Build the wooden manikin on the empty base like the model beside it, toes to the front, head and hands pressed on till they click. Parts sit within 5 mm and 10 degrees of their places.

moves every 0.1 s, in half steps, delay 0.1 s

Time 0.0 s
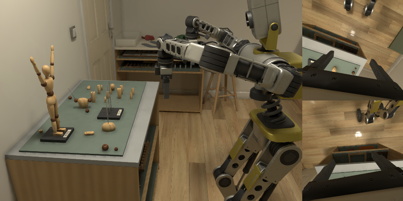C524 R554615628500600500503500400110e609589665 L513621531500600500503500400110e550565468

hold
L504500491500490498500
L511498480501476494500
L516496467502460491500
L522496455502448489460
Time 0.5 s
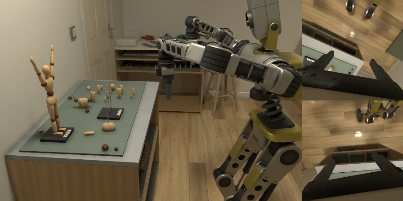C524 R554615628500600500503500400110e609589665 L515620528503600501515500401110e550565466

L525496449504442487460
L525494449506440489468
L523494449506440489500e527494438
L525494449508440488500e533494435
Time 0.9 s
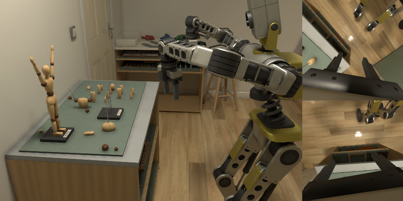C524 R554615628500600500503500400110e609589665 L520619517510599507556501417060e554564454

L526496451508438490500e536500432
L524496451511438492500e542502431
L524496451511440492500e549502432
L523494449511440494500
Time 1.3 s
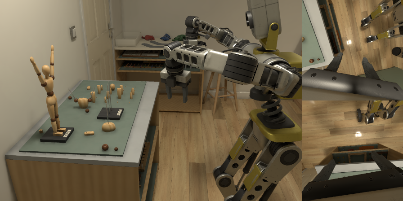C524 R554615628500600500503500400110e609589665 L525618506510598519587501451060e562564440

L523494449511440496500
L524494451512440498500
L524496451514440497500
L521494449514440499500
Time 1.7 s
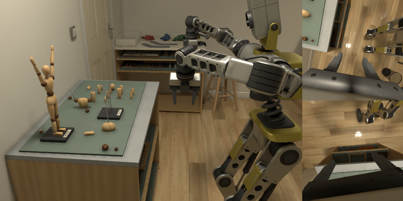C524 R554615628500600500503500400110e609589665 L531617495501595531600501494060e575566425

L521494447513440502500
L521494449511440502500e581526453
L521496449511440504500e582532459
L521496449511440506500
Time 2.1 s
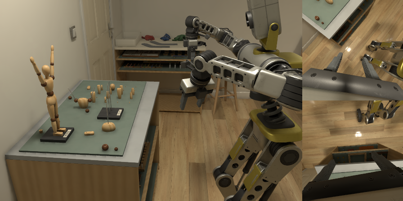C524 R554615628500600500503500400110e609589665 L535616484484591537592501539060e592572413

L522496451511442506500
L520496454509446506500
L514496465505458505500
L508498478502474502500
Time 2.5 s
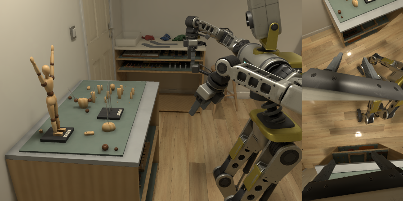C524 R554615628500600500503500400110e609589665 L540615473464587533568500573060e609582406

L502498489502488502500
L501500496
hold
hold
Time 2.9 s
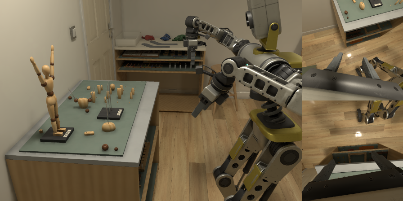C524 R554615628500600500503500400110e609589665 L540615471460586531562500579060e613586406

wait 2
R500498502498506500500
R499498504494514499500
R499496506491524498500
R498494509487534498500e519488503
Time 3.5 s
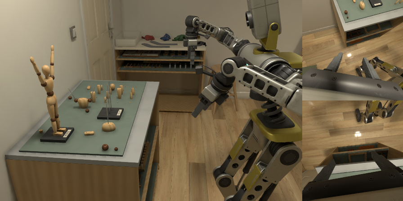C524 R554614628500600498498498400110e610588665 L540615471460586531562500579060e613586406

R498492513483546497500e527488503
R499490516479554498500e533486500
R498490521475562496500e543490500
R497490527469570496500e546492498
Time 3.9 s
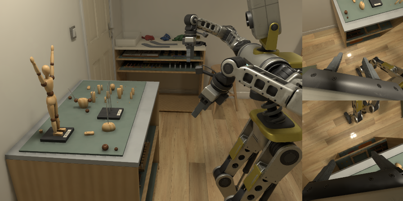C524 R553613631500599486466486407110e615585665 L540615471460586531562500578060e613585406

R496488531465576496500e552500497
R495488538460582495500e556502494
R494490544454584494500e558514494
R495492550450584495500e559520489
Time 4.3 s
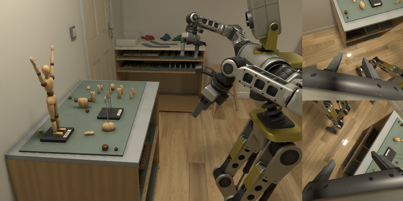C524 R553610638488592463422469446110e626585664 L540615471460586531562500578060e613586406

R495496552446582494500e555528488 Le498504498
R498500555444576492500e548538487 Le496502501
R498504555442570494500e544540486 Le500498500
R500510555444564494500e538542485
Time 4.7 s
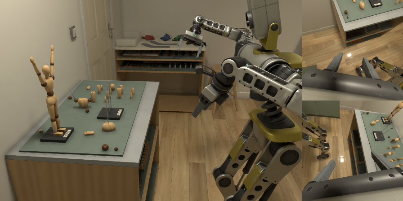C524 R551609649463574444407465515110e638591662 L540615471460586531562500578060e612586406

R501512551448556493500e534542484
R500514543452546493500e526538485 L500500500
R501516536458536495500e516532489
R501514528469526498500e514526489
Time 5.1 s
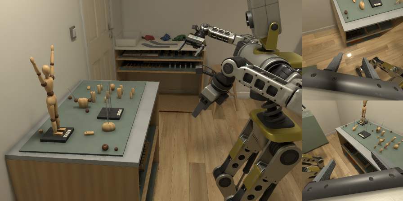C524 R551611660440552439424486563110e645599659 L540615471460586531562500578060e613586406

R501510518479518498500e509520492
R499506508489508498500
hold
R500500500500500500500
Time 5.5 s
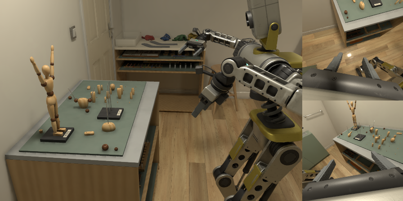C524 R552614664432542440433500575110e647604657 L540615471460586531562500578060e612586406

hold
hold
B500500498
B500500491
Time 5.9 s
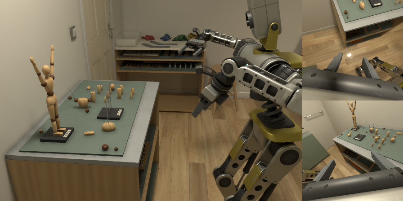C524 R552614665432542440434500575110e647604657 L540615471460586531562500578060e612586406

B500500479
B500500465
R502500502 L498500502 B500500454
B500500444
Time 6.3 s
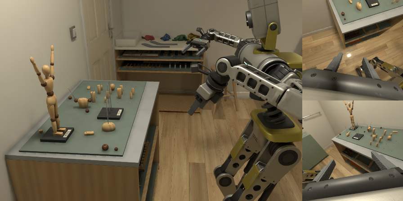C524 R559614669429542444438500578110e654604656 L537615477462586534567500575060e605586407

B500500436
B500500430
R503500501 B500500426
B500500424
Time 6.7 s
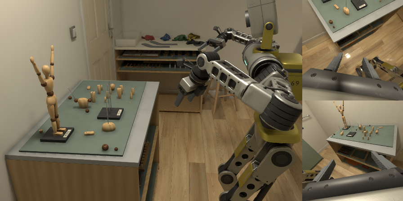C524 R586614680420542458454500589110e677604649 L527615496469586540579500561060e581585414

R500500500 B500500425
B500500428
B500500432
B500500439
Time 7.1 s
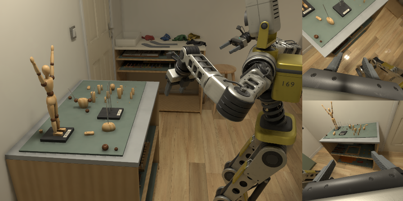C524 R620614686412542477475500597110e701604635 L521615520479586546591500541060e554585428

B500500448
B500500459
R497500500 B500500471
B500500483
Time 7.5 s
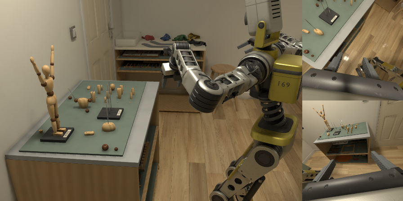C524 R644614686410542492491500600110e716604622 L520615538487586549597500526060e538585442

R496500499 L500500497 B502500494
R497500500 B509500500
B520500501
B533500500
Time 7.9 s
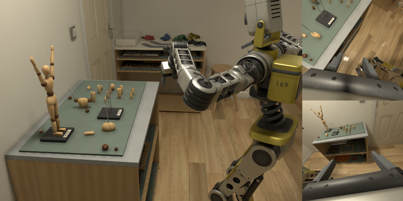C524 R647613686409542495494500600110e718604621 L519615541488586549597500523060e534586445

B544500500
B553500500
B559500500
B563500500
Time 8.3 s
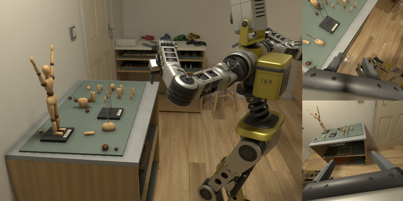C524 R633614696409542495494500600110e703604632 L505615552488586549597500523060e520586456

B564500499
B563500499
B559500500
B554500500
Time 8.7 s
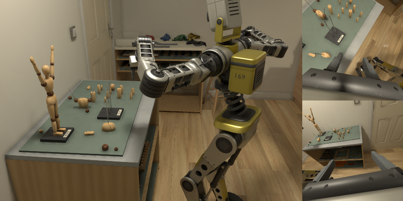C524 R611614713410542495494500600110e681604648 L482615569488586549597500523060e498586472

B546500500
B537500500
B525500500
B513500500
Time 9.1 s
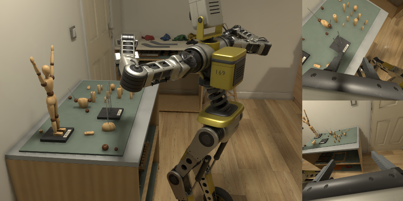C524 R594614726410542495494500600110e664604661 L465615581489586549597500523060e481586485

B504500502
B500500508
B499500517
B500500527
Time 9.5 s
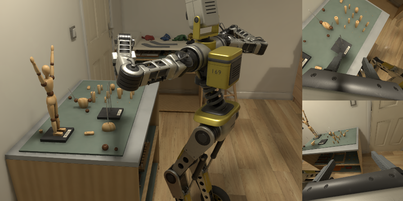C524 R590614728410542494493500600110e661604663 L463615582488586549597500524060e479586486

R497500500 B500500536
B500500544
L500500497 B500500551
B501500558
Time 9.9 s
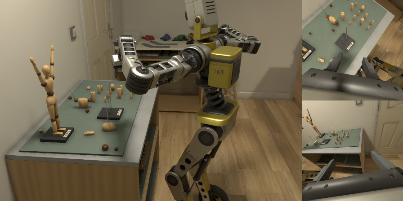C524 R574614729411542484483500599110e652604672 L463615570483586548594500534060e489586477

R499500498 B501500564
R497500500 B500500569
B500500574
B500500577
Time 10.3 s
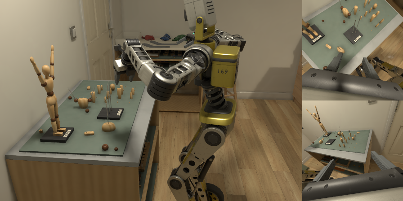C524 R545614726415542468464500593110e632604685 L466615550474586543586500551060e510586463

B500500580
B500500581
B500500581
B500500580
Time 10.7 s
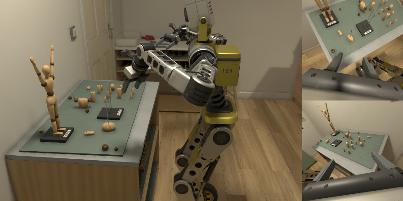C524 R510614715425542448443500582110e605604697 L476615525464586536571500570060e540586451

B500500579
B500500576
B500500572
B500500566
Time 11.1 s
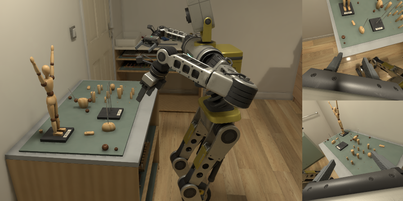C524 R480614697440542432425500566110e576604701 L492615504457586527552500585060e571586447

B500500561
B500500555
B500500547
R502500502 B500500539
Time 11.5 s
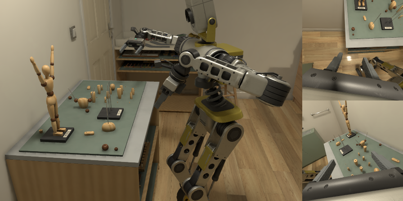C524 R459614677454542422414500551110e552604699 L507615490453586518535500594060e596586449

B500500531
B500500522
L498500502 B500500513
R502500502
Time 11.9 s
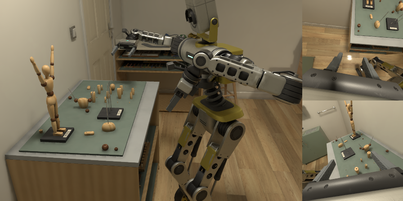C524 R450614666462542418409500542110e541604697 L516615484451586513526500597060e608586452

hold
hold
hold
hold
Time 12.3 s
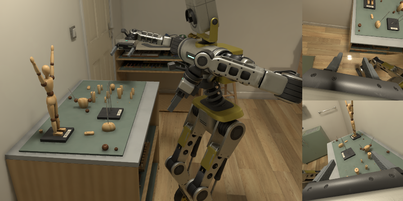C524 R449614665462542418409500542110e540604696 L517615483451586513525500597060e609586452

R500506500 L500506500
R500518500e500518500 L500518500e500518500
R500532500e500536500 L500532500e500534500
R500544500e500544500 L500544500e500544500
R500552500e502544500 L500552500e502546500
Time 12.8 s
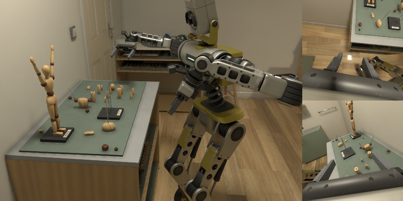C524 R449618665462542418409500542110e540607696 L517619483451586513525500597060e609589452

R500550500e500544500 L500550500e502546500
R500546500e500544500 L500544500e500544500
R500542500e500542500 L500542500e500542500
R500542500e500542500 L500542500e500542500
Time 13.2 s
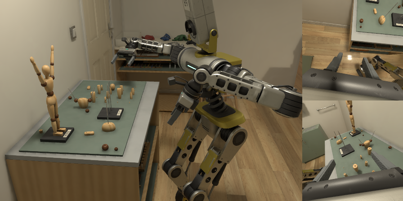C524 R449629665462542418409500542110e540617696 L517630483451586513525500597060e609599452

R500540500e500542500 L500542500e500542500
R500540500e500542500 L500540500e500542500
R500534500e498540500 L500534500e498540500
R500522500e498532500 L500520500e496530499
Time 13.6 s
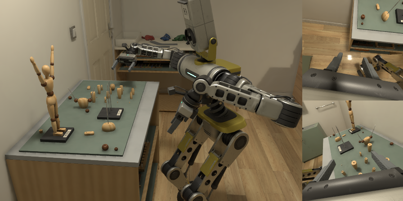C524 R449638665462542418409500542110e540626696 L517639483451586513525500597060e609609452

L500508500
hold
hold
hold
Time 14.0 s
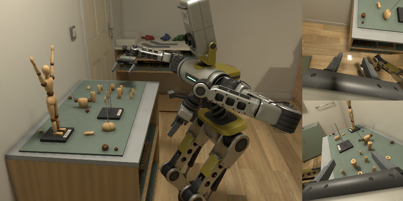C524 R449640665462542418409500542110e540630696 L517641483451586513525500597060e609612452

hold
E494502
E474511
E443525
E415537
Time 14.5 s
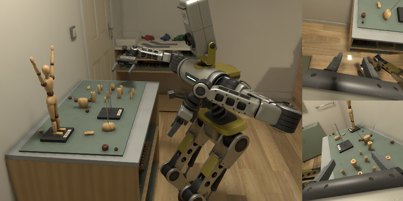C524 R449640665462542418409500542110e540630696 L517642483451586513525500597060e609612452

E403542
E413537
E442525
hold
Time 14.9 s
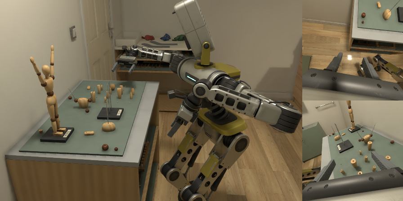C524 R449640665462542418409500542110e540630696 L517642483451586513525500597060e609612452

hold
hold
hold
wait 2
R478510510502510499500
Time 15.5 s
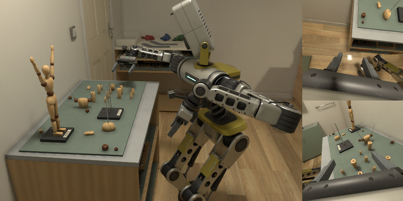C524 R449640665462542418409500542110e540630696 L517642483451586513525500597060e609612452

R453520524503522497460
R431528534507532496460
R418534540509540495468
R412536543507542494500
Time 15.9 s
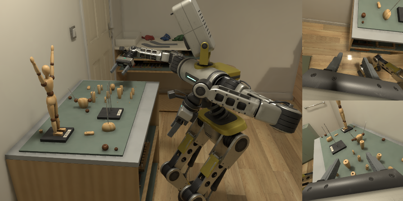C524 R440644669452545425416500554070e537629697 L517642483451586513525500597060e609612452

R413538545507542494500e463490500
R411538546507544494500
R411536546507544494500
R413536545506544492500
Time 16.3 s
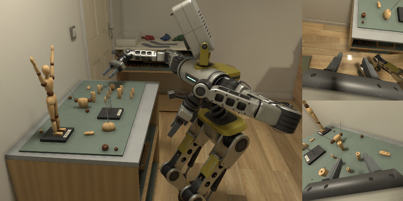C524 R421652679434551445437501577063e529626697 L517642483451586513525500597060e609613452

R413538545506544492500
R413536545504544493500
R412536543504542493500
R420534541502540493500
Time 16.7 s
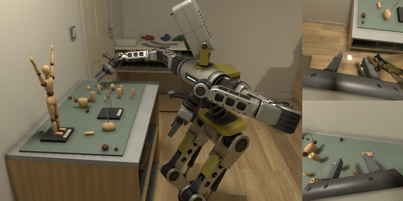C524 R403660688423557470464500593063e516621694 L517642483451586513525500597060e609613452

R431530536502536493500
R451520526501524496500
R473510514501514498500
R490504507
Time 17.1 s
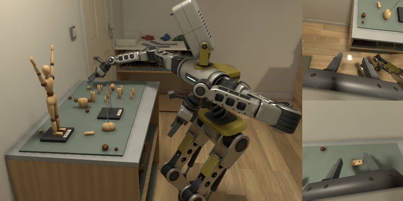C524 R388666695421561490487500599063e501619688 L517642483451586513525500597060e609613452

R497502503
hold
hold
hold
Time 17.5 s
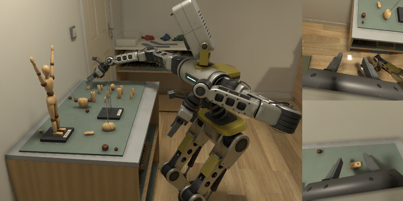C524 R387667696421561492490500600063e499619687 L517642483451586513525500597060e609613452

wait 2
R500520500499502498500
R502538499
R500546500500502500500
R500542500
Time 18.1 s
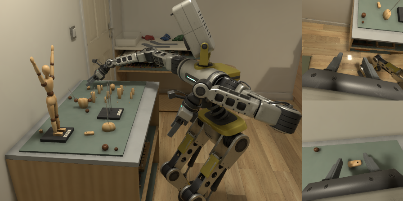C524 R387672696422562493491500600063e498619686 L517642483451586513525500597060e609613452

R500532500
R500520500
R500510500
hold
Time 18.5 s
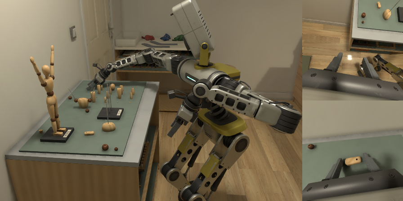C524 R387678696422562493492500600063e497620685 L517642483451586513525500597060e609613452

hold
R500498500500500500460
R500498500500500500460
R502500501500500500460
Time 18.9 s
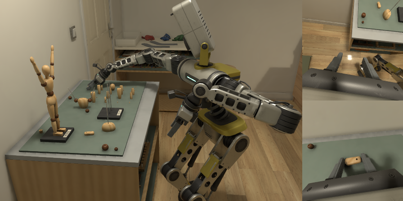C524 R387678696422562493492500600047e496620685 L517642483451586513525500597060e609613452

R502500499500500500490
R500500500500500500490
R500500500500500500490
hold
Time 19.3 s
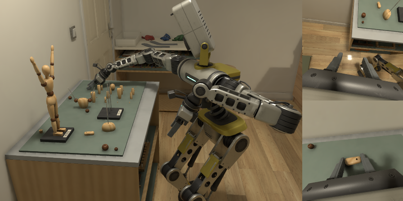C524 R387678696422562493492500600047e497620685 L517642483451586513525500597060e609613452

R500500500
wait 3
R501476498
R504450491500496500500
R513438473500490500500
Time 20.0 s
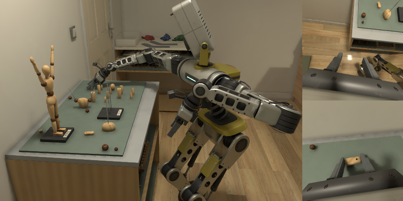C524 R387675696422562493491500600047e497620686 L517642483451586513525500597060e609613452

R522438452500482500500
R531438433500472500500
R539440418500466500500
R544444411498464501500e535506513
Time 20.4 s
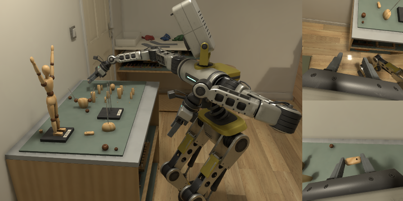C524 R392661684424562481476500597047e505619690 L517642483451586513525500597060e609613452

R543446409498464501500e526508509
R543446409500464500500e520508505
R544446407500462500500
R544450407499462498500
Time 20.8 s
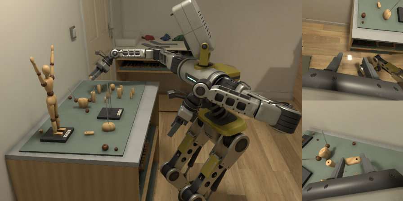C524 R402649665431561462451499587047e511620693 L517641483451586513525500597060e609613452

R544454407499462498500
R546456404498462501500
R548458404498462501500
R548462404499462498500
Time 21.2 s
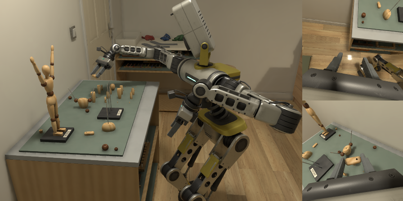C524 R412639644444561444429500570047e511620693 L517642483451586513525500597060e609613452

R548464404499460498500
R548466404500460500500
R548468404500460500500
R549470401500460500500
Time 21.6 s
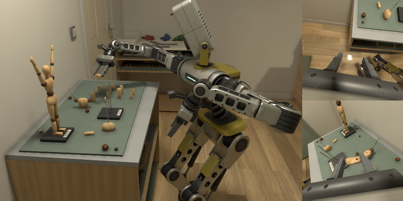C524 R423631623464562430411500546047e507618691 L517642483451586513525500597060e609613452

R549472401498462501500
R547476408498464501500
R543480417499466498500
R531486441499474498500
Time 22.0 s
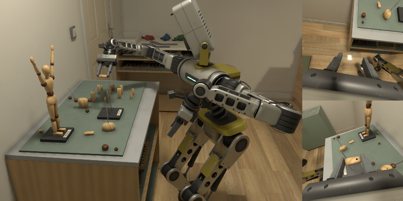C524 R433626603485562423402500520047e498615686 L517642483451586513525500597060e609613452

R517492466500486500500
R507496488e496492495
R501498496500498500500e499492498
hold
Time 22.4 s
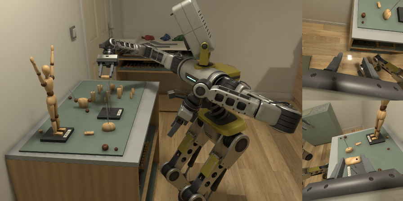C524 R437624596492562422401500510047e493613683 L517642483451586513525500597060e609613452

hold
hold
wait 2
R519506507
R535512515
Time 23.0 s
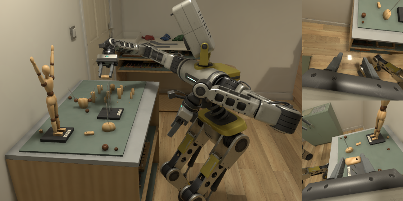C524 R436624596493562422400500510047e493613683 L517642483451586513525500597060e609613452

R533516516
R523518508
R511520503
R502522501
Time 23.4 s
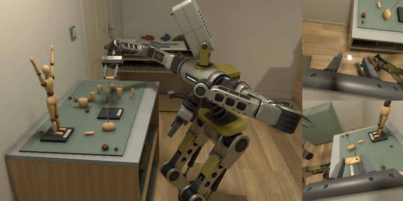C524 R443627599492562422400500510047e499615687 L517642483451586513525500597060e609613452

R500528500
R500538500
R500552500
R500566500
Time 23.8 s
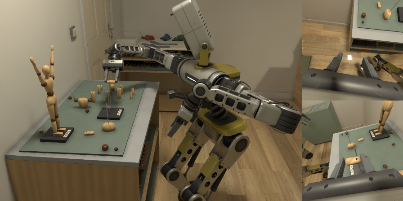C524 R443633599493562422400500510047e501616688 L517642483451586513525500597060e609613452

R498570501
R498572501
R500572500
R501572502
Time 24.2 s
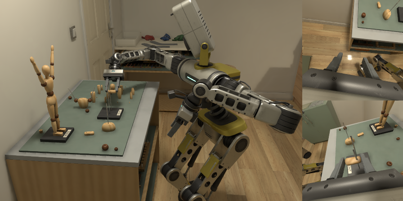C524 R443648599493562422400500510047e502618689 L517642483451586513525500597060e609613452

R501570502
R500570500
R500566500
R500560500
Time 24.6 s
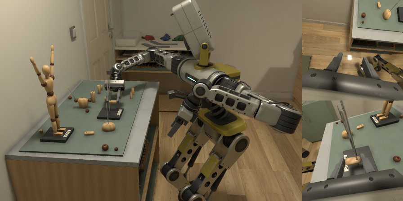C524 R443664599493562422400500510047e501619688 L517642483451586513525500597060e609613452

R500542500
R500524500500500500515
R500510500
hold
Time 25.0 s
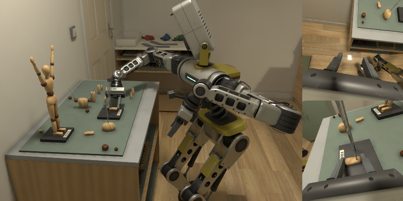C524 R443673599493562422400500510052e500619687 L517642483451586513525500597060e609613452

hold
hold
hold
R500474500
R500448500
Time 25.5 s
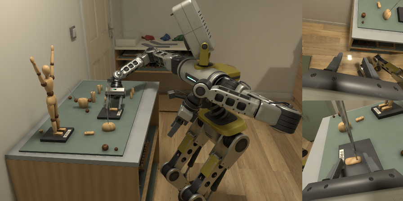C524 R443673599493562422400501510062e500619687 L517642483451586513525500597060e609613452

R500430500
R500426500
R498422501
R500422500
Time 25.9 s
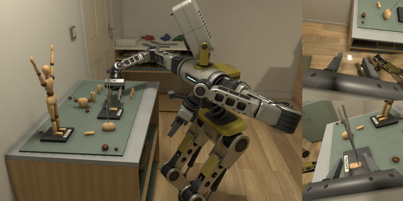C524 R443658599493562422400500510062e502618689 L517642483451586513525500597060e609613452

R500422500
R500422500
R499422498
R499424498
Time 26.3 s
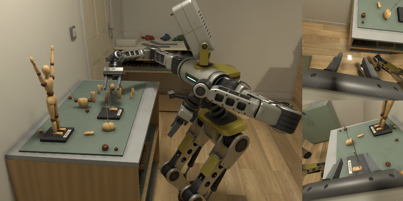C524 R443641599493562422400500510062e502617689 L517642483451586513525500597060e609613452

R499424498
R496426495500502500474
R481446476506518500500e471480479
R462472454514534498500e458472468
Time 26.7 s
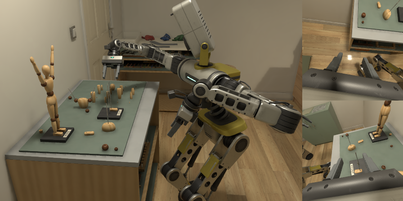C524 R442625598491562422401500512044e499615687 L517642483451586513525500597060e609613452

R451508437519546495500e446466457
R445536428521556492500
R447552421520560490500
R453562420520560488500
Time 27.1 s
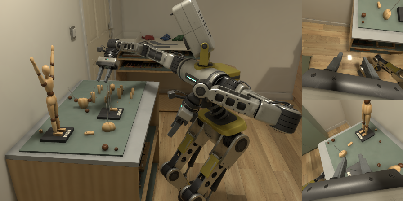C524 R432628584469574440412500547036e488609678 L517642483451586513525500597060e609613452

R458568423518560484500
R462570425516560483500e436466383
R468572424515558481500
R471574425514556482500
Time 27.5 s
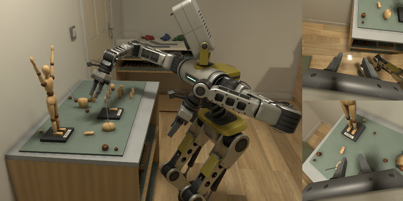C524 R423642567457584468440500580036e473601656 L517642483451586513525500597060e609613452

R477578425509552481500
R484580428507550481500
R493578431506544484500
R499574438504534486500
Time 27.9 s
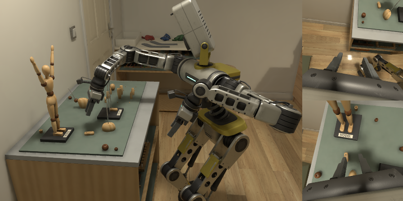C524 R418658551461592490474500597036e465602628 L517642483451586513525500597060e609613452

R503554460502522491500
R504530478499512496500
R502512491499504498500
hold
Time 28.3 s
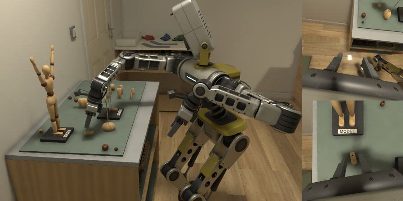C524 R419667543466594496489500599036e464607612 L517642483451586513525500597060e609613452

hold
hold
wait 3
R500518500
R500538500
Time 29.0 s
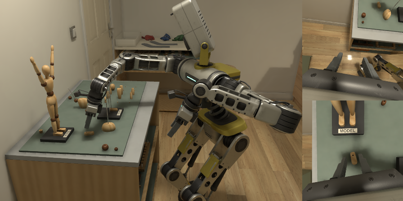C524 R419668543466594496489500599036e464608611 L517642483451586513525500597060e609613452

R500546500
R500542500
R500530500
R500520500
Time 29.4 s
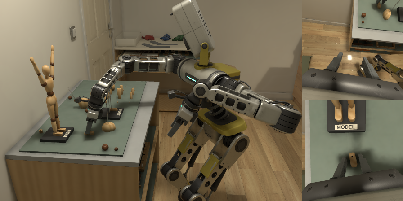C524 R418676543466594496489500599036e464612611 L517642483451586513525500597060e609613452

hold
hold
R500500500500500500464
hold
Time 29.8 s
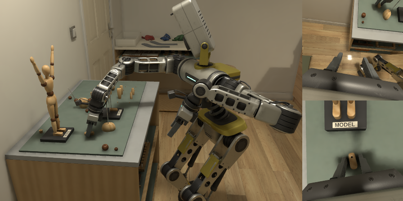C524 R418679543466594496489500599036e464613611 L517642483451586513525500597060e609613452

hold
hold
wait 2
R500476500
R502452501
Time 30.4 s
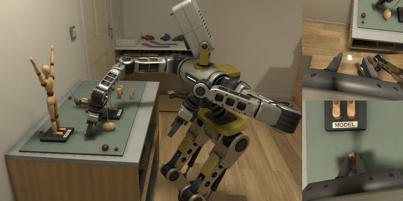C524 R419679543466594497489499599019e464613611 L517642483451586513525500597060e609613452

R504434507498502501500
R506430515500504500500e503458520
R510426528500504500500e504452530
R517424539500506500500e506454542
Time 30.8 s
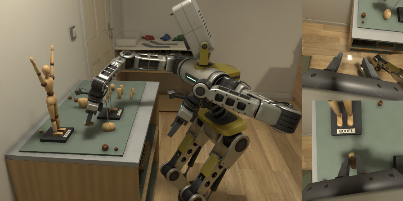C524 R420664545466594497490500600019e464606614 L517642483451586513525500597060e609613452

R524422556499508498500e505460557
R529422565501510498500
R533428572502512499500
R533430574500512500500
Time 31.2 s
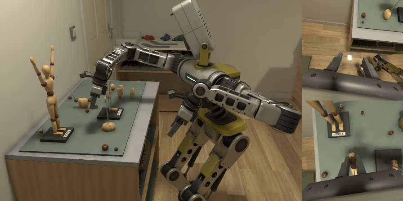C524 R425647558466594499496500600019e466597625 L517642483451586513525500597060e609613452

R531430574500512500500
R531432574501512498500
R530436570501510498500
R528442563500510500500
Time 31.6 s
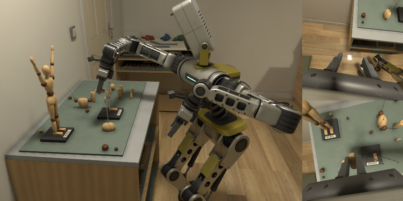C524 R432632574466594501505500600019e470591640 L517642483451586513525500597060e609613452

R519458545500508500500
R511476524
R505492509
hold
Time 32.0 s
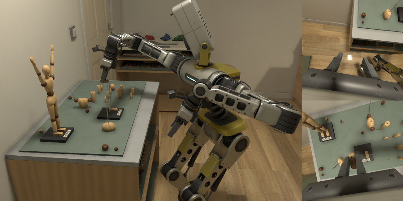C524 R436624582466594503509501600019e474589648 L517642483451586513525500597060e609613452

R498500501
hold
hold
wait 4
R512506520
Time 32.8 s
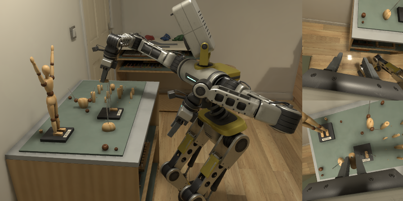C524 R436624582466594503509500600019e474589648 L517642483451586513525500597060e609613452

R523512539501500498500
R525514545
R520514534
R512518520501500498500
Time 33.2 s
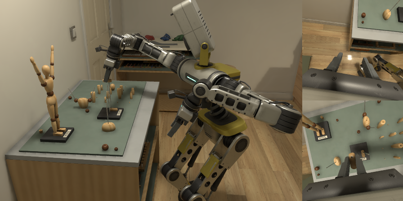C524 R439627589467594503509500600019e476591655 L517642483451586513525500597060e609613452

R504520507e505502509
R501524502
R500528500
R500548500
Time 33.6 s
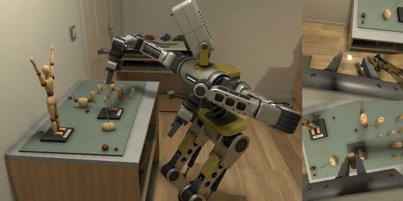C524 R441631591468595504509499600019e477592658 L517642483451586513525500597060e609613452

R500566500
R500574500
R500574500
R500574500
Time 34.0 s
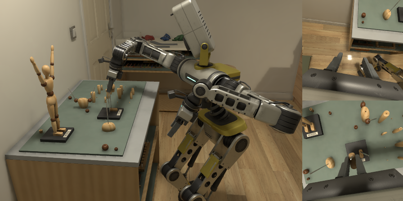C524 R441644591468595504509499600019e476597659 L517642483451586513525500597060e609613452

R500574500
R500574500e494522500
R500574500e495516497
R500570500
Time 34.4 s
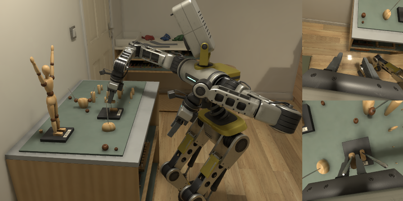C524 R441660591468595504509499600019e474603660 L517641483451586513525500597060e609613452

R500564500
R500546500
R500526500498500501510
R500510500
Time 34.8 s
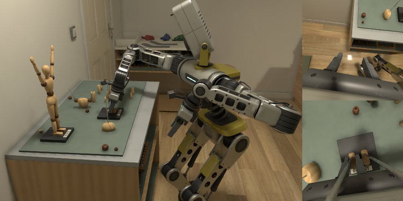C524 R441674591468595504509499600019e473607659 L517642483451586513525500597060e609613452

hold
hold
hold
hold
R504476499
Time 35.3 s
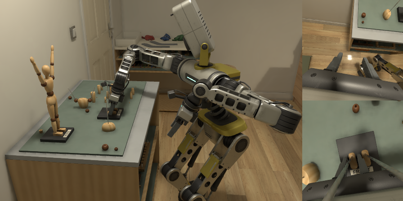C524 R441675591467595503509500600029e473608659 L517642483451586513525500597060e609613452

R508452500
R514440504501502502500
R518442514501504502509
R526452542501508504500
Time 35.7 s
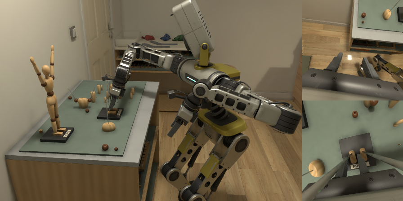C524 R443665592467594503510500599029e474605660 L517642483451586513525500597060e609613452

R534466569502512508500
R527482590503514510500
R509490599503514510500
R487494603502512508500
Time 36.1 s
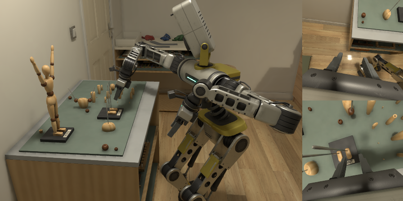C524 R449658608462592507519500598038e483607672 L517642483451586513525500597060e609613452

R468496600502510506500
R453496598502508506500
R446496596502508506500
R443498593504508505500
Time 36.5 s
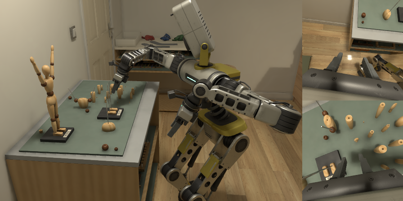C524 R441657630458590511526500597038e497615686 L517642483451586513525500597060e609613452

R440498590503506503500
R437498588501506504500
R437498586502506506500
R437498586502506506500
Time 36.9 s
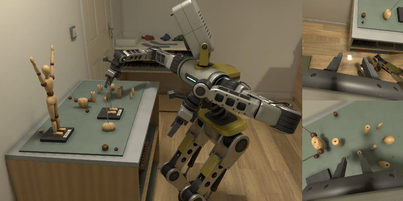C524 R428657649456589514530500595038e504619690 L517642483451586513525500597060e609613452

R434496585501506504500
R437498580501506504500
R445498570502504506500
R462498550
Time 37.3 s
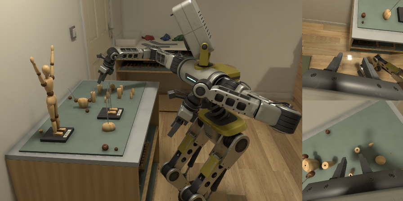C524 R414657667454587517534500594038e504619690 L517642483451586513525500597060e609613452

R477498527501502502500
R488498510
hold
hold
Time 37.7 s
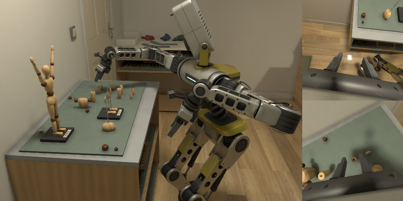C524 R410656673453587517535500594038e503618689 L517642483451586513525500597060e609613452

hold
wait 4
R502524499
R502548499
R500558500
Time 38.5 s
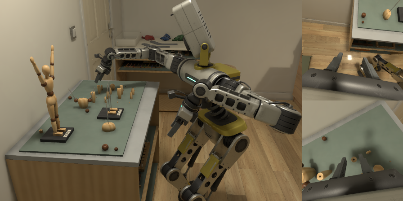C524 R410660673453587517535500594038e503618689 L517642483451586513525500597060e609613452

R500552500
R500538500
R500524500
hold
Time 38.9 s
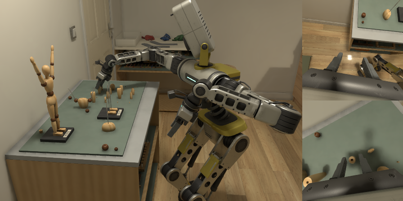C524 R410669673453587517535500594038e503619689 L517642483451586513525500597060e609613452

hold
R500500500
R500500500502500499463
hold
hold
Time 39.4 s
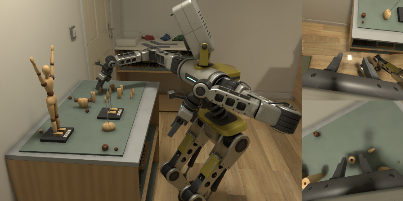C524 R410670673453587518535500594038e503619689 L517642483451586513525500597060e609613452

hold
hold
hold
R501476496
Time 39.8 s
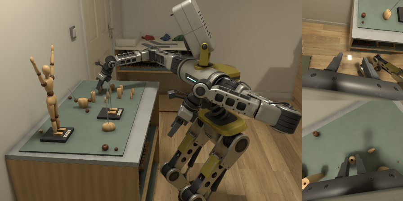C524 R410670673454587518535499594019e503619689 L517642483451586513525500597060e609613452

R502452491
R507440473
R514440453
R518440433
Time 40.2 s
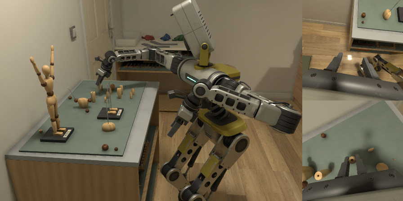C524 R411660669453587518535500594019e503618689 L517642483451586513525500597060e609613452

R523442421
R525444412
R527448409
R527448409
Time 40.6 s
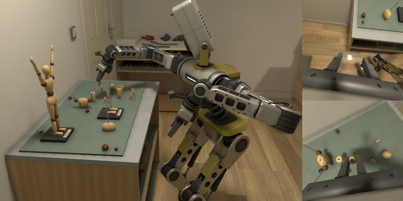C524 R416648651453587518535499594019e498616686 L517642483451586513525500597060e609613452

R527448409e462470469
R527448409
R527448409
R527450409
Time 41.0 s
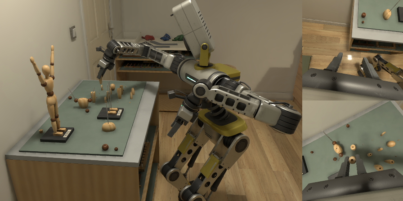C524 R422636631453587518535499593019e489610679 L517642483451586513525500597060e609613452

R527450409
R527448409
R525448410e466452437
R524450414e474448439
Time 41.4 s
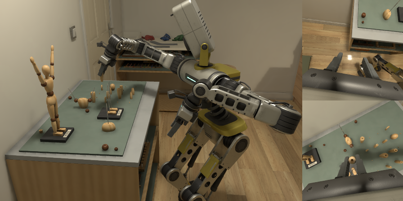C524 R428625611454587518535499594019e480602667 L517642483451586513525500597060e609613452

R522456423e488440443
R516470446e499450461
R508482471e502470479
R503494489e500490494
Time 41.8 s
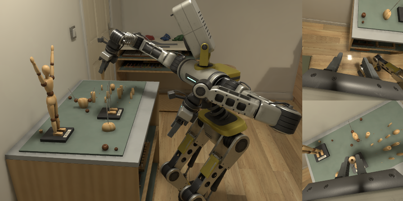C524 R433617597454587518536499593019e476590655 L517642483451586513525500597060e609613452

Re500498500
hold
hold
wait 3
R517506487e503490497
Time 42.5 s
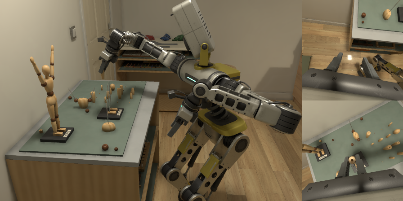C524 R433616596454587518535499594019e476588654 L517642483451586513525500597060e609613452

R532512474499500498500e506478490
R531514477e503484489
R519518486
R509522493
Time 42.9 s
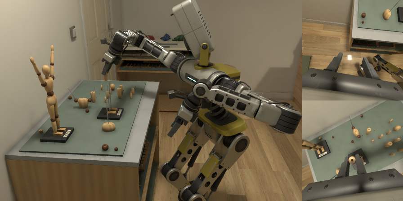C524 R438618593454587518535499593019e477585652 L517642483451586513525500597060e609613452

R501524498
R500534500
R500548500
R500562500
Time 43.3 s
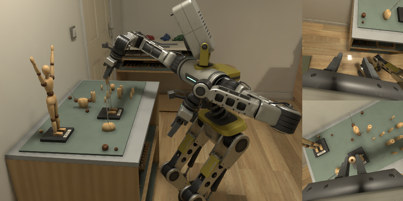C524 R439624592454587518535499594019e476587652 L517642483451586513525500597060e609613452

R500572500
R500576500499498498500
R500576500e492522502
R500576500500500500500
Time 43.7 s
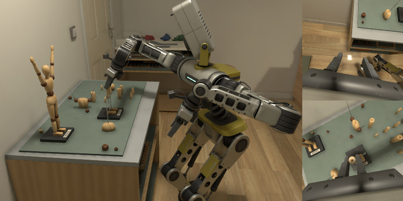C524 R439639592455587518535499594019e474593653 L517642483451586513525500597060e609613452

R500574500
R501572502
R501566502
R500548500
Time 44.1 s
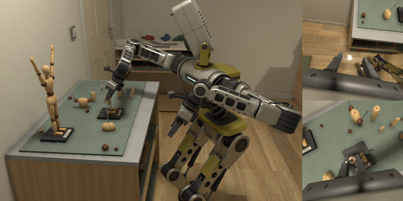C524 R438655592455587518535499594019e472599653 L517642483451586513525500597060e609613452

R500528500500500500517
hold
R502502499
hold
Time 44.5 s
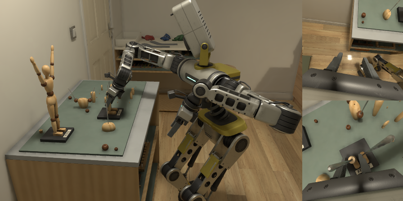C524 R438663592455587518535499594036e471602653 L517642483451586513525500597060e609613452

hold
hold
R517488493
R533478491500498500500
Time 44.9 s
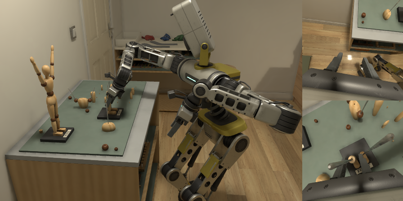C524 R439662592455587518535499594036e471602653 L517642483451586513525500597060e609613452

R537474506501490502500
R532478533501480504500
R522486562502466506500
R511492584502458506500
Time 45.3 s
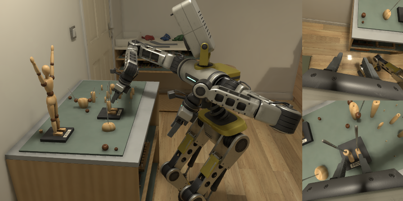C524 R446657595451586513524499597036e474601658 L517642483451586513525500597060e609613452

R504496595500454506500
R502500595500454508500
R500500598500454508500
R498498598500454508500
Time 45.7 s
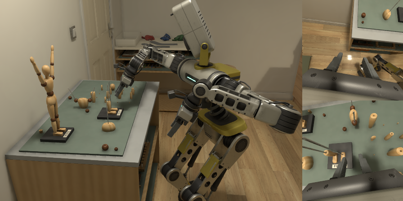C524 R447657616445583495490500600036e495614684 L517642483451586513525500597060e609613452

R498498598498454507500e650590545
R500500596498454507500e630578520
R500500596498454507500e605564504
R500500598498454507500
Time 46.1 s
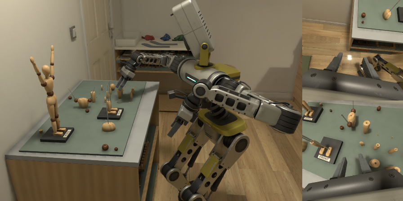C524 R447656637446580474457500590036e527632695 L517642483451586513525500597060e609613452

R500500598496454507500
R502500595496454507500e525522493
R501500587497456505500e501514496
R500500575497462505500e487504499
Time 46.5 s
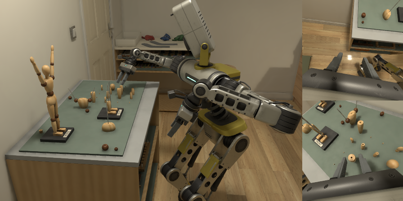C524 R447656658454576454430501571036e539640694 L517641483451586513525500597060e609613452

R500500552499474504500
R500500529499486502500
R501500510500494500500
R501500502
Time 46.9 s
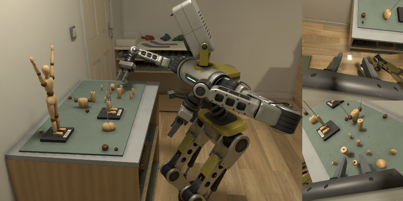C524 R447656667461574445419500558036e537640694 L517642483451586513525500597060e609613452

hold
hold
hold
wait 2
R500526500
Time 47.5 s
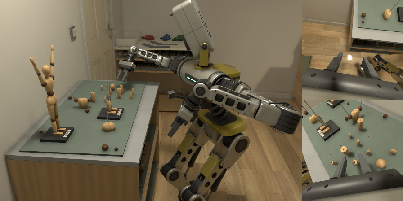C524 R448656667461574445419500558036e537640694 L517642483451586513525500597060e609613452

R498550501
R499556502e511514495
R500550500e509516493
R500538500
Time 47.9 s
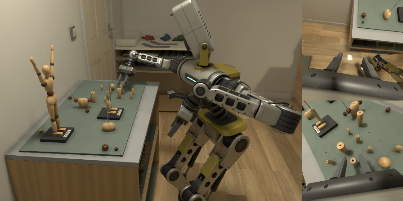C524 R447665668461574445419500558036e538642694 L517641483451586513525500597060e609613452

R500524500
R500512500
hold
hold
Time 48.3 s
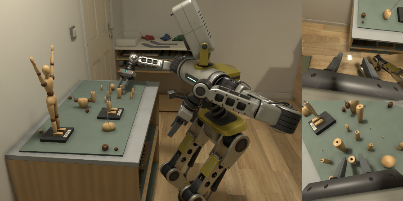C524 R447670667461574445419500558036e540643693 L517642483451586513525500597060e609613452

R500500500500500500464
hold
hold
hold
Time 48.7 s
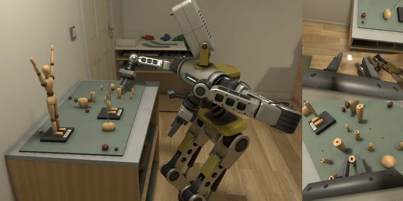C524 R447670667461574445419500558019e540643693 L517642483451586513525500597060e609613452

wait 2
R500476500
R499452498
R500438492502498499500e485488504
R499432482e478488504
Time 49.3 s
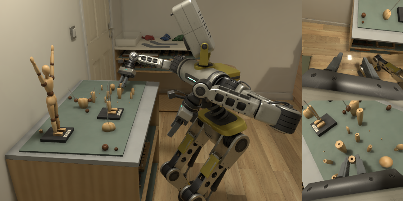C524 R447665667461574445419500558019e539642694 L517642483451586513525500597060e609613452

R495428468500496500500e472484506
R495428454498492501500
R493430438498490501500
R491432424500490500500
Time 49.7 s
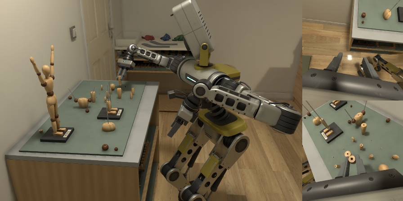C524 R447650661463574444417500555019e533638695 L517642483451586513525500597060e609613452

R491436415500488500500
R493440415500488500500
R493442415500488500500
R490442413498488501500
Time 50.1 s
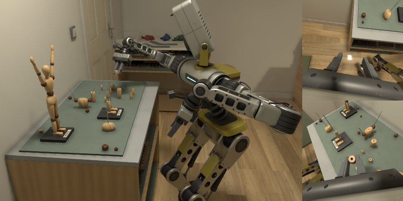C524 R445636643468575442412500548019e522630695 L517642483451586513525500597060e609613452

R490442413498488501500
R491442415500488500500
R492444421500488500500
R493450429498490501500
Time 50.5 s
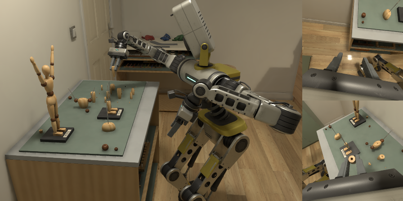C524 R443623624473575439408500540019e509621692 L517642483451586513525500597060e609613452

R495466452498494501500
R496482472
R499492488
hold
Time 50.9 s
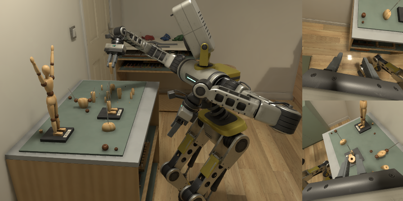C524 R442615613477574437406500535019e500614687 L517642483451586513525500597060e609613452

hold
hold
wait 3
R496506478501498502500
R493510454
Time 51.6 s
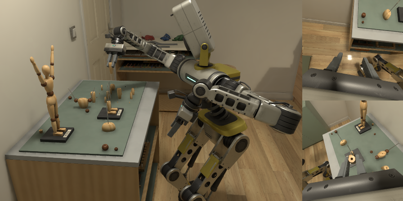C524 R442615613476574437406500535019e500614687 L517642483451586513525500597060e609613452

R491514444
R492516448e484480486
R494518464
R498518480
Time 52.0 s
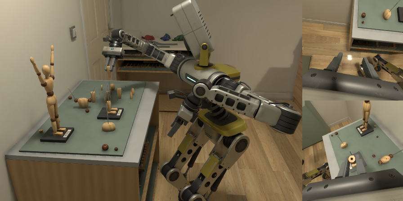C524 R440618602477574437406500535019e496611684 L517642483451586513525500597060e609613452

R500522492
R499522498
R500536500
R500552500
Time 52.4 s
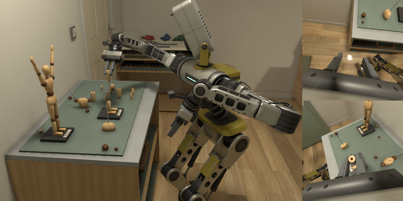C524 R440622599476574437406499535019e496611684 L517642483451586513525500597060e609613452

R501564502
R501570502
R500574500
R500576500
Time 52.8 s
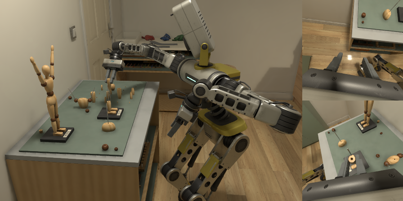C524 R440636599476574437406500535019e498615686 L517642483451586513525500597060e609613452

R500574500
R500574500
R501570502
R501564502
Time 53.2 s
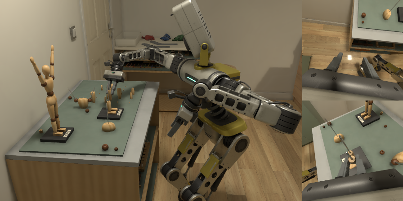C524 R440652599477574437406500535019e500617688 L517642483451586513525500597060e609613452

R500546500
R500526500500500500517
R500510500
hold
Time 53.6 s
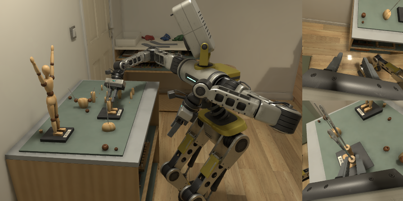C524 R440662599476574437406499535025e501618688 L517642483451586513525500597060e609613452

R500500500
hold
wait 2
R508490521
R512480542500502500503
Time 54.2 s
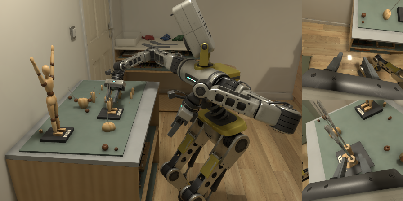C524 R440663600477574437406500535036e501618688 L517642483451586513525500597060e609613452

R500478558500512500500
R479482564500524500500
R451488570502542499500e527514509
R429492572502554499500e509510504
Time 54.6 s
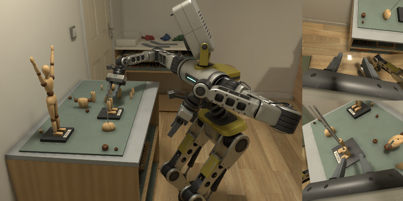C524 R438658613468574441412499547039e509621692 L517642483451586513525500597060e609613452

R414494570500558500500
R408498565500558500500
R405498560500558500500
R404498556500556500500
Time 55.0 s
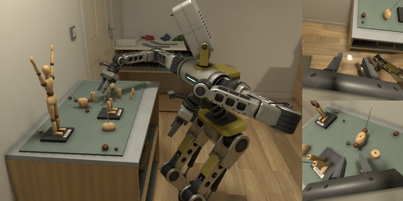C524 R419657628447574460439500580039e509621692 L517642483451586513525500597060e609613452

R401500553500552500500
R400506551501548502500
R401512548501542502500
R403518546502538499500e434478450
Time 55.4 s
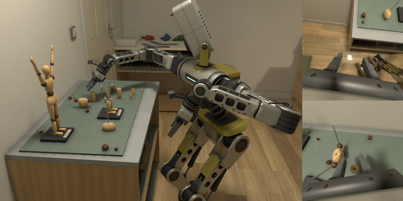C524 R398658639436574482473500596039e498617686 L517642483451586513525500597060e609613452

R402522542502536499500e432478442
R401524540501532502500e429484433
R407530539501528502500e429500426
R416528534501524502500e437506422
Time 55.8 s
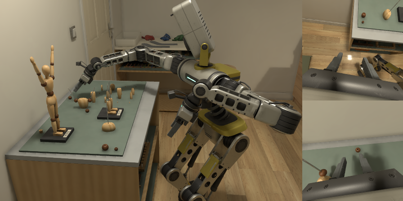C524 R377663649433574499498500600039e483613674 L517642483451586513525500597060e609613452

R441522521500516500500e453512436
R466510512502510499500
R487506504
R496502499
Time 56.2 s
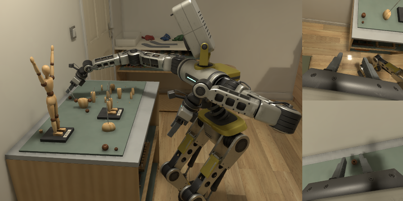C524 R366667653434575507510500600039e473615661 L517642483451586513525500597060e609613452

hold
hold
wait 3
R500520500
R499540498
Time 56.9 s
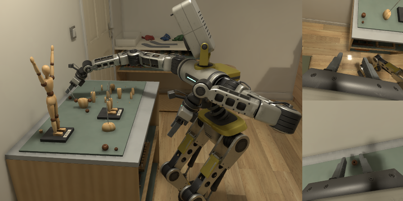C524 R366667653434574507509500600039e473615660 L517642483451586513525500597060e609613452

R499548498498500501500
R500542500
R501530502
R500520500
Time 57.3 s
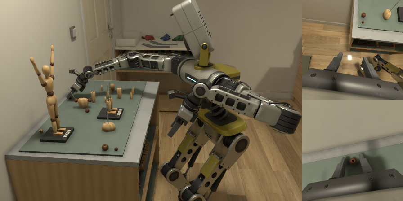C524 R366677653433574506510500600039e472619659 L517642483451586513525500597060e609613452

R499510498
hold
hold
R500500500500500500479
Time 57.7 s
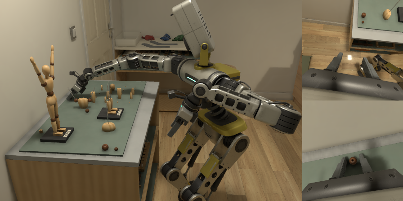C524 R366678653433574506509500600039e472620658 L517642483451586513525500597060e609613452

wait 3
R500500500500500500496
hold
hold
R502478499
R507454496500496500500
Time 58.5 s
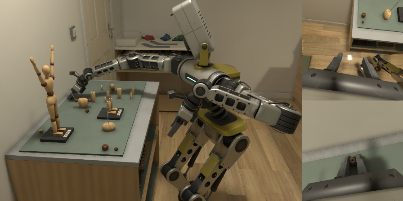C524 R366678653433574506509500600022e472620658 L517642483451586513525500597060e609613452

R521442488500490500500
R538442479500482500500
R555444468500472500500
R570446460500464500500
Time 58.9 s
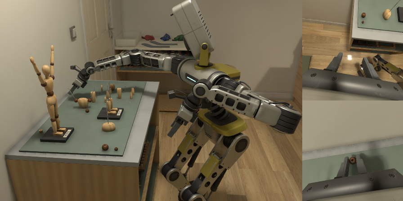C524 R370667650433574501502500600022e476615666 L517642483451586513525500597060e609613452

R579448455500460500500
R580452453499458498500
R580454451499458498500
R580454453500458500500
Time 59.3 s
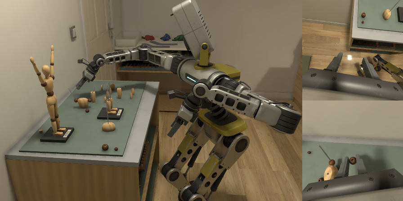C524 R386656641435574483474500597022e488614679 L517642483451586513525500597060e609613452

R582452452500458500500
R582452452499458498500
R582452452499458498500
R582452452499458498500
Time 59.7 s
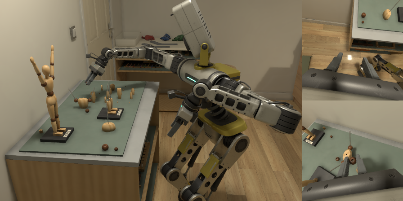C524 R404646631443574464446499584022e497616686 L517642483451586513525500597060e609613452

R582452452499458498500
R580452453499458498500
R580452453498458501500
R582454452498458501500
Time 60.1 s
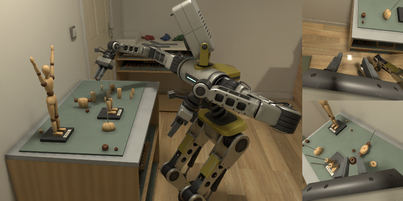C524 R421635621457575449423500564022e502617688 L517642483451586513525500597060e609613452

R577456456499462498500
R566460463499466498500
R546472472499476498500
R525486485500486500500
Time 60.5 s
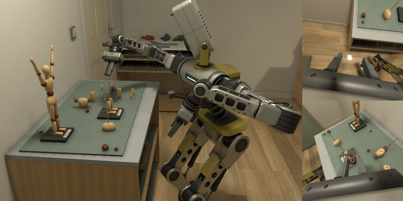C524 R438626612473574439409500540022e502616688 L517642483451586513525500597060e609613452

R510494493
hold
hold
hold
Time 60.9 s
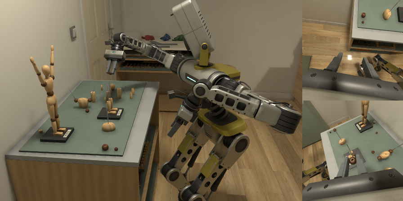C524 R441624610477574437406500535022e501615688 L517642483451586513525500597060e609613452

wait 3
R496506478498500501500
R492510457
R493512452498500501500
R493514460496500501500
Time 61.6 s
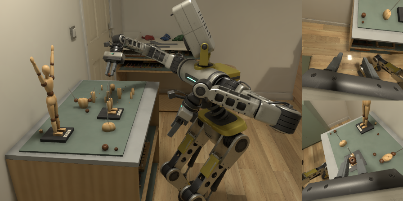C524 R440625604477574437406500535022e499615687 L517642483451586513525500597060e609613452

R495518476
R499520490
R499522498
R500524500
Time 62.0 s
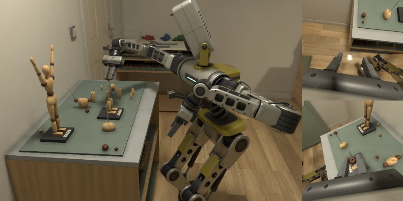C524 R440629599476573435406500535022e497614686 L517642483451586513525500597060e609613452

R500540500
R500558500
R500568500
R500570500
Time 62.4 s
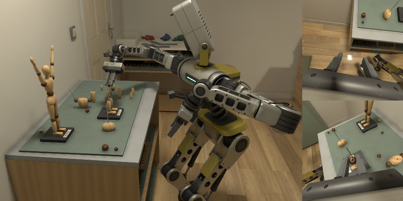C524 R440639599476573435406500535022e499616687 L517642483451586513525500597060e609613452

R500568500
R501560502
R501542502
R500524500500500500515
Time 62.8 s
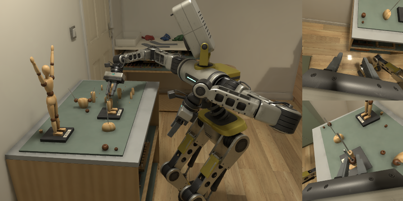C524 R440653599476573435406500535022e501618688 L517642483451586513525500597060e609613452

R500512500
hold
hold
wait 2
R507490519
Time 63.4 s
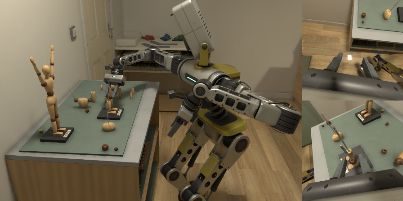C524 R440655599476573435406500535037e501618688 L517642483451586513525500597060e609613452

R513482540
R519478553502500499500
R523478560504502499500
R526478572505502496500e555516520
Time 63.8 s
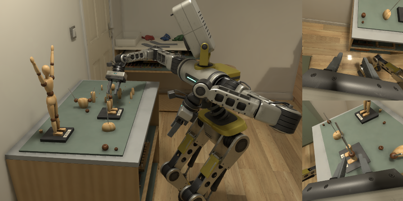C524 R442652606476573436406500535037e507619691 L517642483451586513525500597060e609613452

R529478581505502496500e557522517
R531478589507502496500e558522515
R533478595510502497500
R533478595510502497500
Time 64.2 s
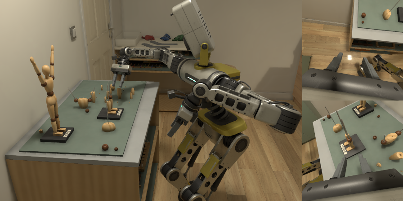C524 R448647624476576439407500537037e520623695 L517641483451586513525500597060e609613452

R533478595511504495500
R531478597511504495500
R533478597511502495500
R533478597509502495500e527510501
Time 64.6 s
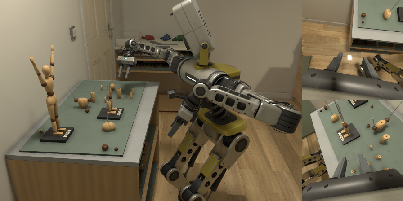C524 R456642644477581446408500539037e531626697 L517642483451586513525500597060e609613452

R533478595509504495500e521506500
R530478591509504495500e519496501
R527480580509502495500e521480502
R518488555e515476502
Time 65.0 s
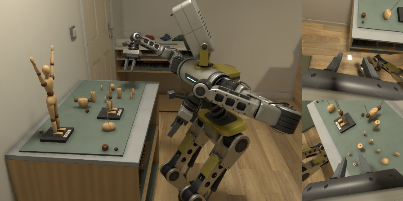C524 R463637665478585451409500541037e537627697 L517642483451586513525500597060e609613452

R511494530504502499500e511482501
R504496513e506492500
R501498504502500499500e498492501
Re500498500
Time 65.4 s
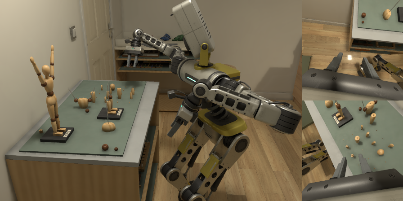C524 R466635673479586454409500542037e540623697 L517642483451586513525500597060e609613452

hold
hold
hold
B500500495
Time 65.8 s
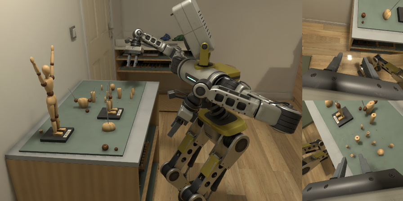C524 R466635673479587454409500542037e540623697 L517642483451586513525500597060e609613452

B500500487
B500500477
R501500502 L498500501 B500500469
B500500460
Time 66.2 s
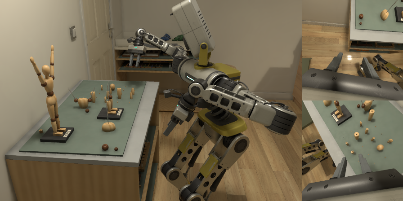C524 R470635678477587456411500546037e544623698 L512642486452586515530500595060e604613451

R501500502 B500500452
B500500444
B500500438
L499500503 B500500433
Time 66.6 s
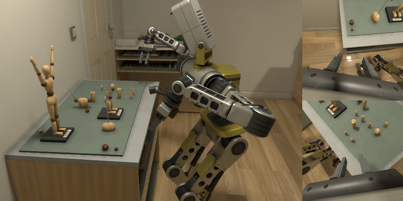C524 R487635693471587460419500559037e562623701 L499642497455586522544500590060e586613448

R501500502 B500500428
B500500424
B500500421
B500500419
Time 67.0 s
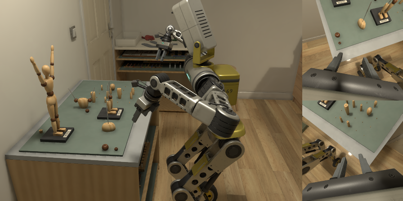C524 R515635709462587467434500575037e589623701 L482642515461586532563500578060e557613448

B500500418
B500500419
B500500421
B500500424
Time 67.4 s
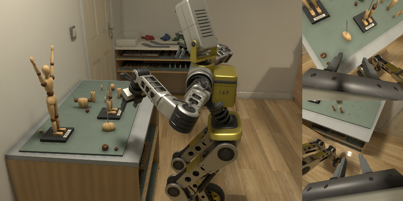C524 R549635719455587477455500589037e618623693 L470642539470586540580500560060e525612456

B500500428
B500500432
B500500437
B500500444
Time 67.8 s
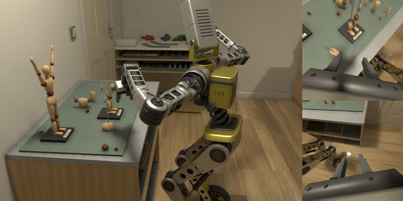C524 R580635721451586487475500597037e642623680 L464642562479586546591500541060e500612469

R498500499 B500500452
L499500497 B500500460
B500500468
B500500476
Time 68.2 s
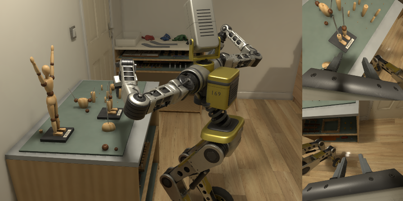C524 R599635719450586494489500599037e657623668 L463642578486586548596500528060e484613481

R498500499 B500500486
L500500498
R498500501
hold
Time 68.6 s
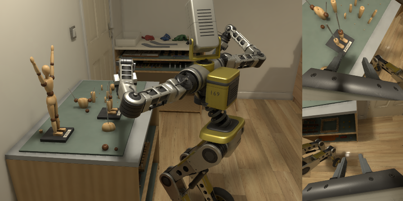C524 R604635718450587496492500600037e661623664 L463642581488586549597500525060e480613485

hold
hold
E502500
E517500
E543499
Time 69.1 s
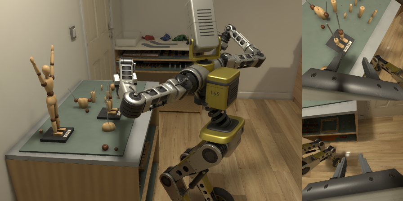C524 R604635718450587496492500600037e661623664 L463642581487586549597500525060e480613485

E575499
E606499
E631500
E647500
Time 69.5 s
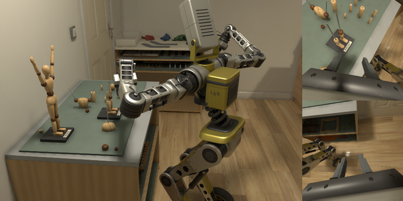C524 R604635718450587496492500600037e661623664 L463642581487586549597500525060e480613485

E652500
E647500
E632499
E607499
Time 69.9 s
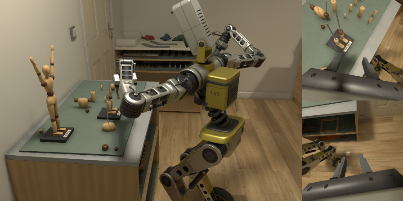C524 R604635718450587496492500600037e661623664 L463642581488586549597500525060e480613485

E575500
hold
hold
hold
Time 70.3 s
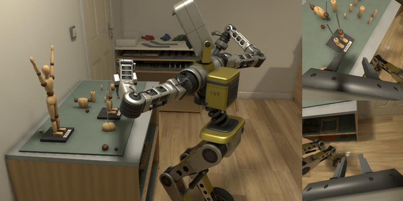C524 R604635718450587496492500600037e661623664 L463642581488586549597500525060e480613485

hold
hold
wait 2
L476506501500502500478
L450512499
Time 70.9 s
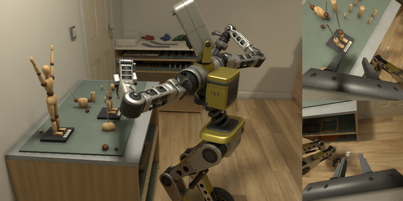C524 R604635718450587496492500600037e661623664 L462642581488586549597500525060e480613485

L428518500500502500500
L412522502500504500500
L404526504500506500500
L404530508
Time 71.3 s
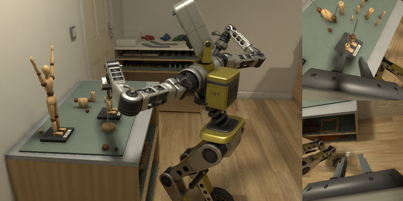C524 R604635718450587496492500600037e661623664 L445646581489586549598500522038e478612488

L410534516500504500500
L415538526
L421540540500502502500e457480563
L427540554500502502500
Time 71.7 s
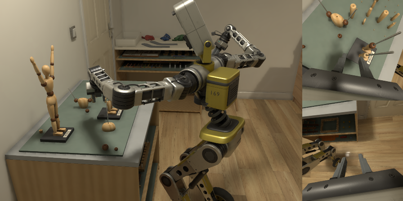C524 R604635718450587496492500600037e661623664 L426654586491587549598499519038e471610496

L431538564500502502500
L436540566
L442536565500502500500
L451532559
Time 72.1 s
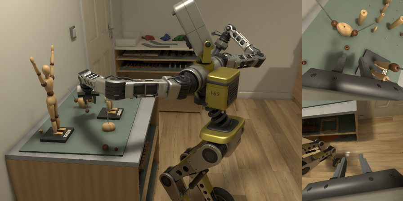C524 R604635718450587496492500600037e661623664 L411663599492587549598500517038e461608513

L467522543
L481512526
L490504512
hold
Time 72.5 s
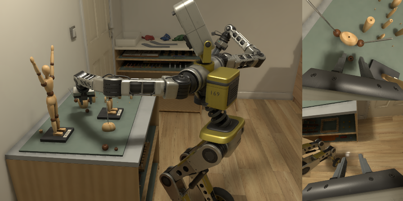C524 R604635718450587496492500600037e661623664 L405667607492587549599499517038e457610526

hold
hold
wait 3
L500520502
L500538502
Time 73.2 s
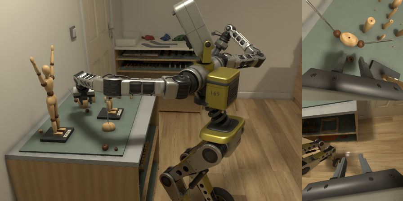C524 R604635718450587496492500600037e661623664 L405667607492587549599500517038e457611526

L500548500
L500542500
L500532502
L500520502
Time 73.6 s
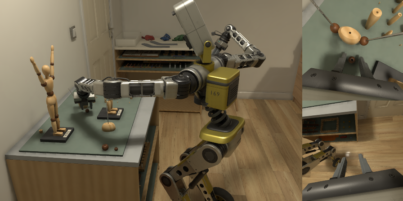C524 R604635718450587496492500600037e661623664 L405676607492587549599500517038e457614527

L500508500
hold
L500502500500500502480
hold
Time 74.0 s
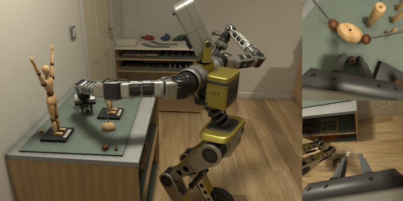C524 R604635718450587496492500600037e661623664 L405678607492587549599500517038e456616528

L500500500
hold
hold
L500500500500500500497
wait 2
L502474500
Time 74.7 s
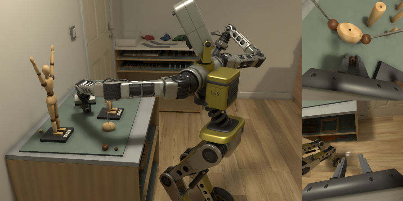C524 R604635718450587496492500600037e661623664 L405679607491587549599501517021e457616528

L504448498e504472490
L512430494e506466482
L522424491e509464474
L534414487e513460466
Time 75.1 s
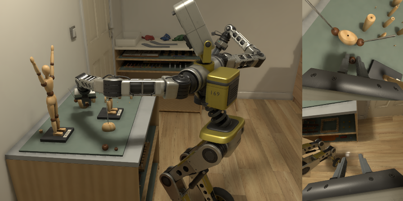C524 R604635718450587496492500600037e661623664 L406667606491587549599501517021e457611525

L544406483
L550406483
L554408485
L560410485
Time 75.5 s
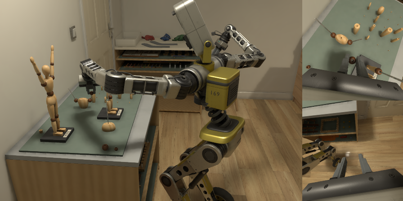C524 R604635718450587496492500600037e661623664 L416647603491586549599501517021e461603517

L564414487
L568424488
L564434493e518476480
L546456495
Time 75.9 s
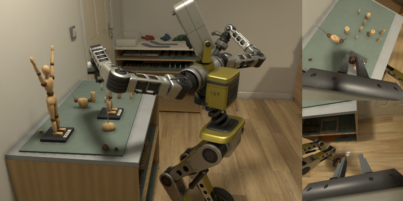C524 R604635718450587496492500600037e661623664 L430629600491586549599501517021e465598510

L528478497
L512492500
hold
hold
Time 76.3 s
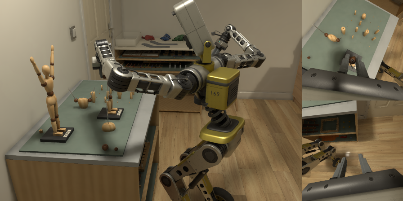C524 R604635718450587496492500600037e661623664 L435625600491587549599501517021e467595508

hold
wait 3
L510506482504500498500
L519512466506500496500
L517516468506500498500
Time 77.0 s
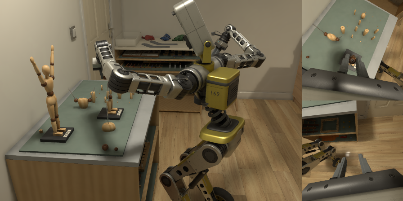C524 R604635718450587496492500600037e661623664 L437626597492586551599499517021e467596506

L512520484
L506524494502500498500
L502526498
L500538498500500500500
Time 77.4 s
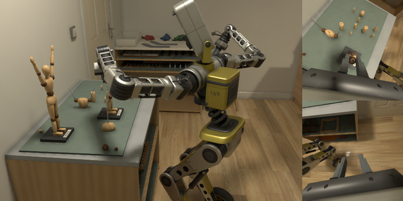C524 R604635718450587496492500600037e661623664 L439630594493585553599497517021e470601500

L498552500
L500564500
L500572500
L500574500e502516492
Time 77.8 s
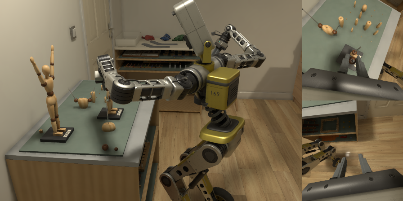C524 R604635718450587496492500600037e661623664 L439642594493585553599498517021e470605498

L500568500e500510498
L500548500
L500528498500500500516
L500512500
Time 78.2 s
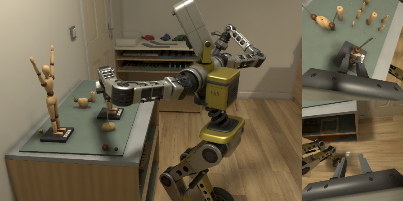C524 R604635718450587496492500600037e661623664 L439655594493585553599498517021e470607498

L500504500
hold
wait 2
L500476500
L500450500
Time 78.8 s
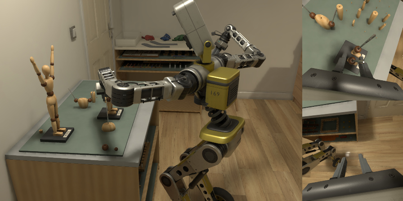C524 R604635718450587496492500600037e661623664 L439656594493585553599498517037e470608497

L500436500
L500430500
L500428500
L500426502
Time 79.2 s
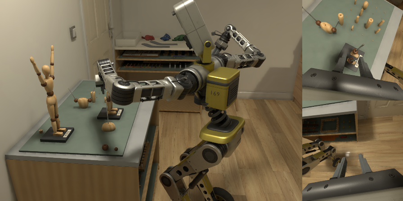C524 R604635718450587496492500600037e661623664 L439643593493585553599498517037e470605498

L500426502
L496432506498498500508e498466516
L483454524496488500500
L467480549494478500500
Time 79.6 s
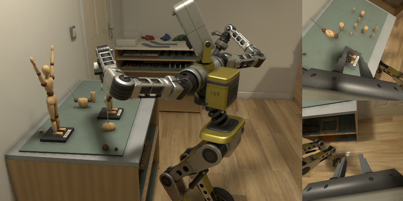C524 R604635718450587496492500600037e661623664 L439627594493585552598498517037e469600501

L456512567492470498500
L448534575492466498500
L446546577492464498500
L448552575492464498500
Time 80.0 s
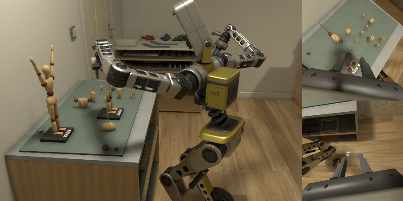C524 R604635718450587496492500600037e661623664 L430628607484588545593498537045e464592516

L450558573492464496500e484490602
L450560571492464496500
L450560571492464496500
L450562569492464496500
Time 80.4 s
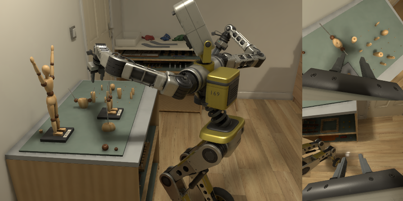C524 R604635718450587496492500600037e661623664 L419639623476591534580499560045e461591538

L453560563494466496500
L459554555496470496500
L471538539496480498500
L483522522498488498500
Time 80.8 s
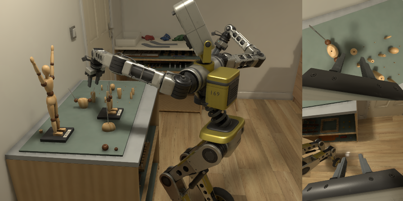C524 R604635718450587496492500600037e661623664 L409652637473594522562500578045e462598563

L492510508
hold
hold
L500500500
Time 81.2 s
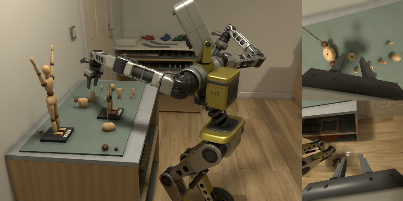C524 R604635718450587496492500600037e661623664 L407655640473594520558500581045e463601570

hold
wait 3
L500524502
L500548502
L500558500
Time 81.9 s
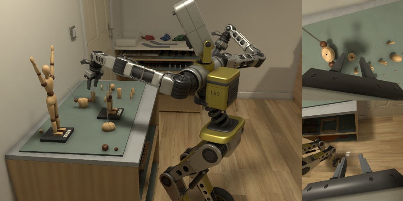C524 R604635718450587496492500600037e661623664 L407658640472594520558500581045e463602570

L500552500
L500540500
L500526500
L500510500
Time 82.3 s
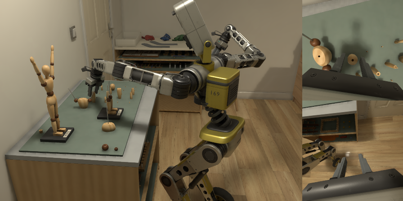C524 R604635718450587496492500600037e661623664 L407668640472594520558500581045e462607570

hold
L500500500
L500500500500500500460
L500500500500500500460
L500500500500500500460
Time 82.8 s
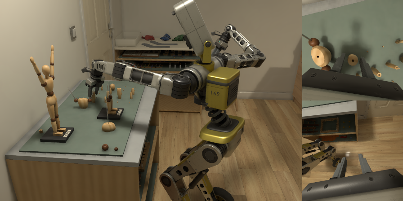C524 R604635718450587496492500600037e661623664 L407669640472594520558500581030e462608570

L500500500500500500490
L500500500500500500490
L500500500500500500490
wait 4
L500476500
L500454498
L504436494500502500500
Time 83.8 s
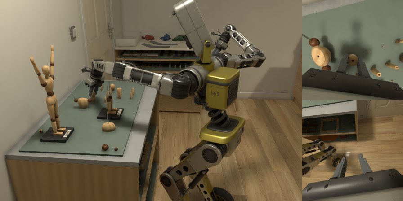C524 R604635718450587496492500600037e661623664 L407667640472594520558500581026e462607570

L510432490500506500500
L514426482500512500500
L521424473500516500500
L529422461500520500500
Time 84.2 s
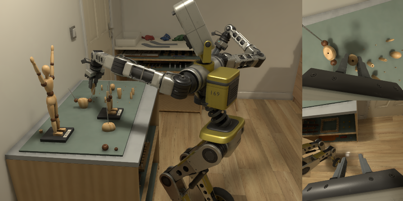C524 R604635718450587496492500600037e661623664 L409653638473594521562500579026e462599565

L537422451500526500500e498450428
L541426443500530500500
L543432437498534498500
L544438433498536498500
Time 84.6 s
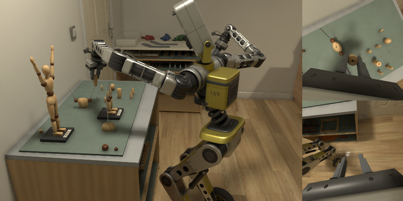C524 R604635718450587496492500600037e661623664 L416636628477594526575500566026e462589549

L544442429500538498500
L544446425500540500500
L544452423500540500500
L542458425500538498500
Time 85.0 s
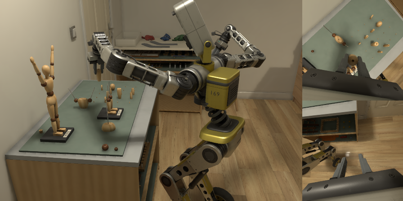C524 R604635718450587496492500600037e661623664 L426623612485594531591500542026e463586531

L536466433498534498500
L525478453498524498500
L513488474500512500500
L506496488500506500500
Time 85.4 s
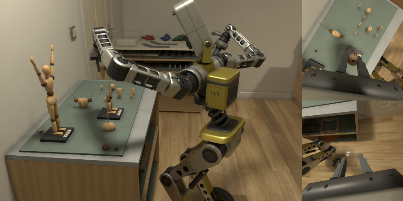C524 R604635718450587496492500600037e661623664 L434615599493594534598500519026e465588518

hold
hold
hold
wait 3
L514506514498500498500e502490506
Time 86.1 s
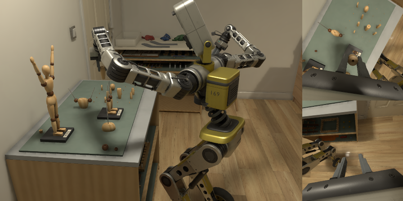C524 R604635718450587496492500600037e661623664 L434615597494594534599500517026e466588517

L529512525
L529516525
L520518518498500498500
L510520508
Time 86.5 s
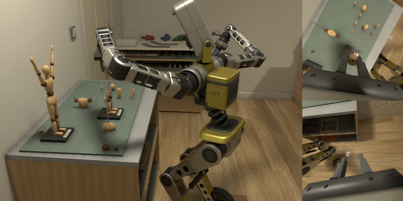C524 R604635718450587496492500600037e661623664 L439617601495594533599500517026e466587518

L504522502
L500528500
L498536500
L500552500
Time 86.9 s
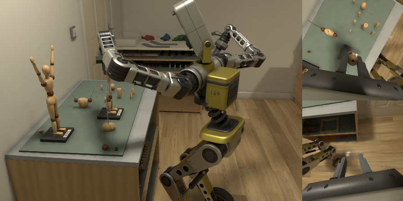C524 R604635718450587496492500600037e661623664 L440622602495595532599499517026e465589518

L500564500
L500566500
L500560500
L500542500e500510492
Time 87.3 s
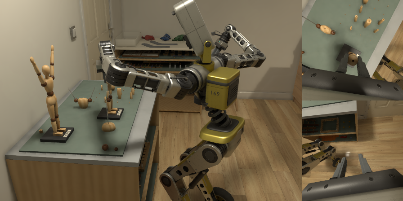C524 R604635718450587496492500600037e661623664 L440635602496595532599499517026e464594516

L500524500500498500517
L500508500
L500504500500500500500
hold
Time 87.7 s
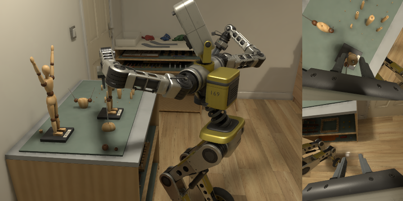C524 R604635718450587496492500600037e661623664 L440641602495594532598499518043e463595515

hold
hold
L500476496
L502452492
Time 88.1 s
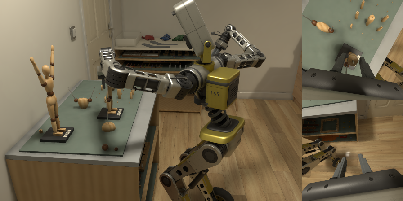C524 R604635718450587496492500600037e661623664 L440641602495595532598499517043e463595515

L504444496
L502454508500498500500
L505482540500494500500
L508514570500490500500
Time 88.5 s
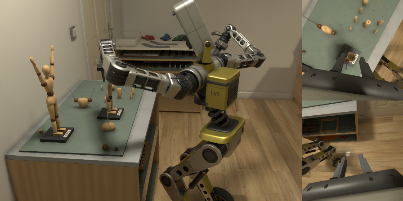C524 R604635718450587496492500600037e661623664 L441630603495594533598499519043e464592516

L510536588500488502500e488484572
L510546594502486502500e490488580
L510550596502486500500
L508552596502486500500
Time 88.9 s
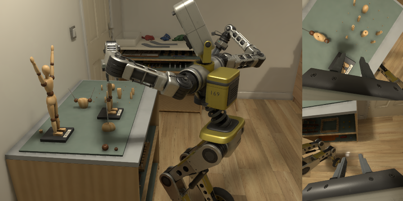C524 R604635718450587496492500600037e661623664 L443638622491594532596500528043e462589531

L510552596500486502500
L510550594500486502500
L508548590502488502500
L508544580502490500500
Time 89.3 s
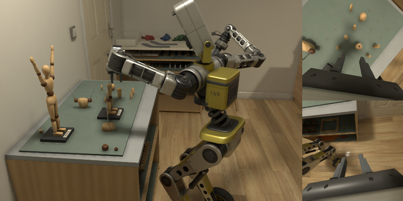C524 R604635718450587496492500600037e661623664 L445649642488594531593500537043e461591552

L505530556502492500500
L503516532
L500506512
hold
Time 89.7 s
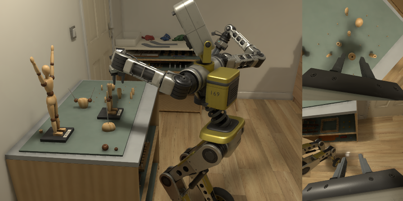C524 R604635718450587496492500600037e661623664 L446655653486594531591500541043e463595565

L500500500
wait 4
L500500500500498500500
hold
hold
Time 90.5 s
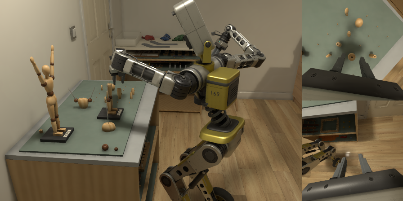C524 R604635718450587496492500600037e661623664 L446655653486594531591500542043e463595565

L500524500
L500548500
L500558500
L500552500e498514506
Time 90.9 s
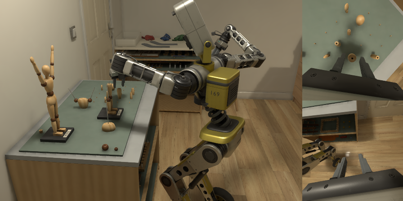C524 R604635718450587496492500600037e661623664 L446662653486594531591500542043e463597565

L502538500500502500500e498512506
L500524500e498510504
L500512500
hold
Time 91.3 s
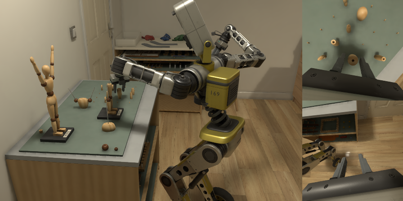C524 R604635718450587496492500600037e661623664 L446669653486594531591500541043e462600566

L500500500
L498500500500500502460
L498500500500500500460
L500498500500500500473
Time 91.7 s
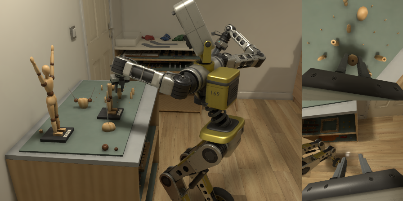C524 R604635718450587496492500600037e661623664 L446669653486594531591500541027e462600567

hold
hold
L500500500
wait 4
L500476498
L500452494
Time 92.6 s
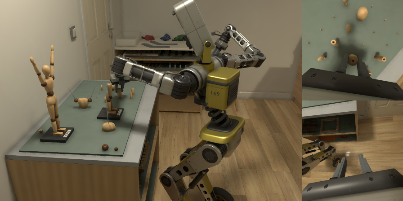C524 R604635718450587496492500600037e661623664 L446669653486594531591500541026e462600566

L496436480500502500500
L493432464500506500500
L489426444500510500500
L486424432500510500500
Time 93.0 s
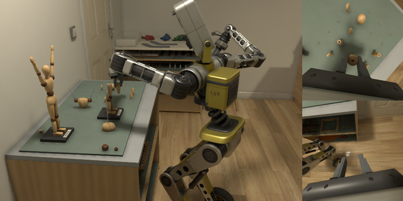C524 R604635718450587496492500600037e661623664 L445657649486594532592500540026e462595561

L486424426498512498500
L484426424498512498500
L484428422500512500500
L484428422500512500500
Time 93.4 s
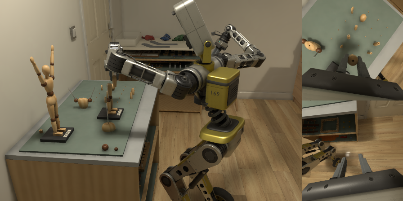C524 R604635718450587496492500600037e661623664 L442640633489594532595500532026e461589545

L484428422498512500500
L484428424498512500500e513486444
L486432428500512500500e515486450
L487438436500510500500
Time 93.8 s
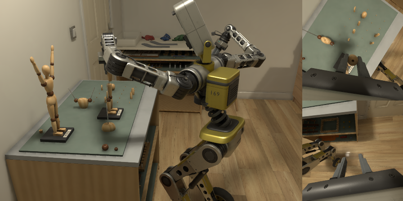C524 R604635718450587496492500600037e661623664 L439624617492594533597500523026e463586530

L491458456500506500500
L495476476498504498500
L498490490
L498498498500500500500
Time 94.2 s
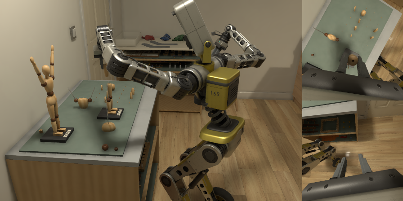C524 R604635718450587496492500600037e661623664 L437614606494594534599500517026e465585524

hold
hold
hold
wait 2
L506504480
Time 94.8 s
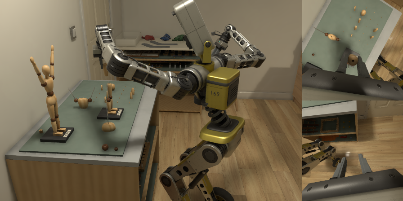C524 R604635718450587496492500600037e661623664 L437614606494594534599500517026e465585524

L509510458
L509512444500500502500
L509514446
L509516462
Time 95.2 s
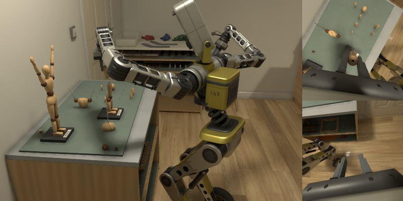C524 R604635718450587496492500600037e661623664 L438616598493594534599501517026e466588516

L505518478
L502518490
L500520496
L500528500
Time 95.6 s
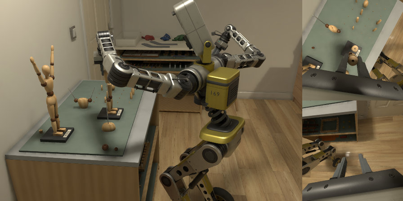C524 R604635718450587496492500600037e661623664 L439620593493594534599501517026e467591510

L500538502
L500552500e500514490
L500564500e500516488
L500564500
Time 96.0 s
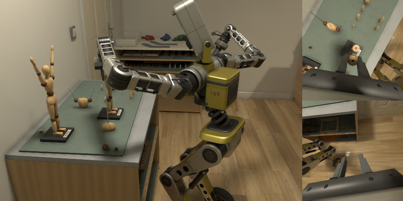C524 R604635718450587496492500600037e661623664 L439628593493594533599501517026e467594509

L500558500
L500542500
L500524500500500500517
L500510500
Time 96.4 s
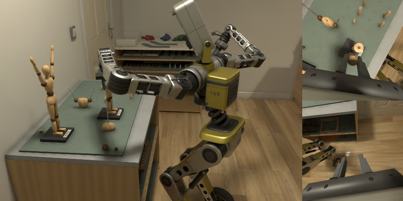C524 R604635718450587496492500600037e661623664 L439640593493594534599501517026e466598507

hold
hold
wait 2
L500474500
L500450500
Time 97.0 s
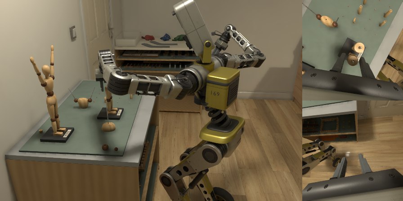C524 R604635718450587496492500600037e661623664 L439641593494594533599501517043e466599506

L500434500
L502432496500502500476
L512450480502510500500
L525478461504522500500
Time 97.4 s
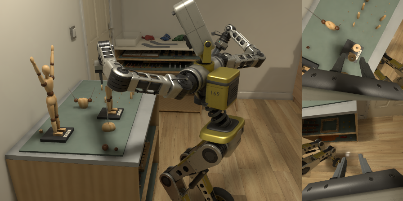C524 R604635718450587496492500600037e661623664 L439629592494594534599501516041e467595508

L537516441506532500500
L540546429508538500500
L534564423508544498500
L522570423510546498500
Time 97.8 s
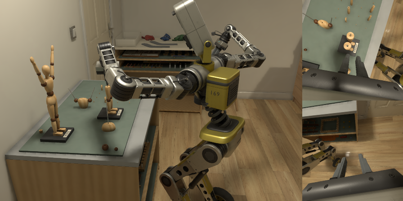C524 R604635718450587496492500600037e661623664 L446631581501592538600501495019e472603496

L506572424510548496500
L492572426510550496500
L480568432508550496500
L475560441506544496500
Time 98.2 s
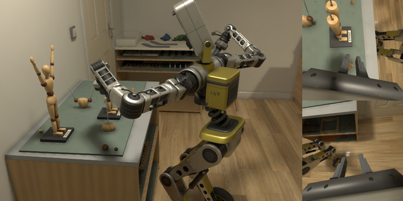C524 R604635718450587496492500600037e661623664 L448646564518589542592500460019e480615485

L479540458504530496500
L487522476502518498500
L494508492
hold
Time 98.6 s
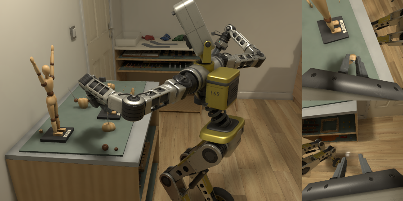C524 R604635718450587496492500600037e661623664 L444655555531587540580500440019e480616484

hold
L500500500
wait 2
L500520500
L498538500500502500500
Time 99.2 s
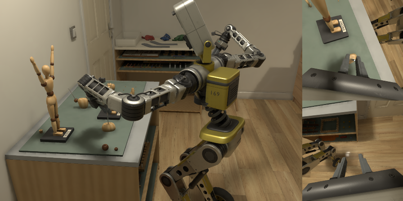C524 R604635718450587496492500600037e661623664 L444655554531587539579500439019e480616485

L498546500
L498542500
L500530500
L500518500
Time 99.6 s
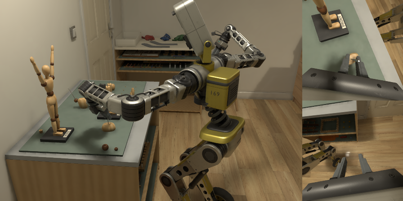C524 R604635718450587496492500600037e661623664 L444664555531587539579500438019e480617485

L500510500
L500504500
hold
L500500500500500500481
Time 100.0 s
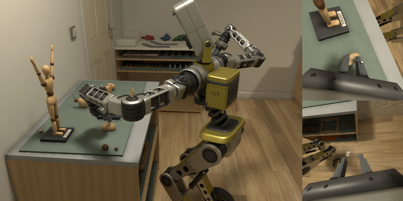C524 R604635718450587496492500600037e661623664 L444667555531587539579500438019e480617485

hold
hold
hold
hold
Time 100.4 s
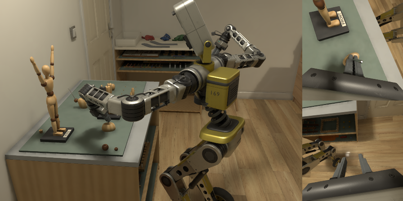C524 R604635718450587496492500600037e661623664 L444667555531587539579500438003e480617485

hold
L500474502500498500500
L500450504500494500500
L500434514502480500500
L499426524502466500500
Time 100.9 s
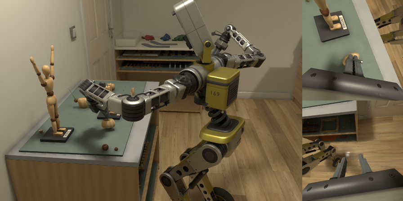C524 R604635718450587496492500600037e661623664 L444660555529587540581500441003e480617484

L499420532500452500500
L499420538500442500500
L497422542500438500500
L497424542500438500500
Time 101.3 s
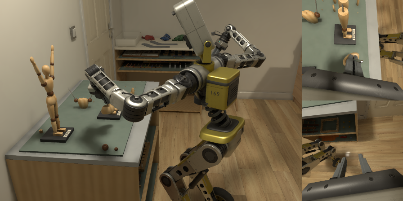C524 R604635718450587496492500600037e661623664 L443643563512587548597501475003e482616483

L499428542500438500500
Re502500500 L499428542502436500500e484468518
L497426542502436500500e481456524
L497426540500438500500
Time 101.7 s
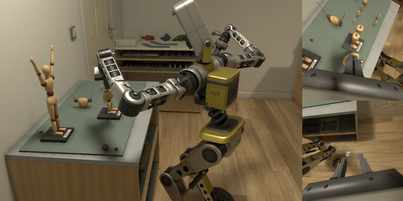C524 R604635718450587496492500600037e661623664 L443627572488586549598501522003e479612486

L497434536500442498500
L499440532502448498500
L499458522502462500500
L500478512500478500500
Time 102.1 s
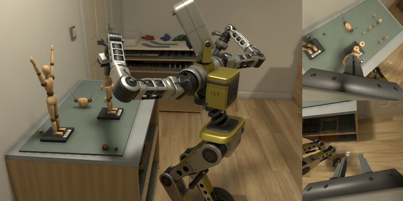C524 R604635718450587496492500600037e661623665 L442613579470587540581500559003e474600494

L500492504
hold
L500500500
hold
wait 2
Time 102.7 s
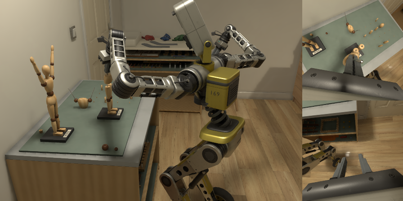C524 R604635718450587496492500600037e661623665 L442611580468587538577500564003e473597497

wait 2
L495504522
L491510546
L489514562
L489514564e483472544
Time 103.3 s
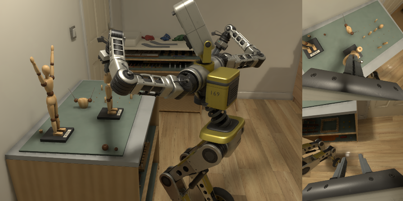C524 R604635718450587496492500600037e661623665 L441613587468587538577500564003e471595500

L489514552
L493512536
L496516520
L498520508
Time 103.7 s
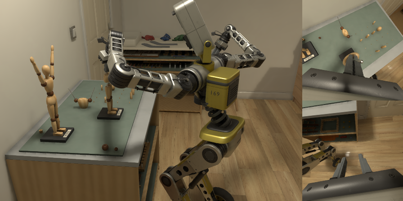C524 R604635718450587496492500600037e661623664 L439616597468587538577500564003e468591508

L500520500
L500520498
L500520500
L500518500500500500515
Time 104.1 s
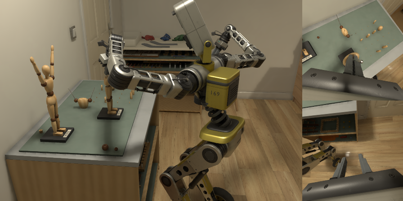C524 R604635718450587496492500600037e661623664 L439620597468587538577500564003e468593508

L500510500
hold
hold
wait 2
L514488484
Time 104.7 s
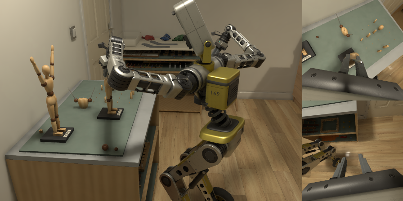C524 R604635718450587496492500600037e661623664 L439622597468587538577500564018e467594507

L527478463
L527486445
L520506434500500500528
L512530420
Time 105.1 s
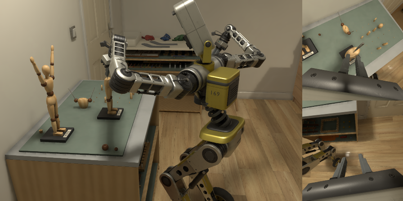C524 R604635718450587496492500600037e661623664 L443619590468586539577500564018e470596502

L506546410
L502556404
L500560404
L500560406
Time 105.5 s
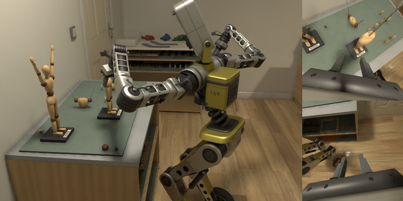C524 R604635718450587496492500600037e661623664 L445628571468586539577500564046e479610486

L500558406e571582454
L500560406e577584462
L498560406e581578470
L500560406e584568478
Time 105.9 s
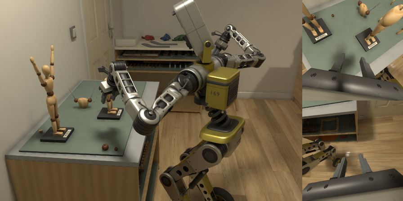C524 R604635718450587496492500600037e661623665 L445641551468586539577500564046e495629475

L500560406e582560486
L498560406e578552492
L498560406e570542498
L498556410e562534503
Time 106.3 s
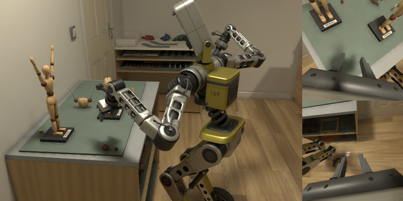C524 R604635718450587496492500600037e661623665 L445654530468586539577500564046e513642472

L500550420e550526505
L501536444
L499520468
L500508486
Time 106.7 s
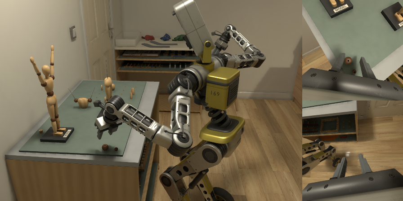C524 R604635718450587496492500600037e661623665 L445665514468586539577500564046e524648472

L500502496
hold
hold
hold
hold
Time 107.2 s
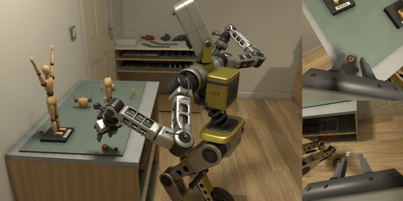C524 R604635718450587496492500600037e661623665 L445666512468587538577500564046e525648472

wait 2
L498522500
L496542500
L496550500e510514506
L498548500e510516508
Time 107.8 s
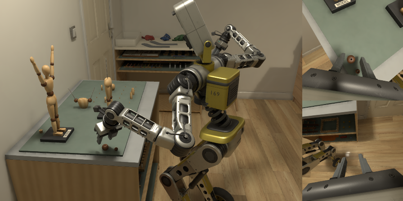C524 R604635718450587496492500600037e661623665 L444670512468587538577500564046e527649473

L500536500
L500522500
L500510500
hold
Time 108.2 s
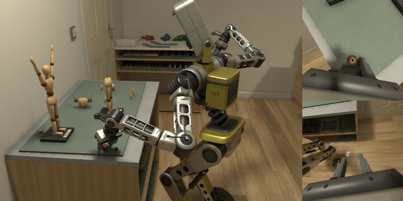C524 R604635718450587496492500600037e661623665 L444678512468586538577500564046e529651474

hold
L500500500500500498480
hold
L500500500500500500500
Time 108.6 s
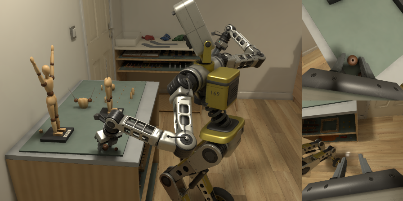C524 R604635718450587496492500600037e661623664 L444679512468587538577500564030e528651474

hold
L500500500500500500495
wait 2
L500476502
L500452506e486492496
L500438518e474488497
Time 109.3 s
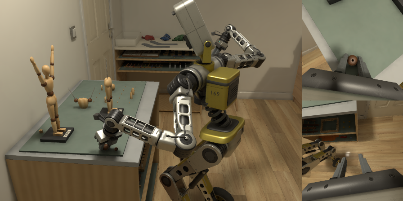C524 R604635718450587496492500600037e661623664 L444677512468587539577500564030e528650473

L499434534e466482495
L497428552e454474493
L497424564e442468495
L496422572e434462498
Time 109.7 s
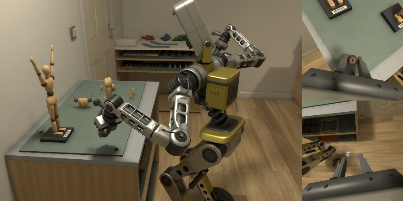C524 R604635718450587496492500600037e661623664 L444662519468587538577500564030e520646472

L496424574e426458504
L496426576
L496426574
L498426574
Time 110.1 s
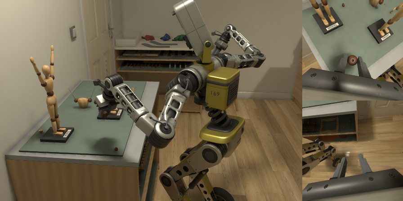C524 R604635718450587496492500600037e661623664 L443646535469587538577500564030e505637473

L498426576
L496426576
L496426574
L496426574
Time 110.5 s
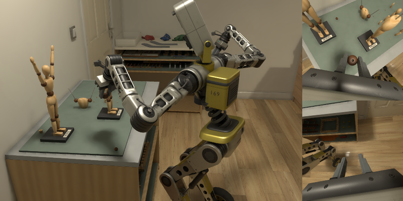C524 R604635718450587496492500600037e661623664 L442629551469587538577500564030e489621478

L496426574
L496426576
L496426576e463422559
L498426574e473422561
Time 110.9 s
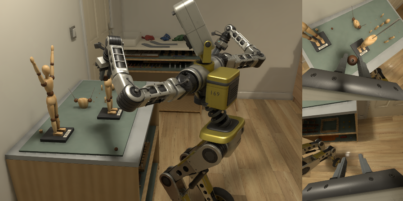C524 R604635718450587496492500600037e661623664 L441613568469587538577500564030e477605490

L498426572
L498432570
L495440562
L497458542
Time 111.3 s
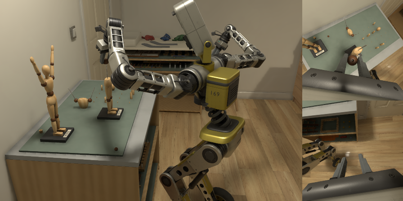C524 R604635718450587496492500600037e661623665 L441597584469587538577500564030e472589504

L499476524
L498490510
L500496502
hold
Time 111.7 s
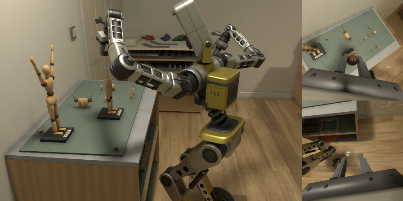C524 R604635718450587496492500600037e661623665 L440591590469587538577500564030e471584511

hold
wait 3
L494506520500500502500
L491510538500500504500
L491516538
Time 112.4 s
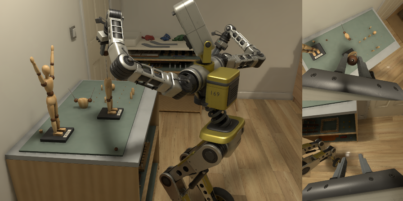C524 R604635718450587496492500600037e661623665 L440591592468586539577500564030e470583512

L495518526502500502500
L496520512
L498520504
L500526500
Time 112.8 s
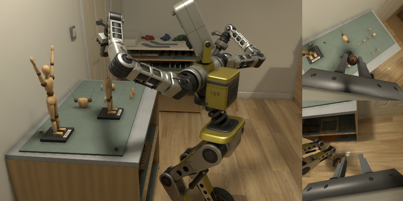C524 R604635718450587496492500600037e661623665 L438595598466586539577501564030e469584515

L500534498
L500550498e498518482
L500564500e498522480
L500570500e496526482
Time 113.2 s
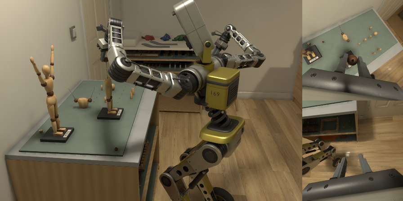C524 R604635718450587496492500600037e661623665 L438603598466586539577501564030e468587512

L500570500e496530482
L500566500e496528486
L500558500e498522488
L500542500
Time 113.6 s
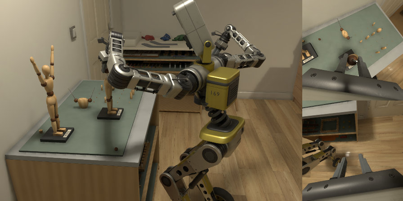C524 R604635718450587496492500600037e661623664 L438618598467586539577501564030e467593508

L500526500500500500515
L500510500
hold
hold
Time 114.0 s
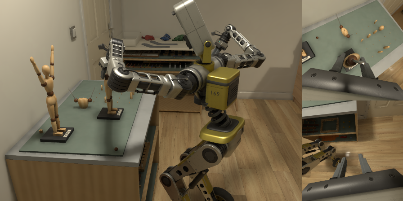C524 R604635718450587496492500600037e661623664 L438624598467586539577501564045e467595507

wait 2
L510478490
L517456478
L515442466500506502500
L503448458500514504474
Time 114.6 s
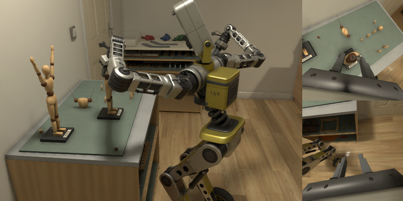C524 R604635718450587496492500600037e661623665 L440619595466586539577501564045e468594506

L473474453502530510500
L447508453502546518500
L435540475504554520500
L436560507508558520500
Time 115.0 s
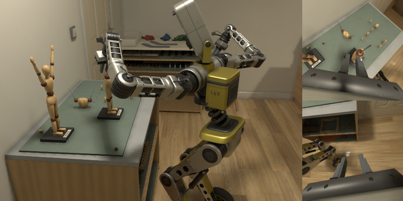C524 R604635718450587496492500600037e661623665 L435614586469583547589507546019e471600498

L441572533510560520500
L447576545512560520500
L451578555512560518500e473512537
L455578561514558516500e465510553
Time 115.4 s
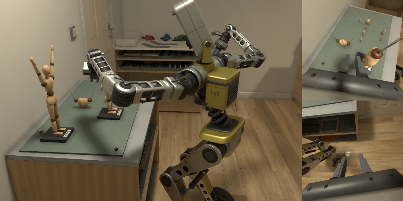C524 R604635718450587496492500600037e661623665 L423628591483575564598518505019e470607497

L457576563516556514500
L461576563516554512500
L465572563514550510500
L469562557514544508500
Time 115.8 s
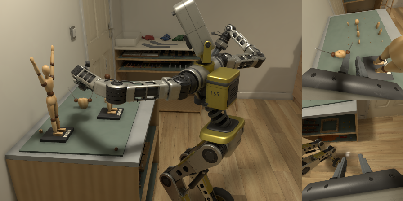C524 R604635718450587496492500600037e661623665 L413645604506566575590529467019e461612512

L479542538510532506500
L488524518506518504500
L494508506
hold
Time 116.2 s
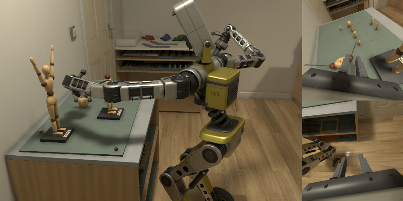C524 R604635718450587496492500600037e661623665 L409655613522561576578535449019e456619530

hold
hold
hold
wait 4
L504512514
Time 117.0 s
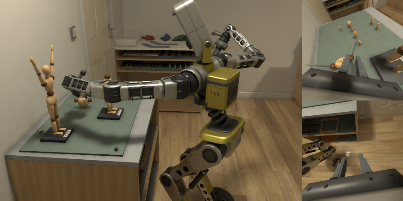C524 R604635718450587496492500600037e661623665 L408655613522561576578535449019e456619531

L509524530
L511530536
L509526532
L507520524
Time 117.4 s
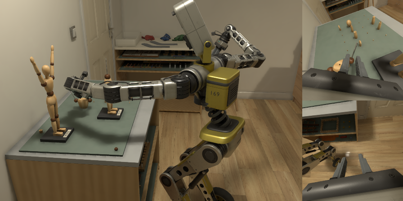C524 R604635718450587496492500600037e661623665 L410659618522561576578535449019e456621534

L504514516
hold
hold
L500500500500502500481
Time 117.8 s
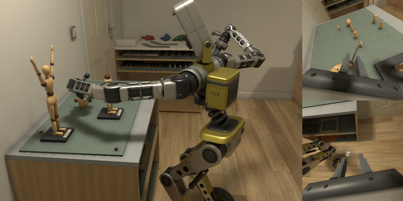C524 R604635718450587496492500600037e661623665 L411662622522561576578535449019e456622536

L500500500
hold
hold
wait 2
L500476500
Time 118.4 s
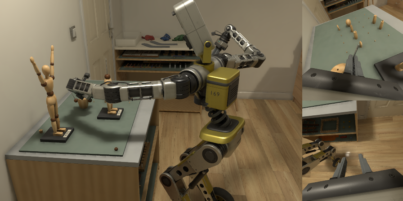C524 R604635718450587496492500600037e661623665 L411662622523561576578535448003e456622537

L500452500
L502434500500498500500
L502430500
L504426500500496500500
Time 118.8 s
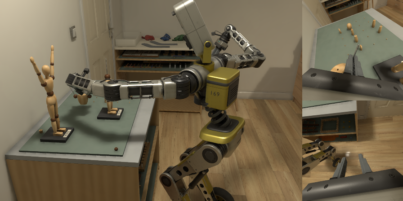C524 R604635718450587496492500600037e661623665 L411654622523561576578535448003e456618536

L506426502502496500500
L508422502502494500500e506460484
L512418504500492500500
L518408506500486500500
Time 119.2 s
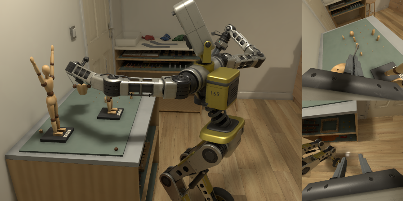C524 R604635718450587496492500600037e661623665 L412638622520560577580535451003e456611533

L524404507500482500500
L530402505500478500500
L536404505500474500500
L538406503500468500500
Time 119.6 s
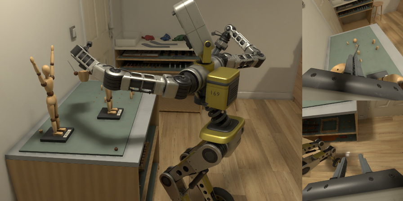C524 R604635718450587496492500600037e661623664 L417617623510561579586535462003e458601528

L540406501500462500500e527442467
L542408495500456500500e533436467
L546412491500450500500
L550418487500446500500
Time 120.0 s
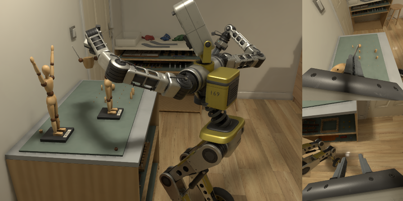C524 R604635718450587496492500600037e661623665 L426597623488561578593536487003e464589520

L552424483502442500500
L556436479502440498500
L559448475500440498500
L561462473500438500500
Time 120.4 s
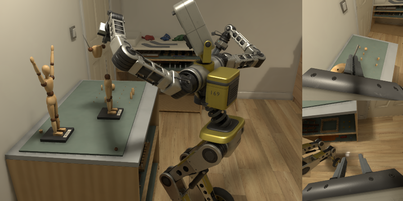C524 R604635718450587496492500600037e661623664 L437580619456560567590536526003e474575517

L563472473500438500500e539448529
L561480473500444498500e523464539
L553490475500450498500e515474542
L538496483502466500500e513480532
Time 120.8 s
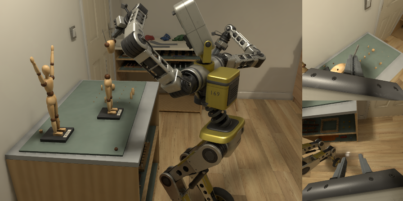C524 R604635718450587496492500600037e661623664 L451574613432560541570536562003e482563522

L524500491500480500500
L510500494500492498500
L502500498500498498500
hold
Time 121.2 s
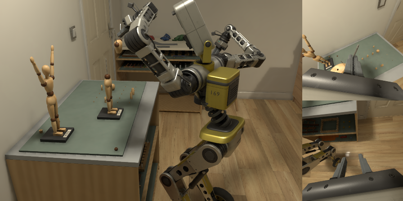C524 R604635718450587496492500600037e661623664 L457573611425560529557536574003e484560527

hold
hold
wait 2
L476506501
L450510501
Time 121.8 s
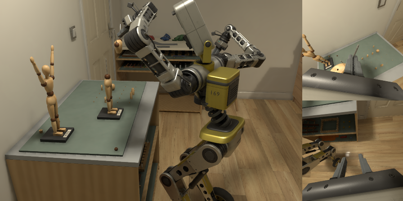C524 R604635718450587496492500600037e661623664 L457573611426560529557535574003e484560527

L434514500500502498500
L432516500
L446516499
L464516501
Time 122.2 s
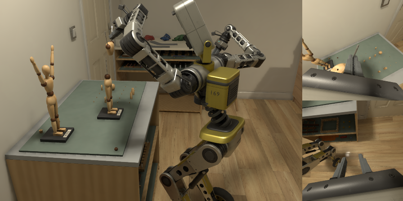C524 R604635718450587496492500600037e661623664 L444576611427561529558535573003e480564526

L482518500
L494522500
L500528500
L502538500
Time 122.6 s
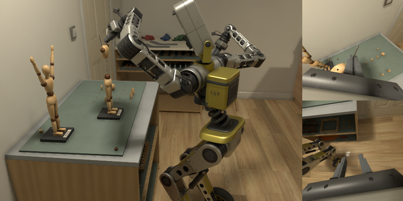C524 R604635718450587496492500600037e661623664 L439580611426561529558535573003e477567525

L498566500500500496500
L494584498e486522486
L498582498
L500582498
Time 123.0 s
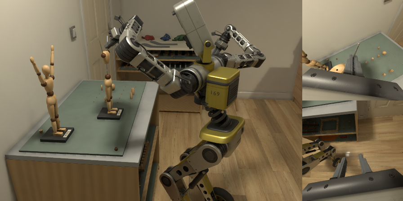C524 R604635718450587496492500600037e661623664 L439589611425559530558536573003e475570524

L500566498
L502536498498498496515
L502512500
L500504500
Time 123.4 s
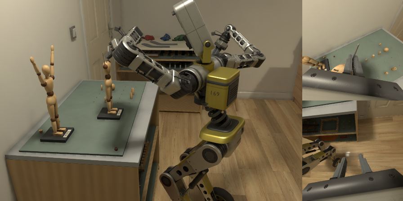C524 R604635718450587496492500600037e661623665 L439602611426561530558535573018e473573523

hold
hold
hold
L518484494
L538468483
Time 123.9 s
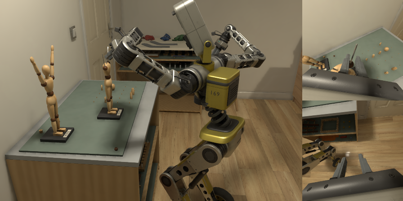C524 R604635718450587496492500600037e661623665 L439603611427561529558535573018e473573523

L545456471502502500500
L541452459504502500500e523492459
L523454439510504498500e520512434
L504458424514506498500e504548418
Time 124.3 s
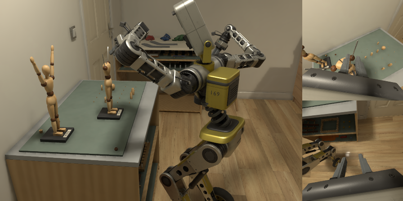C524 R604635718450587496492500600037e661623665 L448594605427561531559534573018e476571517

L486464410518508496500e496578412
L476468407520508496500e498592414
L472468405522506497500e506592424
L470470403520506496500
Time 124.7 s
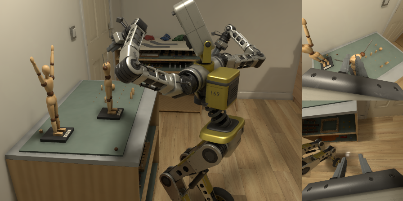C524 R604635718450587496492500600037e661623665 L446585586430558543564523574018e477586499

L468470403520506496500
L470468405520506496500
L472470409520506496500
L474474419518504498500
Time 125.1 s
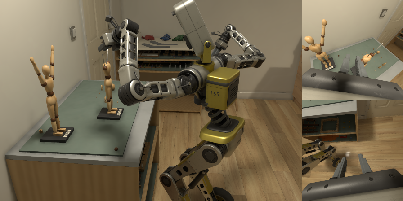C524 R604635718450587496492500600037e661623665 L439579565435552555568509573018e481603486

L481482442512502498500
L489490468506500498500
L496494488
L498498498502500500500
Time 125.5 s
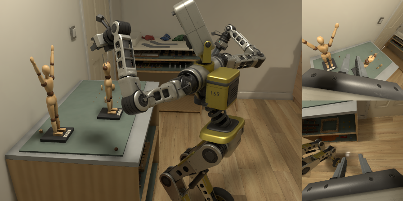C524 R604635718450587496492500600037e661623665 L435575552437548561570500572018e483610483

hold
hold
hold
B500500493
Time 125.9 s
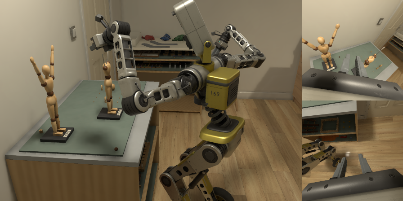C524 R604635718450587496492500600037e661623665 L435574552437547562570500572018e483610483

B500500479
R502500500 B500500464
L500500502 B500500452
R502500500 L500500502 B500500441
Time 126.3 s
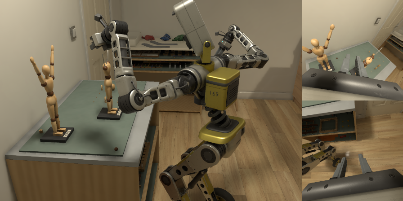C524 R612635716450587499498500600037e666623659 L434574560441547565574500568018e478610488

L500500502 B500500433
R502500500 B500500429
B500500428
B500500429
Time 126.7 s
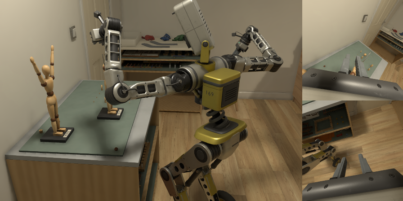C524 R638635705451587509518500598037e680623639 L433574587454547575585500552018e462610508

B500500434
B500500443
B500500453
R498500501 B500500466
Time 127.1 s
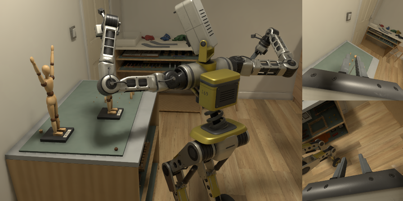C524 R662635690453586518537500593037e690623617 L437574615470547583594500534018e451610531

B500500480
R498500501 L499500498
R497500502 L498500497
hold
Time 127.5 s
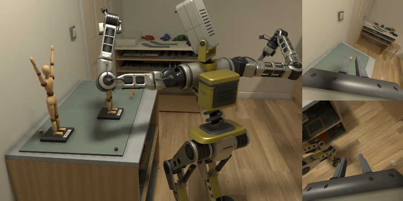C524 R670635683455586522543500590037e692623609 L440574624476547585596500527018e448610540

hold
hold
E506499
E527498
E558496
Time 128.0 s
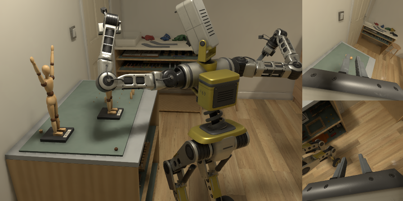C524 R669635684455587521543500590037e692623609 L440574624476547585596500527018e448610540

E589494
E606492
E605493
E584494
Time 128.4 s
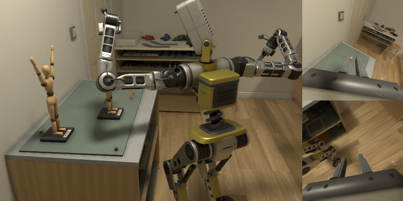C524 R669635684455587521543500590037e692623609 L440574624476547585596500527018e448610540

hold
hold
hold
hold
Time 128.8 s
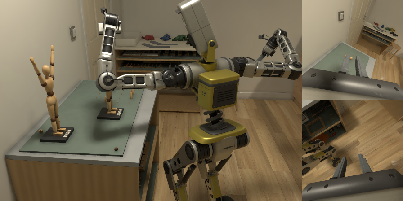C524 R669635684455587521543500590037e692623609 L440574624476547585596500527018e448610540

hold
hold
hold
L477512486496496500500
L452526473492492497514
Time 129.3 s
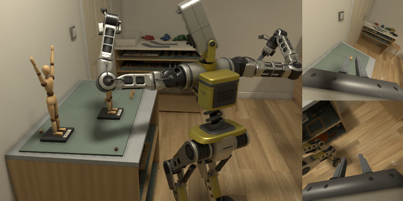C524 R669635684455587521543500590037e692623609 L440575623476548585596500528018e448610540

L430540461490488495500
L421548455490484497500
L417552452490480497500
L415554450488476495500
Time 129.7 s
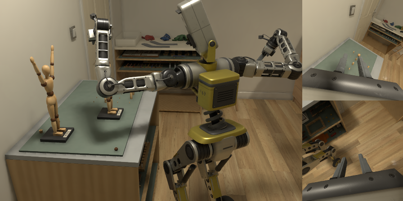C524 R669635684455587521543500590037e692623609 L424584615469554578593500537032e448616537

L415556450488474493500
L417556450490472495500
L419558452492468495500
L421562453492464495500
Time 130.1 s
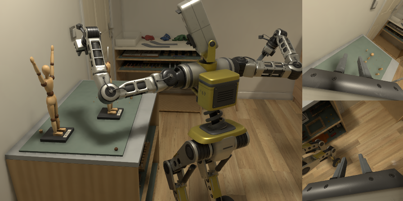C524 R669635684455587521543500590037e692623609 L406596604457561566584500555032e450621533

L423564451492460493500
L425566451492456493500
L425568453494452496500e507518492
L427570453496448496500
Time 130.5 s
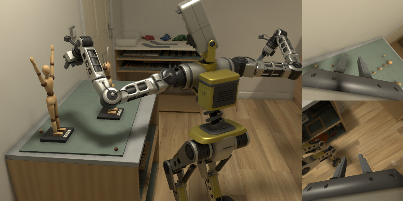C524 R669635684455587521543500590037e692623609 L389610593442567547563500578032e452625530

L433572453498442496500
L437576452498438496500
L441576450498438496500
L445576448498438496500
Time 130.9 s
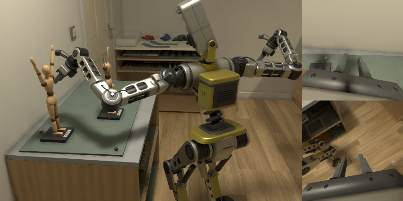C524 R669635684455587521543500590037e692623609 L374626583430570517524500597032e453627528

L452574445500436496500
L458574443500436496500
L462574439500438496500
L468574438502438496500
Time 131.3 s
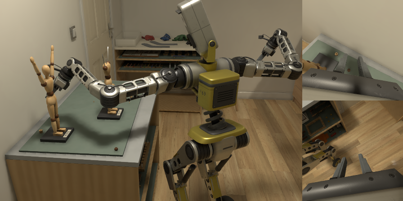C524 R669635684455587521543500590037e692623609 L364643571433572483476500597032e452624531

L474574436502436498500
L478574434502438498500
L484568435502442498500
L490558439502448498500
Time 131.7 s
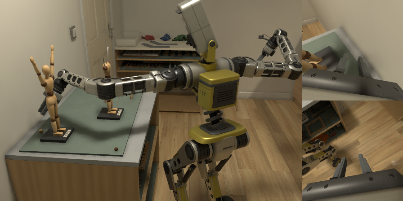C524 R669635684455587521543500590037e692623609 L358659556449574456435500576032e447618539

L495540458502464498500
L497522478502480500500
L501508492500490500500
hold
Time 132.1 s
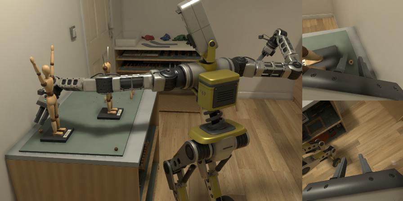C524 R669635684455587521543500590037e692623609 L357667548461574446419500558032e444616549

L500500500
hold
hold
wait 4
L498518502
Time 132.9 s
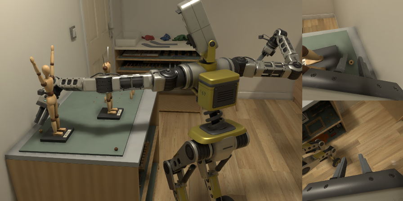C524 R669635684455587521543500590037e692623609 L357667548461574445418500558032e444616550

L498536502
L498544502
L498542502
L500532502
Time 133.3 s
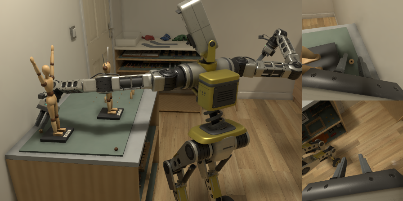C524 R669635684455587521543500590037e692623609 L357673548461574445418500558032e444618552

L500520500
L500508500
hold
hold
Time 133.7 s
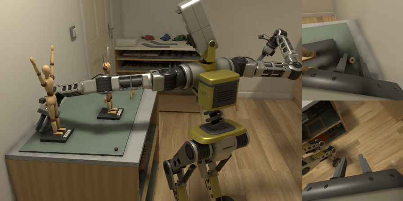C524 R669635684455587521543500590037e692623609 L357678549461574445418500558032e443619554

L500500500500502500481
hold
hold
hold
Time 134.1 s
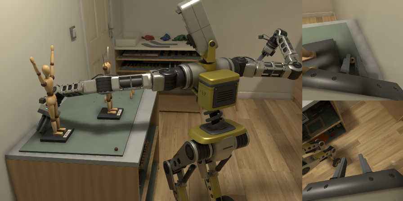C524 R669635684455587521543500590037e692623609 L357678548461574446419500558016e443619553

L500500500500500500495
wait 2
L501482514
L504466528
L514458535498510502500
L524460534496522504500
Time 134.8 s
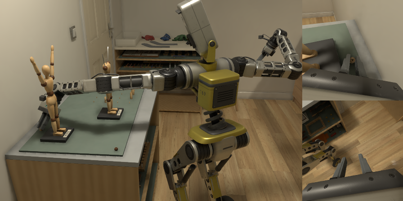C524 R669635684455587521543500590037e692623609 L357674552461574446419500559016e443618553

L536462530494534506500
L544464529491542507500
L552464530491548511500
L558464530491556513500
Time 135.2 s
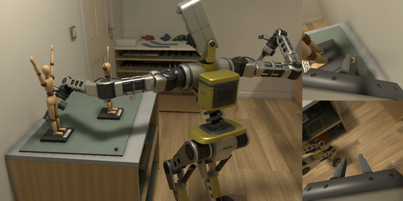C524 R669635684455587521543500590037e692623609 L364666559446570454435500576016e448620537

L568462529493560514500
L576458525495562512500e576538409
L585452520495562508500e584538417
L591448514498560502500e587534428
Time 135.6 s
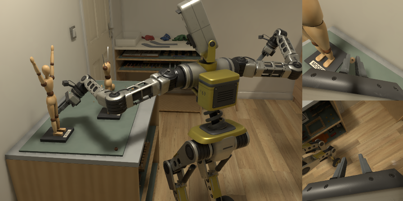C524 R669635684455587521543500590037e692623609 L379657565424561479473499596016e462628517

L594446508500556496500e586524438
L594446502498552494500e582518449
L594446498499548492500e575512459
L594446496497544488500e560508470
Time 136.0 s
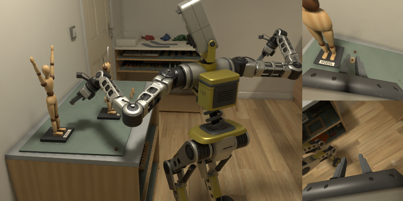C524 R669635684455587521543500590037e692623609 L399645567422561511514500599016e480634503

L595444492495542486500e548502479
L595442490495540486500e535498486
L595442490495538486500e521494491
L593440490493536484500e504486494
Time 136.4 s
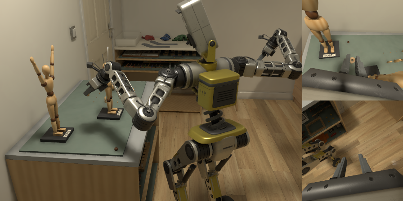C524 R669635684455587521543500590037e692623609 L420632565434568531543501590016e491635499

L588436496491534485500
L584430502491528487500
L575422513493518487500
Re500502500 L562414526495506490500e463412508
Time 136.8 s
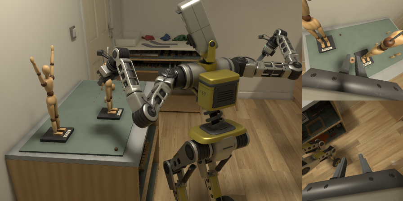C524 R669635684455587521543500590037e692623609 L439618563448576540563501578016e491630498

L537412543498490494500e467390512
L510416557502476500500e466382524
L485426567504466502500e465380538
L467436568506458504500
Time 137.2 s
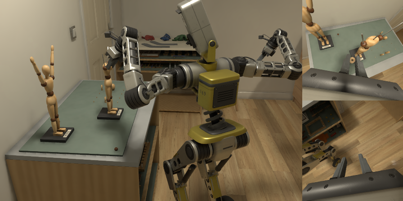C524 R669635684455587522543500590037e692624609 L447600571448578535557501582016e483608501

L466454558508462507500
L475474540506476506500
L487488521504488502500
hold
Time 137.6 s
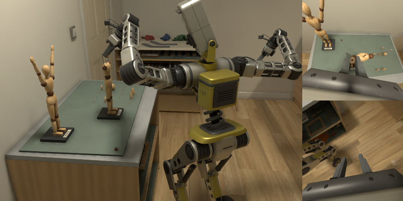C524 R669635684455587521543500590037e692624609 L442590582437575522534501594016e480588509

L498500502
L498500500500500500500
hold
hold
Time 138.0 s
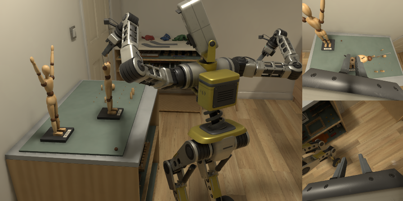C524 R669635684455587521543500590037e692624609 L441589583437574522532500595016e480587510

hold
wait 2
L496504524
L493510546
L490514557
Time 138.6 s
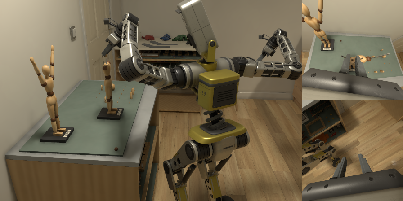C524 R669635684455587521543500590037e692624609 L440590586437574521532500595016e479585511

L490514555
L493516540
L497518522
L497518508
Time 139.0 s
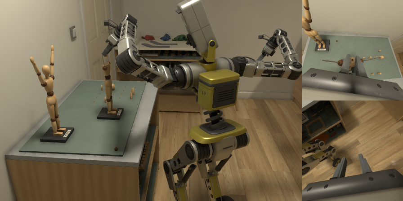C524 R669635684455587521543500590037e692624609 L438593596437574521532500595016e476580517

L500520504
L500528500
L500536498
L500532500
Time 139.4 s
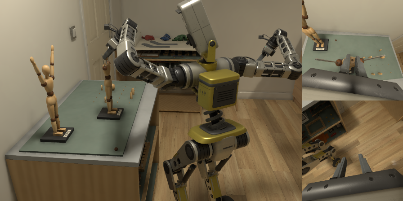C524 R669635684455587521543500590037e692624609 L438599597437574522532500595016e474581517

L500522500500500500515
hold
L500502500
hold
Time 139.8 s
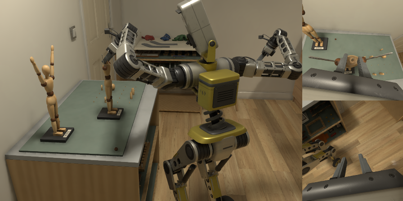C524 R669635684455587521543500590037e692624609 L438603597437574522532500595031e474584516

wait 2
L520490493
L543484489500502500500
L558488504498510494500
L560498526495522486500
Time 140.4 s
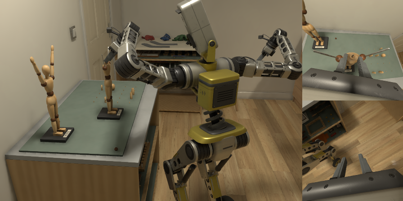C524 R669635684455587521543500590037e692624609 L443601596437574522533500594031e475583515

L563514552489538479500
L567526573486548475500
L567532583482552473500
L562534584478554474500
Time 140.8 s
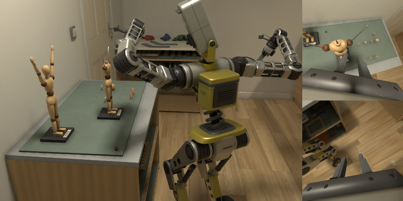C524 R669635684455587521543500590037e692624609 L457603605454584530555500583031e472579521

L561534584476554476500
L561534584475552478500
L557532580475550482500
L551528570477544486500
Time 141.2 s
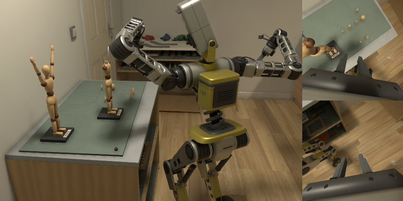C524 R669635684455587522543500590037e692624609 L470610623481595526583501556031e467569539

L535520548485532491500
L520512527492518493500
hold
L502502504500502500500
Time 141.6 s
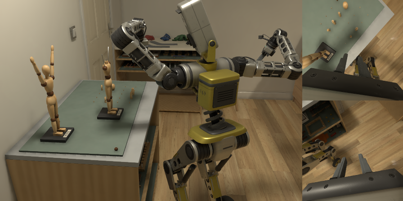C524 R669635684455587521543500590037e692624609 L478615634494598516594500534031e467563554

hold
hold
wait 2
L498498498
hold
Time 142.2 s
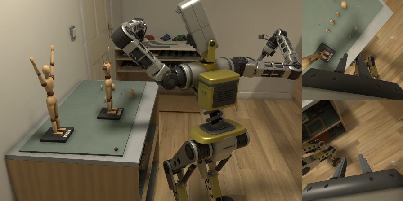C524 R669635684455587521543500590037e692624609 L479615635494598516594500533031e467563555

hold
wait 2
B500500504
B500500510
B500500516
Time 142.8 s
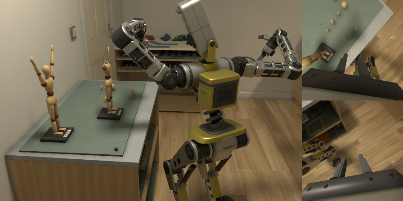C524 R669635684455587521543500590037e692624610 L478615634494598516594500534031e467563554

B500500523
L498500500 B500500530
R498500502 B500500537
B500500542
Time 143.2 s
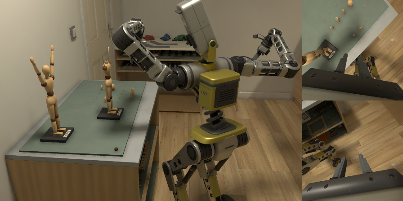C524 R662635690453587518537500593037e690624618 L474615628493598516592500540031e469563547

L500500498 B500500548
B500500554
B500500559
B500500563
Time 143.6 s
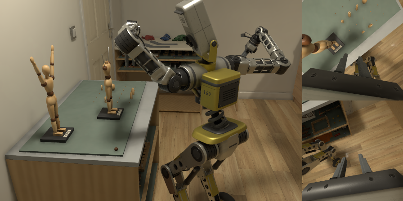C524 R644635702451587511523500597037e683623634 L468615613491598515585500553031e475563532

B500500568
B500500572
R497500501 B500500575
B500500578
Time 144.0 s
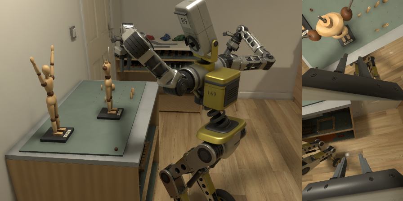C524 R618635714450587501503500600037e669623656 L463615591488598513573500569031e486563513

B500500580
B500500582
B500500583
L499500499 B500500584
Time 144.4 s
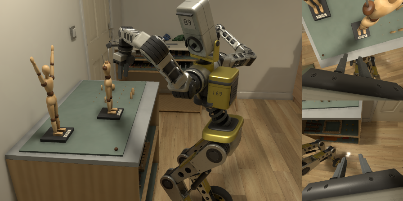C524 R583635721451587489478500598037e647623677 L464615564485598510554500584031e504563495

B500500584
B500500584
B500500583
B500500581
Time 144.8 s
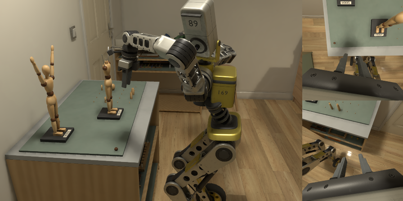C524 R547635719456587477454500589037e620623693 L470615537483598506531500595031e528563480

B500500579
B500500576
B500500573
B500500570
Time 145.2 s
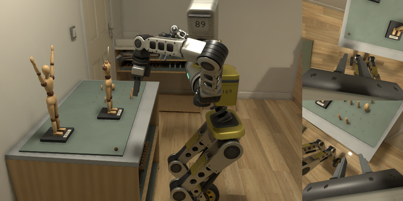C524 R513635709463587467434500575037e591623701 L483615514483598501507500600031e552563472

B500500566
L500500502 B500500561
R502500502 B500500555
B500500550
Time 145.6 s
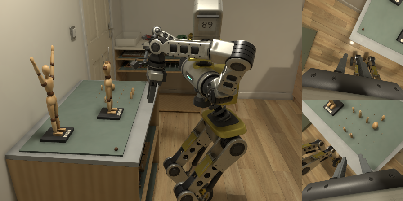C524 R488635694470587460420500561037e566623702 L498615497483598498487500599031e574563470

B500500544
B500500539
B500500532
B500500526
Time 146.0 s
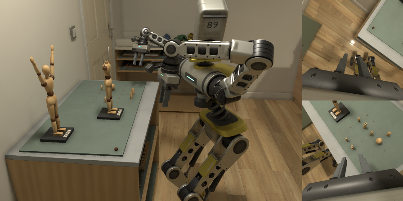C524 R473635682476587456413500549037e549623700 L510615488483598495473500596031e589563471

L498500500 B500500519
R502500502 B500500513
L498500502
hold
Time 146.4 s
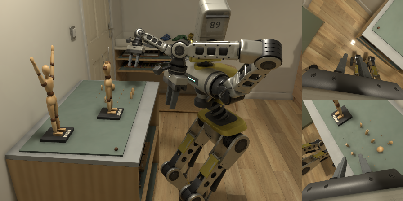C524 R467635675478587455410500543037e542623698 L516615484484598494467500594031e596563473

hold
hold
hold
E497500
E483500
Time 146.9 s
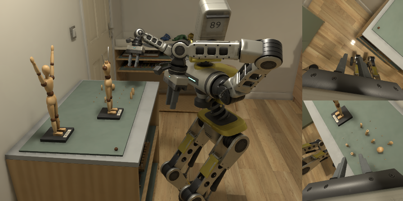C524 R467635675478587455410500543037e542623698 L516615484484598494467500594031e595563473

E459501
E430502
E402502
E377503
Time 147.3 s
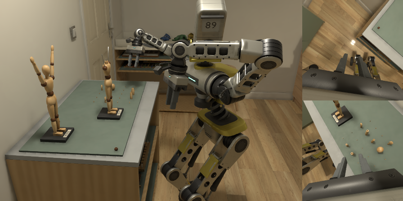C524 R467635675478587455410500543037e542624698 L516615484484598494467500594031e595563473

E356503
E342503
E333503
E332503
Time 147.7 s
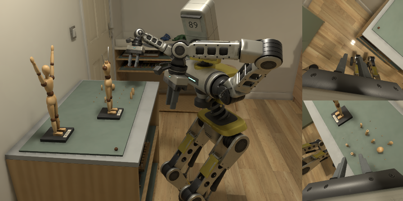C524 R467635675478587455410500543037e542624698 L516615484484598494467500594031e595563473

E337503
E349503
E367503
E390502
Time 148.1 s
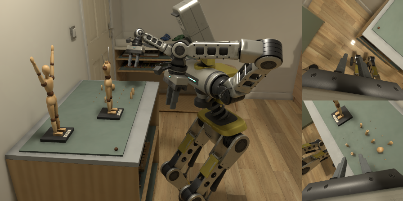C524 R467635675478587455410500543037e542624698 L516615484484598494467500594031e595563473

E417502
E448501
hold
hold
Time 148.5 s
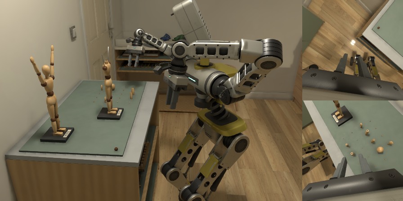C524 R467635675478587455410500543037e542624698 L516615484484598494467500594031e595563473

hold
hold
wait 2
R477516506500498500513e494482501
R452532514500496500500e476476502
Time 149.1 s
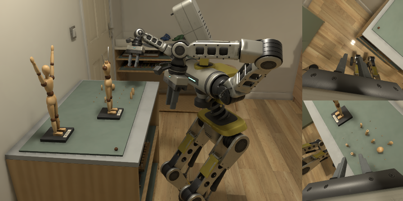C524 R467635675478587455410500543037e542624698 L516615484484598494467500594031e595563473

R431548522500496500500
R416556526500494500500
R410562527500494500500
R410562527500494502500
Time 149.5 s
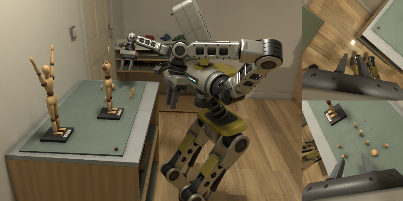C524 R453644679480586454408501540050e532620698 L516615484483598494467500594031e595563473

R416558526502494501500
R423552522
R444536516500498502500
R468520510500498502500
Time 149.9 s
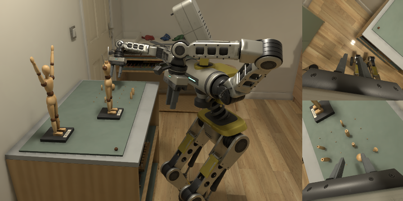C524 R435657685482587453407501536050e515618694 L516615484483598494467500594031e596563473

R487508505
hold
hold
hold
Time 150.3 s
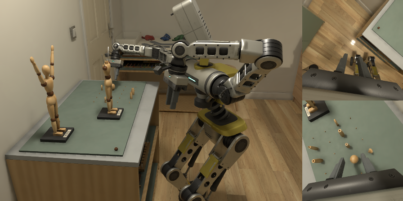C524 R431660686482587453406500535050e510618693 L516615484484598494467500594031e595563473

hold
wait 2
R500526498
R500554498
R500564500
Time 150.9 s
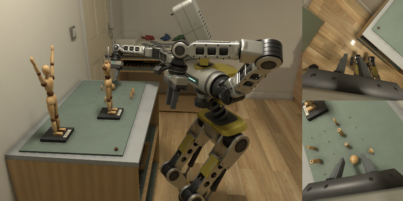C524 R431664686482587453406500535050e510618693 L516615484484598494467500594031e595563473

R500556500
R500542500
R500526500
R500512500
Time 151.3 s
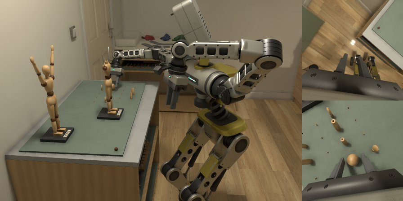C524 R431674686482587453406500535050e510618693 L516615484484598494467500594031e595563473

hold
hold
R500500500500500500460
R500500500500500500460
R500500500500500500460
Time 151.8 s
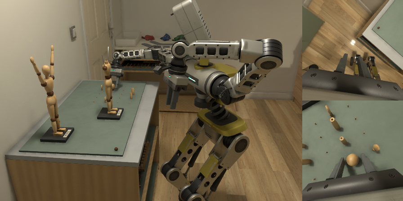C524 R431675686482587453406500535044e510618693 L516615484484598494467500594031e595563473

R500500500500500500490
R500500500500500500490
R500500500500500500490
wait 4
R500476498
R499452494
R498438484
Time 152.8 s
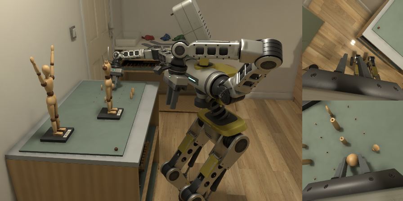C524 R431674686482587453406500535032e510618693 L516615484484598494467500594031e595563473

R498434469
R496428453
R493422442500498498500
R491420434
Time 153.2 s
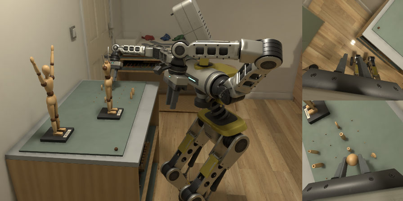C524 R430659679482587453407500536032e511617693 L516615484484598494467500594031e595563473

R490422430
R492424430
R492424430
R490424430
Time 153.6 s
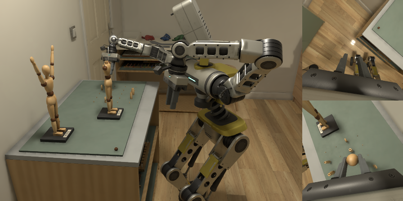C524 R429642665483587453406500535032e507616691 L516615484484598494467500594031e595563473

R490424430
R492424430e458482472
R492424430e459474469
R494424429
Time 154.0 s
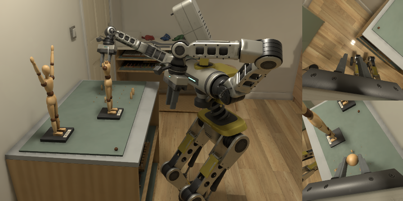C524 R427625650483587453406501535032e498614686 L516615484484598494467500594031e595563473

R494424429500498500500
R494426429
R494426429
R498426428
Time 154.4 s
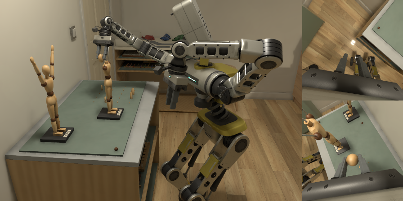C524 R426609634484587453406500534032e488607677 L516615484484598494467500594031e595563473

R502428427
R512434425
R526442423
R542460431e497476482
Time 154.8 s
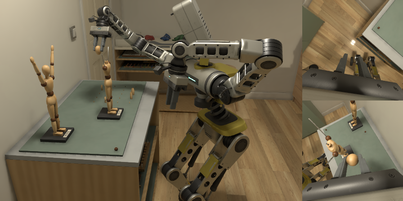C524 R426593618484587453406500534032e480598666 L516615484484598494467500594031e595563473

R554478445
R545492466
R527498483
R511502493
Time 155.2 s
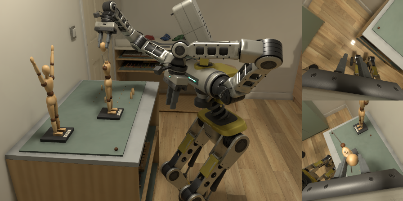C524 R436587606483587453406500534032e480594664 L516615484484598494467500594031e595563473

hold
R500500500
hold
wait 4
R505504478
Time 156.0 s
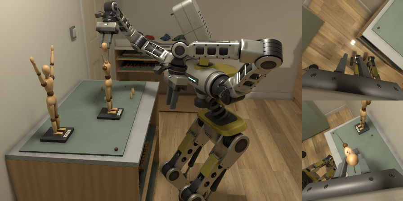C524 R437587605484587453406500534032e480594664 L516615484484598494467500594031e595563473

R510510458500498502500
R510514452500498502500
R509514461
R504516476
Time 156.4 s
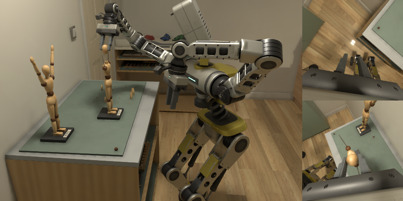C524 R439589598483587453406499533032e479595662 L516615484484598494467500594031e595563473

R503520489
R501520498
R500520500
R500518500
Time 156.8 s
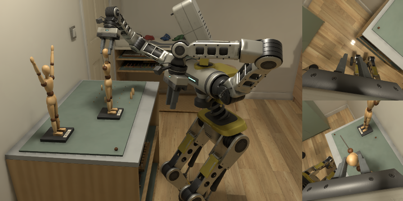C524 R440593595483587453406500533032e478597663 L516615484484598494467500594031e595563473

R500520500
R500520500
R500520498
R498526499
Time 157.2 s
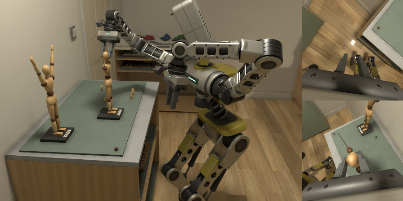C524 R440597595483586452406499533032e479599664 L516615484484598494467500594031e595563473

R496532499
R495532497
hold
hold
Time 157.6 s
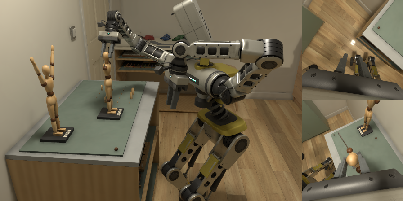C524 R440597595481585451406498533032e479600666 L516615484483598494467500594031e595563473

R496518499
R496506501
R498498500
R500492500
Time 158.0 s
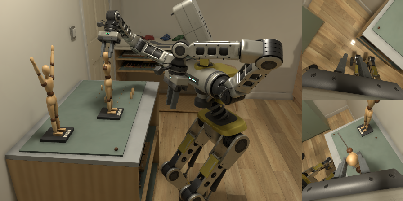C524 R440597595482586452406499533032e479599665 L516615484484598494467500594031e595563473

hold
hold
R500496502
hold
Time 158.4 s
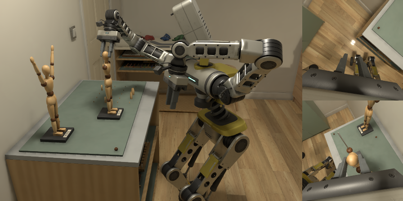C524 R440596595483587453406500533032e479598664 L516615484484598494467500594031e595563473

hold
hold
R500504500
R500508500500500500517
hold
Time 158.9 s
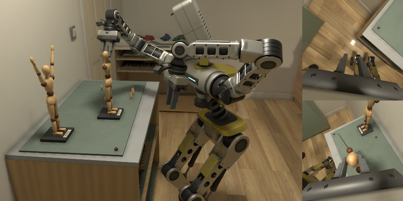C524 R440596595483586453406500533032e479598664 L516615484484598494467500594031e595563473

hold
hold
hold
hold
R505482511
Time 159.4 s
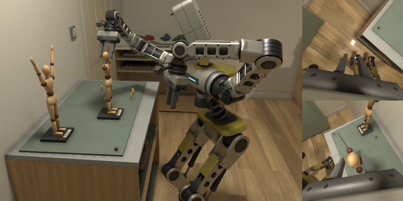C524 R440597595483586453406500533049e479599664 L516615484484598494467500594031e595563473

R512462524500500500486
R531456531
R551468537
R567490545496498501500e535508549
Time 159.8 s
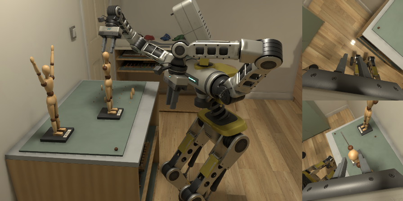C524 R443591599483586453406500533035e480597665 L516615484484598494467500594031e595563473

R575514551494496501500
R562540558492494502500
R545562563490494502500
R529574565490492502500
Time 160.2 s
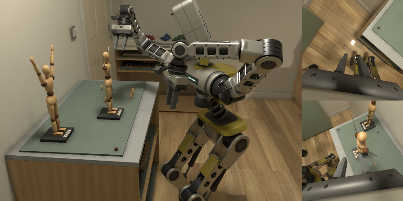C524 R457593610483584449405499531035e489603678 L516615484484598494467500594031e595563473

R521578565490492502500
R516580562488492501500
R512580563488492501500
R510580563488492503500e599544531
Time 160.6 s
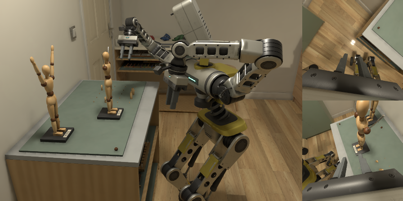C524 R462610624484579441403500526035e509616692 L516615484484598494467500594031e595563473

R510580563488492503500
R509580566490492502500
R507580566490492502500
R507580566490492502500
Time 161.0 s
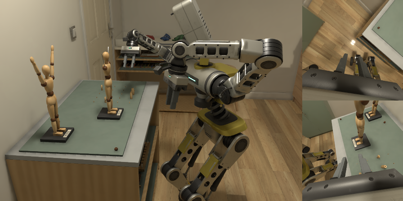C524 R464627638486573433402500520035e529624697 L516615484484598494467500594031e595563473

R507578566490492501500e547528498
R507578566490492501500
R504578565490492502500
R506574563490494502500
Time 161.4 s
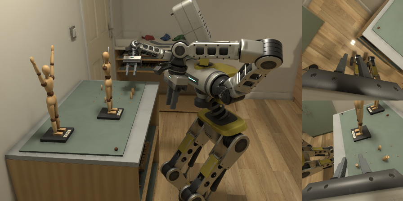C524 R466644652490567427401500514035e540630697 L516615484484598494467500594031e595563473

R504566557492494500500
R502546539494496501500
R502526522498498500500
R501512510
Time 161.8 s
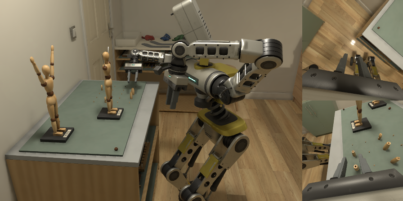C524 R467658664492562422400500510035e542631697 L516615484484598494467500594031e595563473

R500504502500500500500
hold
R500498500
hold
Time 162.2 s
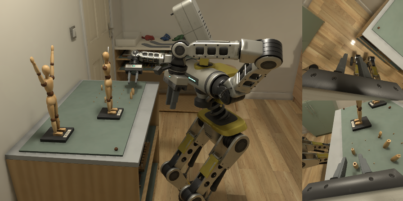C524 R467660665492561421400500510035e542631697 L516615484484598494467500594031e595563473

hold
hold
hold
R500528498e500510498
R500554498e500512498
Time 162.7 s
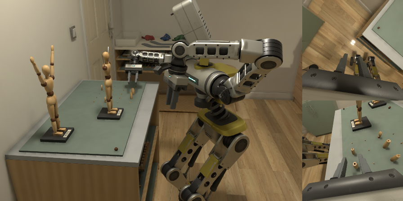C524 R467660665492561421400500510035e542631697 L516615484484598494467500594031e595563473

R498564500e500512498
R500560502e498510499
R500544500e498508499
R500528500
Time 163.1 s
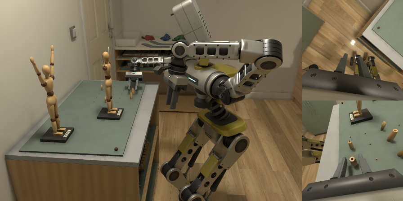C524 R467673665492561421400500510035e542634696 L516615484484598494467500594031e595563473

R500514500
hold
hold
R500498500502500500465
hold
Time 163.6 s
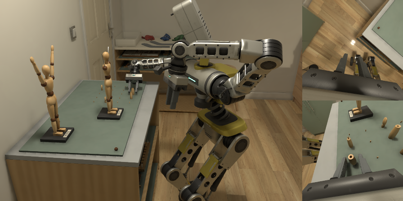C524 R467676665492561421400500510035e542635696 L516615484484598494467500594031e595563473

hold
hold
hold
hold
R500478498
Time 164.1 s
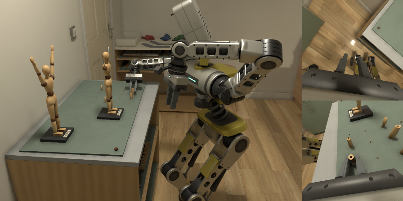C524 R467676665492562422400500510019e542634696 L516615484484598494467500594031e595563473

R499454494
R497438482
R498434468504502501500e504494501
R495428450506504500500e504492501
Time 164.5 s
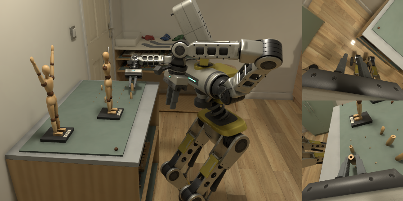C524 R466665662492562422400500510019e542632697 L516615484484598494467500594031e595563473

R492424436508504500500e492490502
R490426430509504502500
R492428428509504502500
R491430426508506500500
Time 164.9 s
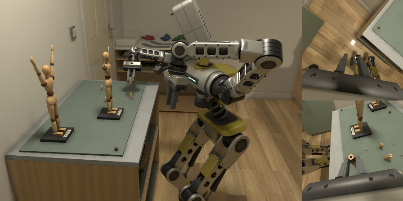C524 R465649649489568427401498513019e541630697 L516615484484598494467500594031e595563473

R491430426508506500500
R489428426509506502500
R488430427509504502500e431480495
R488430427508504500500
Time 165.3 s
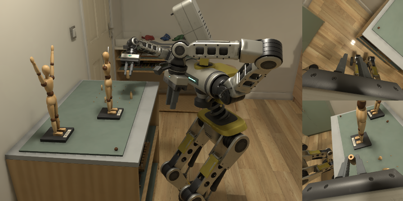C524 R463634632485573433402496517019e532625698 L516615484484598494467500594031e595563473

R488430427508506500500
R485432425508506500500
R483432424509506502500
R483432424509506502500
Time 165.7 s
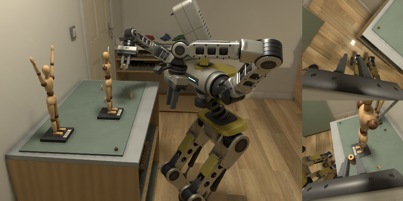C524 R460619616483577439402495520019e513618694 L516615484484598494467500594031e595563473

R483432426508506500500
R481432426508506500500
R481432424508504500500e426436428
R481434424508504500500
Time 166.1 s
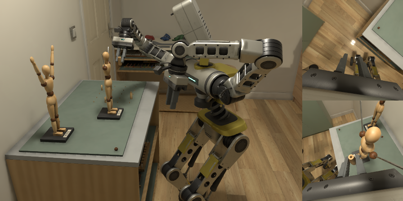C524 R456604600480581445403493524019e492608682 L516615484484598494467500594031e595563473

R481434424509506502500
R481434424509506502500
R481434424508506500500
R482438428508506500500
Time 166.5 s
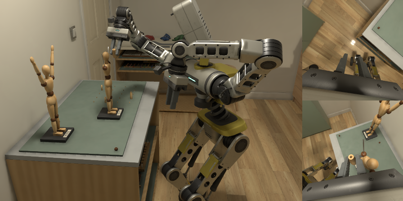C524 R452589583478585452404491527019e480593663 L516615484484598494467500594031e595563473

R482446437508504500500
R487462456504502501500
R494480477502502501500
R498492492
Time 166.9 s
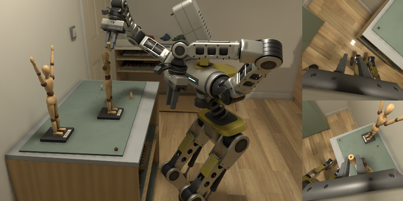C524 R449579572478587457405490529019e477581646 L516615484484598494467500594031e595563473

hold
hold
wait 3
R478506502
R455512503
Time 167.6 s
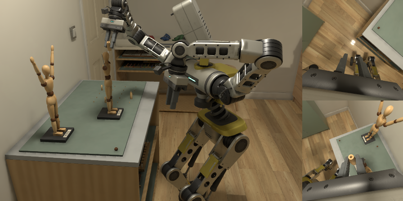C524 R448578571477587457405489530019e477580644 L516615484484598494467500594031e595563473

R452516504
R460516504
R477516506
R490518509
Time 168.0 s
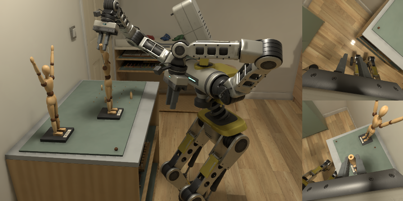C524 R439582572477587457405490530019e476582643 L516615484484598494467500594031e595563473

R498520509
R500520508
R501522510500502500500
R499524513
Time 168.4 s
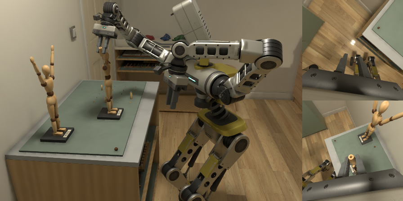C524 R438586574477587457405489530019e475585646 L516615484484598494467500594031e595563473

R499526513500502498500
R499526513500502498500
R501528512502504500500
R499528513
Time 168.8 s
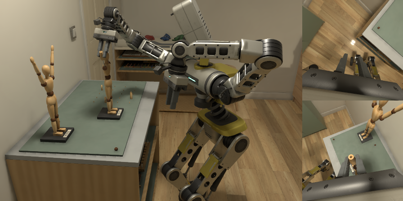C524 R438592577477587457406490532019e475589650 L516615484484598494467500594031e595563473

R499526513500502500500
R499526513
R501528512500502500500
R501526512
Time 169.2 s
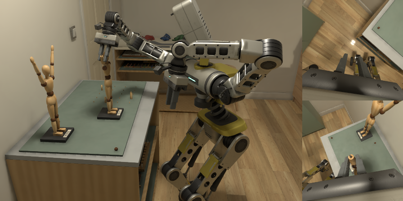C524 R438598579476587458406490533019e475592654 L516615484484598494467500594031e595563473

R501522510500502500500
R500516506500502500516
R501510504e504498507
hold
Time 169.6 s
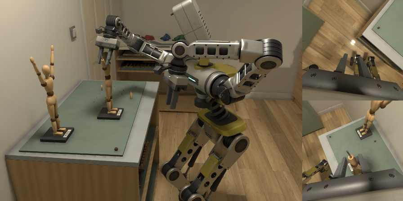C524 R438602581475588459407490535035e476595658 L516615484484598494467500594031e595563473

R500498500
hold
hold
R500500500
hold
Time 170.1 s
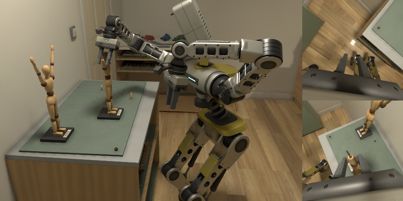C524 R438602581475588459407490535035e476595658 L516615484484598494467500594031e595563473

hold
R507478511
R514454521
R518434530
R522428536
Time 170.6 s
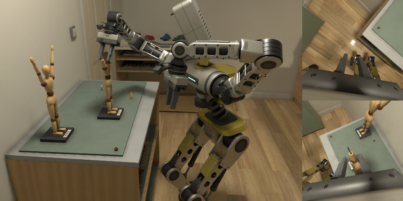C524 R440596584475588459407490535035e477593658 L516615484484598494467500594031e595563473

R527432543
R533446549
R543486561
R549528570
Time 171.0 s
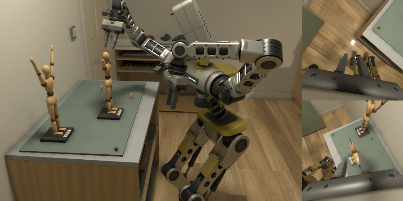C524 R446583594475587458407490535035e480588660 L516615484484598494467500594031e595563473

R540560575501500498500
R525574572503500495500
R507580568503500495500
R493582568504500493500
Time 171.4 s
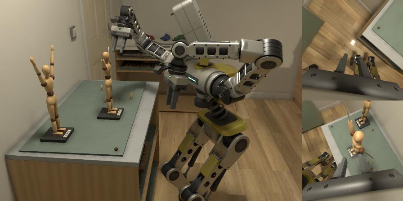C524 R453596610476588459407491535035e487599675 L516615484484598494467500594031e595563473

R479584565504500493500
R470584561505500495500
R467584558505500495500
R465584556505500495500
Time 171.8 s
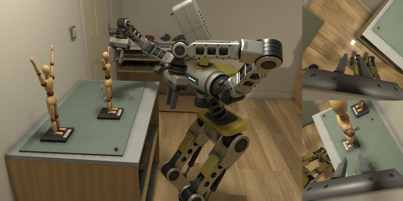C524 R449614624480590462406494534035e496610685 L516615484484598494467500594031e595563473

R463584557503500495500
R462584555503502495500
R462582555503502495500
R462584553503500497500
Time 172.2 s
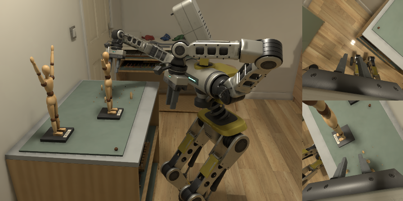C524 R441633636484592464406497535035e503615689 L516615484483598494467500594031e595563473

R460584554503500497500
R460584554503500497500
R463578549503500497500
R468570543503502497500
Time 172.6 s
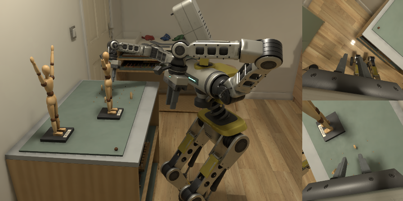C524 R432651648487593466406499534035e506617691 L516615484484598494467500594031e595563473

R477548531503502497500
R488526518
R495510505
hold
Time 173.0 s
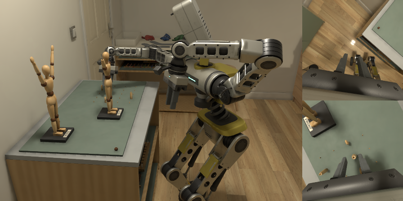C524 R428660653488594468406500535035e504617690 L516615484484598494467500594031e595563473

R500500500
hold
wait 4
R500526498
R500554498
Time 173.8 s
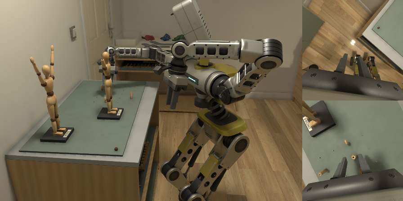C524 R428661653488594468406500535035e504617690 L516615484484598494467500594031e595563473

R500566500
R500560500
R500544500
R500526500
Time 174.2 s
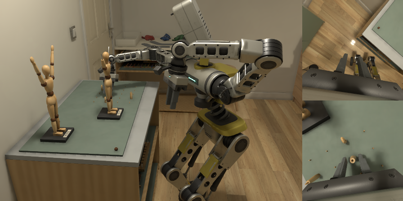C524 R428674653488594468406500535035e504618690 L516615484484598494467500594031e595563473

R500512500
hold
hold
R500500500500500500465
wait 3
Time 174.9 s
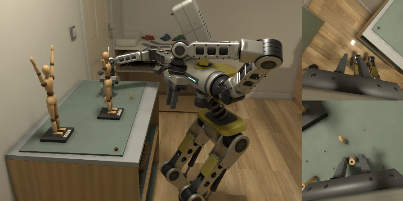C524 R428677653488594468406500535035e504618690 L516615484484598494467500594031e595563473

hold
hold
hold
hold
R500476500
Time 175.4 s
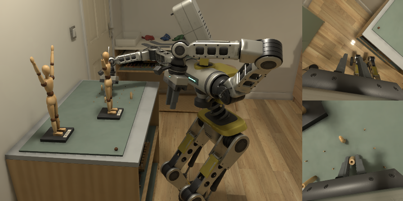C524 R428677653488594468406500535018e504618690 L516615484484598494467500594031e595563473

R501450498
R504430491496500501500
R504422484494498500500
R507410478490498501500
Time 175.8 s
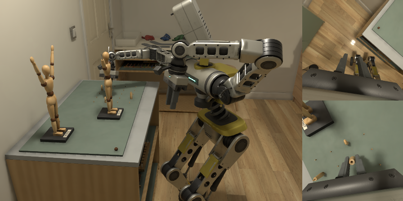C524 R428665652487593466406500535018e505617690 L516615484484598494467500594031e595563473

R511402470488500501500
R512398466486500502500
R511396464485498500500
R511398464485498500500
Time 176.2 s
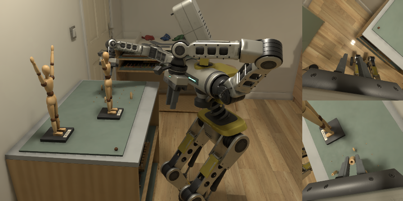C524 R430644645487590458406502534018e504616690 L516615484484598494467500594031e595563473

R511398464484500502500
R511398464484500502500
R511398464486500502500
R511398464486500502500e469474477
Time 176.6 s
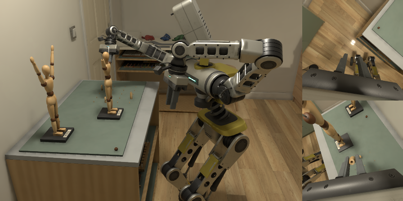C524 R433621638486584448406505533018e499614687 L516615484484598494467500594031e595563473

R511398464485500500500e469468475
R511398464485500500500e470466473
R511400464486500502500
R512402466486500502500
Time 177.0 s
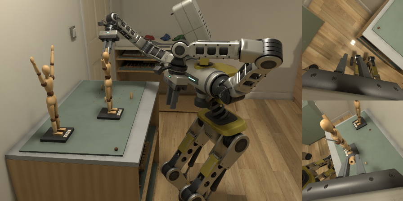C524 R436599630486578439406509533018e492608681 L516615484484598494467500594031e595563473

R511412468486500502500
R507440478
R503466489494500501500
R501486496
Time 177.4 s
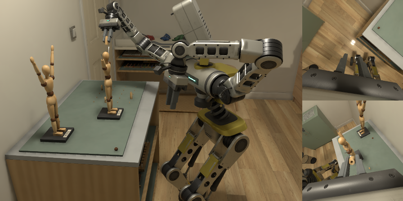C524 R438582624485573433406510532018e487601675 L516615484484598494467500594031e595563473

hold
hold
hold
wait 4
R510498483
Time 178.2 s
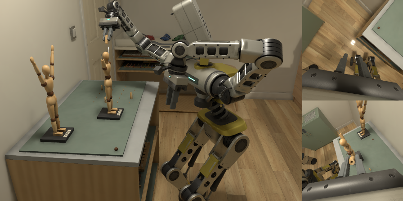C524 R438581624485572432406510532018e487600675 L516615484484598494467500594031e595563473

R520498466
R520502464
R513508472500502498500
R506512482
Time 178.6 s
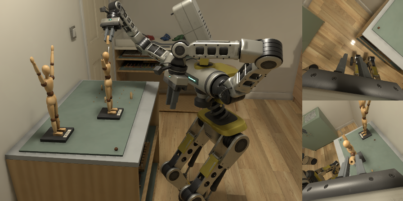C524 R441581618485572433406510532018e487601675 L516615484484598494467500594031e595563473

R501516489
R499524490
R499530488
R497544482
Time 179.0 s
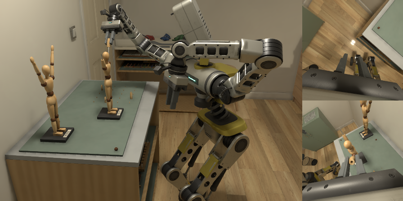C524 R442585615485572433406511533018e487603676 L516615484484598494467500594031e595563473

R498556476
R497560474
R498554476
R498536484
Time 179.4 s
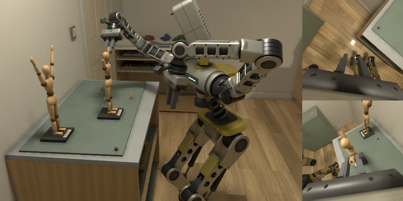C524 R441596610485572433406511533018e490607679 L516615484484598494467500594031e595563473

R498520492500498500517
R499510496
R500504498500500500500
hold
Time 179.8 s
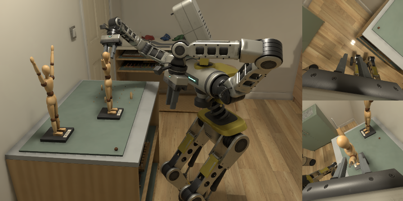C524 R441602608485572432406511532035e491609680 L516615484484598494467500594031e595563473

hold
hold
R502478510 L511500477
R503454520 L523500451
R504440526 L533500428
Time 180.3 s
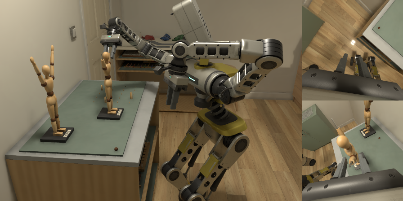C524 R441600609485572432406511532035e490609680 L516615482484598494467500594031e596564472

R503436528e490470484 L539500412
R503432528 L542502407
R505436521500502500497 L544500404
R515458492499512502500 L544500404
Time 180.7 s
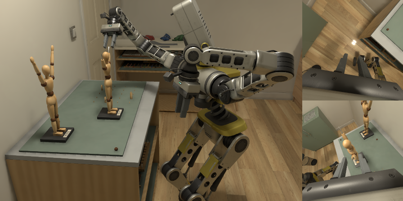C524 R442586615485572432406511532035e488603677 L524615464483598495467499594031e605574466

R525484459499522504500 L542500407
R532510432499526504500 L539500412
R534528417497530505500 L535500421
R534538413497530505500 L525502444
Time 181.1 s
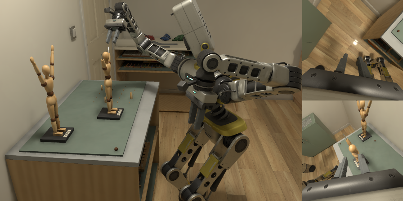C524 R446582607474571435411509545032e488601676 L533615444483598495467499594031e610583462

R533540411497530505500 L514500467
R529546412497528503500e487486483
R526550415499526502500
R520554416499526504500 L500500500
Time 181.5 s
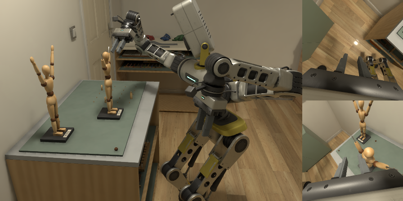C524 R453591588458569441423507563032e486601674 L537615436483598495467500594031e611585461

R516560417499524504500
R512564418499524502500
R509566421499522502500
R507568422499522502500
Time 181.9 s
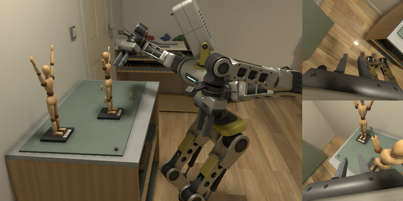C524 R457604570445567450436505577032e479596663 L537615436484598494467500594031e611585461

R505570424499520502500e465486412
R503570425499520504500e468490407
R500572426499520504500e472498400
R498574426500518502500
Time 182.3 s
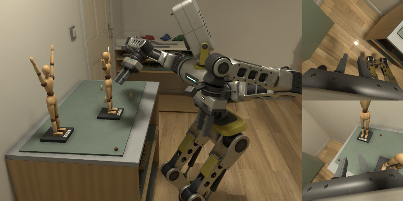C524 R458619553437565459448504586032e471593644 L537615436484598494467500594031e611585461

R498574428500518502500
R497574431500518502500
R497576431501516504500
R496576429501516504500
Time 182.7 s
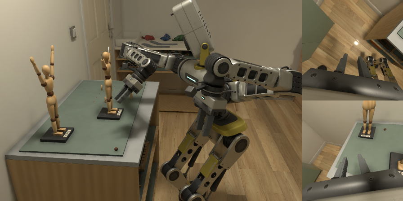C524 R458635537430564469461502592032e467597621 L537615436484598494467500594031e611585461

R496576429500516502500
R497576431500516502500
R495576431501516504500
R496572435500516502500
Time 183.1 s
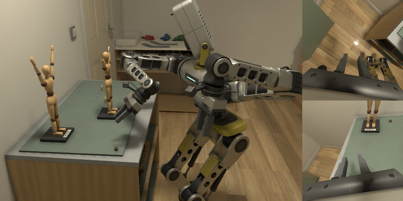C524 R457652522425563478473501596032e469606599 L537615436484598494467500594031e611585461

R497562441500514502500
R498542459500508502500
R498524478500504500500
R498510492
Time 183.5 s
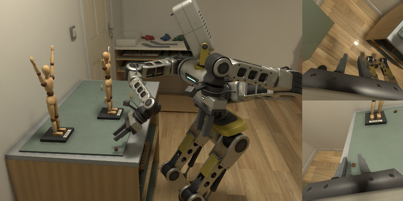C524 R456665510422562487483500598032e476615583 L537615436484598494467500594031e611585461

hold
R500500500
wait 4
L498500500
hold
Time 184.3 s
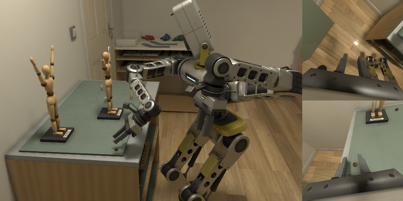C524 R456666509423562487483500599032e476616582 L537615436484598494467500594031e611585461

hold
hold
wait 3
R498520499e503504495
R498538499
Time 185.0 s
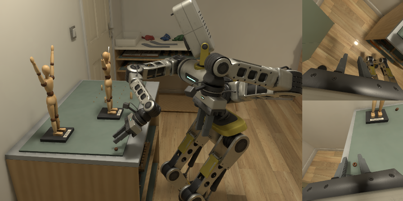C524 R456667509423562487483500599032e476616582 L537615436484598494467500594031e611585461

R500546498
R500542500
R500532500
R500520500
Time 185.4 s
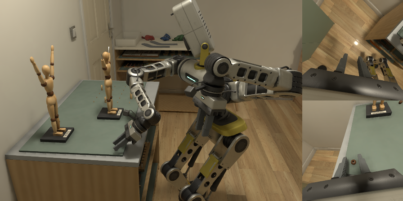C524 R456676508423562487484500599032e477620581 L537615436484598494467500594031e611585461

R500510500
hold
hold
R500500500500500500481
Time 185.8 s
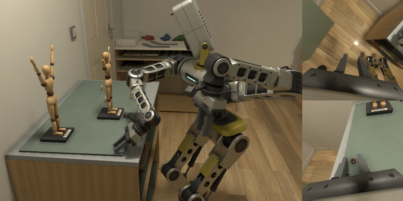C524 R456678508423562487483500599032e477622581 L537615436484598494467500594031e611585461

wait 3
R500500500500500500495
hold
hold
R500476502
R501452504500498500500
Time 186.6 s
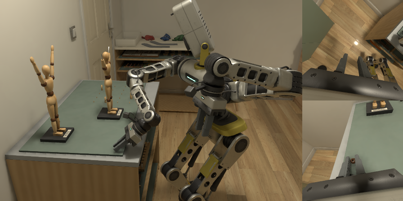C524 R456678508423562487483500599016e477622581 L537615436484598494467500594031e611585461

R499438513501494498500
R493434522501488496500
R492426535502482493500
R491418546506476492500
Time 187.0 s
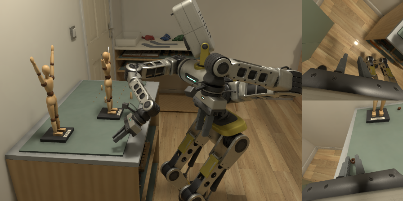C524 R455666511424563483478500598015e474614586 L537615436484598494467500594031e611585461

R491416552506472492500
R489418554506472490500
R489420554508472490500e487452594
R489420554508472492500e495454592
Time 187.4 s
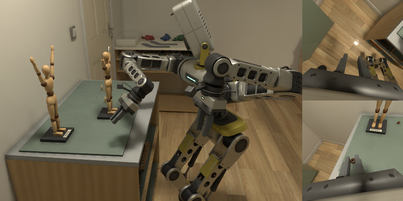C524 R453648522433568472460498591015e467603606 L537615436484598494467500594031e611585461

R491418554508472492500
R490418556510470491500
R490420556511470493500
R489420554511470493500
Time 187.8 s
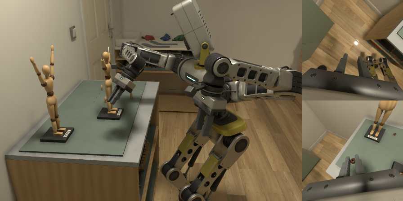C524 R451630534445575463440496580015e467595625 L537615436483598494467500594031e611585461

R489418554511472493500
R490418556511472495500
R490418556511470495500
R490418556511470495500
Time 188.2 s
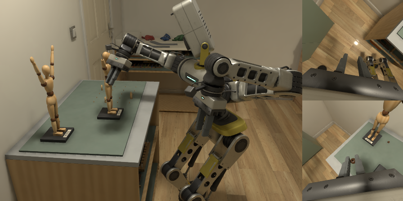C524 R449612546457580458424493565015e470591638 L537615436483598494467500594031e611585461

R490418556512470497500
R490418556512472499500
R491424552512474499500
R491434546510476498500
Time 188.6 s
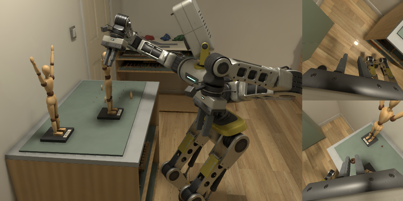C524 R447594559469585457412491546015e473587642 L537615436484598494467500594031e611585461

R493456531506484499500
R496476517504492501500
R498490507502496501500
hold
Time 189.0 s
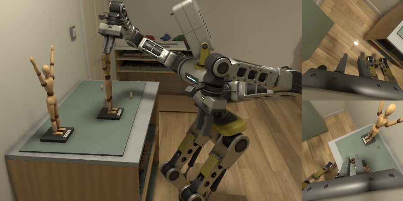C524 R446584566475587457406490534015e475583642 L537615436484598494467500594031e611585461

R500500500
hold
R500500500
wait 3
R483502513
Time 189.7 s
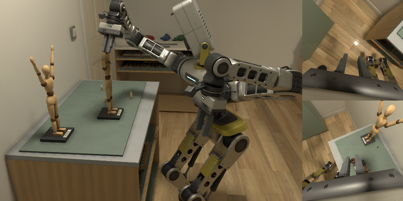C524 R446583566475587457406490533015e475583641 L537615436484598494467500594031e611585461

R466502527500502498500
R463504532499502496500
R470506526
R480510520
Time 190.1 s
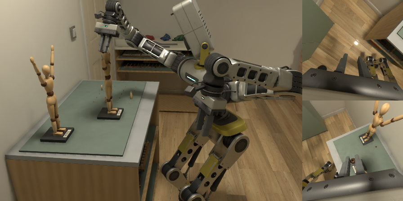C524 R440583571476587457406491534015e474584643 L537615436484598494467500594031e611585461

R491516515
R499518511
R501520510500500498500
R501528512
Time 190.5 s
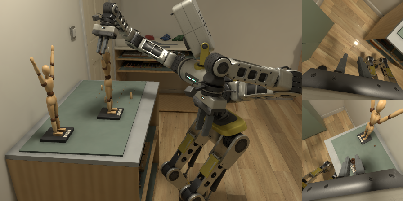C524 R437587574476587457406491534015e474587646 L537615436484598494467500594031e611585461

R502534514e506516531
R502530514e504512526
R501518510500500500516
L500500500
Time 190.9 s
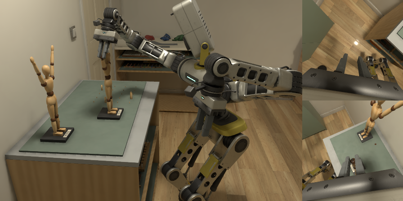C524 R438593577477587457406492534015e475590651 L537615436484598494467500594031e611585461

R500502500
hold
hold
hold
R502476501
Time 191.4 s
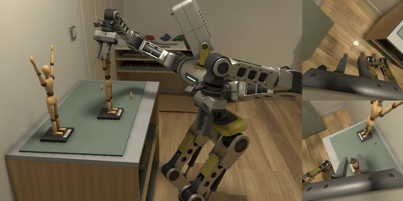C524 R438594577477587457406492534031e475591652 L537615436484598494467500594031e611585461

R505452503
R508438506
R508436515
R509436537
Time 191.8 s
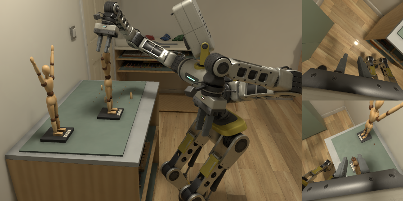C524 R439584579477587457406492534031e475587649 L537615436484598494467500594031e611585461

R507442560e527468518
R498462575498502500500e527482534
R484486576494506501500e514510540
R457526558488510503500
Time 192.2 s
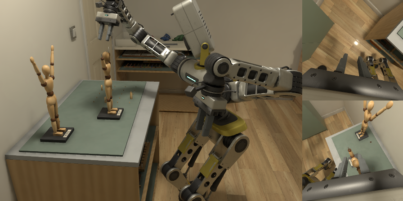C524 R439573592476587456407492535031e480581652 L537615436483598494467500594031e611585461

R437560537484514504500
R430580518484516504500
R432584507485514506500
R434586498485514506500
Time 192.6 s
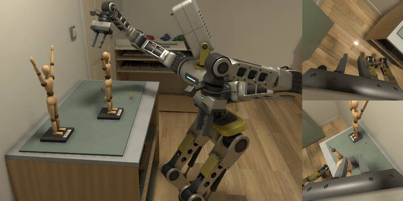C524 R426586599469581450411494545031e480591661 L537615436484598494467500594031e611585461

R433586495483514506500
R433586490485514506500
R437586487485514508500
R438586483485514508500
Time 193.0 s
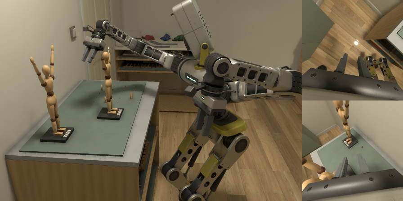C524 R412605597460573445416496555031e480603667 L537615436484598494467500594031e611585461

R439586478487514507500
R438586477487512507500
R441586472487512507500e489528490
R441586470487512507500e485524483
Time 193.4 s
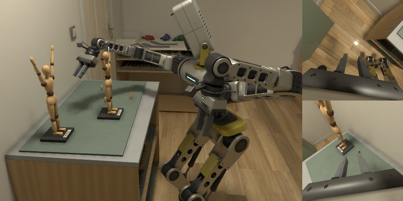C524 R398624593451565442422497563031e479611668 L537615436484598494467500594031e611585461

R442586467488512509500
R444586465490512509500
R444586465489512507500
R445584461489512507500
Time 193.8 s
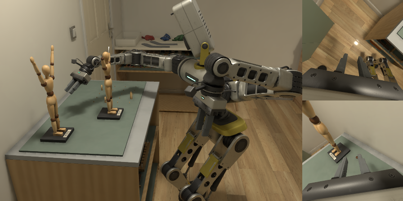C524 R386643586442557442428498570031e475617663 L537615436483598494467500594031e611585461

R446584460490512509500
R449580461492512508500
R454572464492510508500
R468548473493508506500
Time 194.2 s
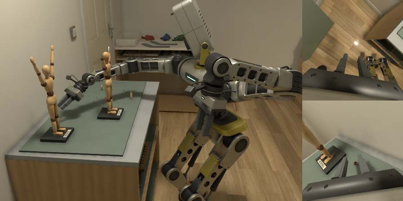C524 R374661577434550443434500575031e470626652 L537615436484598494467500594031e611585461

R481526484
R492508494
hold
hold
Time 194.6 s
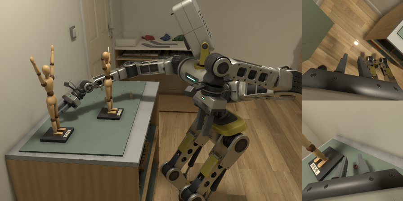C524 R371666574432547444436500577031e468630645 L537615436484598494467500594031e611585461

hold
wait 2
R498518500
R498538500
R500548500
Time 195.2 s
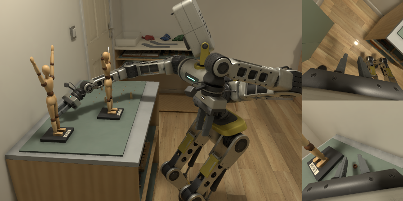C524 R371669574432547444436500577031e468631644 L537615436484598494467500594031e611585461

R500540500
R500530500
R500520500
R500510500
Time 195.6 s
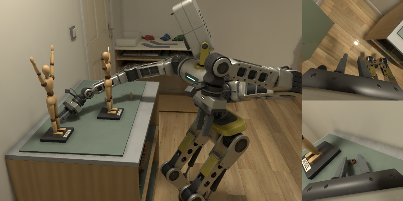C524 R371677574432547444436500577031e469636642 L537615436484598494467500594031e611585461

hold
hold
R500500500500500500481
hold
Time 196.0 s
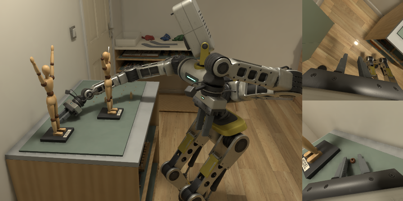C524 R371678575432547444436500577031e469636642 L537615436484598494467500594031e611585461

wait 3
R500500500500500500495
hold
hold
R500476500
R502450500
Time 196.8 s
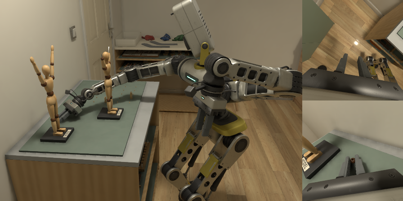C524 R371677575432547444436500577016e469636642 L537615436484598494467500594031e611585461

R505434505
R511430510498500500500
R517422516496498501500e509460543
R525418525496496501500e513458550
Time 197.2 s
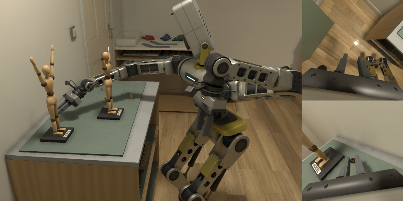C524 R373663576432546443436501577016e469630647 L537615436484598494467500594031e611585461

R536416534496496501500
R543416541494494501500
R547416546493494504500
R549416545493494504500
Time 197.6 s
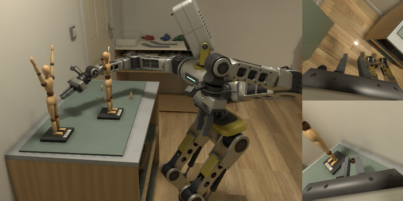C524 R380644584433543440434502575016e473622660 L537615436484598494467500594031e611585461

R549418545492494502500
R549416547492494502500
R549416547492494502500
R551416545490494502500
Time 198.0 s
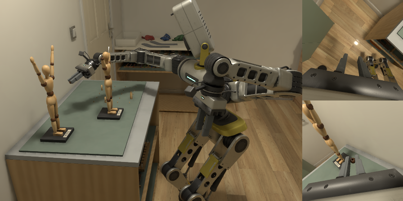C524 R391626594434538435431505572016e482618673 L537615436484598494467500594031e611585461

R550418543490492502500
R548416543490492502500
R548414541490492502500
R552414540490494502500
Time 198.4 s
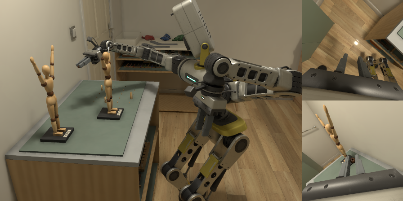C524 R402608604437532429427509568016e491616681 L537615436484598494467500594031e611585461

R556418535490492502500
R562422532488492501500
R572428523486492502500
R582436512486492502500
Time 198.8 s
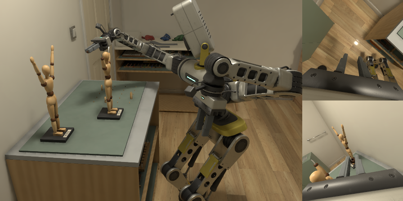C524 R415590612441525423424513563015e498615686 L537615436484598494467500594031e611585461

R591444501486492503500
R596454494486492502500
R592464489488492501500
R583474485490492501500
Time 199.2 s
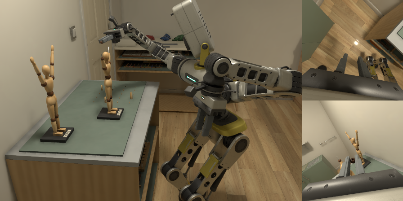C524 R435579612445516418420518557015e508615692 L537615436484598494467500594031e611585461

R561484487492494500500
R535492491
R514498497
R502500500
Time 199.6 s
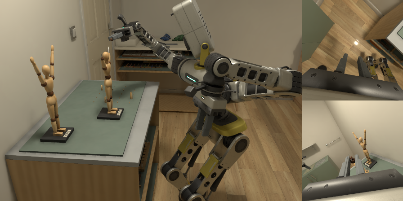C524 R447576609448512416418521554015e514616694 L537615436484598494467500594031e611585461

hold
hold
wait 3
R489512515503500503500e505508503
R478524528503502505500e514512505 Le498502499
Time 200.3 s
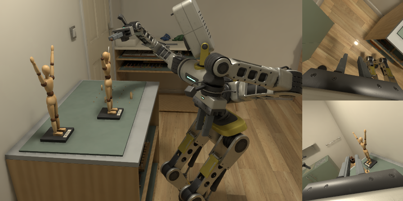C524 R446576610448512416418520554015e514616694 L537615436483598494467500594031e611585461

R475526531503502505500
R479524524505502505500
R486526512505502503500
R492524502
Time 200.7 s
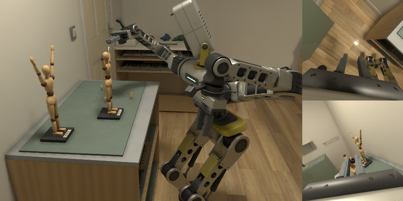C524 R442582615446513417418515556015e517618695 L537615436484598494467500594031e611585461

R497520497
R500520492
R500528485
R500536484
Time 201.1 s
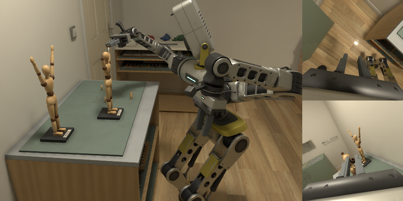C524 R441587614446513417418514556015e519619696 L537615436484598494467500594031e611585461

R499530488
R498520492500500500516
hold
hold
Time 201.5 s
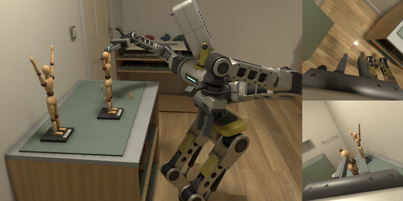C524 R441592612446513417418515556031e521619696 L537615436484598494467500594031e611585461

hold
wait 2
R514502515
R525508533500498500500
R524524544504496499500
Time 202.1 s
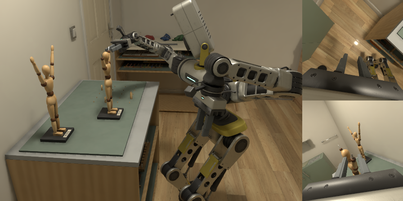C524 R443593614446513417418515556031e523619697 L537615436484598494467500594031e611585461

R511544543510490498496
R495568536516484496500
R483586531517480496500e489512497
R475594525521478495500
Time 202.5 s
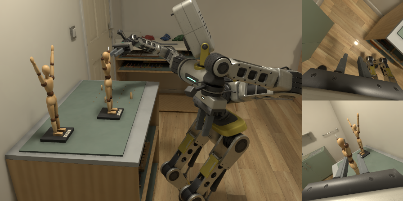C524 R444604623454521414414512549027e529622698 L537615436484598494467500594031e611585461

R472596521524476496500
R470598520524476496500
R471596522522478498500
R471596522522478498500
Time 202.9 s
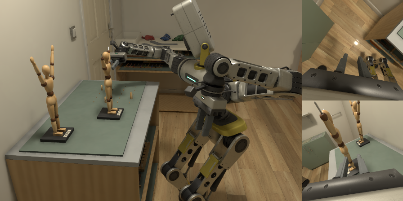C524 R438625628470537412407508535027e523622696 L537615436484598494467500594031e611585461

R471596522522478498500
R468598521523478500500
R470596520523480502500
R472588520523482502500
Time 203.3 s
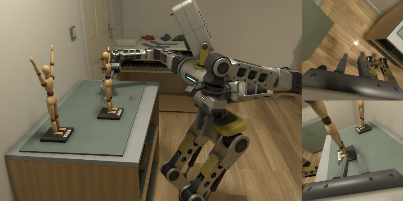C524 R431646632485551415402503520027e512619693 L537615436483598494467500594031e611585461

R476576519519484501500
R483554513513488501500
R492530508509494502500
R497512503
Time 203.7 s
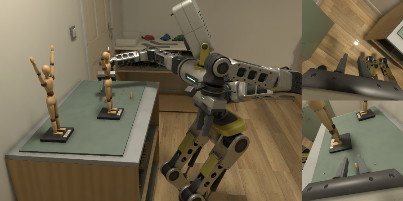C524 R427661636493560421400501509027e502618689 L537615436484598494467500594031e611585461

R498502500
R498500500500500500500
hold
hold
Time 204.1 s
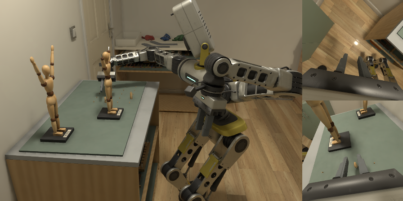C524 R426661636493561421400500509027e501618688 L537615436484598494467500594031e611585461

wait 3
R500524500
R500548500500498500500
R500558498
R500552498
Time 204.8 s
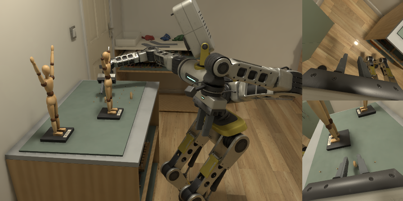C524 R426666636494561421400500508027e500619688 L537615436484598494467500594031e611585461

R500538500
R500524502
hold
R500502500
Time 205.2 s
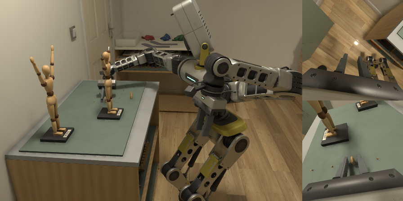C524 R426675636494561421400500508027e498620686 L537615436484598494467500594031e611585461

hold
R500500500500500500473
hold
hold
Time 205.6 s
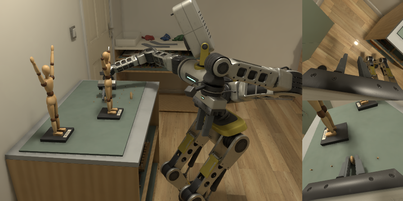C524 R426675636494561421400500508010e498620686 L537615436484598494467500594031e611585461

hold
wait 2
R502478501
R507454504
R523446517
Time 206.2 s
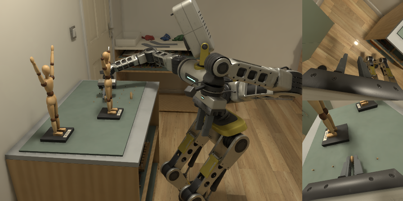C524 R427672636494561421400500508009e499620687 L537615436484598494467500594031e611585461

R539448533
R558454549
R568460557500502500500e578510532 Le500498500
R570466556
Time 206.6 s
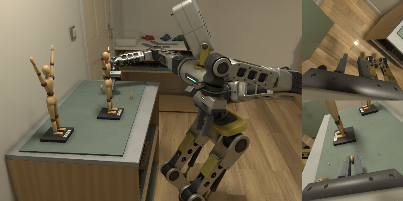C524 R437662644493562422400500508011e509619692 L537615436484598494467500594031e611585461

R562472550
R544482534500500498500
R523490519
R510498508
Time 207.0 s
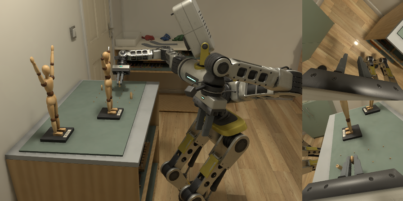C524 R448656653492561421400500510009e524621697 L537615436484598494467500594031e611585461

hold
R500500500
hold
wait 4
R521504493
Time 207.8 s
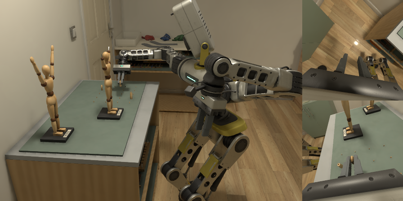C524 R449656654493561421400500510009e525621697 L537615436484598494467500594031e611585461

R544508485
R557510481
R561512478
R551514483e552510501
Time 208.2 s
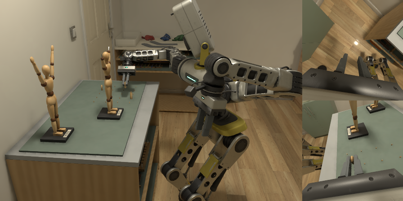C524 R458658651492562422400500510009e533621698 L537615436484598494467500594031e611585461

R538514488500500502500
R519516493
R508520498
R502522500
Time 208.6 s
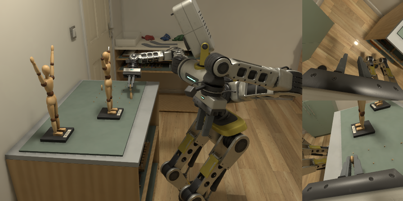C524 R465661648492562422400499510009e541623698 L537615436484598494467500594031e611585461

R500520500
R500520498
R500522498
R500524498
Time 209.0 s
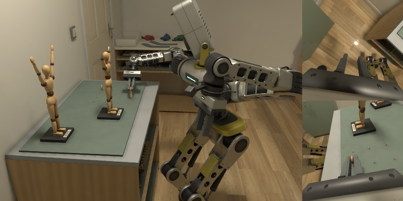C524 R465665648492561421400499510009e541623698 L537615436483598494467500594031e611585461

R500530498
hold
R500530502
R500530502505500497500
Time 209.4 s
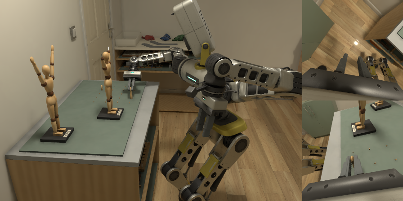C524 R465665648491559420400498510009e541623698 L537615436483598494467500594031e611585461

hold
R501528504
R501510504
R500486506
R498456499
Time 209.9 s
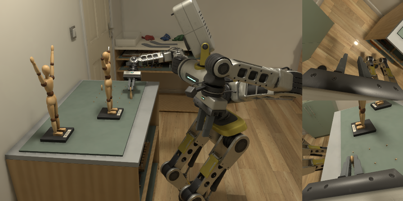C524 R465665648492560421400499510009e541623698 L537615436483598494467500594031e611585461

R497428488504500501500e500498500
R495420470506500500500
R489416457506500499500
R486414446508500498500
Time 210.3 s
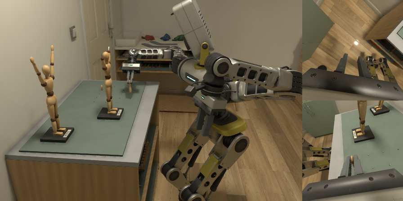C524 R464650644492564423400499510009e540622698 L537615436484598494467500594031e611585461

R484414438508500498500
R483414434508500500500
R483414434508500500500
R485416434510500498500
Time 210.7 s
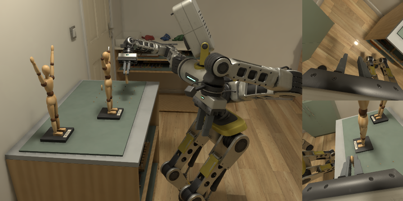C524 R461631631492569428400499510009e529618698 L537615436484598494467500594031e611585461

R483416432510500498500
R483418432510500499500
R484420430510500499500
R484420428510500499500
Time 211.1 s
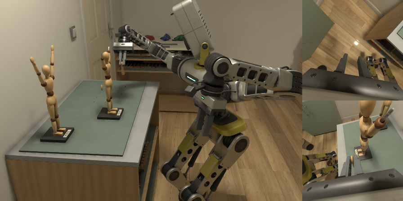C524 R457613616493575434400499509009e508615692 L537615436484598494467500594031e611585461

R481420426510500499500e403456426
R483422426510500499500
R483422426510500499500
R483426424510500499500
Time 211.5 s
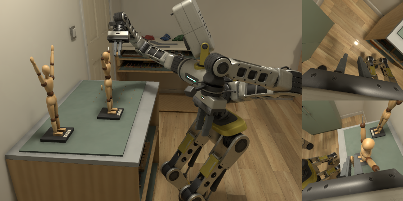C524 R453595600494580440400500509009e486606676 L537615436484598494467500594031e611585461

R482426422512500499500
R484426421512500499500e475418401
R484428421512500499500e499406407
R485432425510500499500e512408410
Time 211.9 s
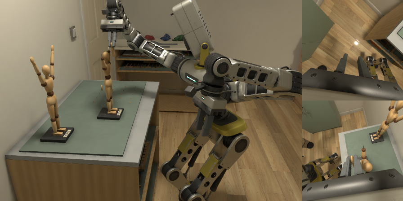C524 R450579583496585448400500509009e476590654 L537615436484598494467500594031e611585461

R485440434508500500500e521418412
R488458453506500500500e520446433
R494476475e512472460
R496492491
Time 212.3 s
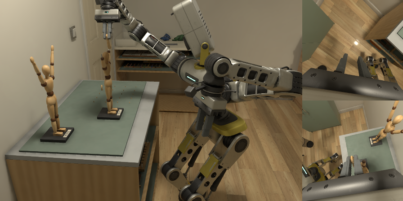C524 R447568571496588453400500509009e480573636 L537615436484598494467500594031e611585461

hold
R500500500
hold
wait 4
R480508495498500500500
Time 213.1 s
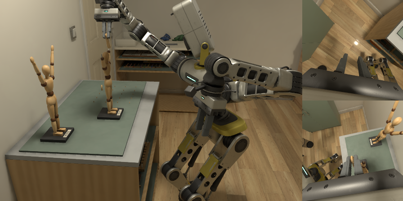C524 R447567570496588453400500509009e480572634 L537615436484598494467500594031e611585461

R462516489496500501500
R457522486494500501500
R463520491494500501500
R477518498
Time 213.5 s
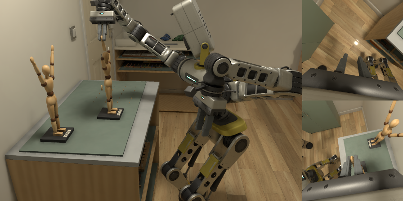C524 R441570568496587451400500509009e479574632 L537615436484598494467500594031e611585461

R488520503498502500500
R495518505
R498516507
R502518508
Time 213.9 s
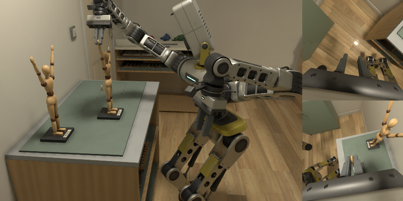C524 R437574569495586449400500510009e477577634 L537615436484598494467500594031e611585461

R502518508
R500516508
R500514506500498500516
R501510504
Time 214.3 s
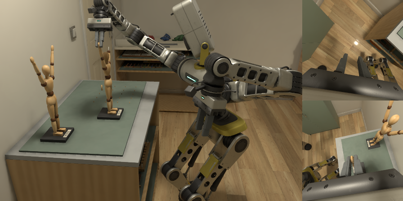C524 R437578570495586449400500510009e476579638 L537615436484598494467500594031e611585461

R500504502500500500500
hold
hold
hold
R503484518
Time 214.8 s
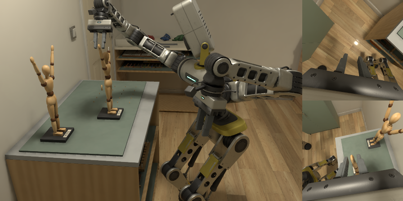C524 R437579571495586449400500509025e476580639 L537615436484598494467500594031e611585461

R503470536500502500500
R499474554500512500500
R494490564500526500500
R485510578500542500500
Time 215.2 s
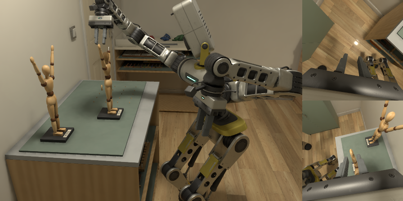C524 R438575578493586449401500513025e477579642 L537615436484598494467500594031e611585461

R479524588500552500500
R476534591500558500500
R477538588502562500500
R477542586502562500500
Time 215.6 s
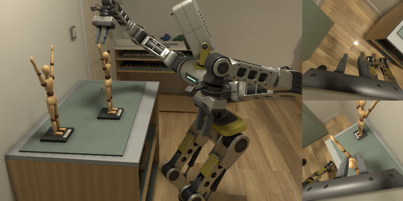C524 R434579596475586455412499548025e481584657 L537615436484598494467500594031e611585461

R476544585500560500500
R478548584500560500500e527528551
R480550582500562498500
R481554579500562498500
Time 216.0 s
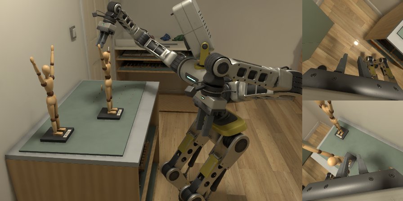C524 R428589614458586471443499582025e486591670 L537615436484598494467500594031e611585461

R481558577502562500500
R481562577502560500500
R482562575500560500500
R484564574500562500500
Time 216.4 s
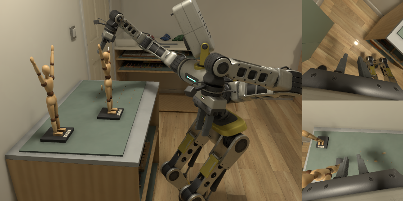C524 R424601632450586493486499599025e490598677 L537615436484598494467500594031e611585461

R485568572500562498500
R485568572500562498500
R485570572500562500500
R485572570500560500500
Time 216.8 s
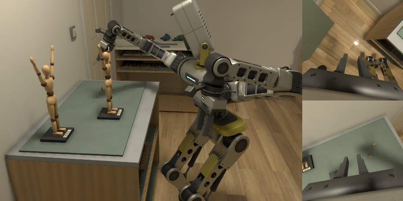C524 R421616648452586516532500595025e493605681 L537615436484598494467500594031e611585461

R487572569500560500500
R487574569500562500500
R489574569500562500500e495504497
R488574567500560500500
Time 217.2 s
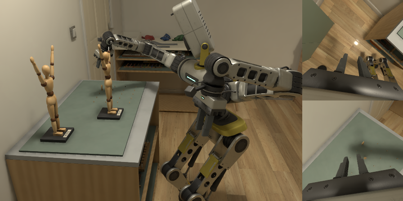C524 R418632663465587536571500570025e493609682 L537615436483598494467500594031e611585461

R488572567500560500500
R488576567500562500500
R486574566500560500500
R489568561500556500500
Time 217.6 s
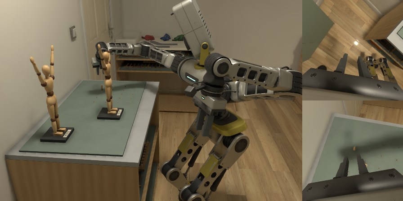C524 R415648678485587547595500531025e490610679 L537615436483598494467500594031e611585461

R491558552500550500500
R493540537500534502500
R497522519500518502500
R500508508
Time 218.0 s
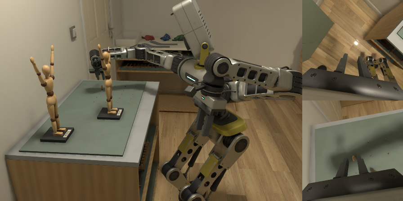C524 R413661689503587550600500495025e483611673 L537615436484598494467500594031e611585461

R499502502500502500500
hold
hold
hold
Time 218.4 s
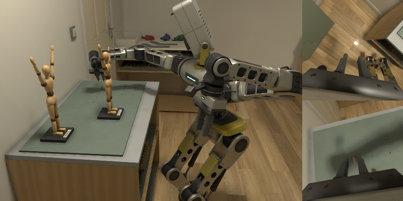C524 R413662690504587550600500491025e482612672 L537615436484598494467500594031e611585461

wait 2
R500524498
R501548498500502500500
R501558498
R500552498
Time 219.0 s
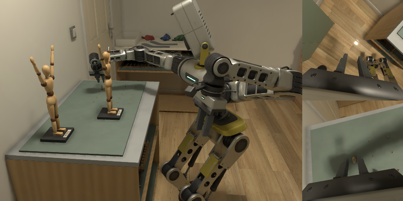C524 R413667690504587550600500491025e482613672 L537615436484598494467500594031e611585461

R500538498
R500524500
R500512500
hold
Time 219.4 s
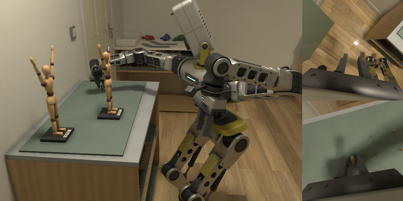C524 R413676690505587550600500491025e481616671 L537615436484598494467500594031e611585461

hold
R500498500500502500475
hold
R500500500500500500500
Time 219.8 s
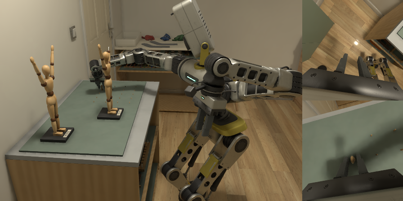C524 R413676690505587550600500490011e481616671 L537615436484598494467500594031e611585461

hold
hold
hold
R500480500500498500500
R501460496500494500500
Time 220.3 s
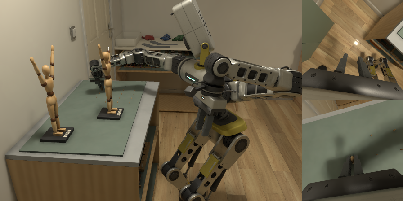C524 R413676690505587550600500490009e481616671 L537615436484598494467500594031e611585461

R504450483500478500500
R504452468500462500500
R505458462500452500500
R506466457500448500500
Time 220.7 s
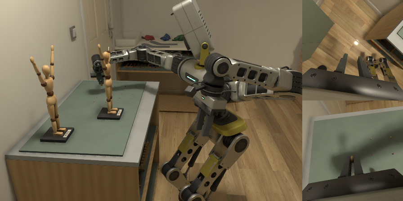C524 R413665685494587550599500511009e485614676 L537615436484598494467500594031e611585461

R505472455500446498500
R506476457500446498500
R505480462500452500500
R504484466498460500500
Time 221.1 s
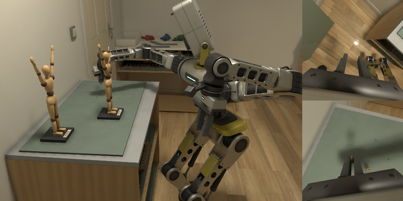C524 R415659676476587544587500549009e492614682 L537615436484598494467500594031e611585461

R502490477500474500500
R501496487500486500500
R501498496
hold
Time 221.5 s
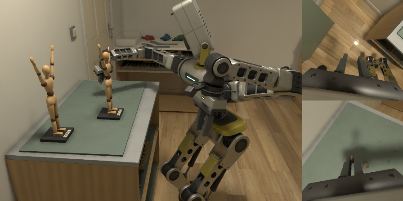C524 R415657671468587539577500564009e496615685 L537615436484598494467500594031e611585461

R500500500
hold
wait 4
R525506500
R549510500
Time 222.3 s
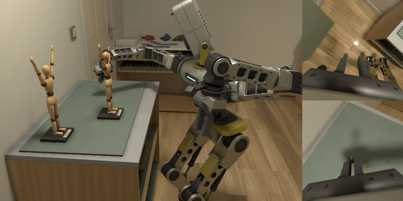C524 R416657671468587539577500563009e496615685 L537615436484598494467500594031e611585461

R560512501
R554516501
R537520501
R520520499500498498500
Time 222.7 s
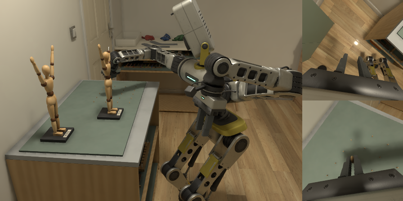C524 R428661671468586539577500563009e504617690 L537615436484598494467500594031e611585461

R508520500
R502522500
R498524500
R498522500
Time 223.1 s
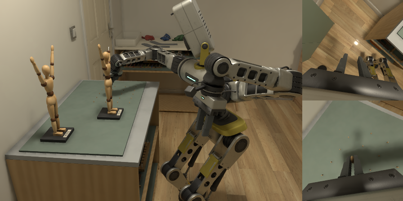C524 R429665671468587538577500564009e506618691 L537615436484598494467500594031e611585461

R500526502
R499532504
R501532504
hold
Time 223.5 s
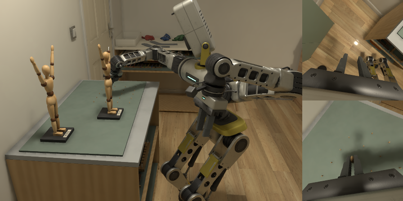C524 R429666671466586539577501564009e506618691 L538615436483598494467500594031e611585461

hold
R503510503
R502488501
R501460498500494498500
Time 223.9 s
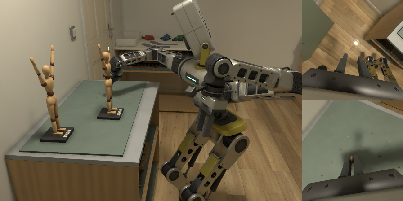C524 R429666671468586539577500564009e506618691 L537615436483598494467500594031e611585461

R504430491502486501500
R504420483505470503500
R504418474505456505500
R507418469504446509500
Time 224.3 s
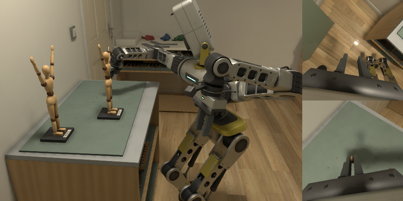C524 R430651668461585535565499576009e508618692 L537615436484598494467500594031e611585461

R508420467504440509500
R506424466504438509500
R505426464503438512500
R508426465503438512500e513510503
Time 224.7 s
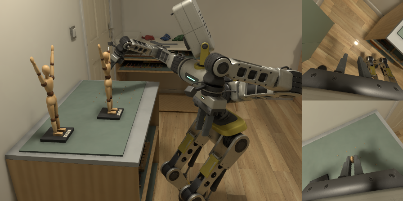C524 R431634661443581515526500597009e513619694 L537615436484598494467500594031e611585461

R510424465501438510500e502510500
R508426465499440511500
R507426463499440511500
R509426463499438511500
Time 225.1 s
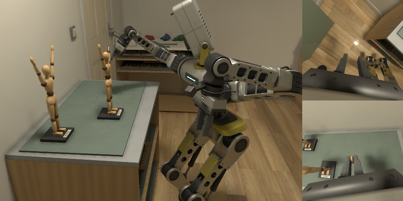C524 R433617653436576487480500598009e514621694 L537615436484598494467500594031e611585461

R509426463497438511500
R510426465494438510500
R511426464494438508500
R511426464492438508500
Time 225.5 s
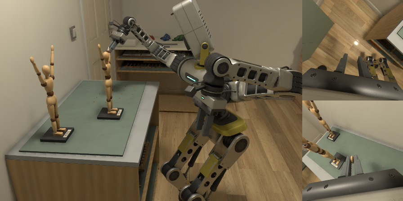C524 R435601645444570456438500579009e510617692 L537615436484598494467500594031e611585461

R511426462492438508500
R511426464491440506500
R513426464491440504500
R512430466491444504500e454444456
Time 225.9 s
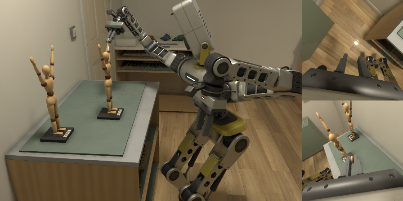C524 R438585637467564430409500543009e500609687 L537615436484598494467500594031e611585461

R509438471491450504500
R508456482492466502500
R503478489496480499500
hold
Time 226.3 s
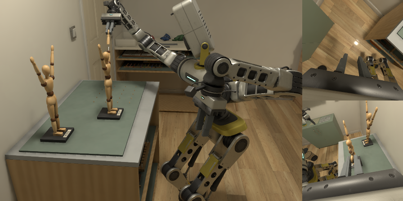C524 R440573632491559420401500511009e491598677 L537615436484598494467500594031e611585461

hold
R500500502
hold
R500500500
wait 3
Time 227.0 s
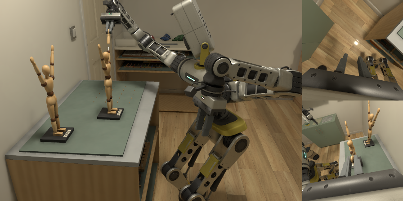C524 R440573632492559419400500510009e490597676 L537615436484598494467500594031e611585461

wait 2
R503496481
R509494461500498502500
R509494454
R506498459
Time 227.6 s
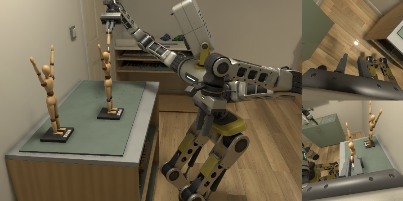C524 R441572626492559420400499509009e489597676 L537615436484598494467500594031e611585461

R505504470498500500500
R503512481
R501516489
R500516492
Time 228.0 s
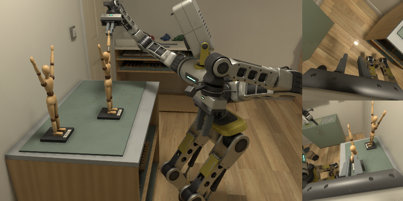C524 R442573621492558419400499509009e489598676 L537615436484598494467500594031e611585461

R498516492
R498518492
R500518494
R500516494500500500516
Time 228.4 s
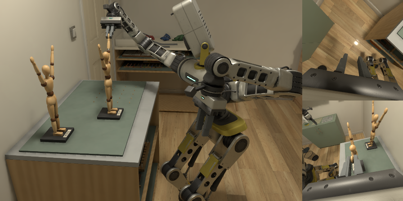C524 R442577619492558419400499509009e490600678 L537615436484598494467500594031e611585461

R499508496
hold
hold
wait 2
R503498518
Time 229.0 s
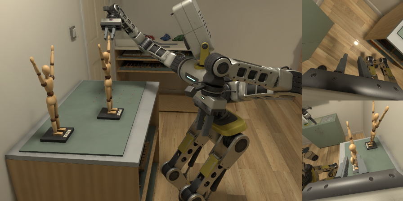C524 R442579618492558419400499509025e490602678 L537615436484598494467500594031e611585461

R504496538
R505500552
R504506557500500500540
R506512563500500500540
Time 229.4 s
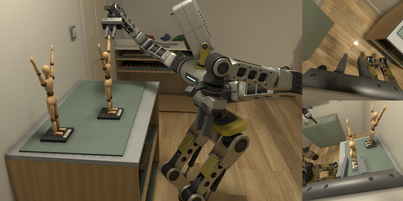C524 R443578625492558419400499509025e492602680 L537615436484598494467500594031e611585461

R507520566500500500540
R507524566500500500540
R505524559502500500539
R504518540
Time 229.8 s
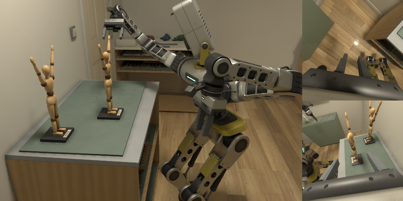C524 R444582639492558419400499509100e495605683 L537615436484598494467500594031e611585461

R502510522
R501506510
hold
hold
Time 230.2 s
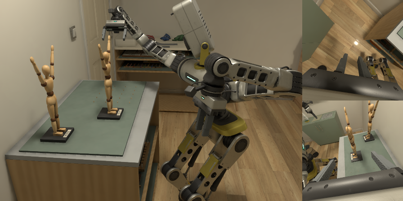C524 R444585645492558419400499509110e496607684 L537615436484598494467500594031e611585461

hold
hold
hold
hold
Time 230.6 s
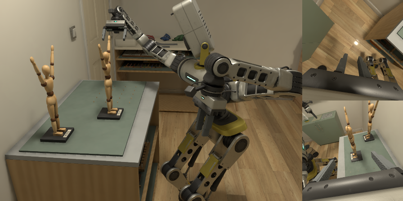C524 R445585645492559419400499509110e496607684 L537615436484598494467500594031e611585461

hold
hold
hold
hold
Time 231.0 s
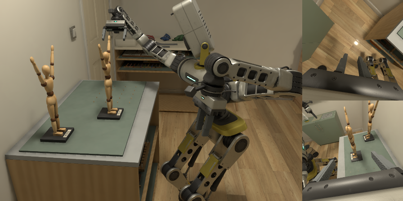C524 R445585645492559419400499509110e496607684 L537615436484598494467500594031e611585461

done
